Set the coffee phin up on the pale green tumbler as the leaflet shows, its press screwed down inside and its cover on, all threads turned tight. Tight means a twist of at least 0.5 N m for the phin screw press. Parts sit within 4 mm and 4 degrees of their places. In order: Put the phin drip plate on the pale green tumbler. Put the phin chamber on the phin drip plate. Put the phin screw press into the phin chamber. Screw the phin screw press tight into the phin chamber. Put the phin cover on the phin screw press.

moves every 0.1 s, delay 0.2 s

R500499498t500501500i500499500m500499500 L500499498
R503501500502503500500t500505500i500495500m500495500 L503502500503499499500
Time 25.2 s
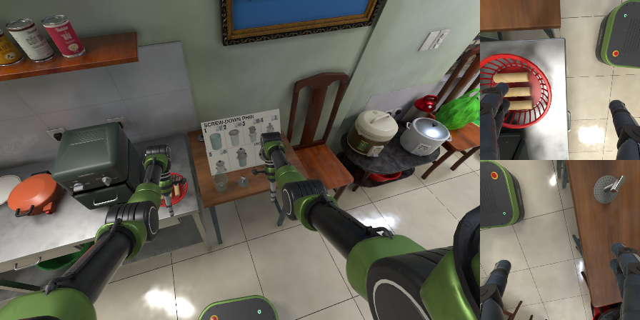C554 R533718376500600500485500599126t500425646i512574647m488574647e542632313 L423718359500600500515500401126t500575645i512426647m488426647e433632296

R506504502504508500500 L506506502508498498500
R513506504506516501500t500504500i500496500m500496500 L510511501514497496500
R519506505509523501500i500501500m500501500 L514513496518495495500
R527503503511530502500t500510503i500493502m500493502 L515513483521493490500
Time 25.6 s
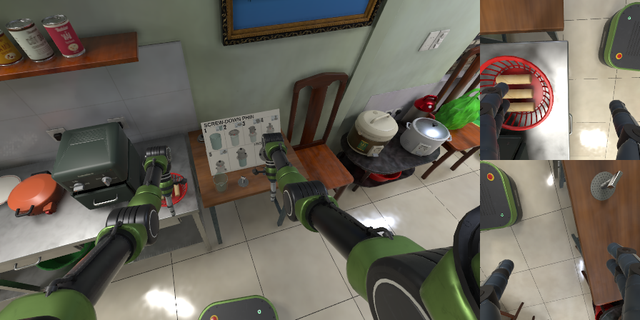C554 R534719376500600502488498599123t500429646i512569647m488569647e543633312 L424719360501600503516503401126t500575645i512426647m488426647e434633295

R532496499512535503500t500502500i500497500m500497500 L513511467523490485500
R537487494512539504500t500513503i500489502m500489502 L506510450523487478500
R539479488512541505500t500525502i500481503m500481503 L498510439523485472500
R541471482511542506500t500503500i500498500m500498500 L491512432522484467500
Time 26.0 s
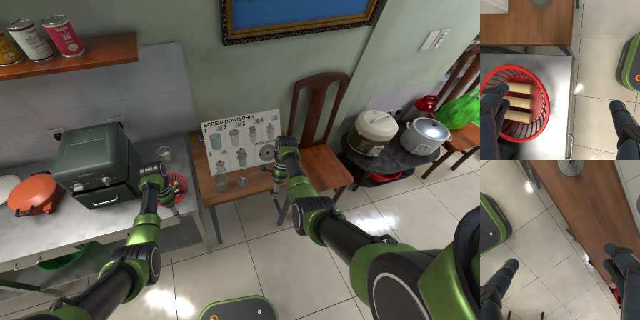C554 R543720378501599515526486595112t500435647i512564648m488564648e549640304 L429724355512595530527526407126t500575645i512426647m488426647e435648275

R543463477511542507500t500490497i500507498m500507498 L488516429520482465500
R544457474510541507500 L488518428518482464500
R545452471509540508500 L490520429517481464500
R545449469508539508500 L493518433516482466500
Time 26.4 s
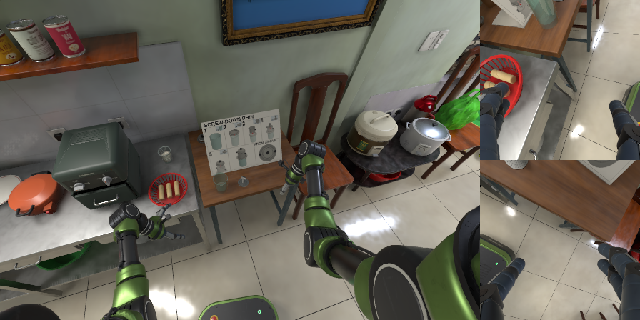C554 R555711375504597525565478573097t500444648i512558649m488558649e556650288 L428728336534578553552532421126t500575645i512426647m488426647e437658245

R545447467508537509500 L497515439515483469500
R543446466507535508500 L499510450512485475500
R542446466507534508500 L501506461509489481500
R538449468506532508500 L501503475506493488500
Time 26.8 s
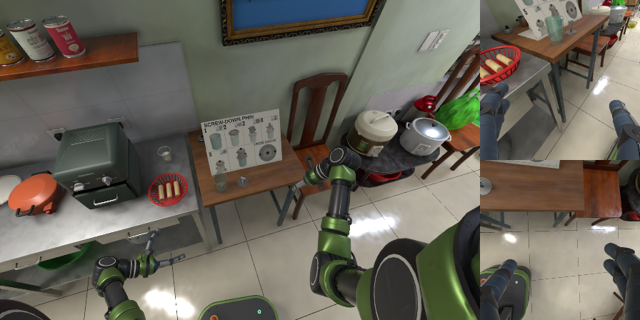C553 R573692364508594533594482528115t500434646i512566647m488566647e559656272 L425734311546544577580517442126t500575645i512426647m488426647e441659233

R535454470506529507500
R528462475505523506500
R522471480504518504500
R514481487503511503500
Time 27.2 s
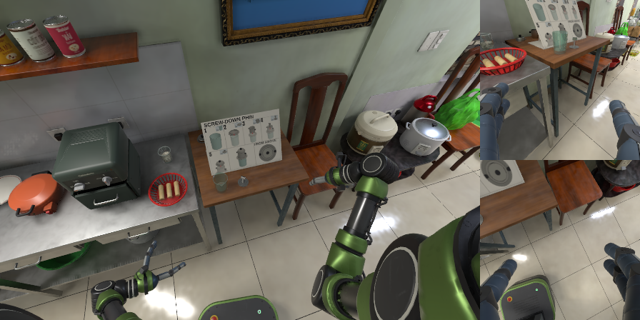C553 R586675353512592536599490490115t500433646i512566647m488566647e559658263 L425735304545532584586509450126t500575645i512426647m488426647e442659233

R507490493501506501500
hold
L500500499
hold
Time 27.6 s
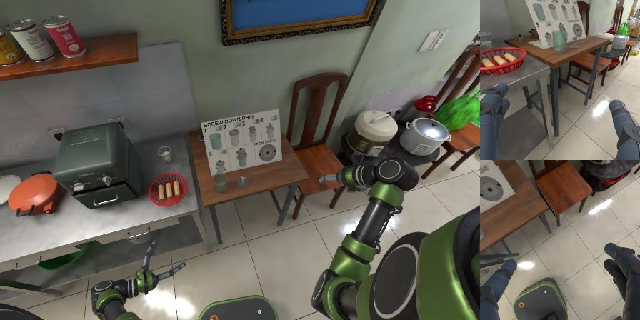C553 R590669349514592537597494477115t500433646i512566647m488566647e559658260 L425735304545532583586509450126t500575645i512426647m488426647e441659233

hold
hold
hold
R500499498 L500499498
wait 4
R500499499 B503496505
B508490512
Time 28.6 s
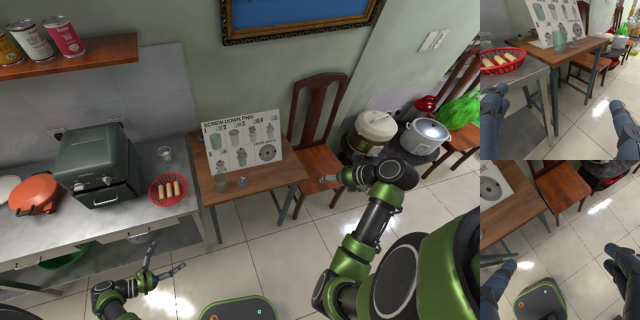C553 R590669349514592537597494477115t500433646i512566647m488566647e559658260 L425735303545532583586509450126t500575645i512426647m488426647e442659233

B513484520
B518478527
B524472535
B529466542
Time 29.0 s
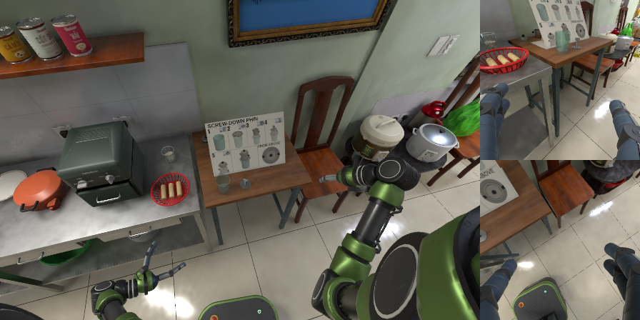C553 R591668349515592537597494477115t500433646i512566647m488566647e560658260 L426735304545532583586509450126t500575645i512426647m488426647e442659234

R502501501 B533462548
B537458554
B541454559
B543451563
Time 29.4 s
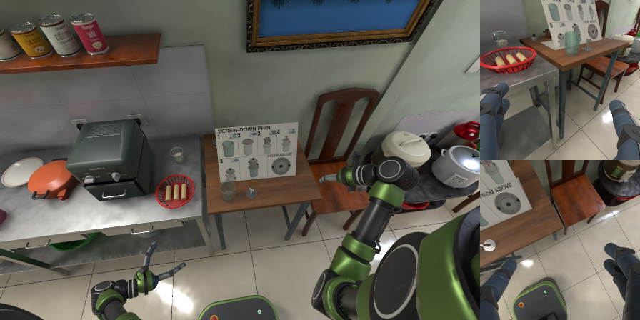C553 R590668349514592537597494477115t500433646i512566647m488566647e558658257 L425735304545532583586509450126t500575645i512426647m488426647e440659232

B546449566
B547448568
B548446569
B548446570
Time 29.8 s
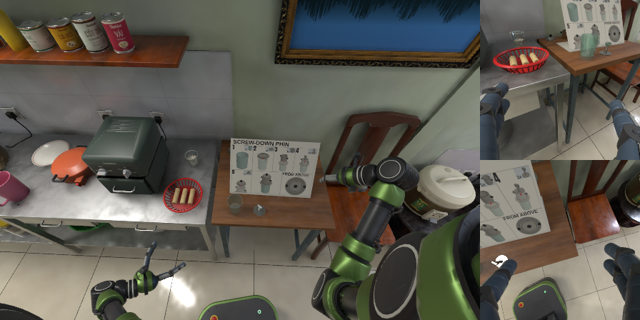C553 R590668349514592537597494477115t500433646i512566647m488566647e558658257 L425735304545532583586509450126t500575645i512426647m488426647e439659232

B548447569
B547448567
B545450564
B543453561
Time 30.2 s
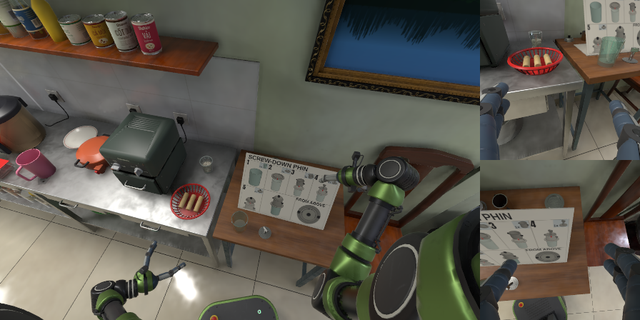C553 R590669349514592537597494477115t500433646i512566647m488566647e559658260 L425735303545532583586509450126t500575645i512426647m488426647e441659233

B539456557
R498498498501500500500 B535459552
B531464546
B527469539
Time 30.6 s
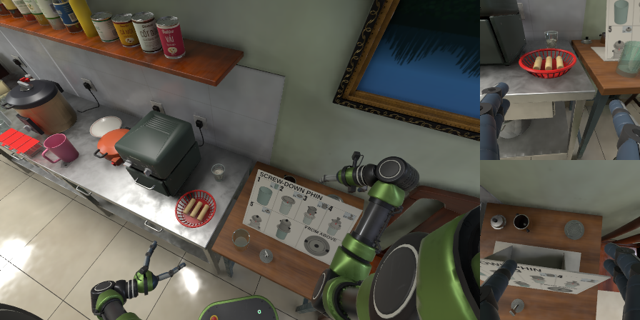C554 R590669348514592537597494477115t500433646i512566647m488566647e557658256 L425735303545533583586509450126t500575645i512426647m488426647e439659231

B521475532
B516481524
B511487517
B506493509
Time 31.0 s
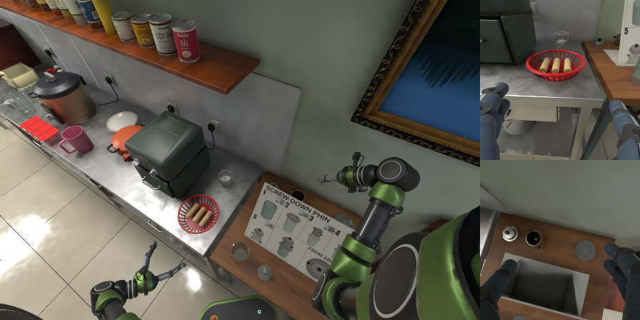C554 R590669348514592537597494477115t500433646i512566647m488566647e558658257 L425735302545533583586509450126t500575645i512426647m488426647e440659231

hold
hold
hold
hold
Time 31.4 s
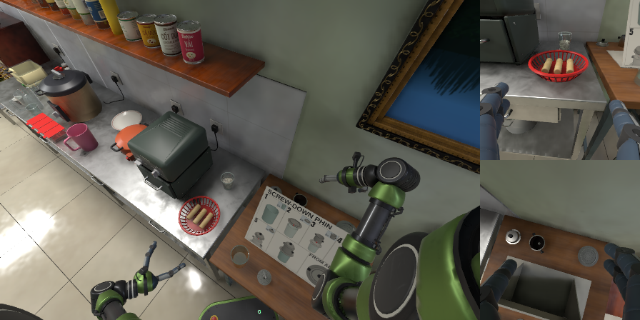C554 R590669348514592537597494477115t500433646i512566647m488566647e559658259 L425735303545532583586509450126t500575645i512426647m488426647e441659232

hold
hold
hold
hold
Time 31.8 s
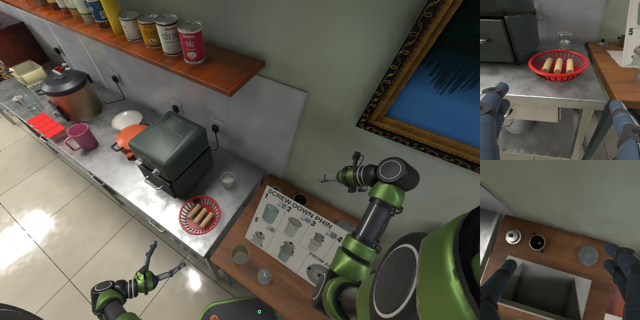C553 R591669349514592537597494477115t500433646i512566647m488566647e560658260 L425735303545532583586509450126t500575645i512426647m488426647e442659233

hold
hold
hold
hold
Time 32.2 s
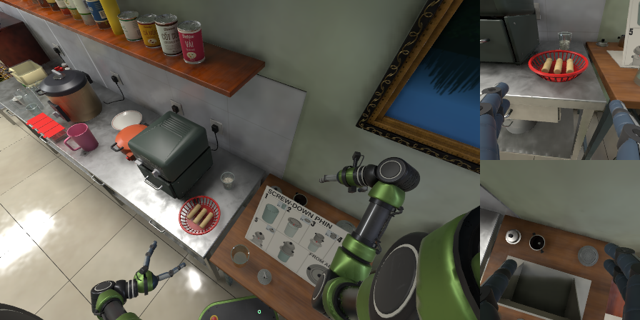C553 R591668349514592538597494477115t500433646i512566647m488566647e559658260 L425735303545532583586509450126t500575645i512426647m488426647e442659233

R502509499500495497500
R505520498499490494500
R509536497499483490500
R512548497498477487500
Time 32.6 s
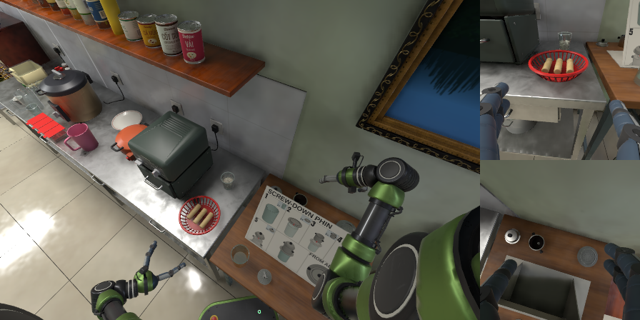C553 R591669349515591538597494478115t500433646i512566647m488566647e559658260 L425735303545532583586509450126t500575645i512426647m488426647e442659233

R515559496497471483500
R517565495495466481500
R518566493494462481500
R519564492492460482500
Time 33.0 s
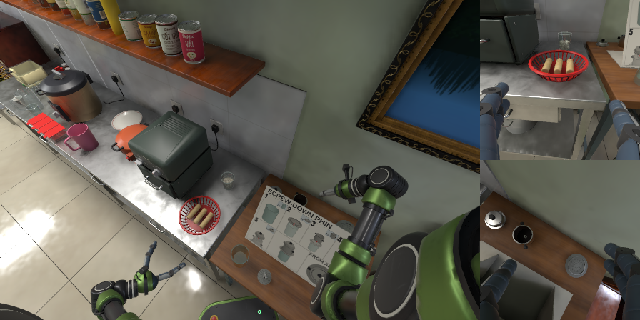C553 R596687348519590540597476508115t500433646i512566647m488566647e558658258 L425735303545532583586509450126t500575645i512426647m488426647e442659233

R521558491490459484500
R522552491489459486500
R522546490487459488500
R522541490486459490500
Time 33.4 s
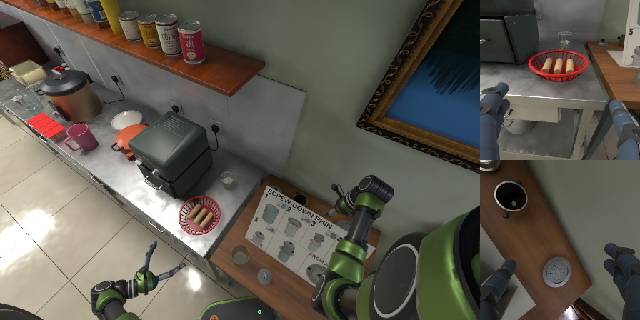C553 R603709346518590541576461553115t500433646i512566647m488566647e559658259 L425735303545532583586509450126t500575645i512426647m488426647e442659233

R522536489484459491500
R522532489484458492500
R522529489483458494500
R522528490483458495500
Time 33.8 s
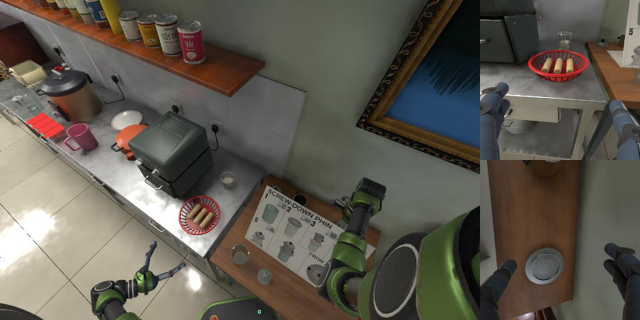C553 R610724342511594532536466587115t500433646i512566647m488566647e564657266 L425735303545532583586509450126t500575645i512426647m488426647e442659233

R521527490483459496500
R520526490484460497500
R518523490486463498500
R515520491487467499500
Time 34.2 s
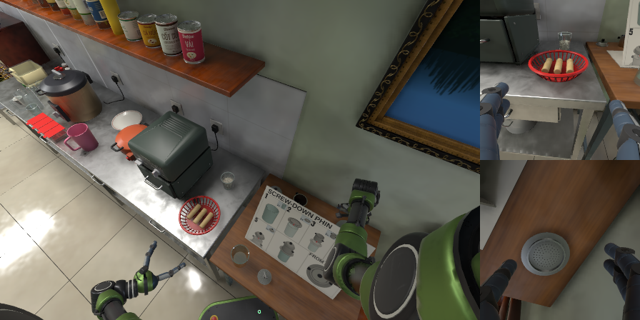C554 R617733339504598519493482598115t500433646i512566647m488566647e569654275 L425735303545532583586509450126t500575645i512426647m488426647e442659232

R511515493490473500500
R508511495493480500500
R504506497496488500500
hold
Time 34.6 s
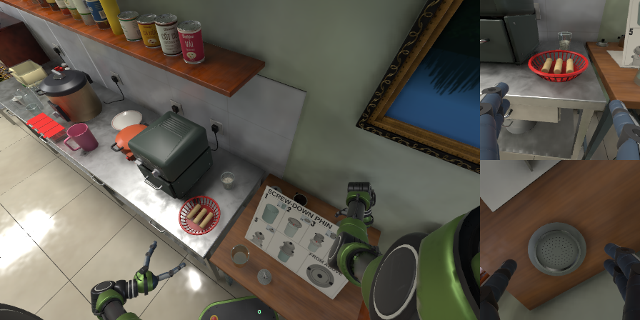C554 R623741336500600502451498587115t500433646i512566647m488566647e572651282 L425735303545532583586509450126t500575645i512426647m488426647e442659232

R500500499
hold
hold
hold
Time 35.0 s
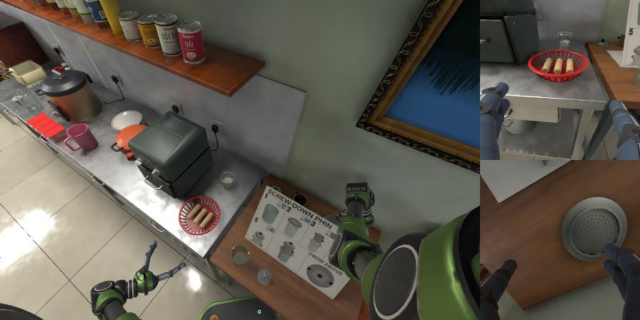C554 R624742335500600500444500583115t500433646i512566647m488566647e573650283 L425735303545532583586509450126t500575645i512426647m488426647e442659232

R492493502501499500500
R483489507
R473489513501499499500
R468494517
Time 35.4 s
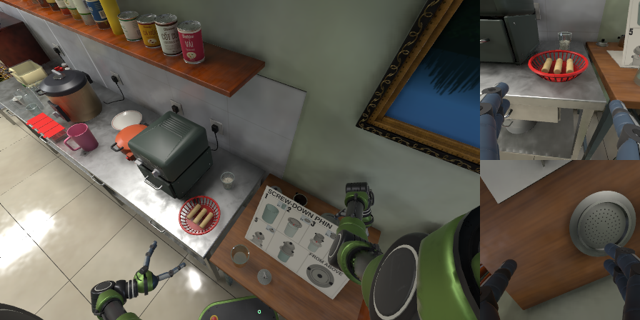C554 R623742335500600500444500583115t500433646i512566647m488566647e573650283 L425735303545532583586509450126t500575645i512426647m488426647e442659232

R470504516500500500500
R477510513499501501500
R487510507
hold
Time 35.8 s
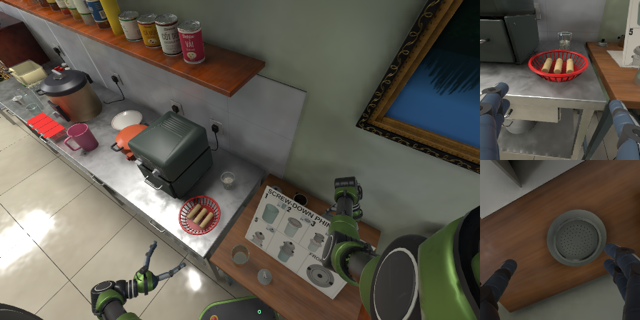C553 R613740341501600501443500583115t500433646i512566647m488566647e569651283 L425735303545532583586509450126t500575645i512426647m488426647e442659233

hold
hold
hold
hold
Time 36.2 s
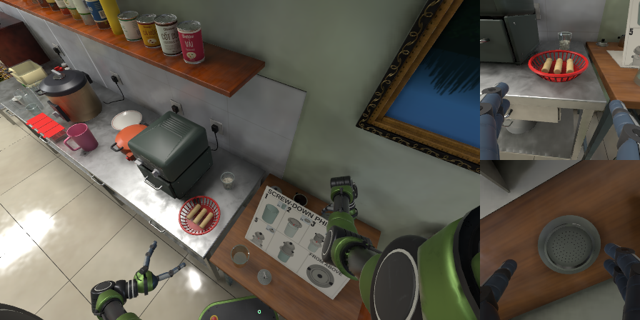C554 R610743342500600500444500583115t500433646i512566647m488566647e569650286 L425735303545532583586509450126t500575645i512426647m488426647e442659232

R498501501
R497502502
R496503503
R495503502501501500500
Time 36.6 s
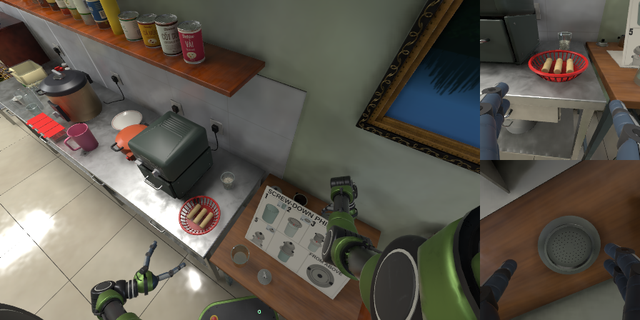C554 R610743343500600500444500583115t500433646i512566647m488566647e569649286 L425735303545532583586509450126t500575645i512426647m488426647e442659232

R495503502
R495503501
R496504501
R496504501
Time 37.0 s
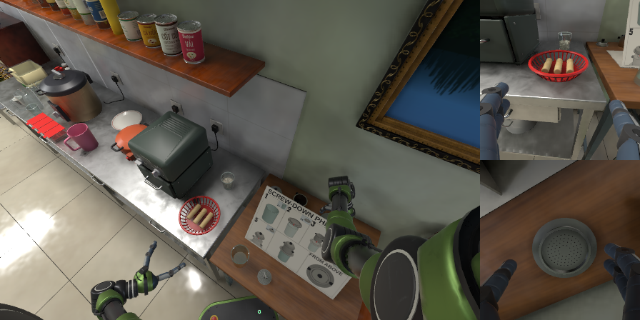C554 R608744344500600500445500583115t500433646i512566647m488566647e569649287 L425735303545532583586509450126t500575645i512426647m488426647e442659232

R497505501
R497505501
R498505500
R499505500
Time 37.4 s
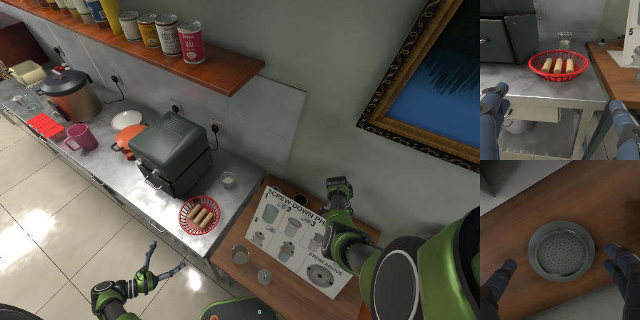C554 R607746344500600500445500583115t500433646i512566647m488566647e569648289 L425735303545532583586509450126t500575645i512426647m488426647e442659232

R499505499
R500506499
R500506499
R500506499
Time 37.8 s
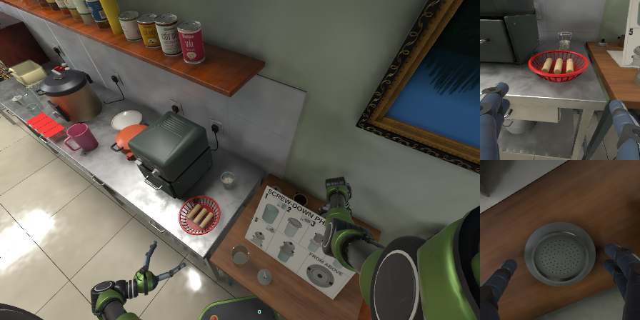C554 R607748345500600500445500583115t500433646i512566647m488566647e569647291 L425735303545532583586509450126t500575645i512426647m488426647e442659232

R500506499
R499506499
hold
R500499499
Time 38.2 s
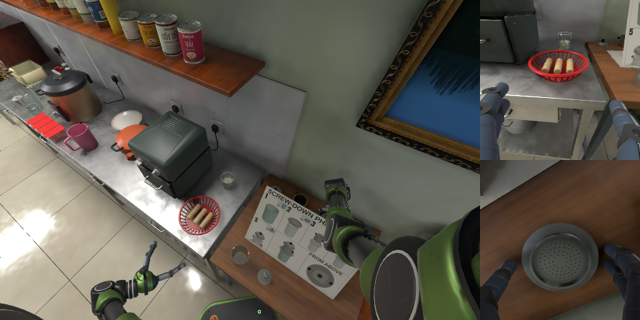C554 R607751345500600500445500583115t500433646i512566647m488566647e570646293 L425735303545532583586509450126t500575645i512426647m488426647e442659232

hold
R500499499
hold
Rt500499500
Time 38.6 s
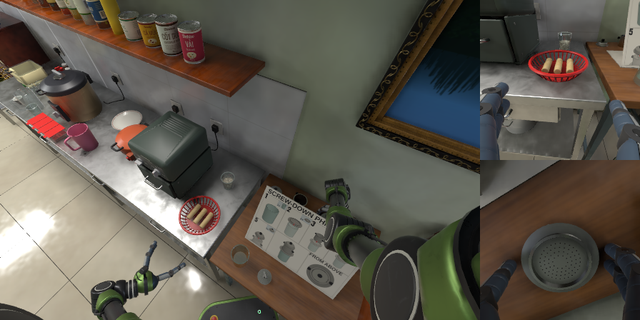C553 R607751345500600501445499583115t500433646i512566647m488566647e571645294 L425735303545532583586509450126t500575645i512426647m488426647e442659233

hold
Rt500502500i500498500m500498500
R499499498t500511500i500490500m500490500
R499499498499499500500t500512500i500489500m500489500
Rt500511500i500489500m500489500
R499500498t500510500i500489500m500489500
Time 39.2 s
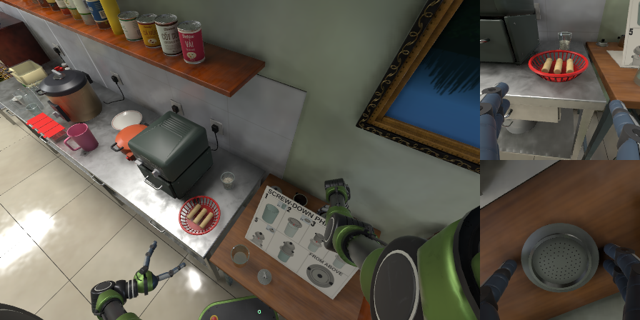C554 R607751345500600500445500583111t500435646i512564647m488563647e570645293 L425735303545532583586509450126t500575645i512426647m488426647e442659232

Rt500502500i500498500m500498500
Rt500505501i500496501m500496501
Rt500509501i500494501m500494501
Ri500494501
Rt500510501i500492501m500492501
Rm500491501
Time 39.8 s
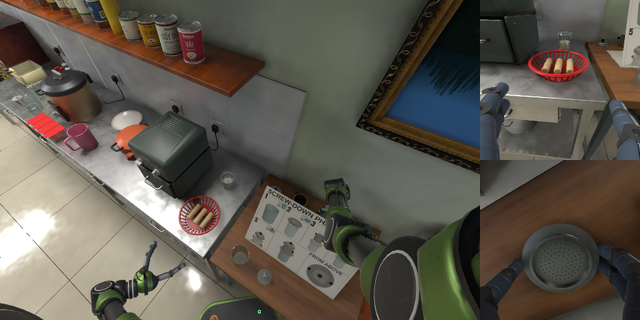C553 R607750345500600500444500583094t500445646i512556647m488556647e570646293 L425735303545532583586509450126t500575645i512426647m488426647e442659232

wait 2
R499493499
R498485500501501500500
R493472506505505500500
R487461511510509501500
R476449516516514502500
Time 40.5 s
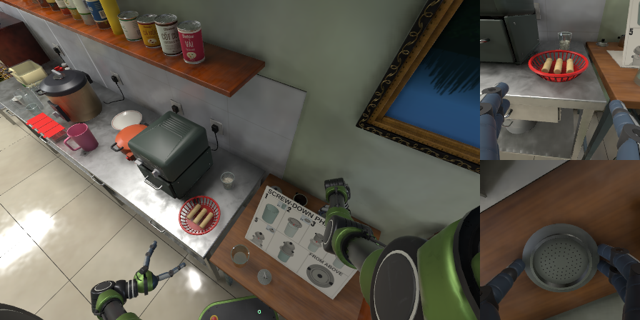C554 R606749345500600500444500583093t500445646i512556647m488556647e569647291 L425735303545533583586509450126t500575645i512426647m488426647e442659232

R468441520520518503500
R462436520523520505500
R460433520525521506500
R459432517525520507500
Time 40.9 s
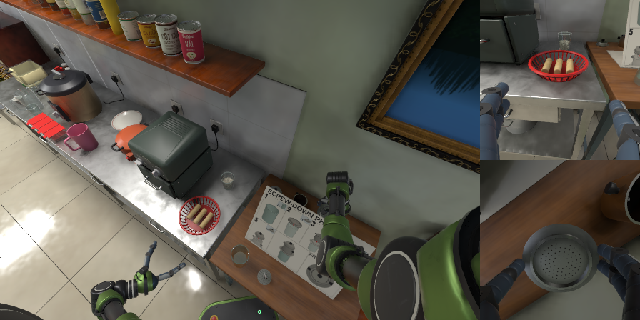C554 R601736349499599513454488588093t500445646i512556647m488556647e563653279 L425735303545532583586509450126t500575645i512426647m488426647e442659232

R458432515525520508500
R457432512525519509500
R456432510524519510500
R454432506523518511500
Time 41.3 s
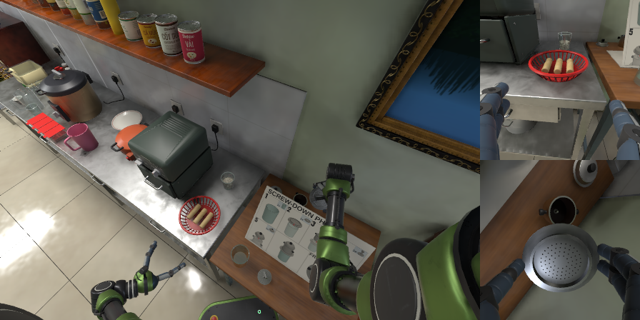C554 R588713357500591541478461589093t500445646i512556647m488556647e558657266 L425735303545532583586509450126t500575645i512426647m488426647e442659232

R451434502521518512500
R448438496518519514500
R444444489515519515500
R439457480509518516500
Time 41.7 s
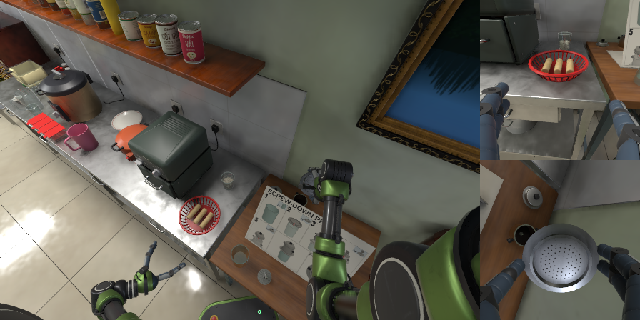C553 R570687361503575566505434575093t500445646i512556647m488556647e554659256 L425735303545532583586509450126t500575645i512426647m488426647e442659233

R436472471504517516500
R436493464496515515500
R438512460490514514500
R444529458484511511500
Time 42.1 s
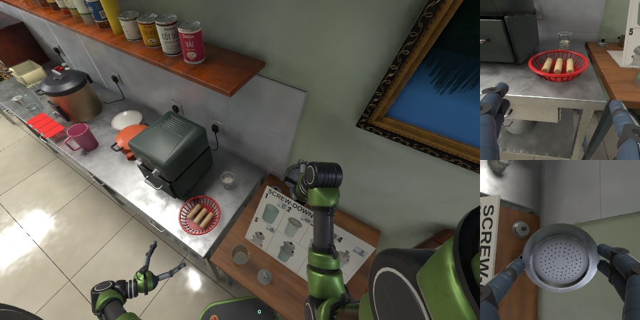C553 R553672357507567574530428563093t500445646i512556647m488556647e552659248 L425735303545532583586509450126t500575645i512426647m488426647e442659233

R450540457481509509500
R457549455478507507500
R462553453476507506500
R468555451475506506500
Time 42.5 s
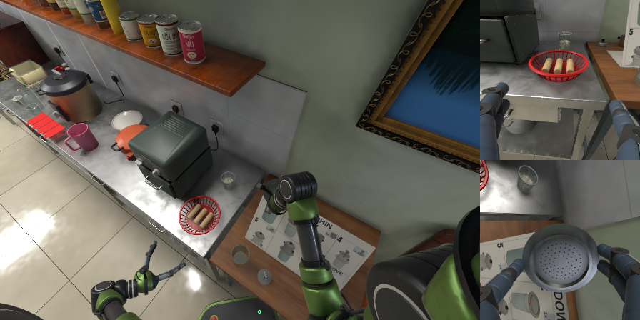C553 R530678342508578562551443565093t500445646i512556647m488556647e554659242 L425735303545532583586509450126t500575645i512426647m488426647e442659233

R473556450475505505500
R477555450475504505500
R481554450476504505500
R484549453478504505500
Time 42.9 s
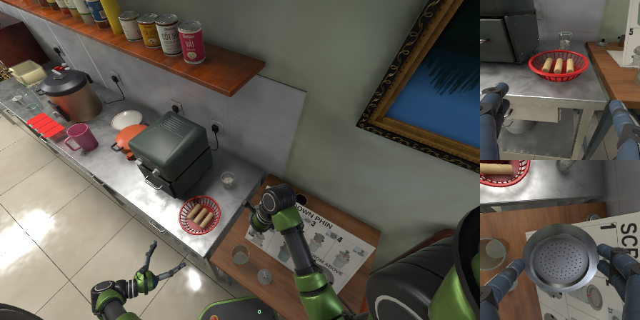C553 R518697325506593537559466573093t500445646i512556647m488556647e556658239 L425735303545532583586509450126t500575645i512426647m488426647e442659233

R488544457480504504500
R490535464484504504500
R493526472488503503500
R496515482493502502500
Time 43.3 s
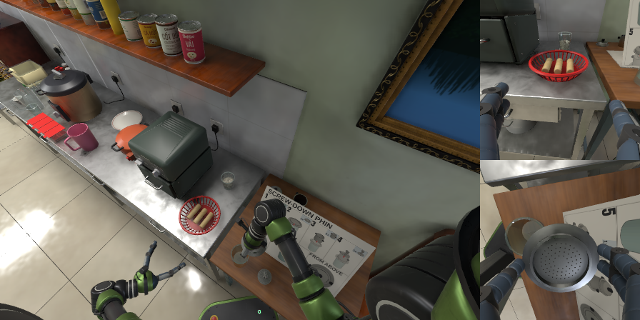C553 R513713310503599514563487576093t500445646i512556647m488556647e558658237 L425735303545532583586509450126t500575645i512426647m488426647e442659233

hold
hold
R501500499
hold
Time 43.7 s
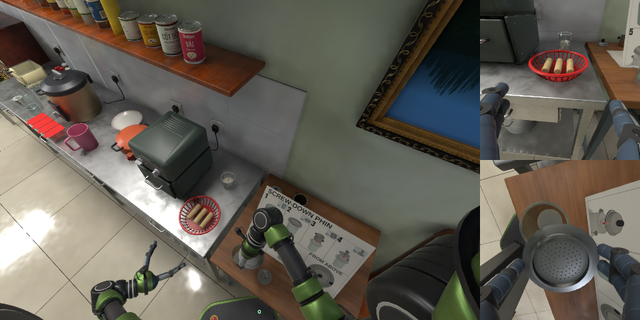C553 R510721301501600500566499575093t500445646i512556647m488556647e558658236 L425735303545532583586509450126t500575645i512426647m488426647e442659233

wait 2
R493501502
R484502504500500501500
R475504507
R472505508500499502500
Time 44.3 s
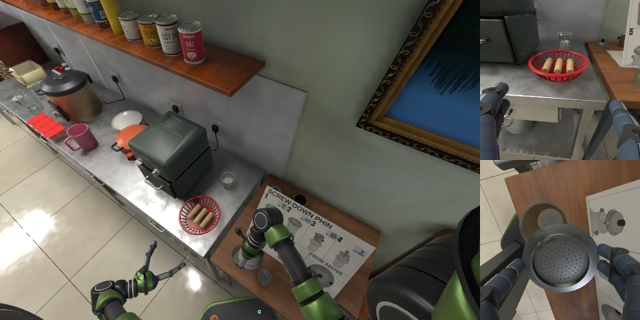C553 R510722301501600500566500575093t500445646i512556647m488556647e558658236 L425735303545532583586509450126t500575645i512426647m488426647e442659233

R477507506
R486508504
R494506501
hold
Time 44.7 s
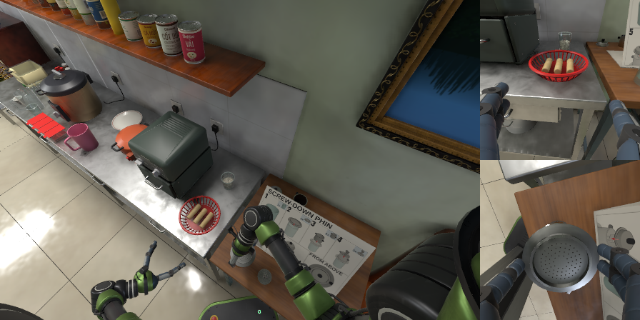C553 R502723303499600500566500575093t500445646i512556647m488556647e556659242 L425735303545532583586509450126t500575645i512426647m488426647e442659233

hold
R501500499
hold
hold
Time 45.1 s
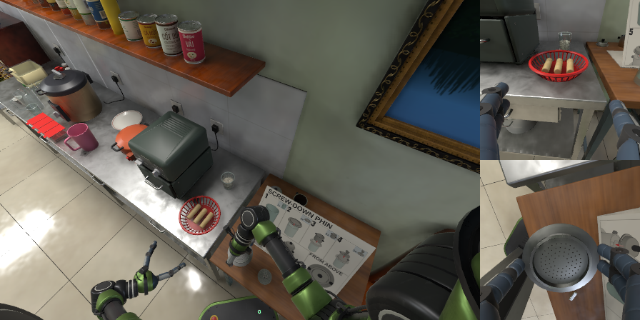C553 R499725304499600500565501576093t500445646i512556647m488556647e555659244 L425735303545532583586509450126t500575645i512426647m488426647e442659233

hold
R500500499501500500500
R500501499501501499500
R501502499
R501504499
R501504499
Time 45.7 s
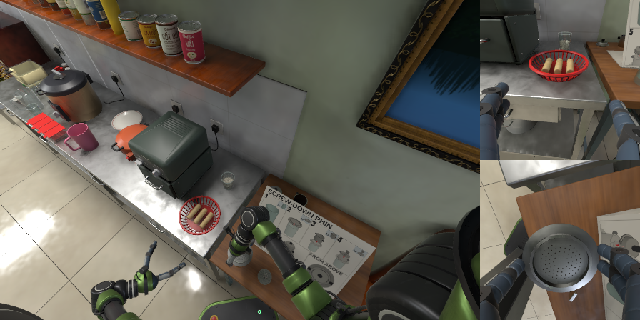C553 R499726304499600500566500575093t500445646i512556647m488556647e555659243 L425735303545532583586509450126t500575645i512426647m488426647e442659233

R500505499
R500505499
R500505499
R501504499
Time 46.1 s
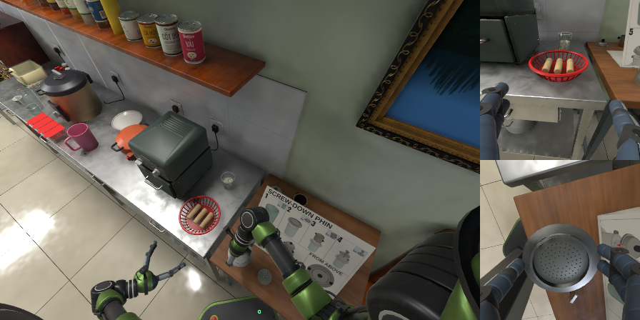C553 R500727304500600500566500575093t500445646i512556647m488556647e555659244 L425735303545532583586509450126t500575645i512426647m488426647e442659233

hold
hold
R501500499t500507500i500494500m500494500
Rt500502500i500498500m500498500
R501499499t500499500i500501500m500501500
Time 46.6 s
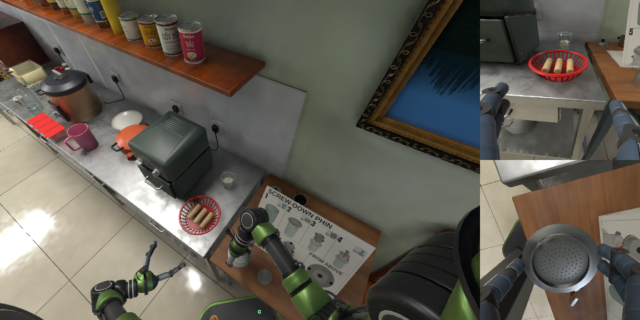C553 R499729304500600501566500575093t500445646i512556647m488556647e555659244 L425735303545532583586509450126t500575645i512426647m488426647e442659233

R501497499t500498500i500502500m500502500
R500490500t500497500i500504500m500504500
R499484503t500496500i500505500m500505500
R495478513500501500500t500494500i500505500m500505500
R491475526499503500500t500495500
R487476544499505500500i500502500
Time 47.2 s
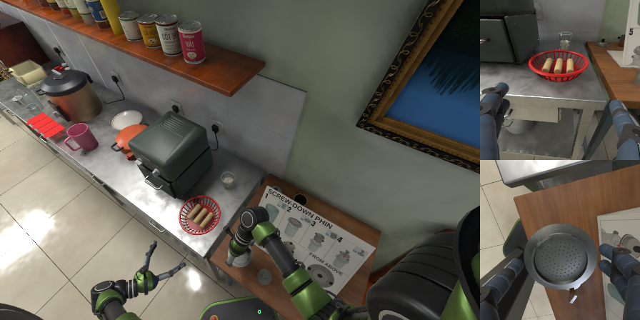C553 R499726304500600501566500575101t500442646i512559647m488559647e555659244 L425735303545532583586509450126t500575645i512426647m488426647e442659233

R486478559498507500500t500498500
R489483570498508499500
R495486575498510499500
R507492576498512498500
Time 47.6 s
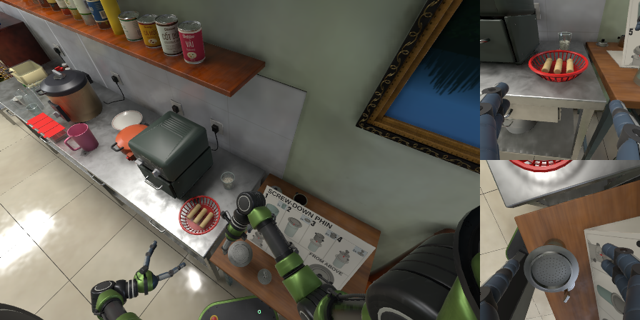C553 R496719315500600500569500572108t500437646i512562647m488562647e549659255 L425735304545532583586509450126t500575645i512426647m488426647e442659233

R519496573498515498500
R533500569498517497500
R543503564499518497500
R553506558499518497500
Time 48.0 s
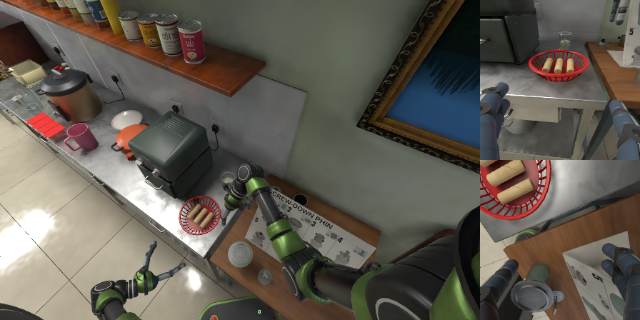C554 R496715343501600496579502561109t500436646i512563647m488562647e542654276 L426735303545532583586509450126t500575645i512426647m488426647e442659232

R560509550500519497500
R567512539501519498500
R572514527502519499500
R575515513503518500500
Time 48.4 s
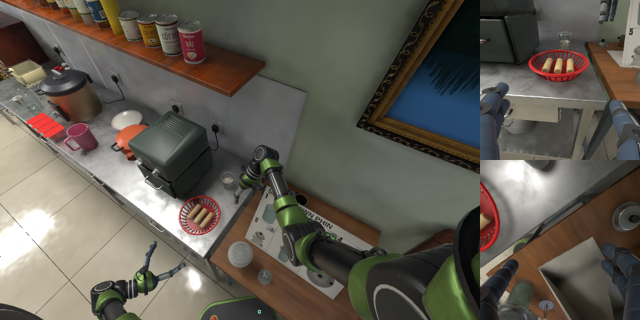C554 R513717364503600493590500543109t500436646i512563647m488562647e544648292 L425735303545532583586509450126t500575645i512426647m488426647e442659232

R577516503504517500500
R577517494504516500500
R576517490504515500500
R570514488504514500500
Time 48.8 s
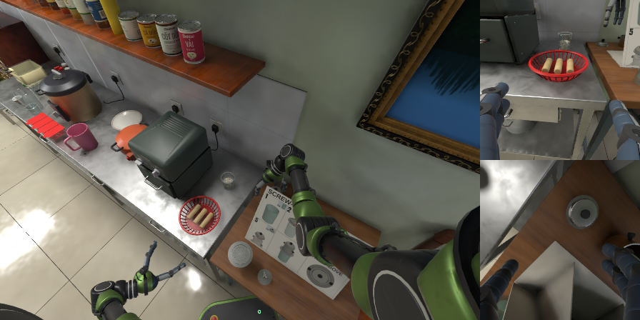C554 R538722371502600494598499522109t500436646i512563647m488562647e553647293 L425735303545532583586509450126t500575645i512426647m488426647e442659232

R562513488504512501500
R550509490503510501500
R537507492502507500500
R522504495501504500500
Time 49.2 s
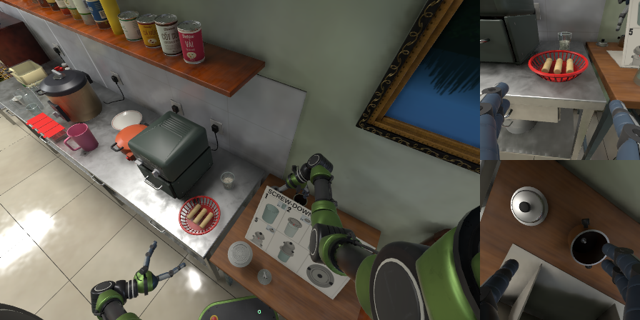C554 R562728368500600499600500505109t500436646i512563647m488562647e561650288 L425735303545532583586509450126t500575645i512426647m488426647e442659232

hold
hold
hold
R500504501500500499500t500504500i500496500m500496500
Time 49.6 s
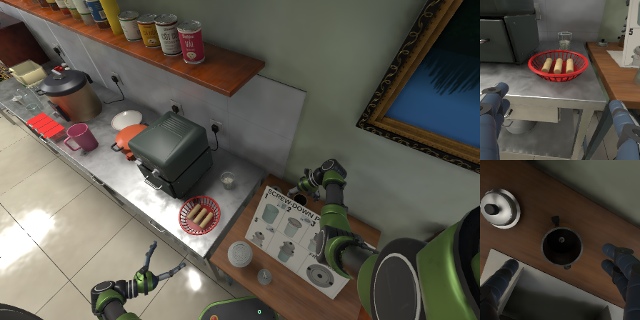C554 R572730367499600500600501498109t500436646i512563647m488562647e565650287 L425735303545532583586509450126t500575645i512426647m488426647e442659232

R501509502t500512500i500488500m500488500
R502517503499500499500
R502523504t500502500i500499500m500498500
R501525503t500506500i500496500m500496500
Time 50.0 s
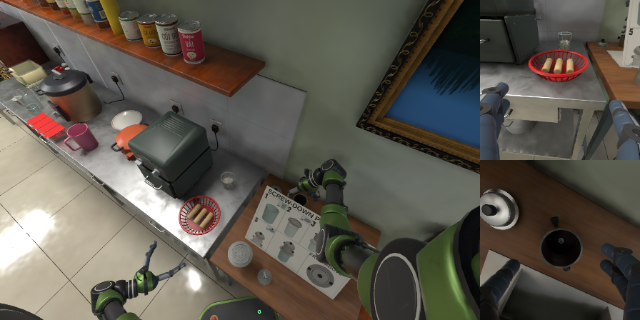C554 R572731367500600500600500498102t500440646i512559647m488559647e565649288 L425735303545532583586509450126t500575645i512426647m488426647e442659232

R500523501t500501500i500499500m500499500
R500518499t500506500i500495500m500495500
R500512499t500501500i500498500m500499500
R500506498t500503500i500498500m500498500
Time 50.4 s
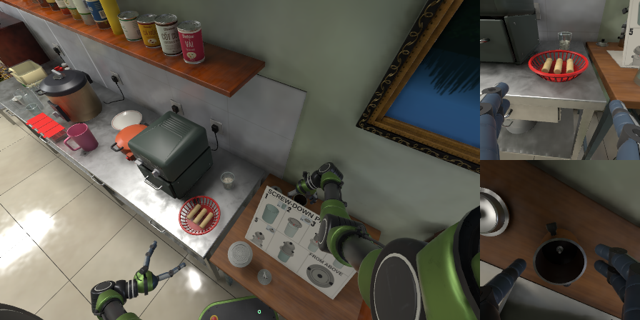C554 R573740368500600499600500498087t500447646i512552647m488552647e567646294 L425735303545532583586509450126t500575645i512426647m488426647e442659232

R500502499t500499500i500500499m500501500
Ri500500499
Ri500501500
hold
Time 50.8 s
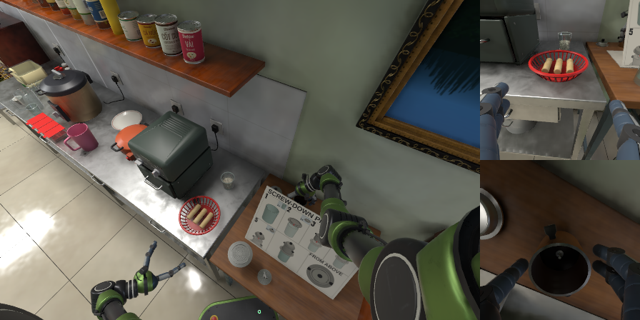C554 R573743368500600499600500498083t500450646i512550647m488550647e567644296 L425735303545532583586509450126t500575645i512426647m488426647e442659232

R500499499t500504500i500495501m500496500
Rt500511500i500487500m500488500
Rt500511500i500488500
Rt500511500i500488500m500488500
Rt500501500i500499500m500499500
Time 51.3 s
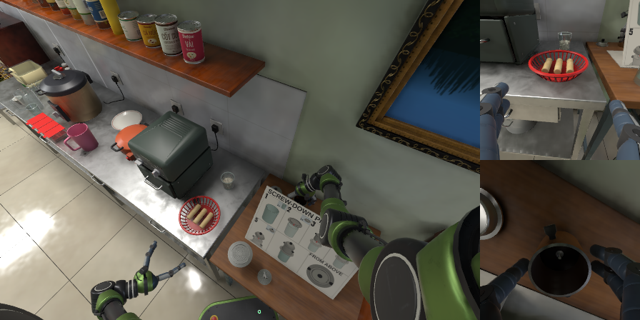C554 R573743368500600499600500498078t500452646i512547647m488547647e568644296 L425735303545532583586509450126t500575645i512426647m488426647e442659232

Rt500506499i500495499m500496499
Rt500513498i500491499m500491499
Rt500518496i500487498m500487498
R500498499t500517497
R499492499t500518497i500484498m500484498
R498485499501498500500
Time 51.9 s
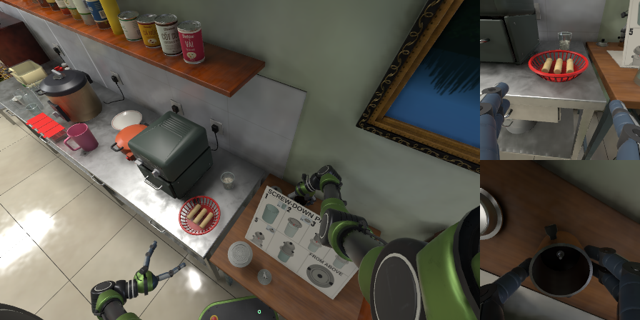C554 R573743368500600499600500498061t500461645i512539646m488539646e568644296 L425735303545532583586509450126t500575645i512426647m488426647e442659232

R492479499502492499500
R485478498503483499500
R475480498503473498500
R468483499503464498500
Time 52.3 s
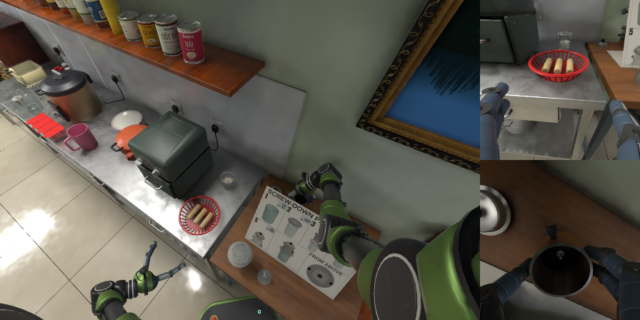C554 R571739368501600501600499503060t500461645i512538646m488539646e566646293 L425735303545532583586509450126t500575645i512426647m488426647e442659232

R464485502503459498500
R462486504503456499500
R462486506502455499500
R463486507501454499500
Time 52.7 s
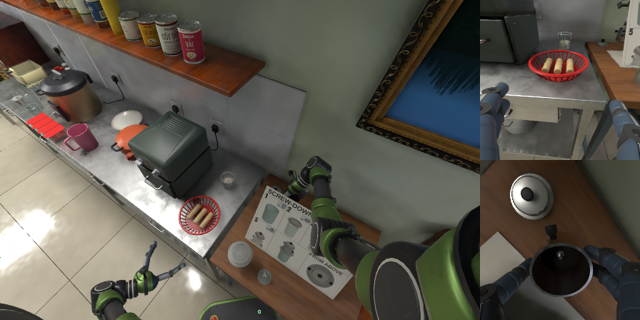C554 R561733369502600506590496544060t500461645i512538646m488539646e561647293 L425735303545532583586509450126t500575645i512426647m488426647e442659232

R464485510501454499500
R464485511500455499500
R464486512500455499500
R463486511501455499500
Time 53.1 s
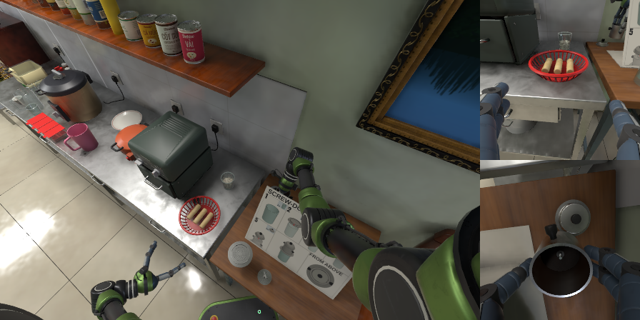C554 R548729372499600508553493584060t500461645i512538646m488539646e555644299 L425735303545532583586509450126t500575645i512426647m488426647e442659232

R463487510501455499500
R463487509501455499500
R463487507500455499500
R462487504500454499500
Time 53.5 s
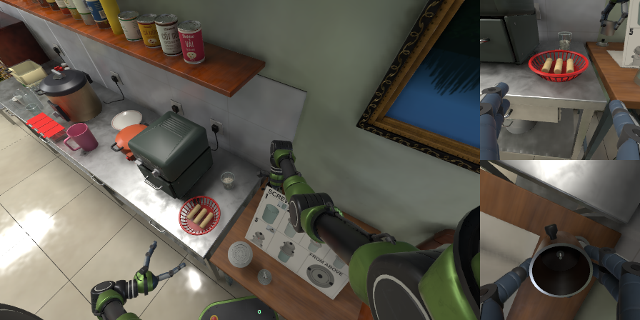C554 R537725375497600508509492599060t500461645i512538646m488539646e547638307 L425735303545532583586509450126t500575645i512426647m488426647e442659232

R461487500500454498500
R461488495500454498500
R460488488500455498500
R459488481500455498500
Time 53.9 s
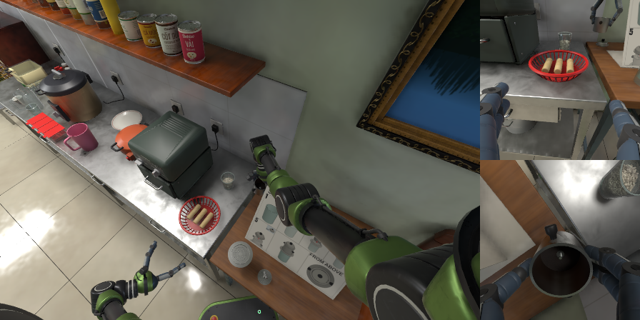C554 R522720377494600505450492586060t500461645i512538646m488539646e538634311 L425735303545532583586509450126t500575645i512426647m488426647e442659232

R458486475500455498500
R456485470501455497500
R455482465501455497500
R453481462500455497500
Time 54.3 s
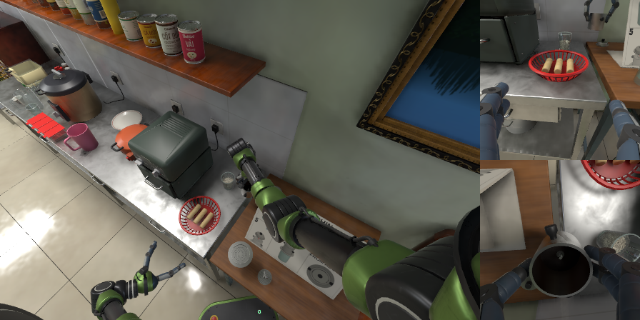C554 R508716371494600502412494548060t500461645i512538646m488539646e530638303 L426735303545532583586509450126t500575645i512426647m488426647e442659232

R453479459500455497500
R454478458500456497500
R458478459500459498500
R464479463500464498500
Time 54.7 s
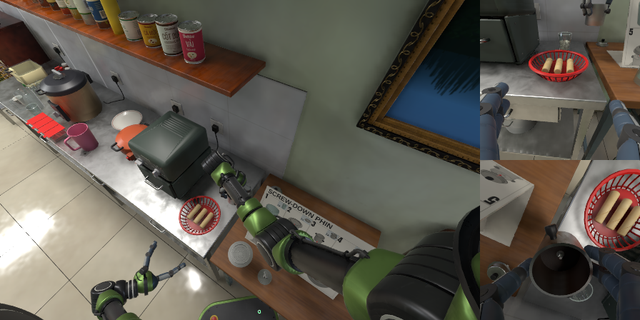C554 R492710359498600500400498495060t500461645i512538646m488539646e525645289 L426735303545532583586509450126t500575645i512426647m488426647e442659232

R472483470500471498500
R480488477500478498500
R489493487500487499500
R496496494
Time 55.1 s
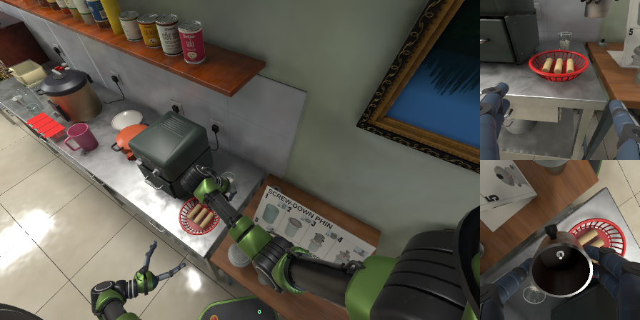C553 R479703347501600500411501455060t500461645i512538646m488539646e524650278 L426735303545532583586509450126t500575645i512426647m488426647e442659233

hold
hold
R501499499
R501499499500500501500 B499500499
B494502492
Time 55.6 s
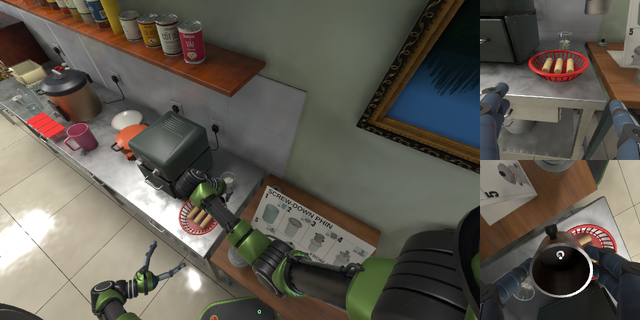C554 R477702344501600500415501448060t500461645i512538646m488539646e524650276 L426735303545532583586509450126t500575645i512426647m488426647e442659232

B485505480
B474510465
B463514451
B455517440
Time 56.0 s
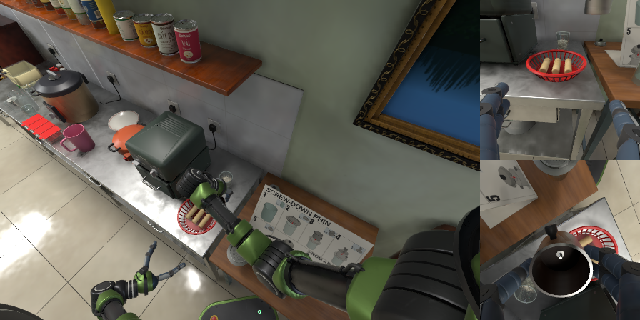C554 R477702343501600500415500448060t500461645i512538646m488539646e524650273 L426735302545533583586509450126t500575645i512426647m488426647e442659230

B449519432
R500499498 B446521427
B445522425
B447522427
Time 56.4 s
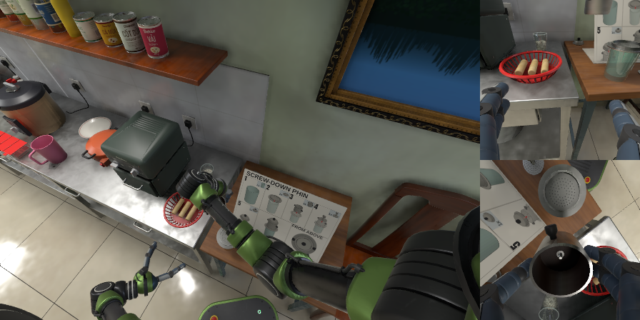C554 R477702343501600500415501448060t500461645i512538646m488539646e525651270 L425735302545532583586509450126t500575645i512426647m488426647e442659230

B451520433
B457517441
B465513452
B475509465
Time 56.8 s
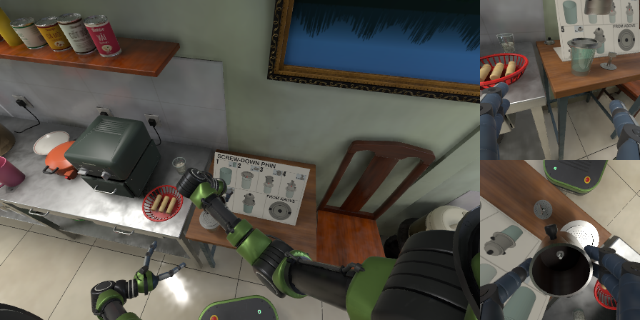C553 R477702345501600500415501448060t500461645i512538646m488539646e524650276 L425735304545532583586509450126t500575645i512426647m488426647e442659233

B486505480
hold
hold
hold
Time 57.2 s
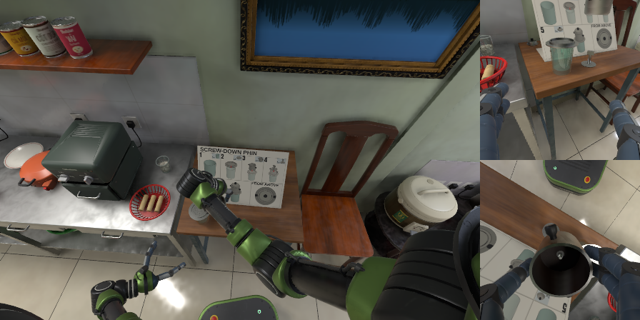C553 R477702346501600501415501448060t500461645i512538646m488539646e524651277 L426735304545532583586509450126t500575645i512426647m488426647e442659234

hold
hold
hold
hold
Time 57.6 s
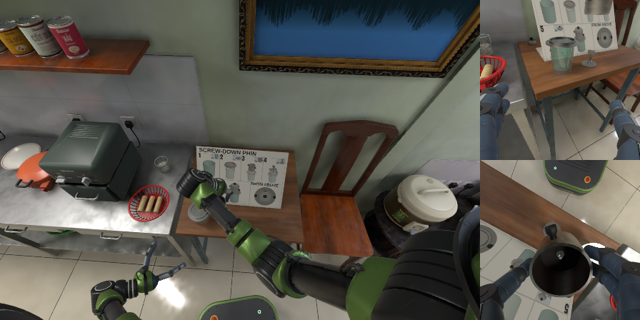C554 R477702344501600500415500448060t500461645i512538646m488539646e524650274 L426735303545533583586509450126t500575645i512426647m488426647e442659231

hold
hold
R497501501500495500500
R492502501500488500500
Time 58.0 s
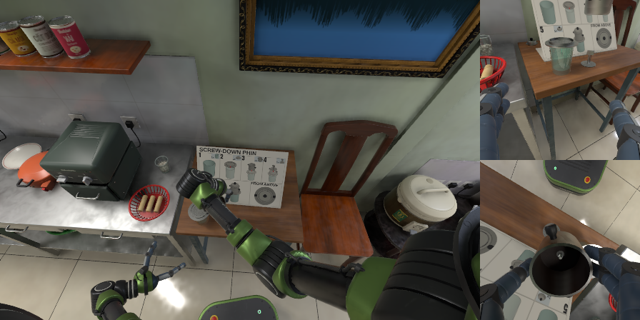C553 R477702345501600500415501448060t500461645i512538646m488539646e524650276 L426735303545532583586509450126t500575645i512426647m488426647e442659233

R485503501499480501500
R480505501499473501500
R475506503499466501500
R471508504500461501500
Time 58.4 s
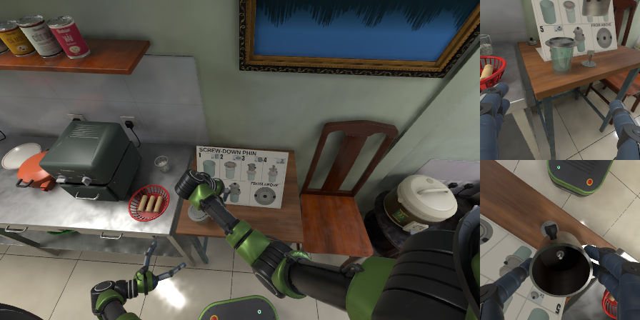C554 R474703345501600500421500439060t500461645i512538646m488539646e524650275 L426735303545532583586509450126t500575645i512426647m488426647e442659232

R468509504500458501500
R467510504500457501500
R467510503500457501500
R467509503500458502500
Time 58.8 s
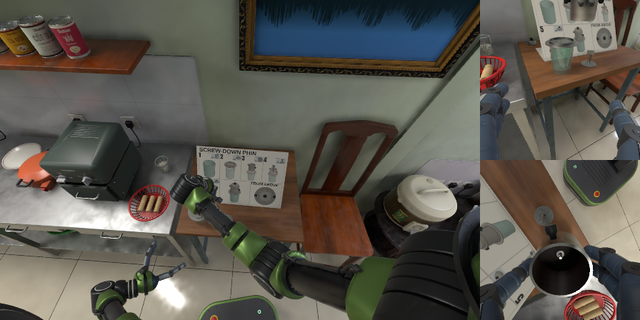C553 R466705346501600498449499414060t500461645i512538646m488539646e522650275 L426735303545532583586509450126t500575645i512426647m488426647e442659233

R470508502501461502500
R473508502502465502500
R479507501502473501500
R485505501501480501500
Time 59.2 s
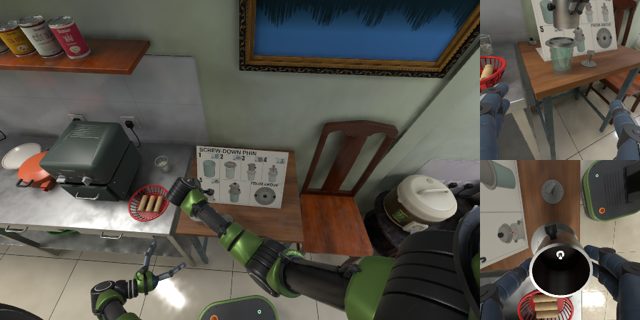C554 R454709347501600498497498400060t500461645i512538646m488539646e520649276 L426735303545532583586509450126t500575645i512426647m488426647e442659232

R492502500501488501500
hold
hold
R501499499500500501500
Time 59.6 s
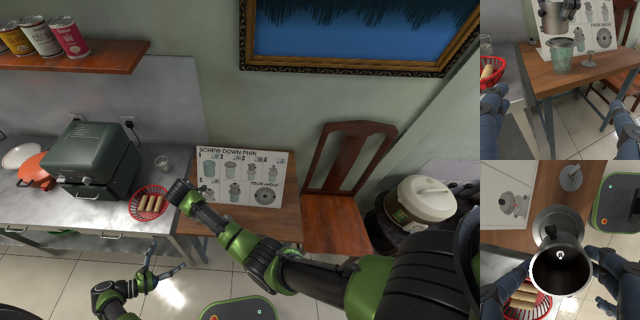C554 R447712348501600500530500405060t500461645i512538646m488539646e518648277 L426735303545532583586509450126t500575645i512426647m488426647e442659232

hold
R502499500
R506500501
R512502502499500500500
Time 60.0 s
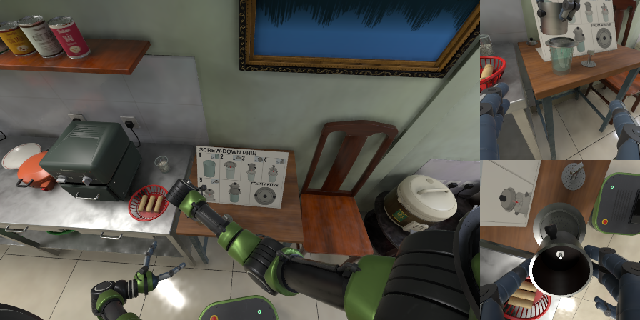C554 R446712348500600500531500405060t500461645i512538646m488539646e518648277 L426735303545532583586509450126t500575645i512426647m488426647e442659232

R517505504
R519507504499500500500
R515509503499500500500
R509509502
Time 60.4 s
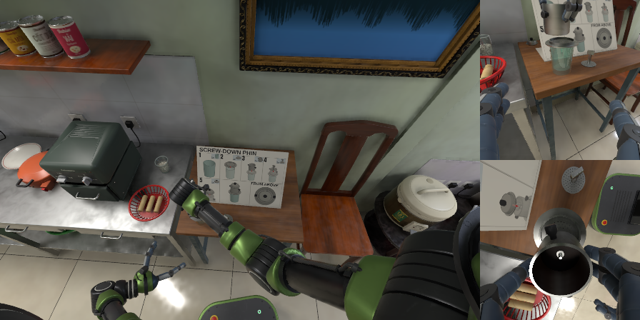C554 R449713349500600499531499405060t500461645i512538646m488539646e520649276 L426735303545532583586509450126t500575645i512426647m488426647e442659232

R504506500
hold
hold
hold
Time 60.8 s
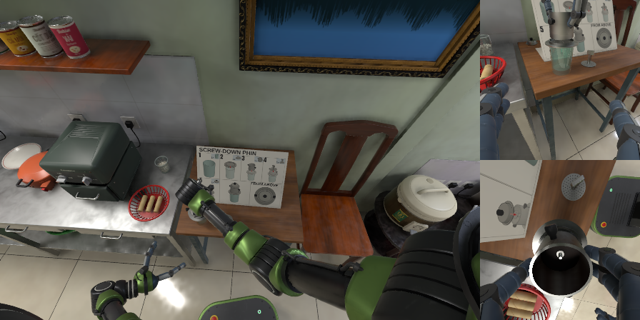C554 R453716350500600498531498405060t500461645i512538646m488539646e522649276 L426735303545532583586509450126t500575645i512426647m488426647e442659232

hold
hold
hold
R502499499
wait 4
R501499500
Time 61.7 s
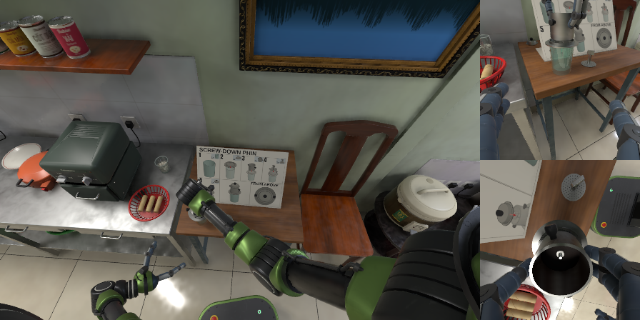C554 R453716350500600498531498405060t500461645i512538646m488539646e522649276 L426735303545532583586509450126t500575645i512426647m488426647e442659232

R500501500
R500503500
R500504499
R501505499
R501505499
R501504499
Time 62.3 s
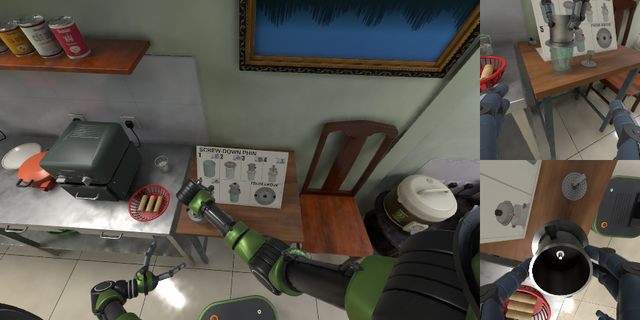C554 R453718350500600498531498405060t500461645i512538646m488539646e522649277 L426735303545532583586509450126t500575645i512426647m488426647e442659232

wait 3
R502499499t500509499i500492499m500492499
R502498499t500501500i500500501m500500501
Rt500499500i500502500m500502500
R501496499t500498500i500503500m500503500
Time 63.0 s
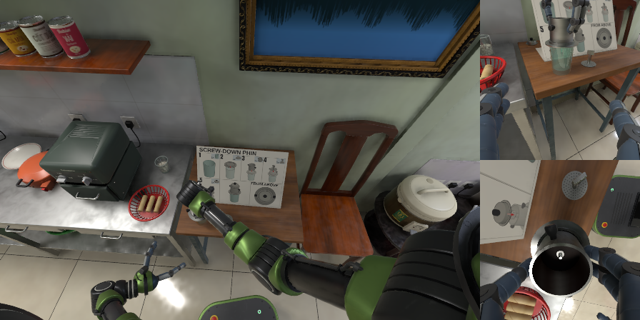C554 R453719350500600498531498405061t500461645i512538646m488539646e521649277 L426735303545532583586509450126t500575645i512426647m488426647e442659232

R501490499t500496500i500503500m500503500
R501483500t500492500i500507500m500507500
R504476500500503500500t500492500i500507500m500507500
R510473501500507500500
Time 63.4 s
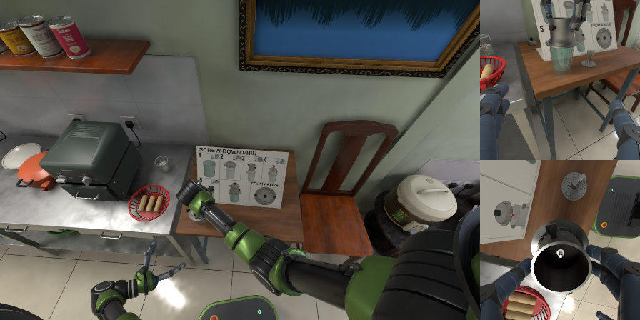C554 R453717350500600498531499405067t500458645i512542647m488542647e522649277 L426735303545532583586509450126t500575645i512426647m488426647e442659232

R521477502499515500500
R533485502498523500500
R544499499496532500500
R549513496496538500500
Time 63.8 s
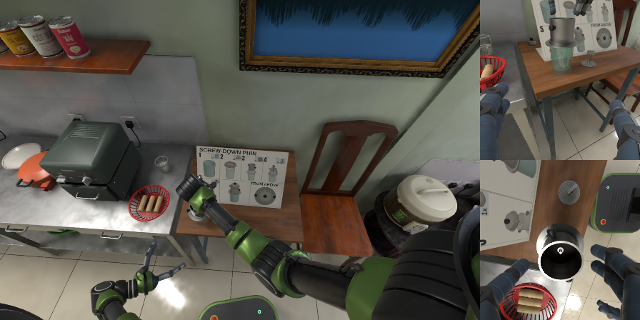C553 R457709351500600498521498402080t500451645i512548647m488548647e523650276 L426735303545532583586509450126t500575645i512426647m488426647e442659232

R549529493496541500500
R545539492496542500500
R539544492497540500500
R531542494498536500500
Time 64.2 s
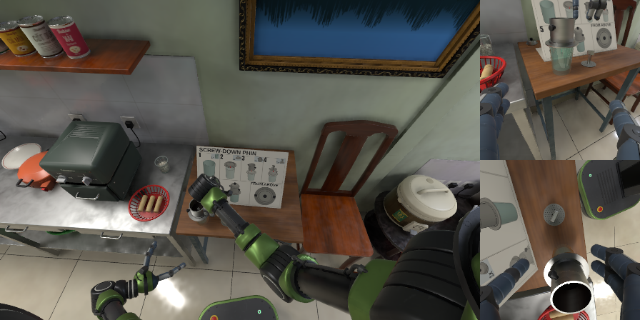C554 R471713350497600494483494402081t500451645i512548647m488549647e529652273 L426735303545532583586509450126t500575645i512426647m488426647e442659232

R523535496498529500500
R517525498499522499500
R509514499499513500500
R505506499
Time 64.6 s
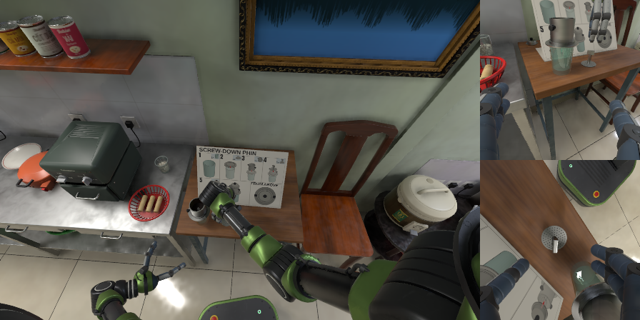C554 R483728348494600492440490421081t500451645i512548647m488549647e531653274 L425735303545532583586509450126t500575645i512426647m488426647e442659232

hold
hold
hold
R499505499500501500500t500505501i500496500m500496500
R498511499500502500500t500513501i500488500m500488500
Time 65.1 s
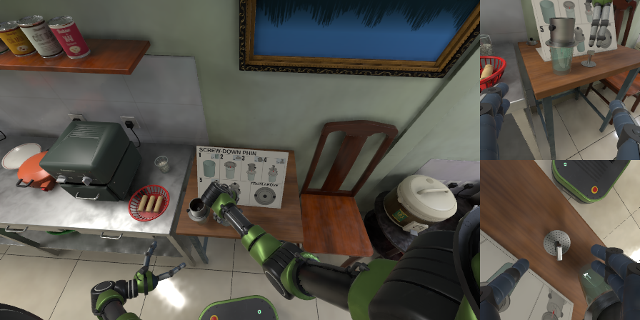C554 R484731348493599492433490426081t500451645i512548647m488549647e530652275 L425735303545532583586509450126t500575645i512426647m488426647e442659232

R497518499500502500500t500513500
R498521500500502500500t500511500i500488500m500488500
R499519500t500512500i500488500m500488500
R500515499t500512500i500488500m500488500
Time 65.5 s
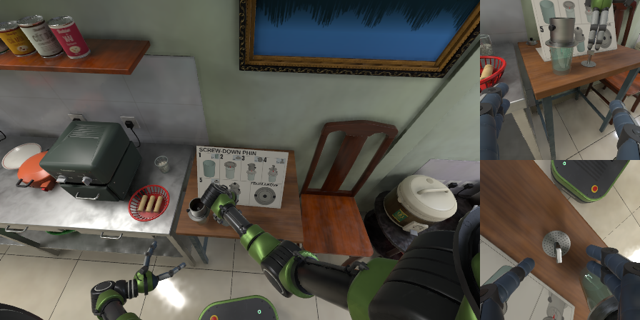C553 R484733348493599492432490427067t500458646i512542647m488543647e529652276 L425735303545532583586509450126t500575645i512426647m488426647e442659232

R501509499t500512500i500488500m500488500
Rt500506500i500489500m500488500
Rt500506500i500494500m500494500
Rt500502500i500498500m500498500
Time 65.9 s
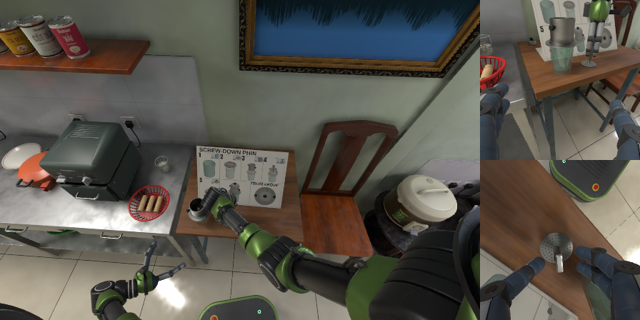C554 R483740348493599492431490428037t500473646i512527647m488527647e527650278 L426735303545532583586509450126t500575645i512426647m488426647e442659232

R501499499t500507499i500496499m500497499
Rt500505500i500495500m500495500 Lt500496500i500504500m500504500
Rt500506500i500494500m500494500 Lt500488500i500512500m500512500
Rt500505500i500495500m500495500 Lt500488500i500512500m500512500
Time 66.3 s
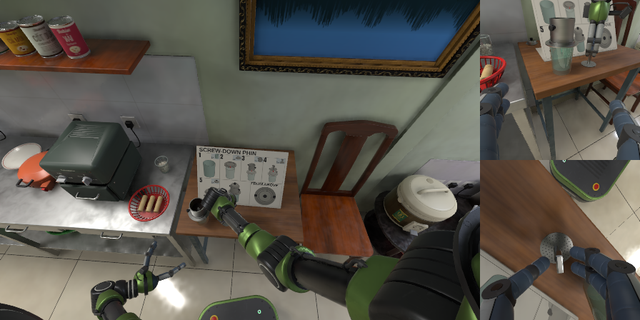C554 R483741348493599492431490428025t500479646i512521647m488521647e527650279 L426735303545532583586509450126t500575645i512426647m488426647e442659232

Rt500505500i500495500m500494500 Lt500489500i500511500m500511500
Rt500505500i500494500m500494500 Lt500489500i500511500m500511500
Rt500505500i500495500m500495500 Lt500489500i500511500m500511500
Rt500505500i500494500m500494500 Lt500498500i500502500m500502500
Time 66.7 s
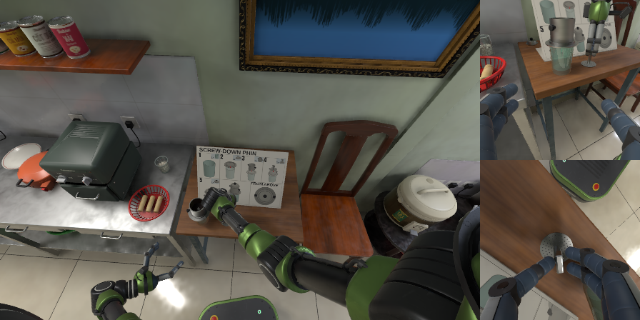C554 R483741348493599492431490428012t500485646i512515647m488515647e527650279 L426735303545532583586509450107t500563646i512439647m488439647e442659232

Rt500502499i500498499m500498499 Lt500499500i500501500m500501500
Rt500506497i500495498m500495498 Lt500499500i500501500m500501500
Rt500510495i500492496m500493496 Lt500493500i500506500m500506500
Rt500511495i500491496m500492496 Lt500496500i500504500m500504500
Rt500511495m500491496 Lt500497500
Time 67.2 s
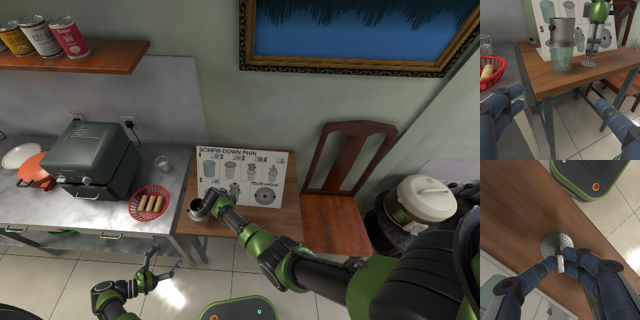C553 R483741348493599492431490428006t500488646i512511647m488511647e527650279 L426735303545532583586509450093t500556646i512446647m488446647e442659232

R501497499 L502499500t500501500i500499500m500499500
R501489500m500492497 L505496507501500499500i500500499m500500499
R500478502 L510492516502501498500
R499463507500501499500 L516486529503501496500
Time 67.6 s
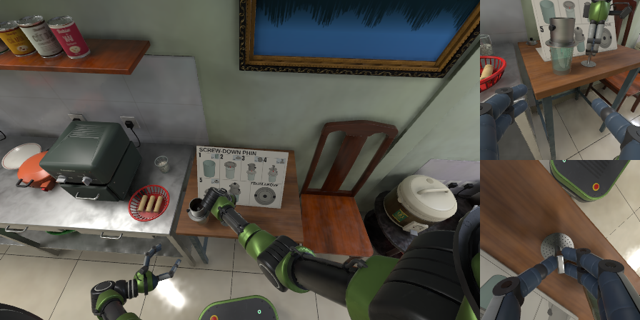C554 R483740348493599492431490428004t500489645i512511647m488510646e527650278 L426735303545532583586509450085t500551646i512450647m488450647e442659232

R497451512500502498500 L521482539504502495500
R494440518500503498500 L527477549504502493500
R491433522500503498500 L531474555505502493500i500500501m500500501
R484429523499503498500 L535473558504501492500
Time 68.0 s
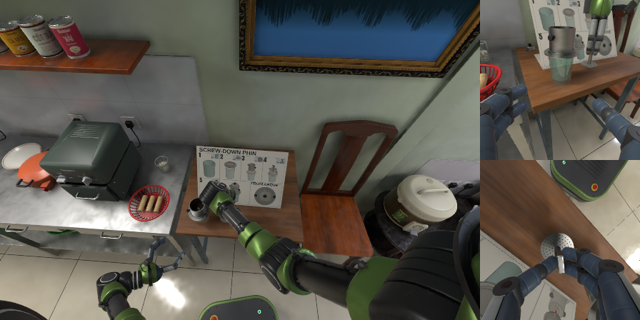C553 R483730350494600493431490429004t500489645i512511647m488511646e528651278 L430731312547528584586507449085t500552646i512450646m488450646e441659233

R477431521 L536476558504501493500
R464440514500502500500 L535484555503501494500
R452452507 L532493549
R445470499500501502500 L526499540
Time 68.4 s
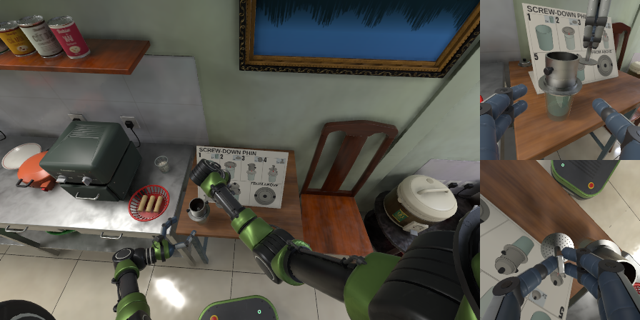C554 R479710357496600493428492431004t500489645i512511647m488511646e523647284 L439723329550522584585503448085t500552646i512450647m488450647e439659238

R444484493 L520502529
R454497490500500502500 L512502517
R466502490
R481503493
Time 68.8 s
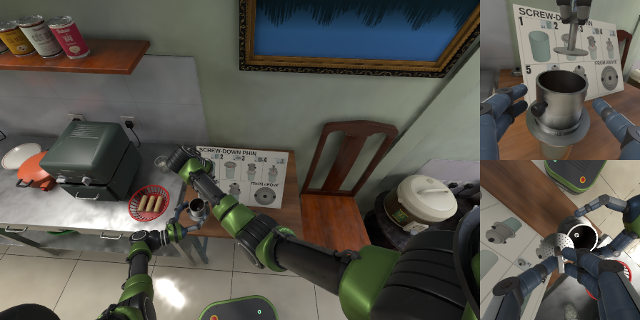C554 R460694359494600493427491432004t500489645i512511647m488511646e512639289 L450721346552518584585500447085t500552646i512450647m488450647e436657248

R492501497500500502500
hold
R501500499500500501500
hold
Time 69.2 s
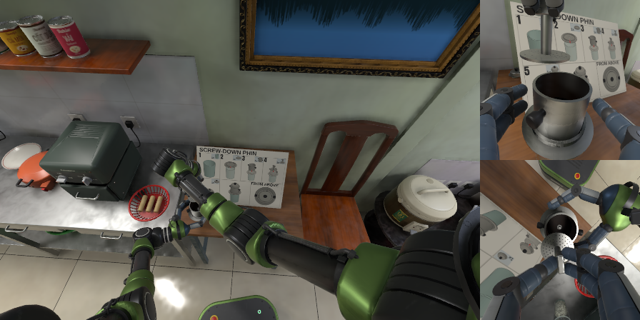C554 R451695357494600493427490432004t500489645i512511647m488511646e506635290 L452722348552517584585500447085t500552646i512450647m488450647e436657250

R502500498t500512495i500490496m500490496 Lt500497500i500503500m500503500
R503501493t500514494i500488495m500489496 L501498499t500489500i500511500m500511500
R505504488500500499500
R507507482 Lt500489500i500511500m500511500
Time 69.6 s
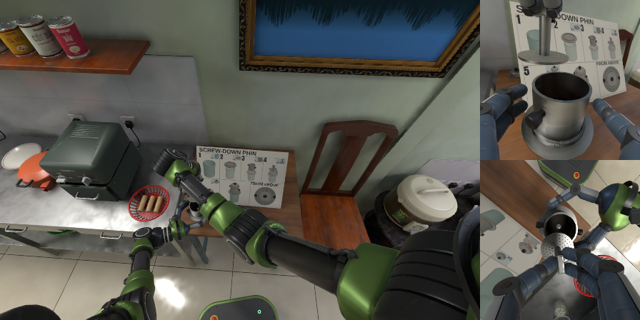C554 R451695357493599493428490432004t500489645i512511647m488511646e506635290 L452722348552518584585500447085t500552646i512450647m488450647e435657250

R508508480500500499500m500488495 L502499499t500489500i500512500m500512500
R507510484500500499500 Lt500500499i500500499m500500499
R504510491 Lt500494499i500504499m500504499
R502508497 Lt500488498i500508499m500508499
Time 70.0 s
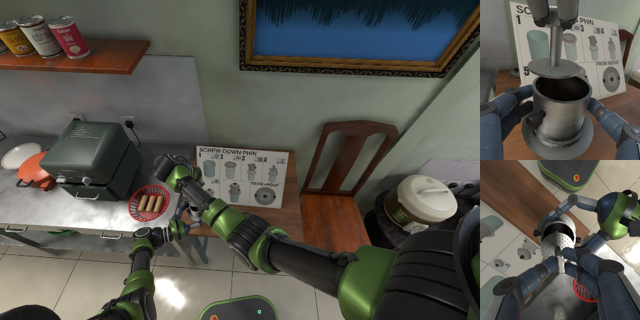C554 R452697353494600493427490432004t500490645i512511647m488511647e508638287 L452721348552518584585500447065t500542646i512460647m488460647e436657250

Lt500483497i500512498m500512498
hold
Lt500483497i500514498m500514498
hold
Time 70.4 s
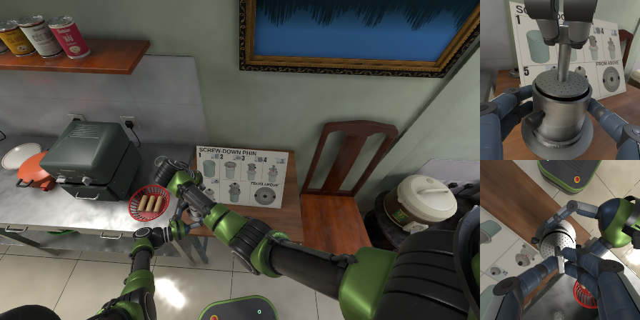C554 R453701350494600493427491432004t500490645i512511647m488510646e509639286 L452722349552518584585500447063t500540645i512460647m488461647e435657250

hold
hold
hold
L502499499
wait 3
R502500498
R501502498
R501505498
R501506499
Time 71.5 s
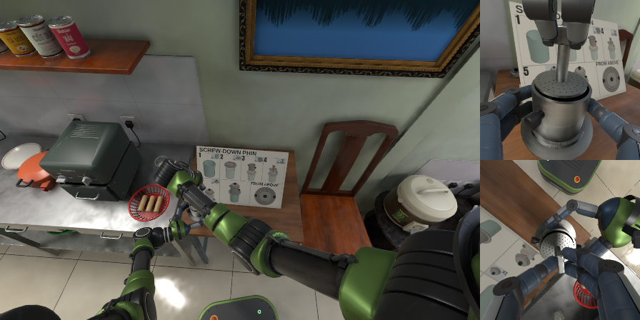C554 R453701350494600493427491432004t500490645i512511647m488510646e509639285 L452722348552518584585500447062t500540645i512460646m488461646e436657250

R501506499
R501506499
R502506499
R502506499
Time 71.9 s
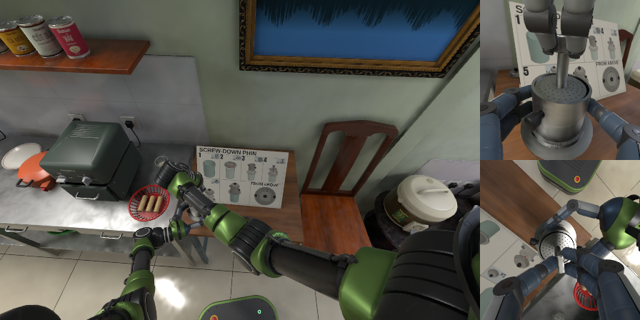C554 R453703350494600493427491432004t500490645i512511647m488510646e509639285 L452722348552518584585500447062t500540645i512460646m488461646e436657250

R502506499
R501506499
R501506499
R501506499
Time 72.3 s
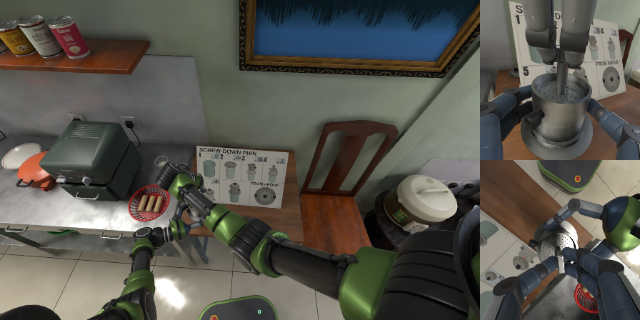C554 R453705350494600493427491432004t500490645i512511647m488510646e509639286 L452722348552518584585500447062t500540645i512460646m488461646e436657250

R501507499
R501507499
R501506499
R501506499
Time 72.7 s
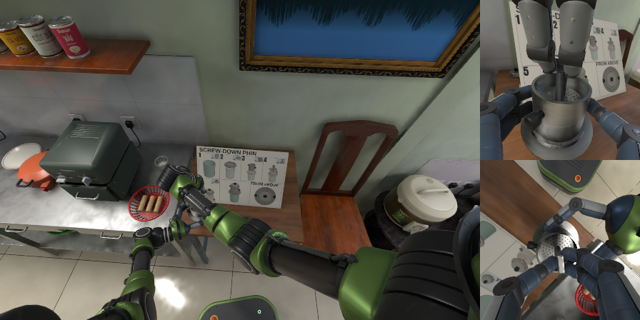C554 R453708350494600493427491432004t500490645i512511647m488510646e509639286 L452722348552518584585500447062t500540645i512460646m488461646e436657250

R502506499
R502506499
R501506499
R501505499
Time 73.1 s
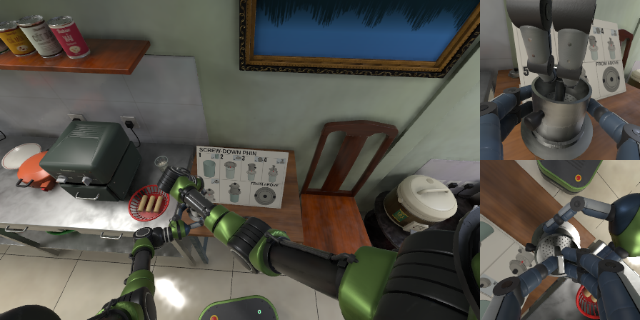C554 R453710350494600493427491432004t500490645i512511647m488510646e508639286 L452722348552518584585500447062t500540645i512460646m488461646e436657250

hold
R501499499
hold
hold
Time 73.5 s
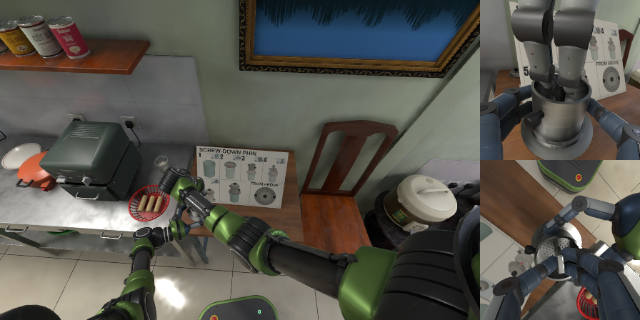C554 R453712350494600493427491432003t500490645i512510646m488510646e508638286 L452722349552518584585500447062t500540645i512460646m488460646e435657250

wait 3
R501499499500511500500
R501499499500524500500
R501499499500543500500
R501500499500556500500
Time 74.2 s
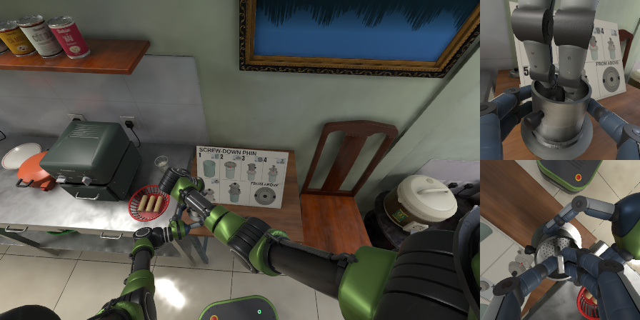C554 R453712350494600493426491434003t500490645i512510646m488510646e508638286 L452722349552518584585500447062t500539645i512460646m488460646e436657250

R501500499500565500500
R501499499500568500500
R502499499500569500500 Lt500485498i500515498
R502499499499570500500
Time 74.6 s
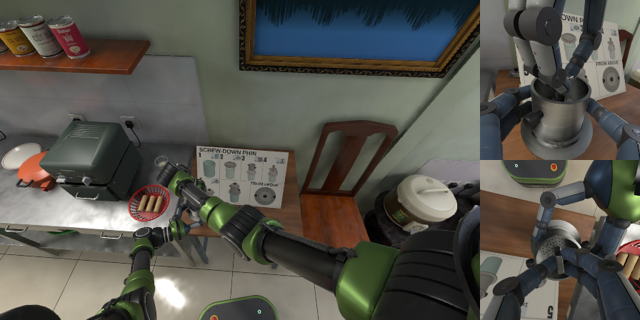C554 R453712350491600497402490486003t500489645i512509646m488510646e503631293 L452722349552518584585500447062t500539645i512460646m488460646e435657250

R502499499499570500500
R502499498499570500500
R502500498499569500500
R502500498499569500500
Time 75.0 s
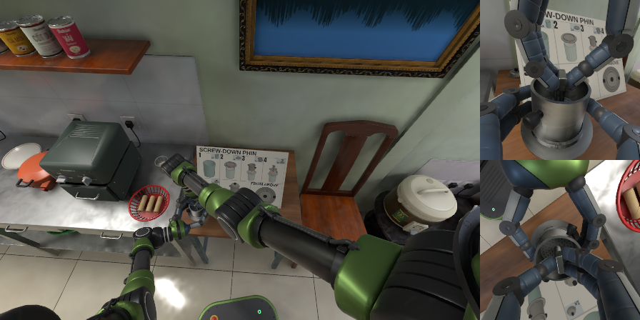C554 R453712350492600505422490562003t500489645i512509646m488510646e501624300 L452722349552518584585500447062t500539645i512460646m488460647e436657250

R501500499499569501500
R501500498500570501500
R501500499500570501500
R501500499500570501500
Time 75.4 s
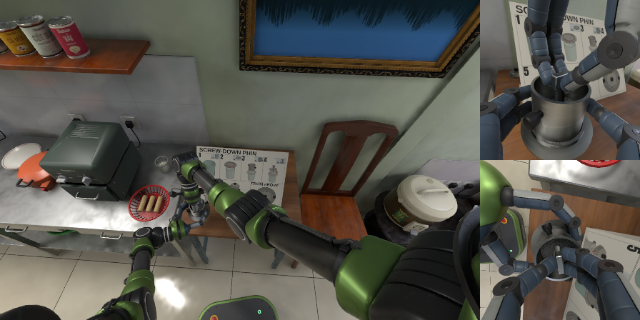C554 R453712350498600509482490598003t500489645i512509646m488510646e507629299 L452722349552518584585500447062t500539645i512460647m488460647e436657250

R501500499500570501500
R501500499500570501500
R501500499501570501500
R501500499501569501500
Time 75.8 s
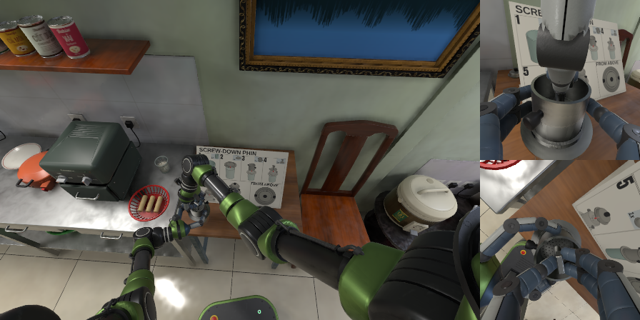C554 R453712350507599508567490573003t500489645i512509646m488511646e516639292 L452722349552518584585500447062t500539645i512460647m488460647e435657250

R501500499501569501500
R501500499501567501500
R500500500502555501500
R500500500502539501500
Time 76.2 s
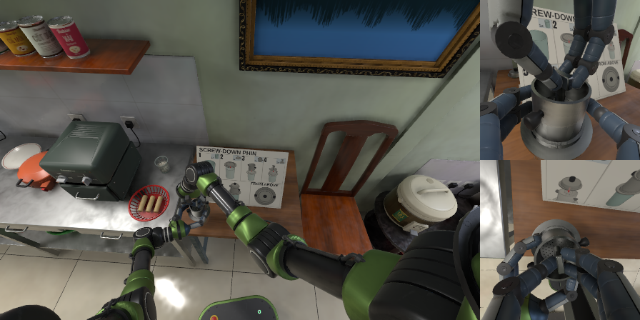C554 R453712350511599502599489511003t500489645i512509646m488511646e521646284 L452722348552518584585500447062t500539645i512460647m488460647e435657250

R500500500502522501500
hold
R501500499
hold
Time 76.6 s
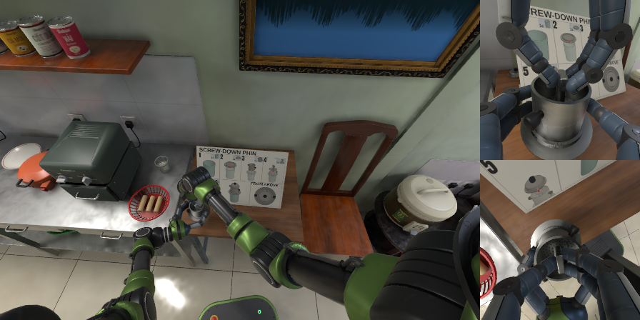C554 R453712350509600496586490450003t500489645i512509646m488511647e522648280 L452722349552518584585500447062t500539645i512460647m488460647e435657250

R501500499500500500500
Rt500510496i500492497m500490496 Lt500481497i500518497m500518497
R501499499t500503499i500497499m500497499 Lt500470492i500526494m500526494
R501498499t500499500i500501500m500501500 Lt500466490i500530493m500530493
R501493499t500498500i500502500m500502500 Lt500465490i500530493m500530493
R501489499500499500500t500497500i500503500m500502500
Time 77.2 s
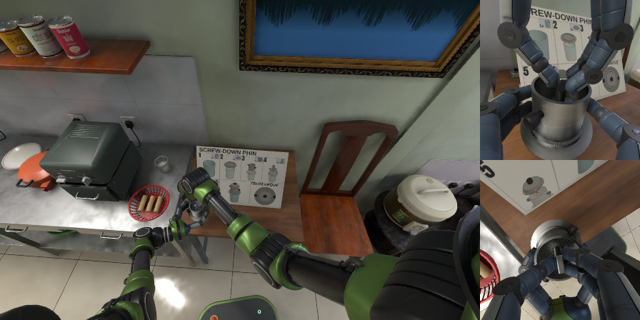C554 R453712350509600496585491448004t500489645i512510646m488511647e523648280 L452722349552518584585500447062t500539645i512460646m488461646e435657250

R500484497500495501500
R500485494499488502500m500501500
R501489494499470502500
R503494496499451501500
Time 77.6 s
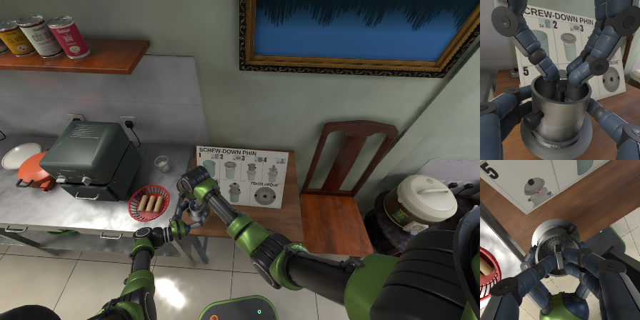C554 R453709349509600496586491449010t500486645i512513647m488513647e523648279 L452722348552518584585500447061t500539645i512461646m488461646e436657250

R503497498500437500500i500501500
R503499499500431501500t500499500
R503499501499430501500
R503499501499429501500
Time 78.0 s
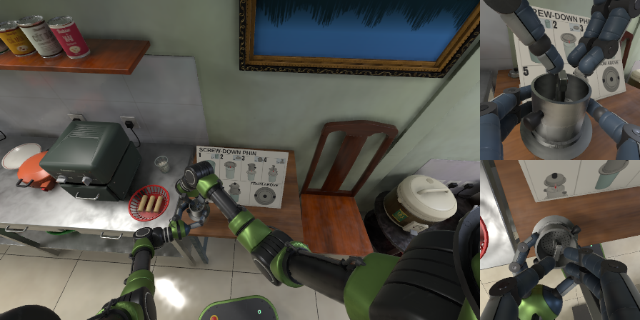C554 R453707348509600499598491485011t500486645i512513647m488514647e523648282 L452722349552518584585500447061t500539645i512461646m488461646e435657250

R503498502499430500500
R503498501499430500500
R503498502499430500500
R502499501499432500500
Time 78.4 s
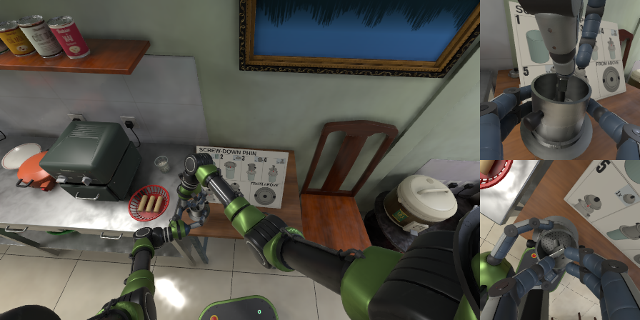C554 R454707349506600506570491571012t500485645i512514647m488514647e518641291 L452722348552518584585500447061t500539645i512461646m488461646e435657249

R502499501499445500500
R501498500499461499500
R501498499499478499500
L501499499
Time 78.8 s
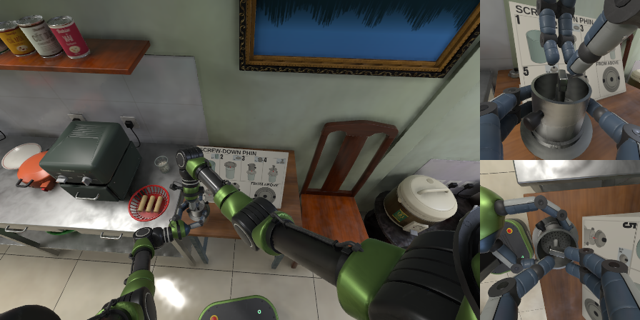C554 R455707350500600508499492600012t500485645i512514647m488514647e510632298 L452722348552518584585500447061t500539645i512461646m488461646e436657249

hold
hold
hold
R502503499501501501500
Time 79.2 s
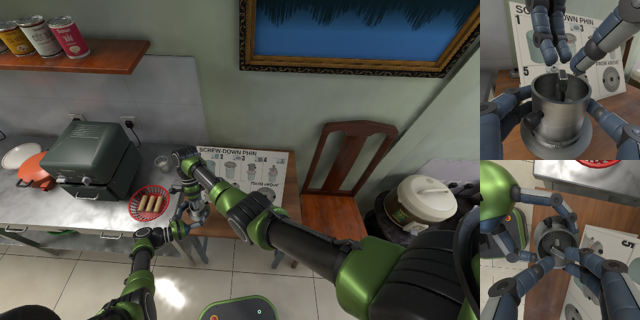C554 R455707350499600507480493598012t500485645i512514647m488514647e507629300 L452722348552518584585500447061t500539645i512461646m488461646e436657249

R502507499501502501500
R502511499
R502512499500503500500
R501509499500511500500
R501506498500523500500
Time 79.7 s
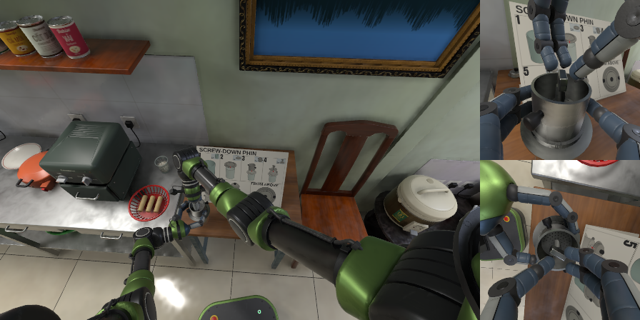C554 R455709350498600508481492598012t500485645i512514647m488514647e508629300 L452722348552518584585500447061t500539645i512461646m488461646e436657250

R501502497501540501500
R501501496501554501500
R500499495500562501500
R499499496500566501500
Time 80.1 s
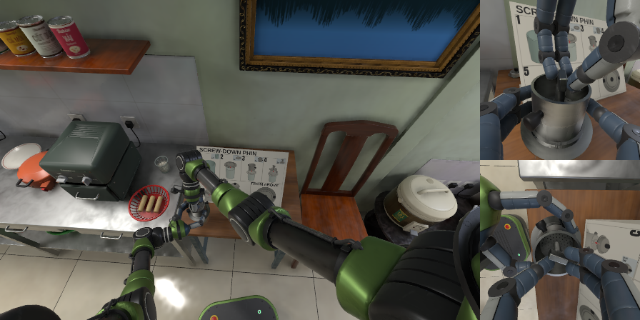C554 R455712350501600508505492600012t500484645i512514647m488514647e510631299 L452722348552518584585500447061t500539645i512461646m488461646e436657249

R498499496500567501500
R498499497500567501500t500501500
R498499497500566501500
R498500498500566501500
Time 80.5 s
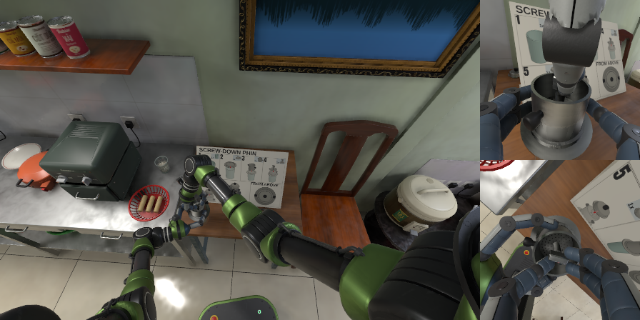C554 R454712349507600506572491569013t500484645i512514647m488514647e517641291 L452722349552518584585500447061t500539645i512460646m488461646e435657250

R498500499501566501500
R497500500501564501500i500499500
R498499500501552502500
R498499500501537502500
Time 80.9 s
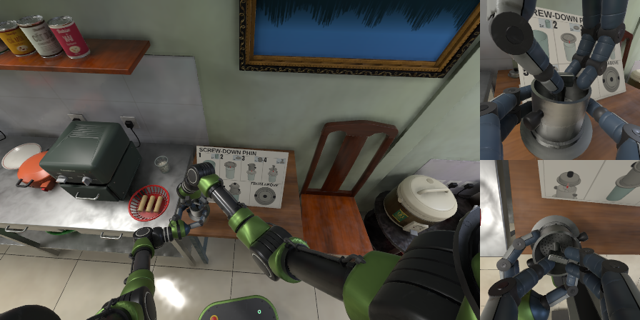C554 R453712348509600499600491497012t500485646i512514647m488514647e523647283 L452721349552518584585500447061t500539645i512461646m488461646e435657250

R500498500501518501500i500499499
R500496499501503500500
R501490499500492500500i500498499
R501485499500486500500
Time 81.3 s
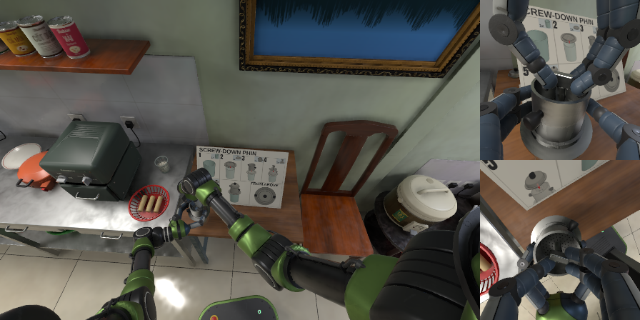C554 R452711348506600496586493450012t500485645i512515647m488514647e524649279 L452722349552518584585500447061t500539645i512461646m488461646e435657250

R502484499500482500500
R503489498500477500500i500499500
R503494498500463499500
R504497498500447499500i500501501
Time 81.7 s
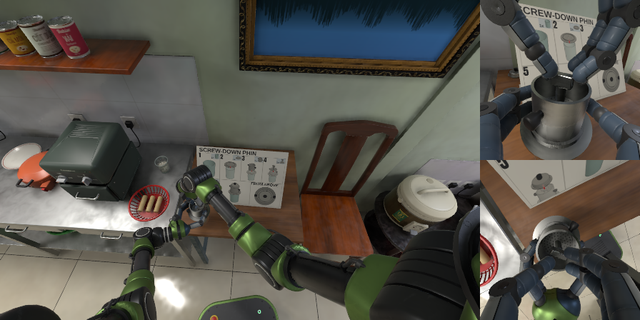C554 R452708348507600497592493461012t500485646i512514646m488514647e524649279 L452722348552518584585500447061t500539645i512461646m488461646e435657250

R504499499500436500500i500501500
R504499500500431500500
R503499501499430500500
R503498501499430500500
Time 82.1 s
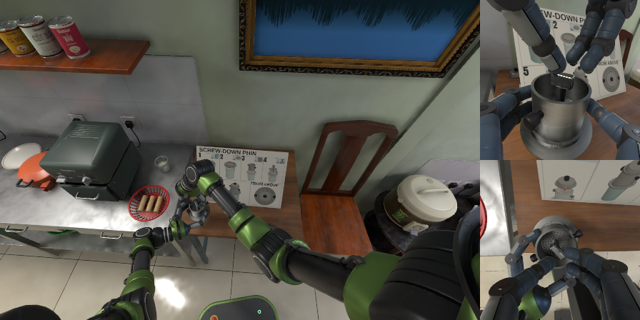C554 R454706348509600502599491515012t500485646i512514647m488514647e522647284 L452722349552518584585500447061t500539645i512461646m488461646e435657250

R503498502499430500500
R503499502499430500500
R502499502499430500500
R500499503500430500500
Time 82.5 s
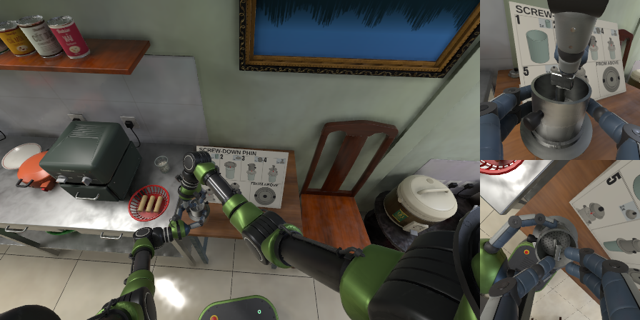C554 R454706349504600508555491583012t500485646i512514646m488514647e516640292 L452722348552518584585500447061t500539645i512461646m488461646e435657250

R498499505502430500500
R496499506503430500500
R497499503502429499500
R500498498500431498500
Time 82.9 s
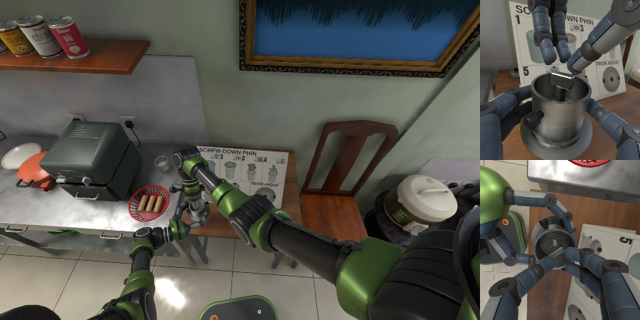C554 R454707351496600509476490596012t500485646i512514646m488514647e508630299 L452722348552518584585500447061t500539645i512461646m488461646e436657249

R503498496499442497500
R503498496499457497500
R503498497500475498500
R502499498500488499500
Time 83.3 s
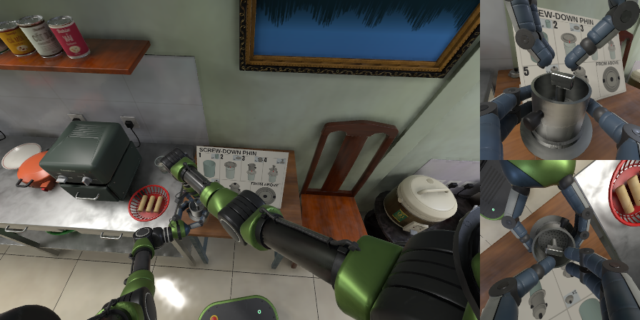C554 R453707351491599505414490549012t500485646i512514646m488514647e503627298 L452722348552518584585500447061t500539645i512461646m488461646e436657249

hold
hold
hold
R500503498500499500500
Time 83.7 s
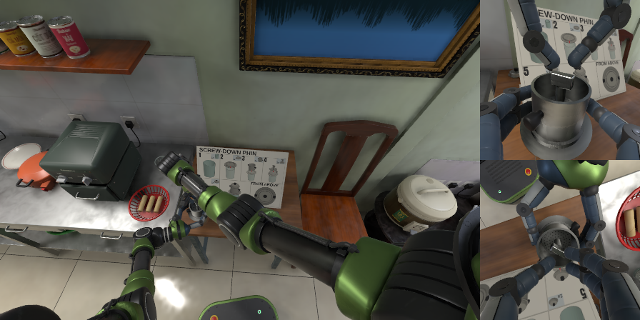C554 R454706351492600502405492529012t500485646i512514646m488514647e502628297 L452722348552518584585500447061t500539645i512461646m488461646e436657250

R500507498500498500500
R500511498
R501512499500500500500
R502510499500510500500
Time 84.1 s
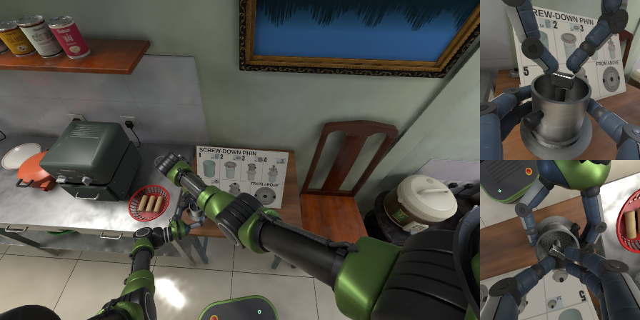C554 R453708351492600502404492527012t500485646i512514646m488514647e501627297 L452722348552518584585500447061t500539645i512461646m488461646e436657250

R503505498500522500500
R503502497501540500500
R503500497501553500500t500499500
R504500496500561501500
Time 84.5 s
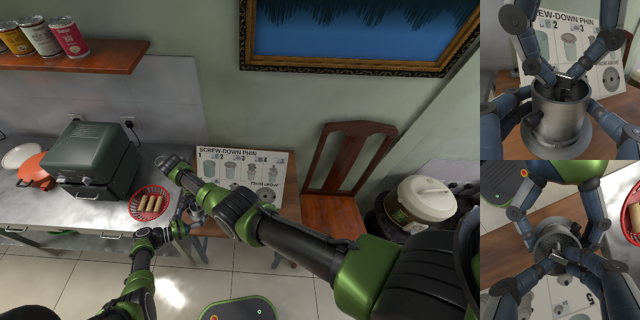C554 R454711351493600503409492541012t500485645i512514646m488514647e499623300 L452722348552518584585500447061t500539645i512461646m488461646e436657249

R504499495499564501500
R503499495499565501500
R502499495499565501500i500500501
R501499495500565501500t500501500
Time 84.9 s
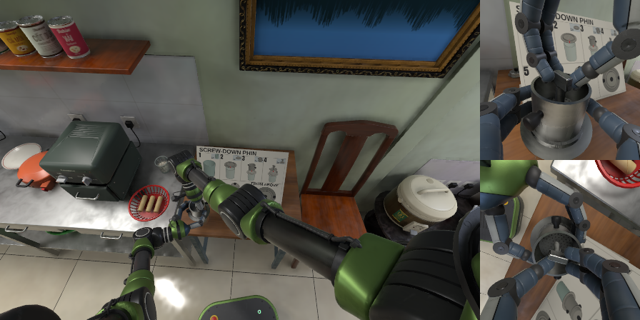C554 R454712350497600508459492591013t500484645i512514646m488514647e503624302 L452722348552518584585500447061t500539645i512461646m488461646e436657250

R501499495500565501500
R500499495500565501500
R499499496500565501500
R498499496500565501500
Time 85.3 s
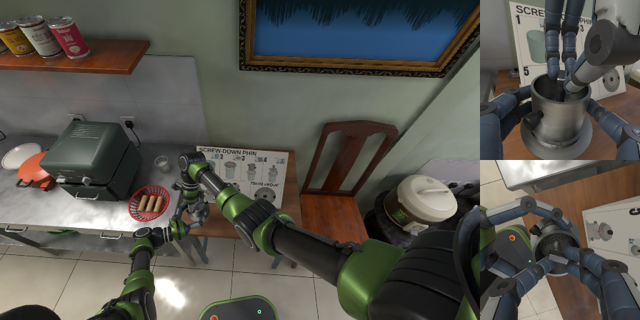C554 R454711349504600508534491594012t500485645i512515647m488514647e511634297 L452722348552518584585500447061t500539645i512460646m488461646e435657250

R498499497500565501500i500499499
R498499497501565501500i500498499
R498499498501565501500
R497499499501565501500
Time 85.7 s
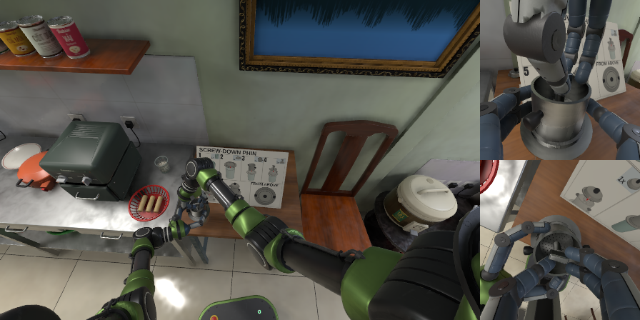C554 R454711348508600503590491543012t500485645i512515647m488514647e519643289 L452721348552518584585500447061t500539645i512461646m488461646e435657250

R497499499501563501500
R497499500501551501500
R498499500501536501500i500498499
R499498500501517501500
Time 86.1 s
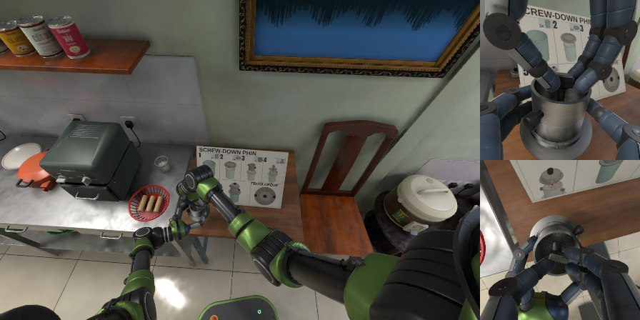C554 R453712348509600497595491470012t500485645i512515647m488514647e523648281 L452722349552518584585500447061t500539645i512461646m488461646e435657250

R501496499501503501500t500499500i500497499
R501490498501492500500
R502485498500486500500
R502485499500482500500i500497499
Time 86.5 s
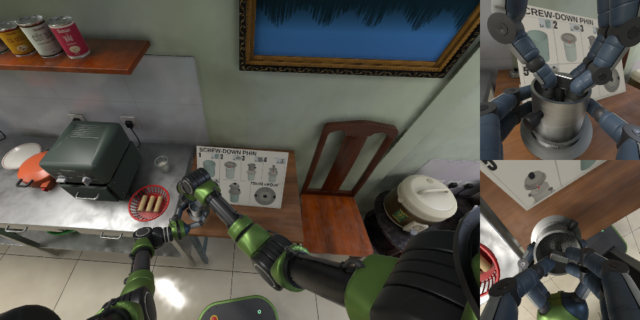C554 R452711348507600496587492451013t500484646i512515647m488514647e523649279 L452721349552518584585500447061t500539645i512461646m488461646e435657250

R502489499500478500500t500501500
R503494499500463499500i500501500
R504497498500447499500
R505498499499435500500
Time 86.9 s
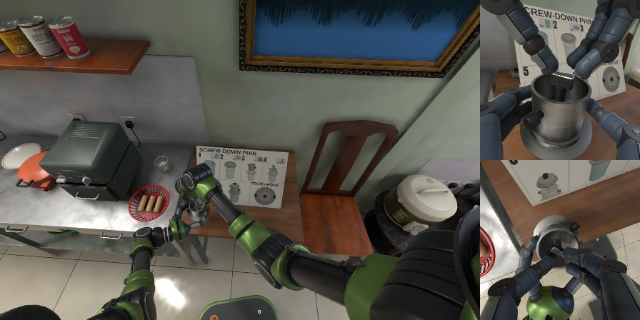C554 R452707348507600498594492468012t500484646i512512646m488514647e524649280 L452722349552518584585500447061t500539645i512461646m488461646e435657250

R504498500499431501500
R503499501499429501500
R503499501499429500500
R503499501499429500500
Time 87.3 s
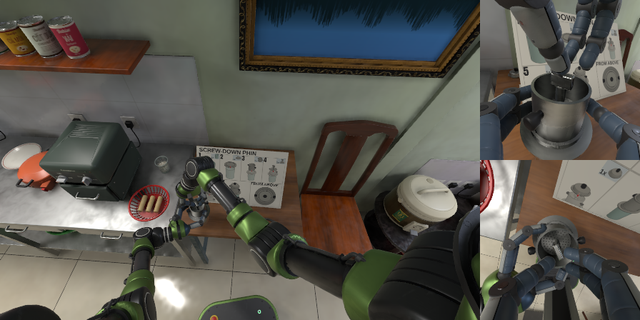C554 R454706348508600504589491545012t500485646i512514646m488514647e521645286 L452722348552518584585500447061t500539645i512461646m488461646e435657250

R503499501499429499500
R501499502499430500500
R500498503500430500500
R498499505502430500500
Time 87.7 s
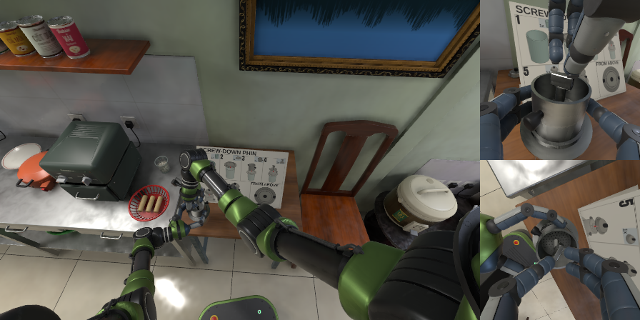C554 R454707349502600509525491596012t500485646i512514646m488514647e514637294 L452722348552518584585500447061t500539645i512461646m488461646e436657249

R496499506503429500500
R498499503501429499500
R501498498499431497500
R503498496499442497500
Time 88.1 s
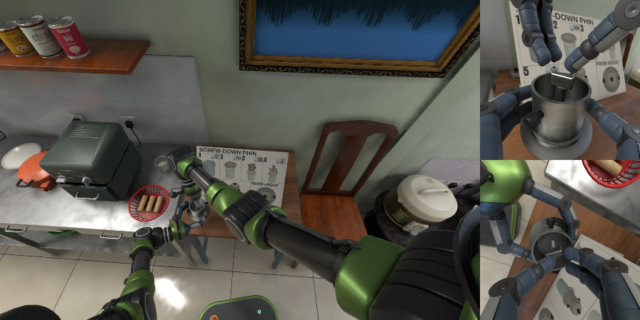C554 R453707351493599509446489583012t500485646i512514646m488514647e505628299 L452722348552518584585500447061t500539645i512461646m488461646e436657249

R503498496499456497500
R502498498500474499500
hold
hold
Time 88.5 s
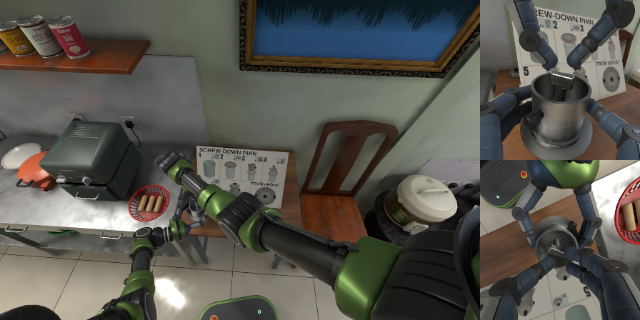C554 R453706351492600503406492533012t500485646i512514646m488514647e502627297 L452722348552518584585500447061t500539645i512461646m488461646e436657250

hold
hold
R502504499500499500500
R502509499
R502512499
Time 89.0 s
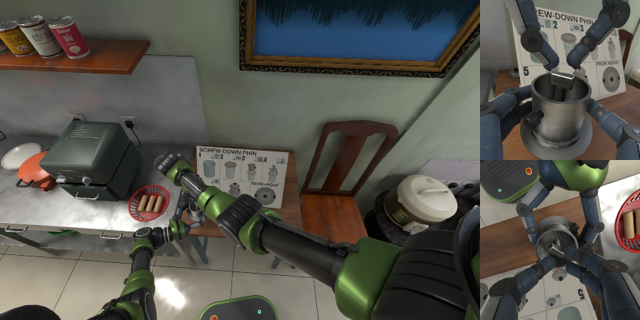C554 R453706351492600502404492527012t500485646i512514646m488514647e502627296 L452722348552518584585500447061t500539645i512461646m488461646e436657250

R502512499500501500500
R502509499500511500500
R503505498500523500500
R503502497500540500500
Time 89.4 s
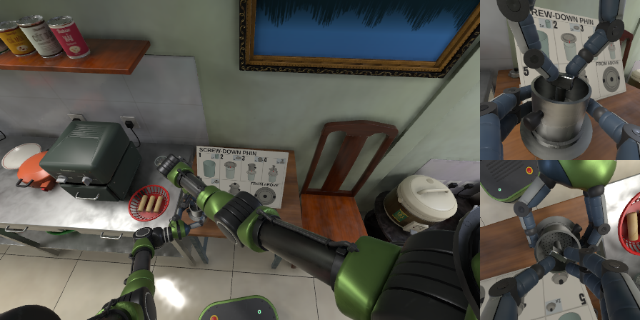C554 R453710351493600502404492526012t500485646i512514646m488514647e500625298 L452722348552518584585500447061t500539645i512461646m488461646e436657249

R504500497500553500500
R504499496500561500500
R504499496500564500500
R503499495500564500500i500501501
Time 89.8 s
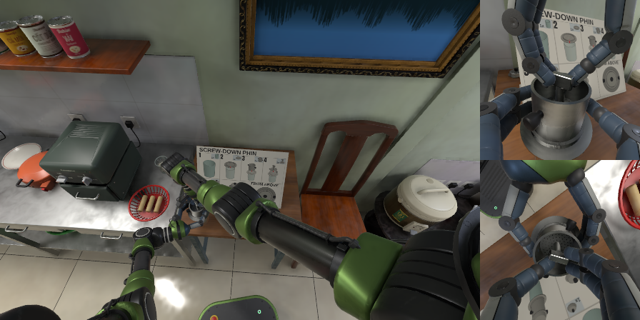C554 R454712351494600505421492561012t500485646i512514646m488514647e500621302 L452722348552518584585500447061t500539645i512461646m488461646e436657250

R502499495500565501500
R502499495500565501500
R501499495500565501500
R500499495500565501500
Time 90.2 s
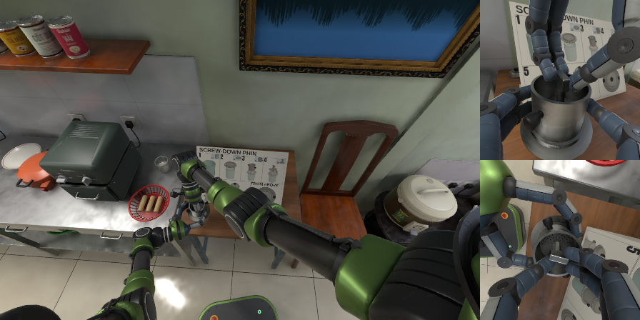C554 R454712350500600508485492599012t500485646i512514647m488514647e507628300 L452722348552518584585500447061t500539645i512460646m488461646e436657249

R499500496500565501500
R499500496500565501500
R499499497500565501500
R498499498501565501500
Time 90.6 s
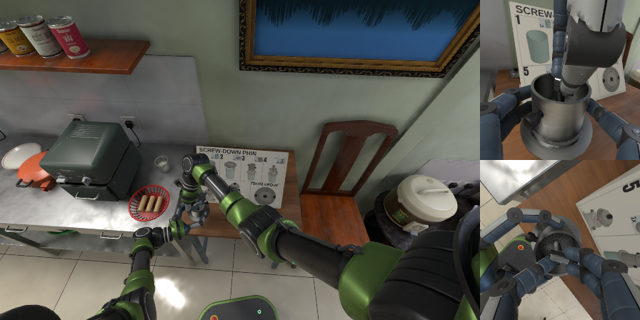C554 R454712349506600507559491581012t500485646i512515647m488514647e516639293 L452722348552518584585500447061t500539645i512461646m488461646e435657250

R498499498501565501500
R498500499501565501500i500499500
R498500499501563501500i500499499
R498499499501551501500
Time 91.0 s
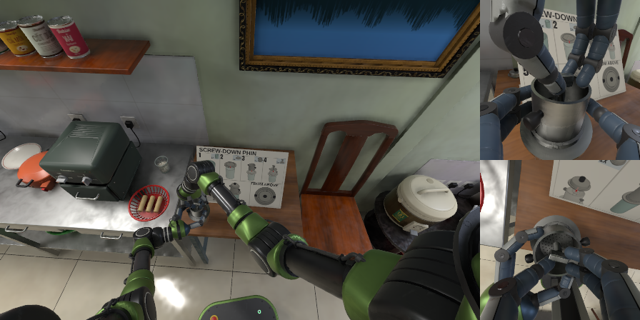C554 R453712348509600501598491516012t500485646i512515647m488514647e522646284 L452722349552518584585500447061t500539645i512461646m488461646e435657250

R498499500501536501500
R499498499
R500495499500503500500
R501490499500492500500
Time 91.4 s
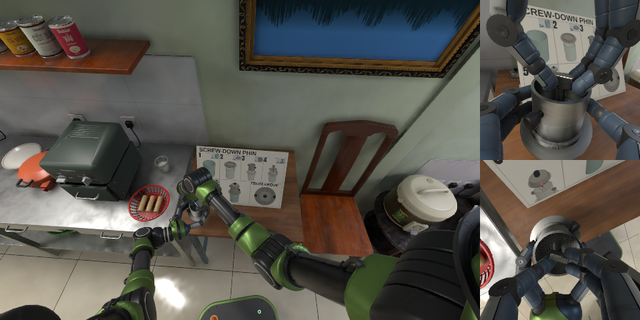C554 R452712348507600496589492455012t500485646i512514647m488514647e523649279 L452722349552518584585500447061t500539645i512461646m488461646e435657250

R502485499500486500500t500501499
R502485499500482500500
R503489498500478500500
R503493498500463500500t500499500
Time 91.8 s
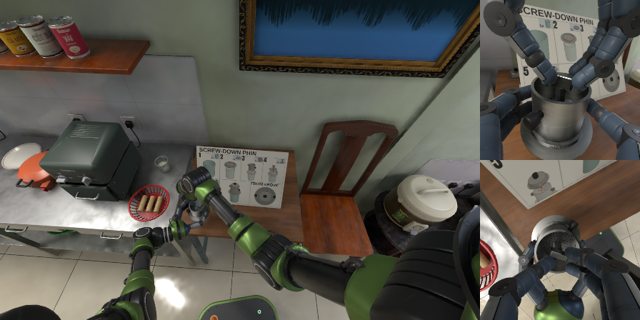C554 R452709348507600497590492457012t500485646i512514646m488514647e524649279 L452722348552518584585500447061t500539645i512461646m488461646e435657250

R504497498500447500500
R504499499500435500500
R504499501499430500500
R503499501499429500500
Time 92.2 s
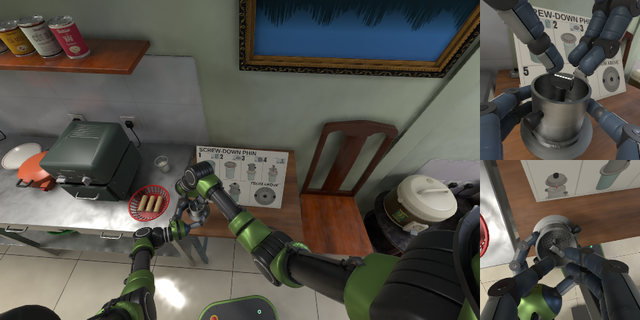C554 R453706348508600499599492486012t500485645i512514646m488514647e523648282 L452722349552518584585500447061t500539645i512461646m488461646e435657250

R503498502499429500500
R503499501499429500500
R502499502499429500500
R501499502499429500500
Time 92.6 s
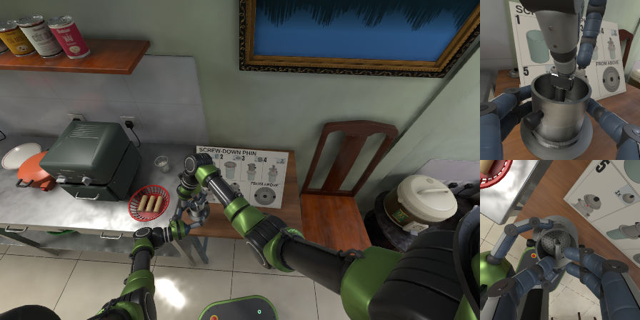C554 R454707348506600507570491571012t500485645i512514646m488514647e518641290 L452722348552518584585500447061t500539645i512461646m488461646e435657250

R500498503500430500500
R498499505501430500500
R496499505502430500500
R498499503501429499500 Lt500466491i500530492m500530492
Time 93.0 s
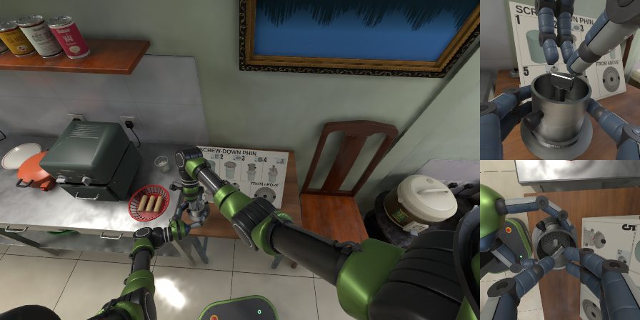C554 R454707350499600509494491599012t500485645i512514646m488514647e509632298 L452722348552518584585500447061t500539645i512461646m488461646e436657249

R501498498499431498500
R503498496499441497500
R503498496499456497500
R502498498500474498500
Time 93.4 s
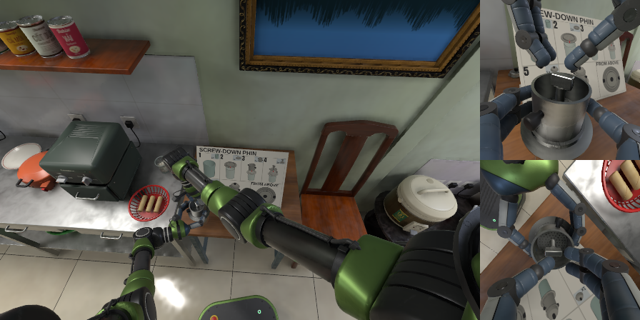C554 R453707351492599506422490562012t500485645i512514646m488514647e502626299 L452722348552518584585500447061t500539645i512461646m488461646e436657249

hold
hold
hold
hold
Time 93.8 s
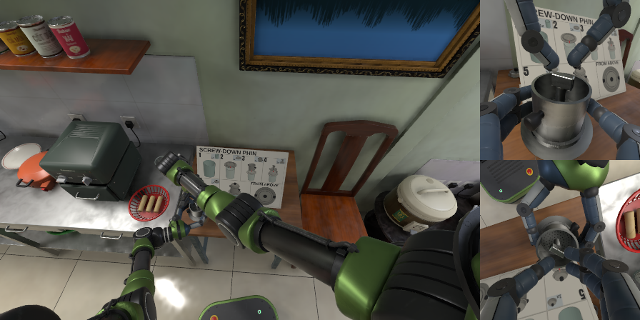C554 R453706351493600502404493527012t500485645i512514646m488514647e501627297 L452722348552518584585500447061t500539645i512461646m488461646e436657250

R502504498500500501500
R502508498
R502512498
R502512499501502501500
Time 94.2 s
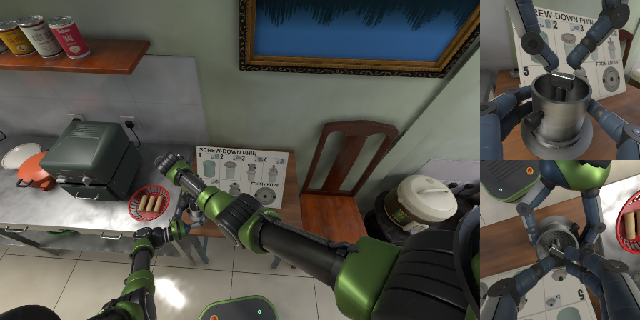C554 R453707351493600502404492526012t500485645i512514646m488514647e501627297 L452722348552518584585500447061t500539645i512461646m488461646e436657250

R502510499500511500500
R503506499500523500500
R503501498500539500500
R504500496500552501500
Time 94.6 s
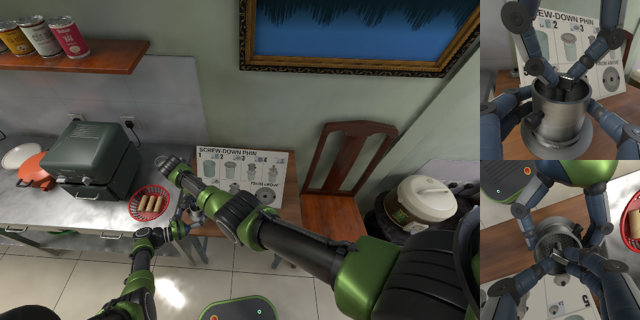C554 R454711351493600503406492533012t500485645i512514646m488514647e500625298 L452722348552518584585500447061t500539645i512461646m488461646e436657250

R504499496500561501500
R504499495499564501500t500501501i500500501
R503499495499565500500
R502499495499565500500
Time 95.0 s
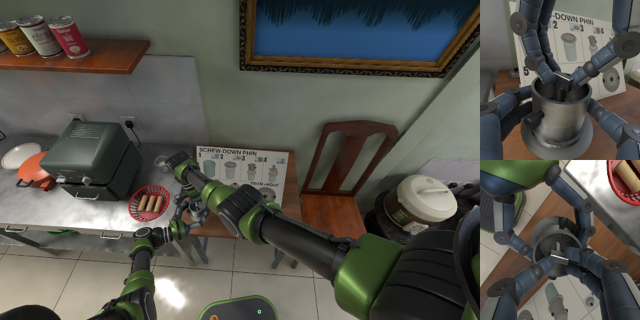C554 R454712350495600507442491581013t500484645i512514646m488514647e502624301 L452722348552518584585500447061t500539645i512461646m488461646e436657249

R501499495500565500500t500501500
R501499495500565501500
R500500495500565501500
R500500496500565501500
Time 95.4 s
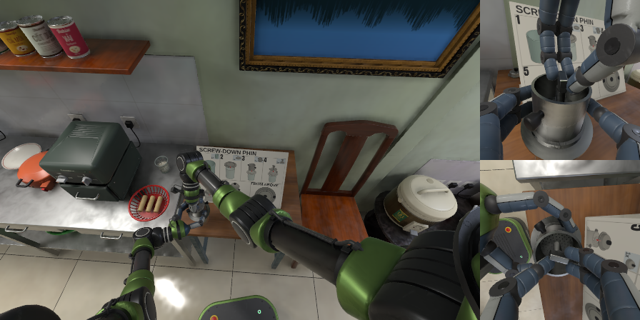C554 R455712349502600508514491599012t500485646i512514647m488514647e509631298 L452722348552518584585500447061t500539645i512461646m488461646e435657250

R499499497500566501500i500499499
R499499497500566501500
R498500498500565501500
R498500498500565501500i500499499
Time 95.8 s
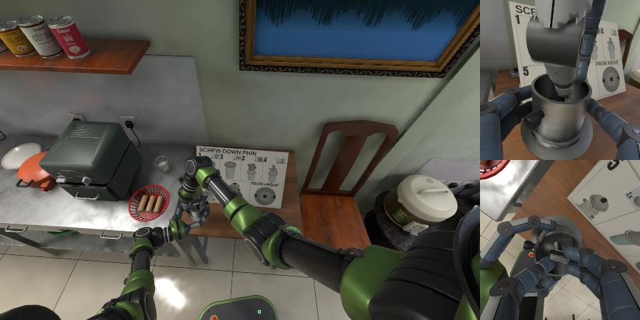C554 R454712348507600506573491568012t500485646i512515647m488514647e518641291 L452722348552518584585500447061t500539645i512461646m488461646e435657250

R498499499501565501500
R498499499501563501500t500500499
R498499499501551501500t500501499
R498499500501536501500
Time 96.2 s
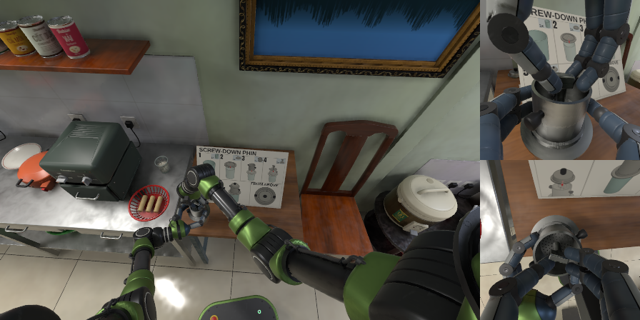C554 R453712348508600498599492487012t500485646i512514646m488514647e523647282 L452722348552518584585500447061t500539645i512461646m488461646e435657250

R499498500501517500500
R500495499501503500500
R501490499501492500500
R502485499500486500500
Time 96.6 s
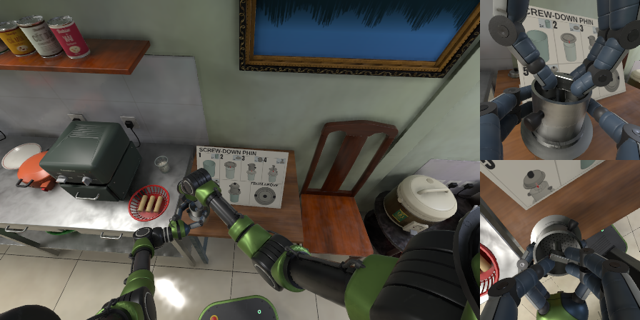C554 R452712348506600496586493450013t500485645i512514646m488514647e524649279 L452721349552518584585500447061t500539645i512461646m488461646e435657250

R502485499500482500500i500498500
R503488498500477500500i500499500
R503493498500463500500
R504497498500447499500t500499500i500501500
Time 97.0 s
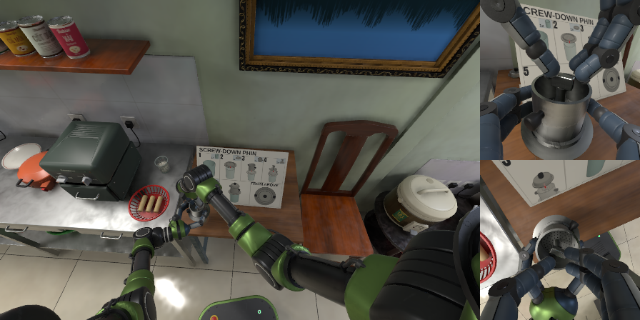C554 R453707348507600497593493465011t500485645i512514646m488514647e524649279 L452722349552518584585500447061t500539645i512461646m488461646e435657250

R504499500500435500500
R504499501500430500500
R504499501500429501500
R503499501499429500500
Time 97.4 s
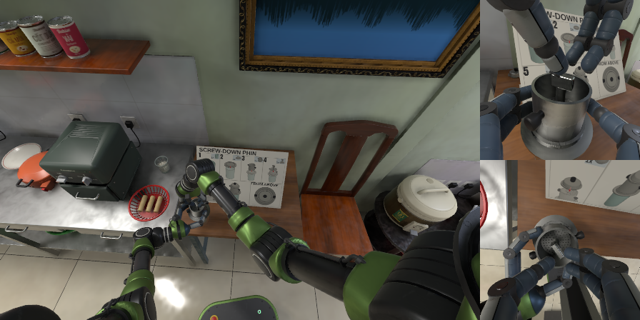C554 R454707348508600503596491526012t500485645i512514646m488514647e522647284 L452722349552518584585500447061t500539645i512461646m488461646e435657250

R503499501499429500500
R502498502499429500500
R501499502500430500500
R500499503501430500500
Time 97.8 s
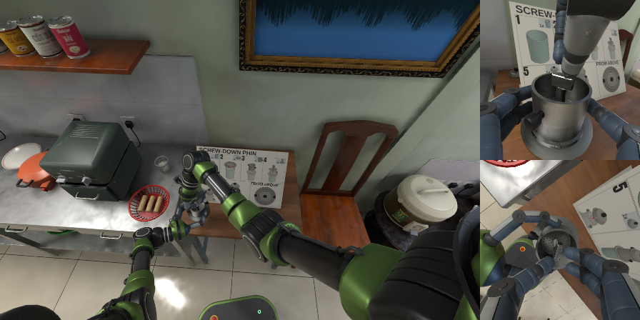C554 R454707349503600508544491589013t500484645i512514646m488514647e516639292 L452722348552518584585500447061t500539645i512461646m488461646e435657250

R498499505502430500500
R496499506503429500500
R498499503502429499500
R501498498500431497500
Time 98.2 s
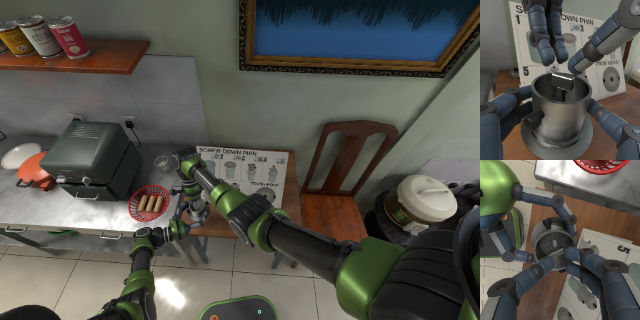C554 R454707351495599509464489593013t500484645i512514646m488514647e508630299 L452722348552518584585500447061t500539645i512461646m488461646e436657249

R503497496499442496500
R503498496499456497500
R502499497500474498500
hold
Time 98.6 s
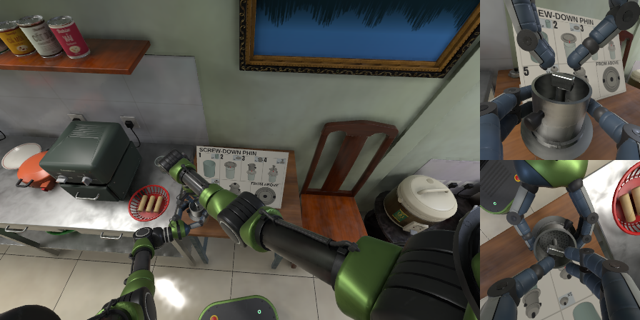C554 R453706351492600504409491541013t500484645i512514646m488514647e502627298 L452722348552518584585500447061t500539645i512461646m488461646e436657249

hold
hold
hold
R502503500
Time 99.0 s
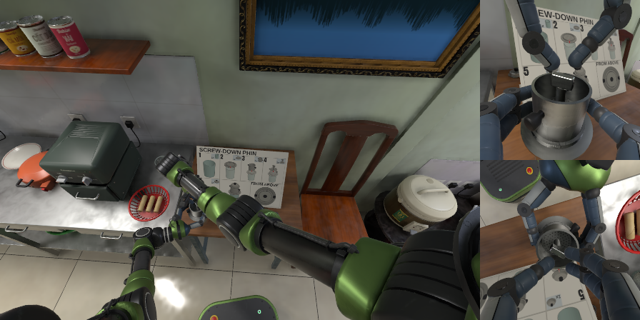C554 R453707351493600503404492526013t500484645i512514646m488514647e502628296 L452722348552518584585500447061t500539645i512461646m488461646e436657250

R502507500499500501500
R502511500
R501513499500502500500
R502510498500511500500
R502506498500524500500
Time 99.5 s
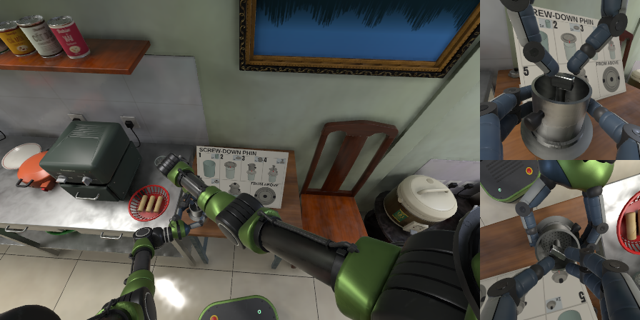C554 R454708351492600502404492526013t500484645i512514646m488514647e501627297 L452722348552518584585500447061t500539645i512461646m488461646e436657250

R503502498500541500500
R504500497500555500500
R504499496500564500500t500501500
R504499495499567501500
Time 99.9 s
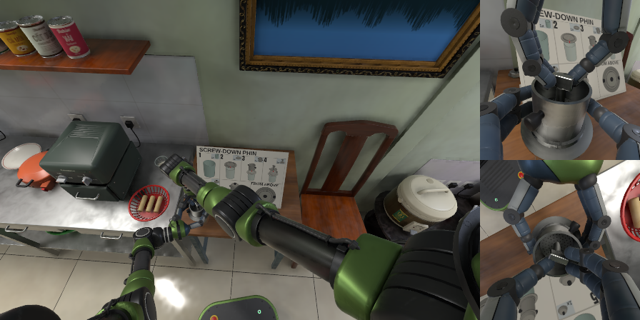C554 R454712351493600504413492548013t500484645i512514646m488514647e499622301 L452722348552518584585500447061t500539645i512461646m488461646e436657250

R503499495499568501500
R503499495499568501500t500502501
R501499495499569500500
R500499495500569500500i500499501
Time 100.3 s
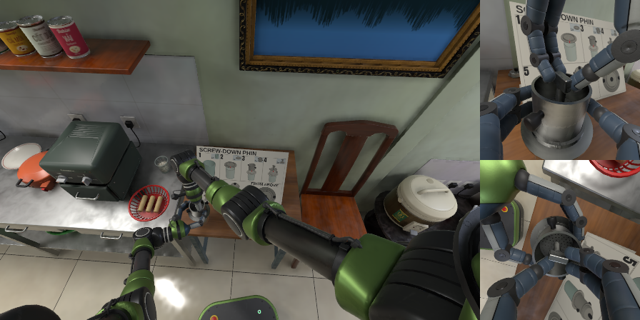C554 R454712350498600508471492595013t500484645i512514646m488514647e506627301 L452722348552518584585500447061t500539645i512461646m488461646e436657249

R500499496500569500500
R499499496500568501500t500501499i500498500
R499500497500568501500
R498500497500566501500
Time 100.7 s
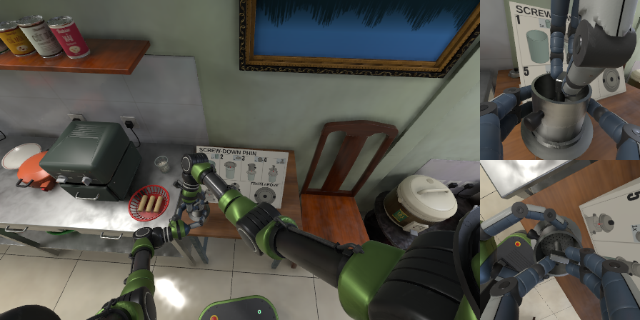C554 R454712349505600507550492586012t500485646i512515647m488514647e515637294 L452722348552518584585500447061t500539645i512461646m488461646e435657250

R498499498501555501500i500498499
R499499498501540501500
R500499499501523501500
hold
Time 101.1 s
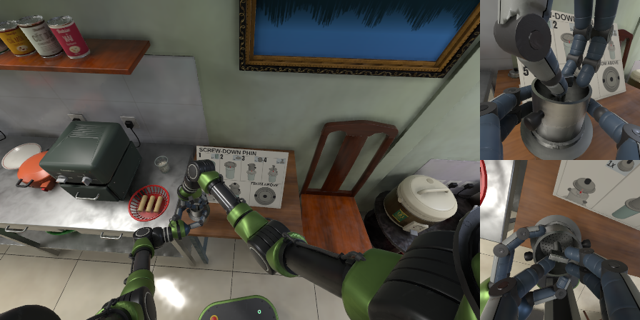C554 R454712348508600501596492527012t500485646i512515647m488514647e521645286 L452722348552518584585500447061t500539645i512461646m488461646e435657250

hold
Ri500497499
hold
R501499499500501500500m500499500
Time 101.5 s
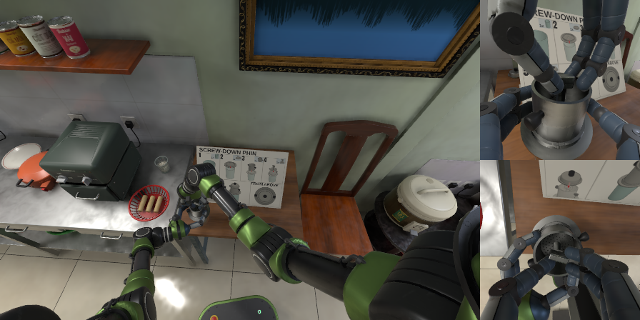C554 R453712348507600500599493507012t500485646i512515647m488514647e523647283 L452722348552518584585500447061t500539645i512461646m488461646e435657250

R500499499500507500500t500507497i500493498m500494498
R500499499500513500500t500513494i500489496m500489496
R500499499500517500500t500517492i500486494m500487494
R500499499500518500500m500491496
R500499499500519500500t500514494
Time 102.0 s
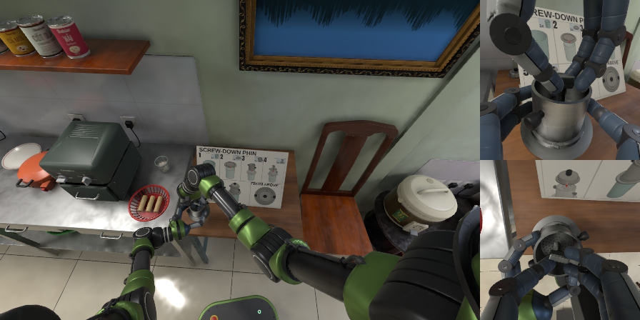C554 R453712348508600500600492501008t500486645i512514647m488510645e523647283 L452721348552518584585500447061t500539645i512461646m488461646e435657250

R500498500500520500500i500486495m500499500
R500498500500520500500t500512495i500486495m500501501
R500498500501519501500i500487495
R501499499501514501500t500511495
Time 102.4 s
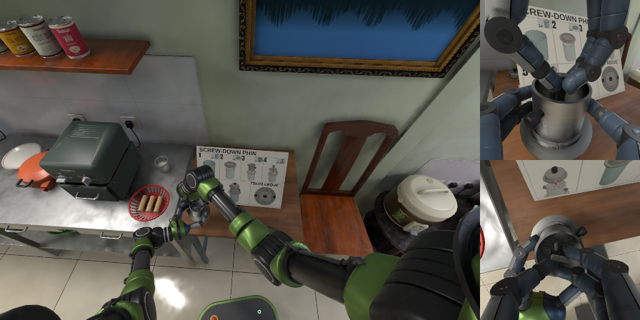C554 R453712348508600498598492480002t500489644i512515647m488501642e523648281 L452721348553518583584500446061t500539645i512461646m488461646e435657250

R501499499t500510496i500488496m500502501
Rt500509496
Rt500509497i500489496m500502501
Rt500508497m500502501
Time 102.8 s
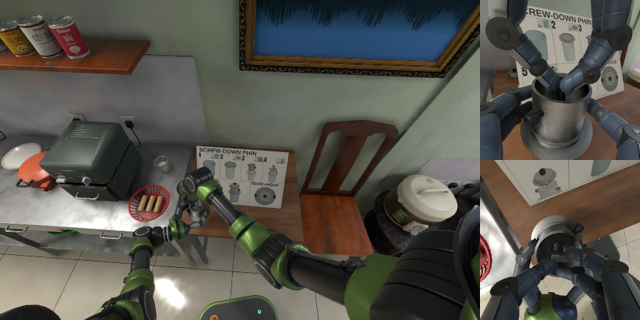C554 R453712348507600497593493465003t500488644i512515647m488502642e524649280 L452721348553518583584500446061t500539645i512461646m488461646e435657250

hold
Ri500490497m500502501
R502498499500497500500t500507498i500491497m500502501
R502498498500487500500t500503499i500494498m500505502
R503497498500479500500t500498500i500497499m500508502
R503495499500477500500t500497500i500499499m500508502
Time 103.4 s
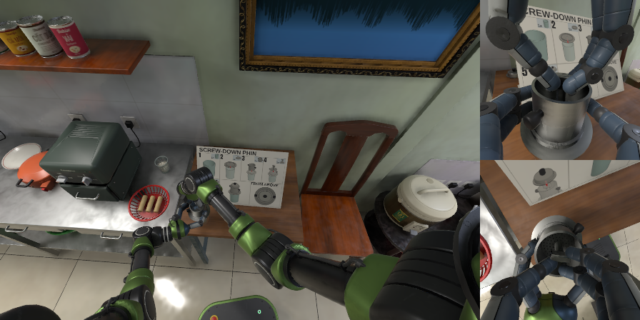C554 R452712348507600497594493466005t500488645i512515647m488505644e524649280 L452721348554518583584500446061t500539645i512461646m488461646e435657251

R502491499500482500500
R501486500500489500500
R501486499500494500500t500499501
R501490499t500500501
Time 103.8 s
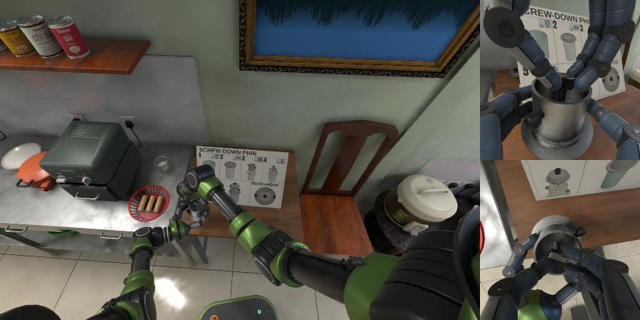C554 R453711348508600499599492490012t500485645i512515647m488513646e523648281 L452722348552518583585500447061t500539645i512461646m488461646e435657250

hold
hold
Rt500500499
hold
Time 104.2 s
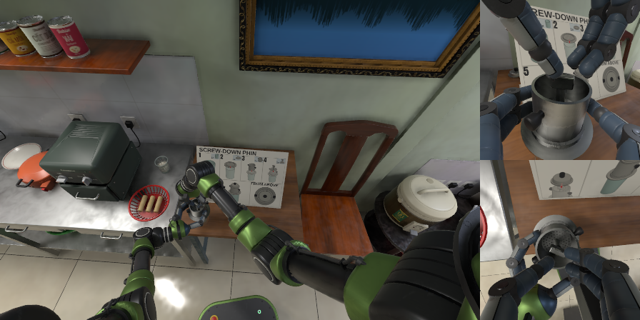C554 R453707348508600499600492495013t500484646i512514646m488514646e523648282 L452722349552518584585500447061t500539645i512461646m488461646e435657250

R503496500500501501500 Lt500482497i500516497m500516497
R506490501500502501500 Lt500499500i500501500m500501500
R516485505499505500500 Lt500501500i500499500m500499500
R529484509499510500500 Lt500502500i500497500m500497500
R544487514498515500500 Lt500503500i500497500m500497500
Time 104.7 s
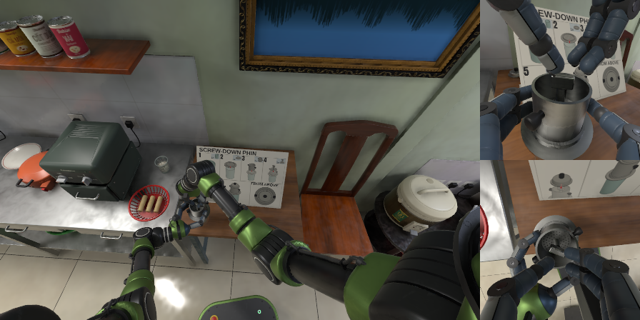C554 R453707348507600499600492495012t500484645i512514646m488514646e524648282 L452722348552518584585500447062t500540645i512461646m488461646e436657250

R556491517498519500500 Lt500508500i500492500m500492500
R560494518498520500500 L499498496t500511500i500491500m500491500
R558497516498519500500 L494497489t500508500
R549499513498516500500 L488496480i500496500m500496500
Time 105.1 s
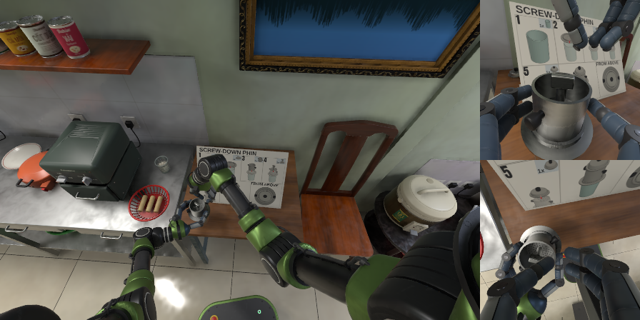C554 R464702352507600497598493482012t500484645i512514646m488514646e530650280 L452722348552518584585500447068t500543645i512458646m488458646e436657250

R538499510499513499500 L483495472
R526499506499509499500 L480498465500500499500
L477506460499500498500
L475515456497499496500
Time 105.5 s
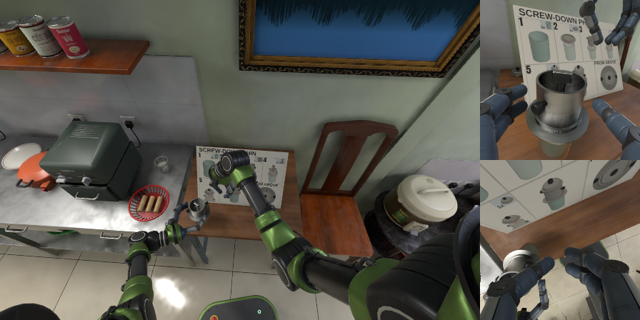C554 R483701358505600493591492460012t500484645i512514646m488514646e536653278 L448721343552518584585500447085t500552645i512450646m488450646e436658245

L473524452496499495500
L474527451495499494500
L476526453496499494500
L481521459496499495500
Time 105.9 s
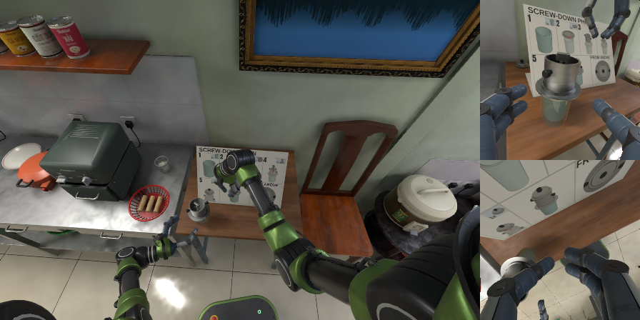C554 R487701359505600492590492456012t500484645i512514646m488514646e538653278 L440725329552518584585496448085t500552645i512450646m488450646e436658240

L485515468497499496500
L491509478497499498500
L496505488498500499500
hold
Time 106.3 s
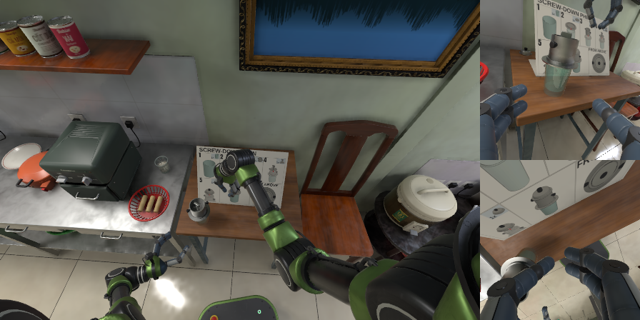C554 R487701359506600492590491457012t500484645i512514646m488514646e538653278 L432733314552518584585488449085t500552645i512449646m488450646e431658242

hold
hold
hold
hold
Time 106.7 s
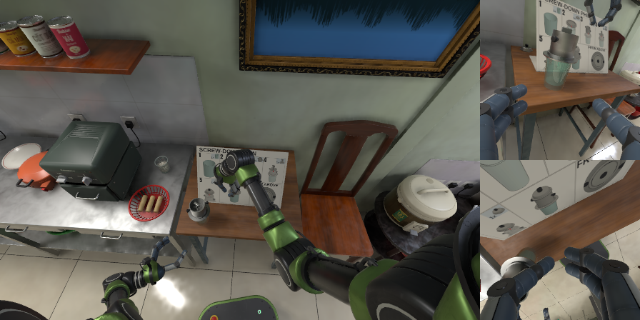C554 R487701359506600492590491457012t500484645i512514646m488514646e538653278 L431734311552519583585486450085t500552645i512449646m488450646e429657242

B501499503
B506497511
B512494524
B519490536
R502501502 B525487547
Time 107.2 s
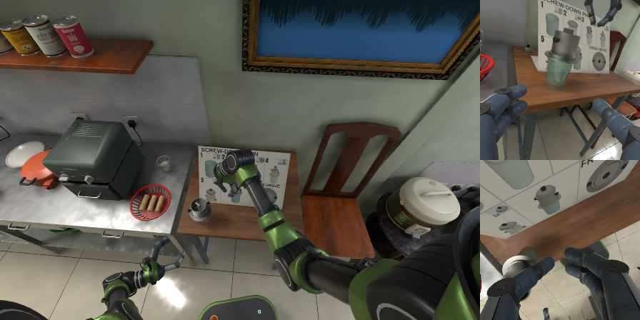C553 R487701359506600492590492457012t500484645i512514646m488514646e538653279 L431734312552519583585486450085t500552645i512449646m488450646e429657243

B531485557
B534483566
B537482572
L500499499 B540481576
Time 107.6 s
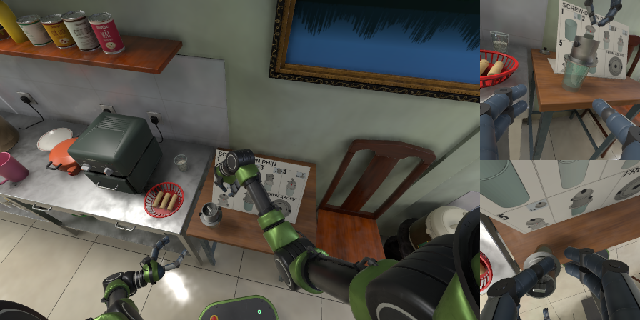C553 R487701359506600492590492457012t500484645i512514646m488514646e538653276 L431734312552519583585486450085t500552645i512449646m488450646e429657243

B541481578
B541481578
B539481576
B537482571
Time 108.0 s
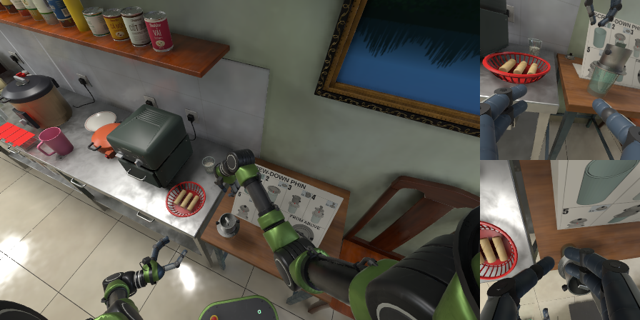C554 R487701359506600492590491457012t500484645i512514646m488514646e538653275 L431734312552519583585486450085t500552645i512449646m488450646e429657242

B533484564
B529486555
B524488545
B518491534
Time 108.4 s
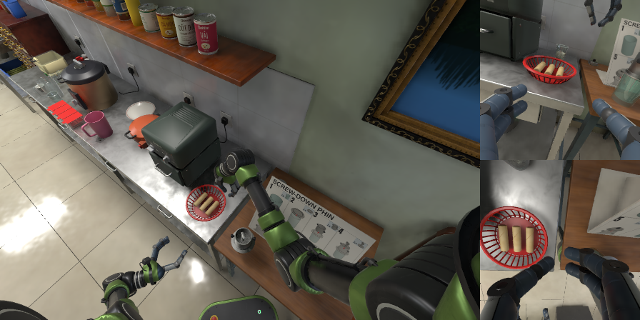C554 R487701358506600492590491457012t500484645i512514646m488514646e538653275 L431734311552519583585486450085t500552645i512449646m488450646e429657241

B511494522
hold
hold
hold
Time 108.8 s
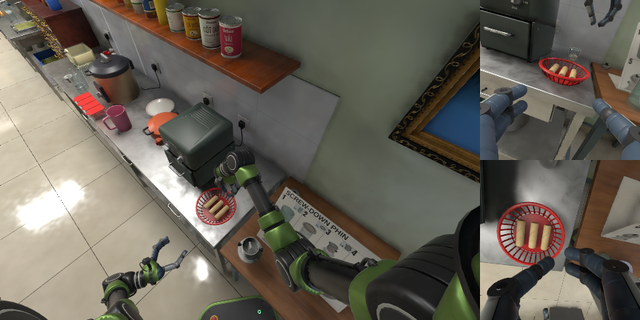C554 R487701358506599492590491457012t500484645i512514646m488514646e538653276 L431734310552519583585486450085t500552645i512449646m488450646e429657241

R500499499
hold
hold
hold
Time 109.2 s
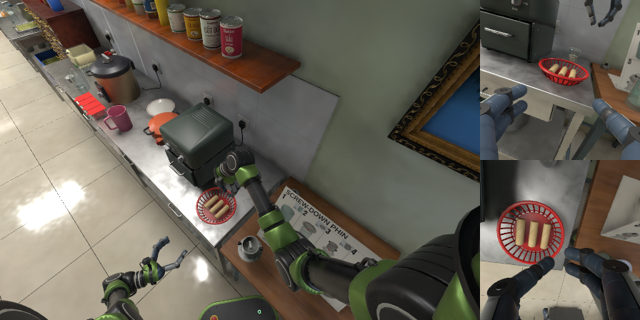C553 R487701359506600492590491457012t500484645i512514646m488514646e538653279 L431734312552519583585486450085t500552645i512449646m488450646e429657243

hold
hold
hold
hold
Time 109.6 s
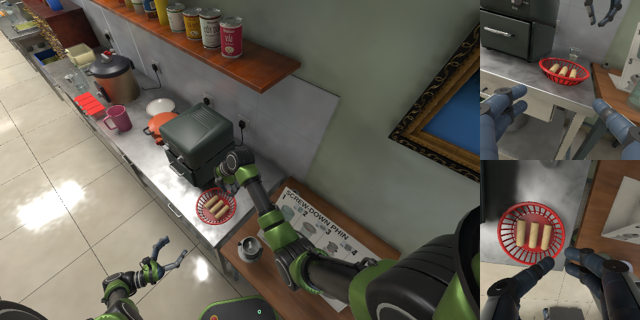C554 R487701359506600492590491457012t500484645i512514646m488514646e538653278 L431734311552519583585486450085t500552645i512449646m488450646e429657242

hold
hold
R509503502500503500500t500495500i500506500m500506500
R518507505500506500500
R531513509499510499500
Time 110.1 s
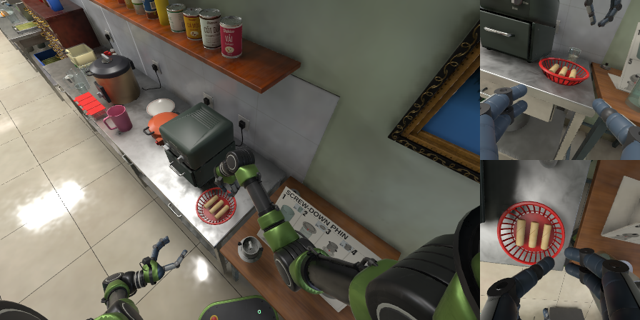C554 R487701359506600492590491457012t500484645i512514646m488514646e538653278 L431734311552519583585486450085t500552645i512449646m488450646e429657242

R541518513499514498500m500503500
R551523517498517498500
R558526519498520498500
R563528520499521498500
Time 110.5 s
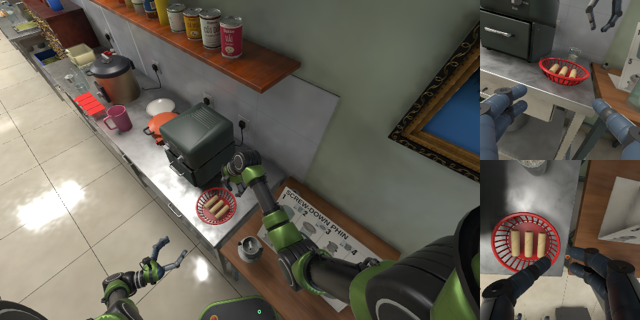C554 R495705362506599490585490448023t500480645i512520646m488519646e540653278 L431734311552519583585486450085t500552645i512449646m488450646e429657242

R565528520499522497500
R567528519499522497500
R567527519499523497500
R567527518500523497500
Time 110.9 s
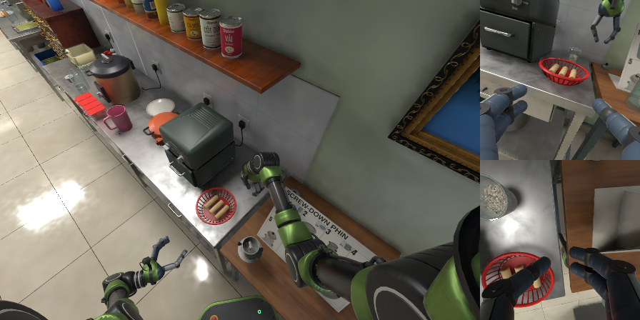C554 R513713368505599487572487431023t500479645i512520646m488520646e545653279 L431734311552519583585486450085t500552645i512449646m488450646e429657242

R567526517500523497500
R567526516500522497500
R566525514500521497500
R561521513500519497500
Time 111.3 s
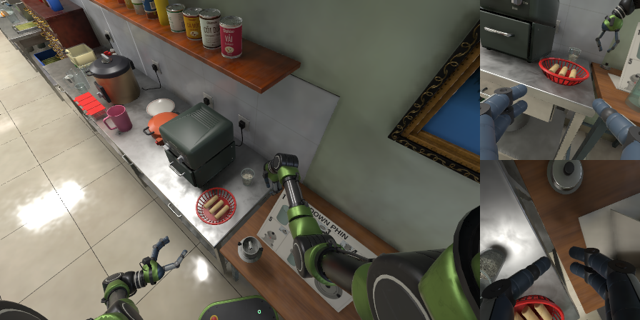C554 R535723375504599484550484415024t500479645i512520646m488520646e550652284 L431734311552519583585486450085t500552645i512449646m488450646e429657242

R554518510501517497500
R542513508501514498500
R531510505501510498500
R518505502
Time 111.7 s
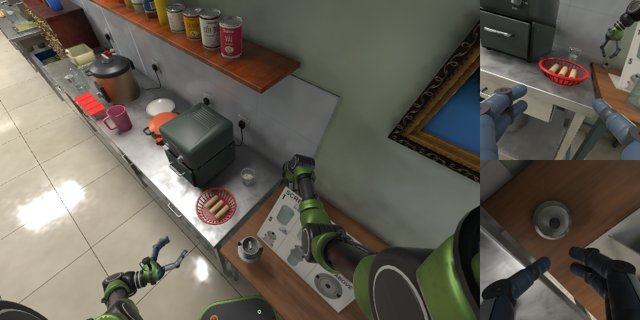C554 R560732380502598482525482405024t500479645i512520646m488520646e556649291 L431734311552519583585486450085t500552645i512449646m488450646e429657242

hold
R502500499500501499500
hold
hold
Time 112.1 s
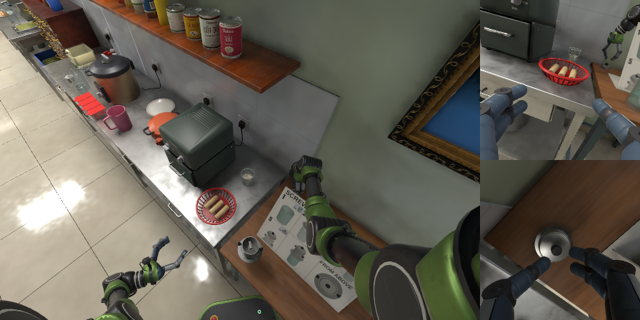C554 R568735382502598483516483403024t500479645i512520646m488520646e558647294 L431734311552519583585486450085t500552645i512449646m488450646e429657242

R500499499
hold
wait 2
R499499499
hold
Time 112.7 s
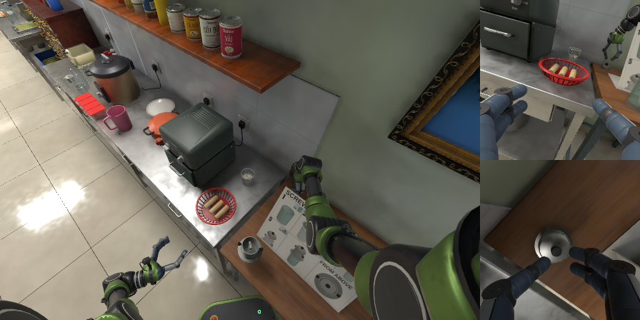C554 R568735382503598483515482403024t500479645i512520646m488520646e558647294 L431734311552519583585486450085t500552645i512449646m488450646e429657242

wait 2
R501505500
R501511500
R501517500
R501519500
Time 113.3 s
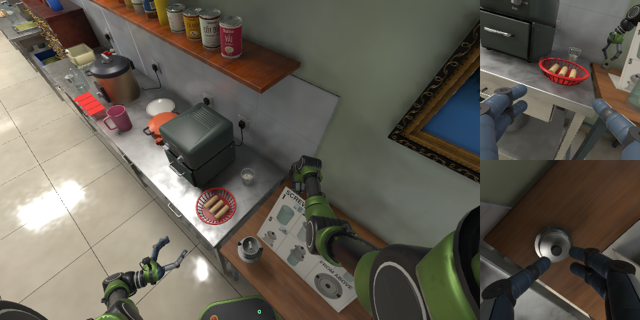C554 R568735382503598483515482403024t500479645i512520646m488520646e558647294 L431734311552519583585486450085t500552645i512449646m488450646e429657242

R501517500
R501513499
R500507499
hold
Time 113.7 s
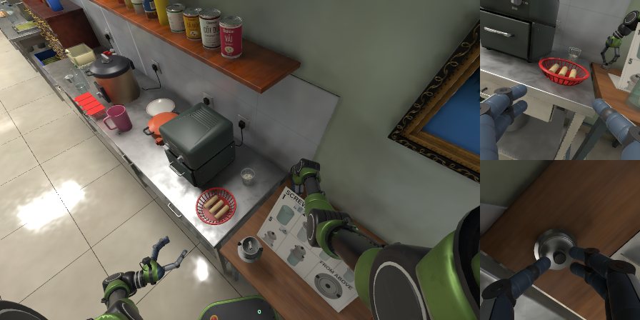C554 R568742382503598482515482403024t500479645i512520646m488520646e559644298 L431734311552519583585486450085t500552645i512449646m488450646e429657242

Rt500499501
Rt500498501
hold
R500501498501500501500t500502501i500497500m500496500
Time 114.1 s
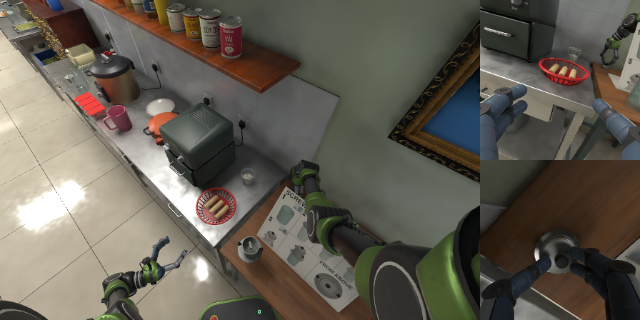C554 R568743383503598483515483403023t500480645i512520646m488520646e559643300 L431734311552519583585486450085t500552645i512449646m488450646e429657242

R500501498505500501500t500503500i500496500m500495500
R500501497508500502500t500504500
R500500496508500501500t500504500i500496500m500495500
Rt500504500i500496500m500495500
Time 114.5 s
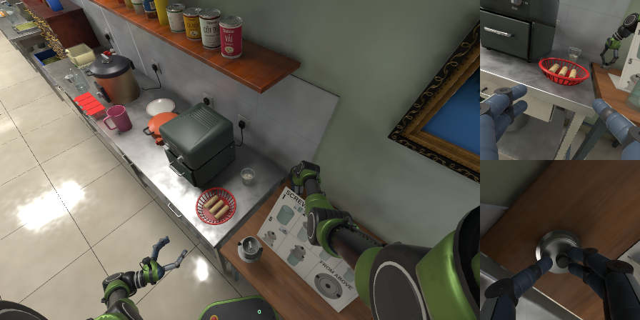C554 R568743383502599486515486402018t500482645i512518646m488517646e559644299 L431734311552519583585486450085t500552645i512449646m488450646e429657242

Rt500504500i500496500m500495500
Rt500504500i500496500m500495500
Rt500499500i500496500m500500499
Rt500502499i500498499m500498499
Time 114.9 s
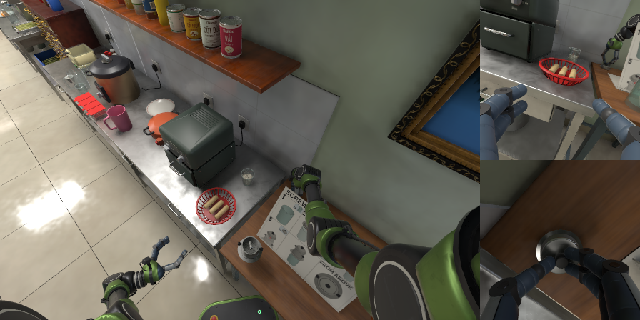C554 R568744382501600492515492402010t500486645i512514646m488513647e559647293 L431734311552519583585486450085t500552645i512449646m488450646e429657242

Rt500506497i500496498m500495498
Rt500510496i500495497m500493497
Rt500507497i500496498m500495498
R500498499
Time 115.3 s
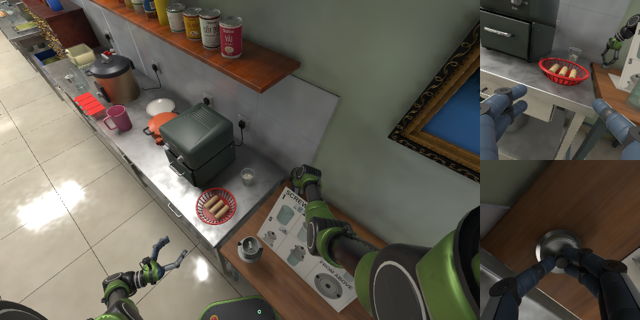C554 R568744382501600492515492402008t500487645i512513646m488512646e559647293 L431734311552519583585486450085t500552645i512449646m488450646e429657242

R499491499500499500500t500506498
R496483498500498500500
R486474496500492500500
R473469493499486500500
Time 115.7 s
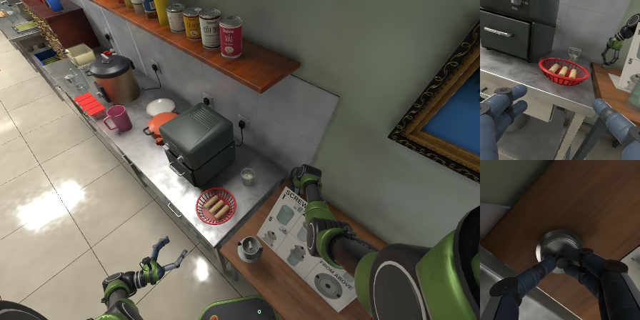C554 R568742382501600492516491402008t500487645i512513646m488511646e559648292 L431734311552519583585486450085t500552645i512449646m488450646e429657242

R456466488499478500500
R444465484498472500500t500507497i500494498m500494498
R438464480499468501500t500508497m500493498
R436463478499465501500t500509496i500493497m500492497
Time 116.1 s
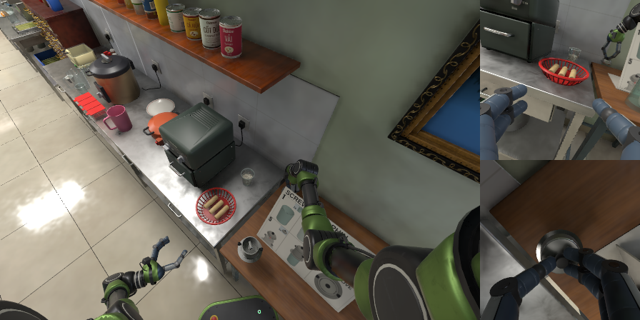C554 R558732380503600491533491406008t500487645i512513646m488511646e556651286 L431734311552519583585486450085t500552645i512449646m488450646e429657242

R438462473499464501500
R441461468499464501500
R447461461499463502500t500508497i500493498
R453461453499463502500
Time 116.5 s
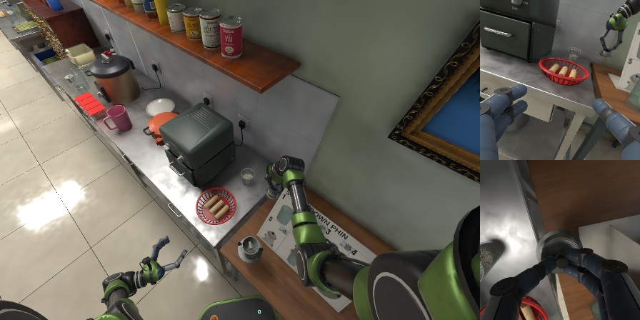C554 R536719372507600493568490427007t500488644i512513646m488511646e551654278 L431734311552519583585486450085t500552645i512449646m488450646e429657242

R463462445499462502500
R472464438500462502500
R483467433500462501500
R491471429499462501500
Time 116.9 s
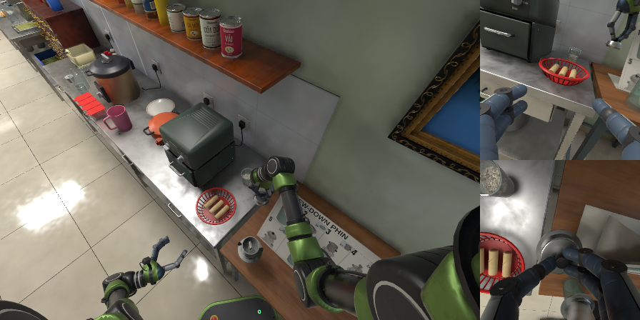C554 R521706356508600496593491463007t500488644i512513646m488511646e549657269 L431734311552519583585486450085t500552645i512449646m488450646e429657242

R497477427499462500500
R501483427499463500500
R501492431499465500500
R500500439499469500500
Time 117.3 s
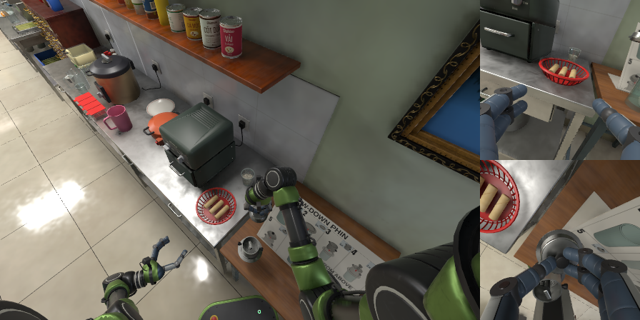C553 R517696332508600501599492508007t500488644i512513646m488511646e551659254 L431734312552519583585486450085t500552645i512449646m488450646e429657242

R498507452499475500500
R498510465499481500500
R499507480500489500500
R500504490
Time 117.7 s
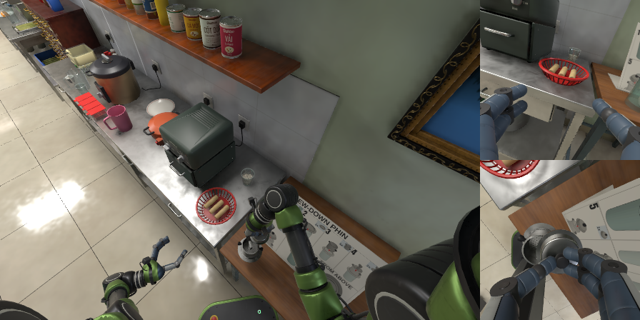C553 R517696313508600504590491542007t500488644i512513646m488511646e555659240 L431734312552519583585486450085t500552645i512449646m488450646e429657243

R500501497
hold
R500500499499500500500
hold
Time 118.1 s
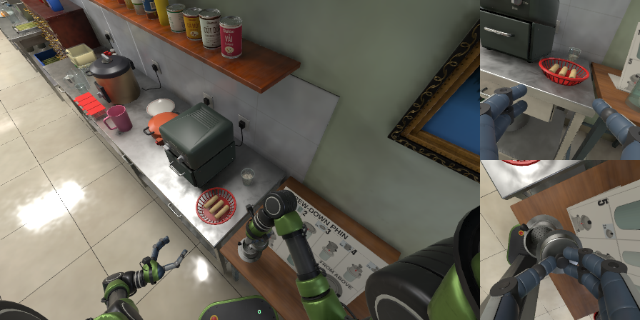C553 R516698309508600504587491548007t500488644i512513646m488511646e557658236 L431734312552519583585486450085t500552645i512449646m488450646e429657243

R501499499
hold
R500500499
R495502498
R489504497
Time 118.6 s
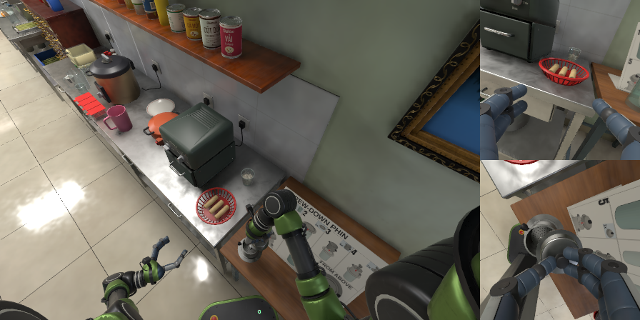C553 R516698309508600504587491548007t500488644i512513646m488511646e557658236 L431734312552519583585486450085t500552645i512449646m488450646e429657243

R483505495
R480507495
R485509496
R492510497
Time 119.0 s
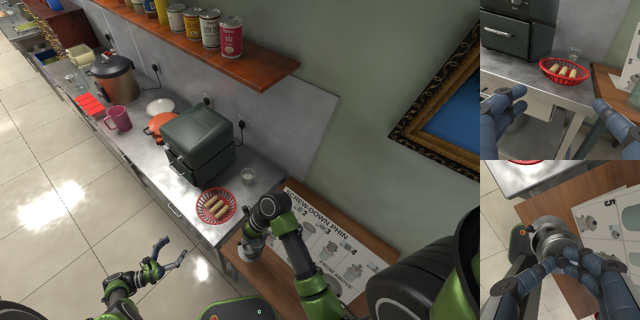C553 R512699309508600504587491548007t500488644i512513646m488511646e557658237 L431734312552519583585486450085t500552645i512449646m488450646e429657243

R498507498
hold
hold
hold
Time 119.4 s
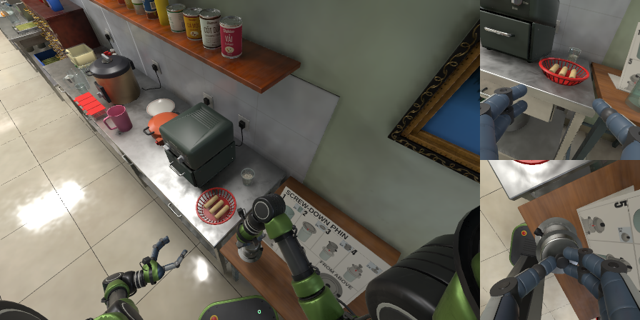C553 R509702308508600504587491548007t500488644i512513646m488511646e558658238 L431734312552519583585486450085t500552645i512449646m488450646e429657243

hold
R500501498
R500502498
R500503498500499500500
R500504499
R500505499
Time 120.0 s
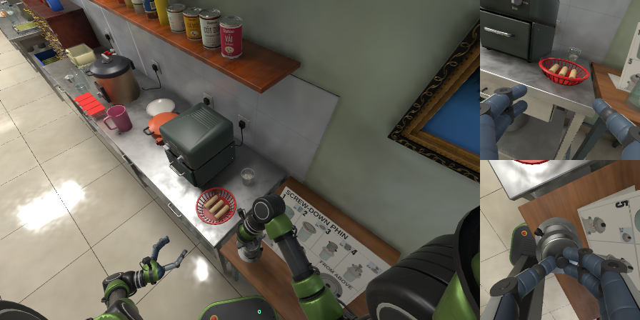C553 R509703308508600504587491548007t500488644i512513646m488511646e558658237 L431734312552519583585486450085t500552645i512449646m488450646e429657243

R500506499
R501506499
R501505499
R501503499
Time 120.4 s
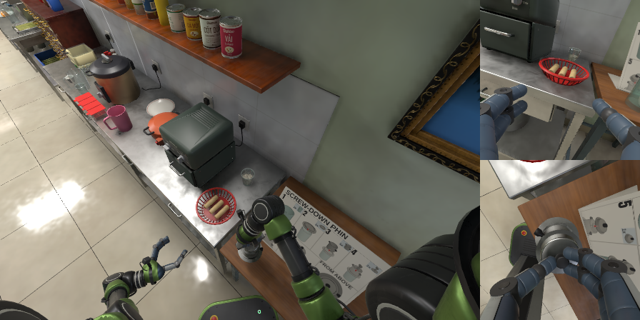C553 R509705308508600503587491549007t500488644i512513646m488511646e558658238 L431734312552519583585486450085t500552645i512449646m488450646e429657243

Ri500492497
hold
hold
Rt500506498i500494498m500494498
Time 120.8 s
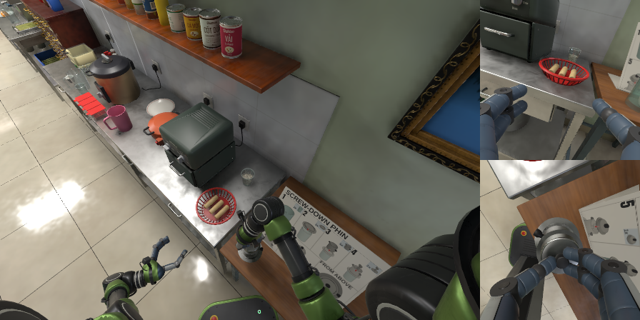C553 R509706308508600504587491549007t500487645i512512646m488511646e558658237 L431734312552519583585486450085t500552645i512449646m488450646e429657243

Rt500503499i500496499m500497499
Rt500501500i500499500m500499500
R501499499t500499500i500501500m500501500
R500498499t500498500i500502500m500502500
R500497499t500497500i500503500m500503500
R500491499t500496500i500504500m500504500
R500484500500501500500t500492500i500509500m500510500
R498473503500504501500i500507500
R496463508501508501500t500494500
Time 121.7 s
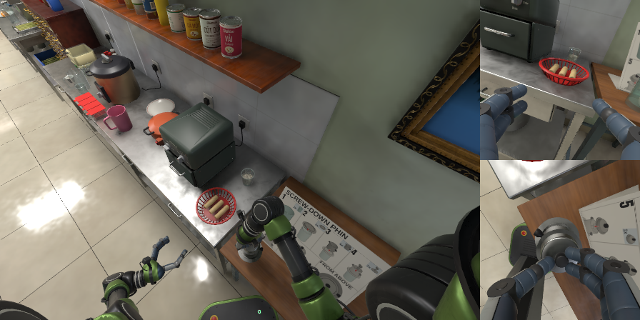C553 R509705308508600503587491549014t500484645i512516646m488514646e558658237 L431734312552519583585486450085t500552645i512449646m488450646e429657243

R495453513501513501500
R494447517501517501500
R493447518501518501500
R494452516501516501500
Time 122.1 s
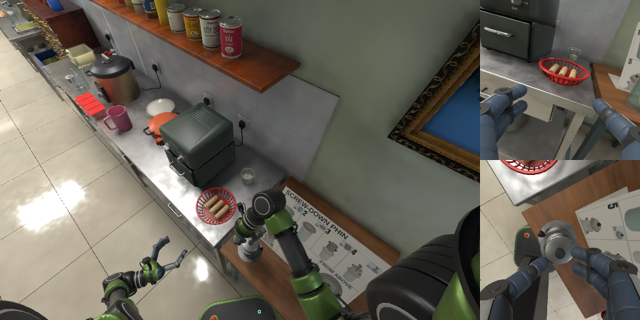C553 R508694310507600504591492541029t500477645i512522646m488523646e556659241 L431734312552519583585486450085t500552645i512449646m488450646e429657243

R496462512501513501500
R497472508501510501500
R499483504
hold
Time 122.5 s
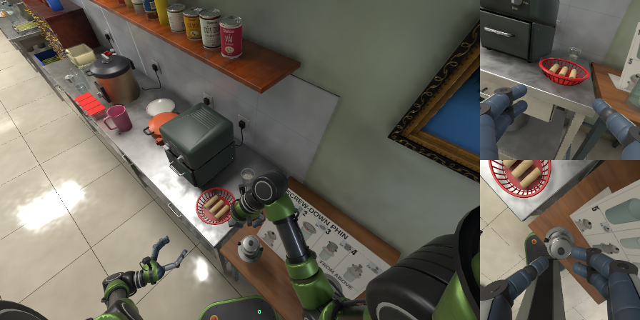C553 R505679315507600503597493525029t500476645i512522646m488523646e552659249 L431734312552519583585486450085t500552645i512449646m488450646e429657242

hold
hold
hold
hold
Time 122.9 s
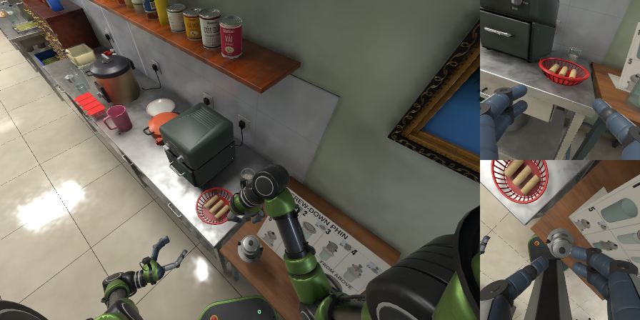C553 R505673317506600504598493518029t500476645i512522646m488523646e551659251 L431734312552519583585486450085t500552645i512449646m488450646e429657242

hold
R501500500
hold
hold
R501500499
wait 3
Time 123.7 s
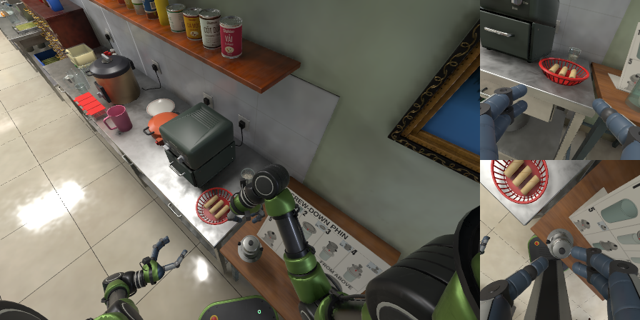C553 R505673318506600504598493518029t500476645i512522646m488523646e551659251 L431734312552519583585486450085t500552645i512449646m488450646e429657242

hold
hold
hold
hold
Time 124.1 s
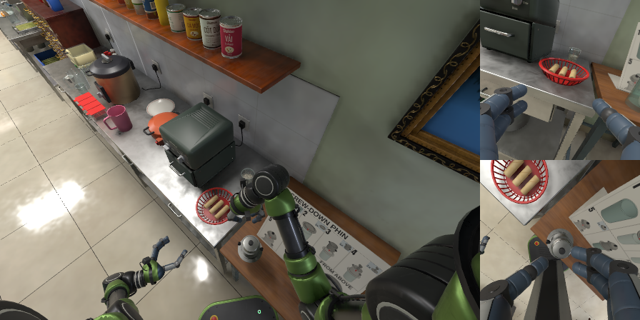C553 R505673318506600504598493518029t500476645i512522646m488523646e551659251 L431734312552519583585486450085t500552645i512449646m488450646e429657242

hold
hold
hold
hold
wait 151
done
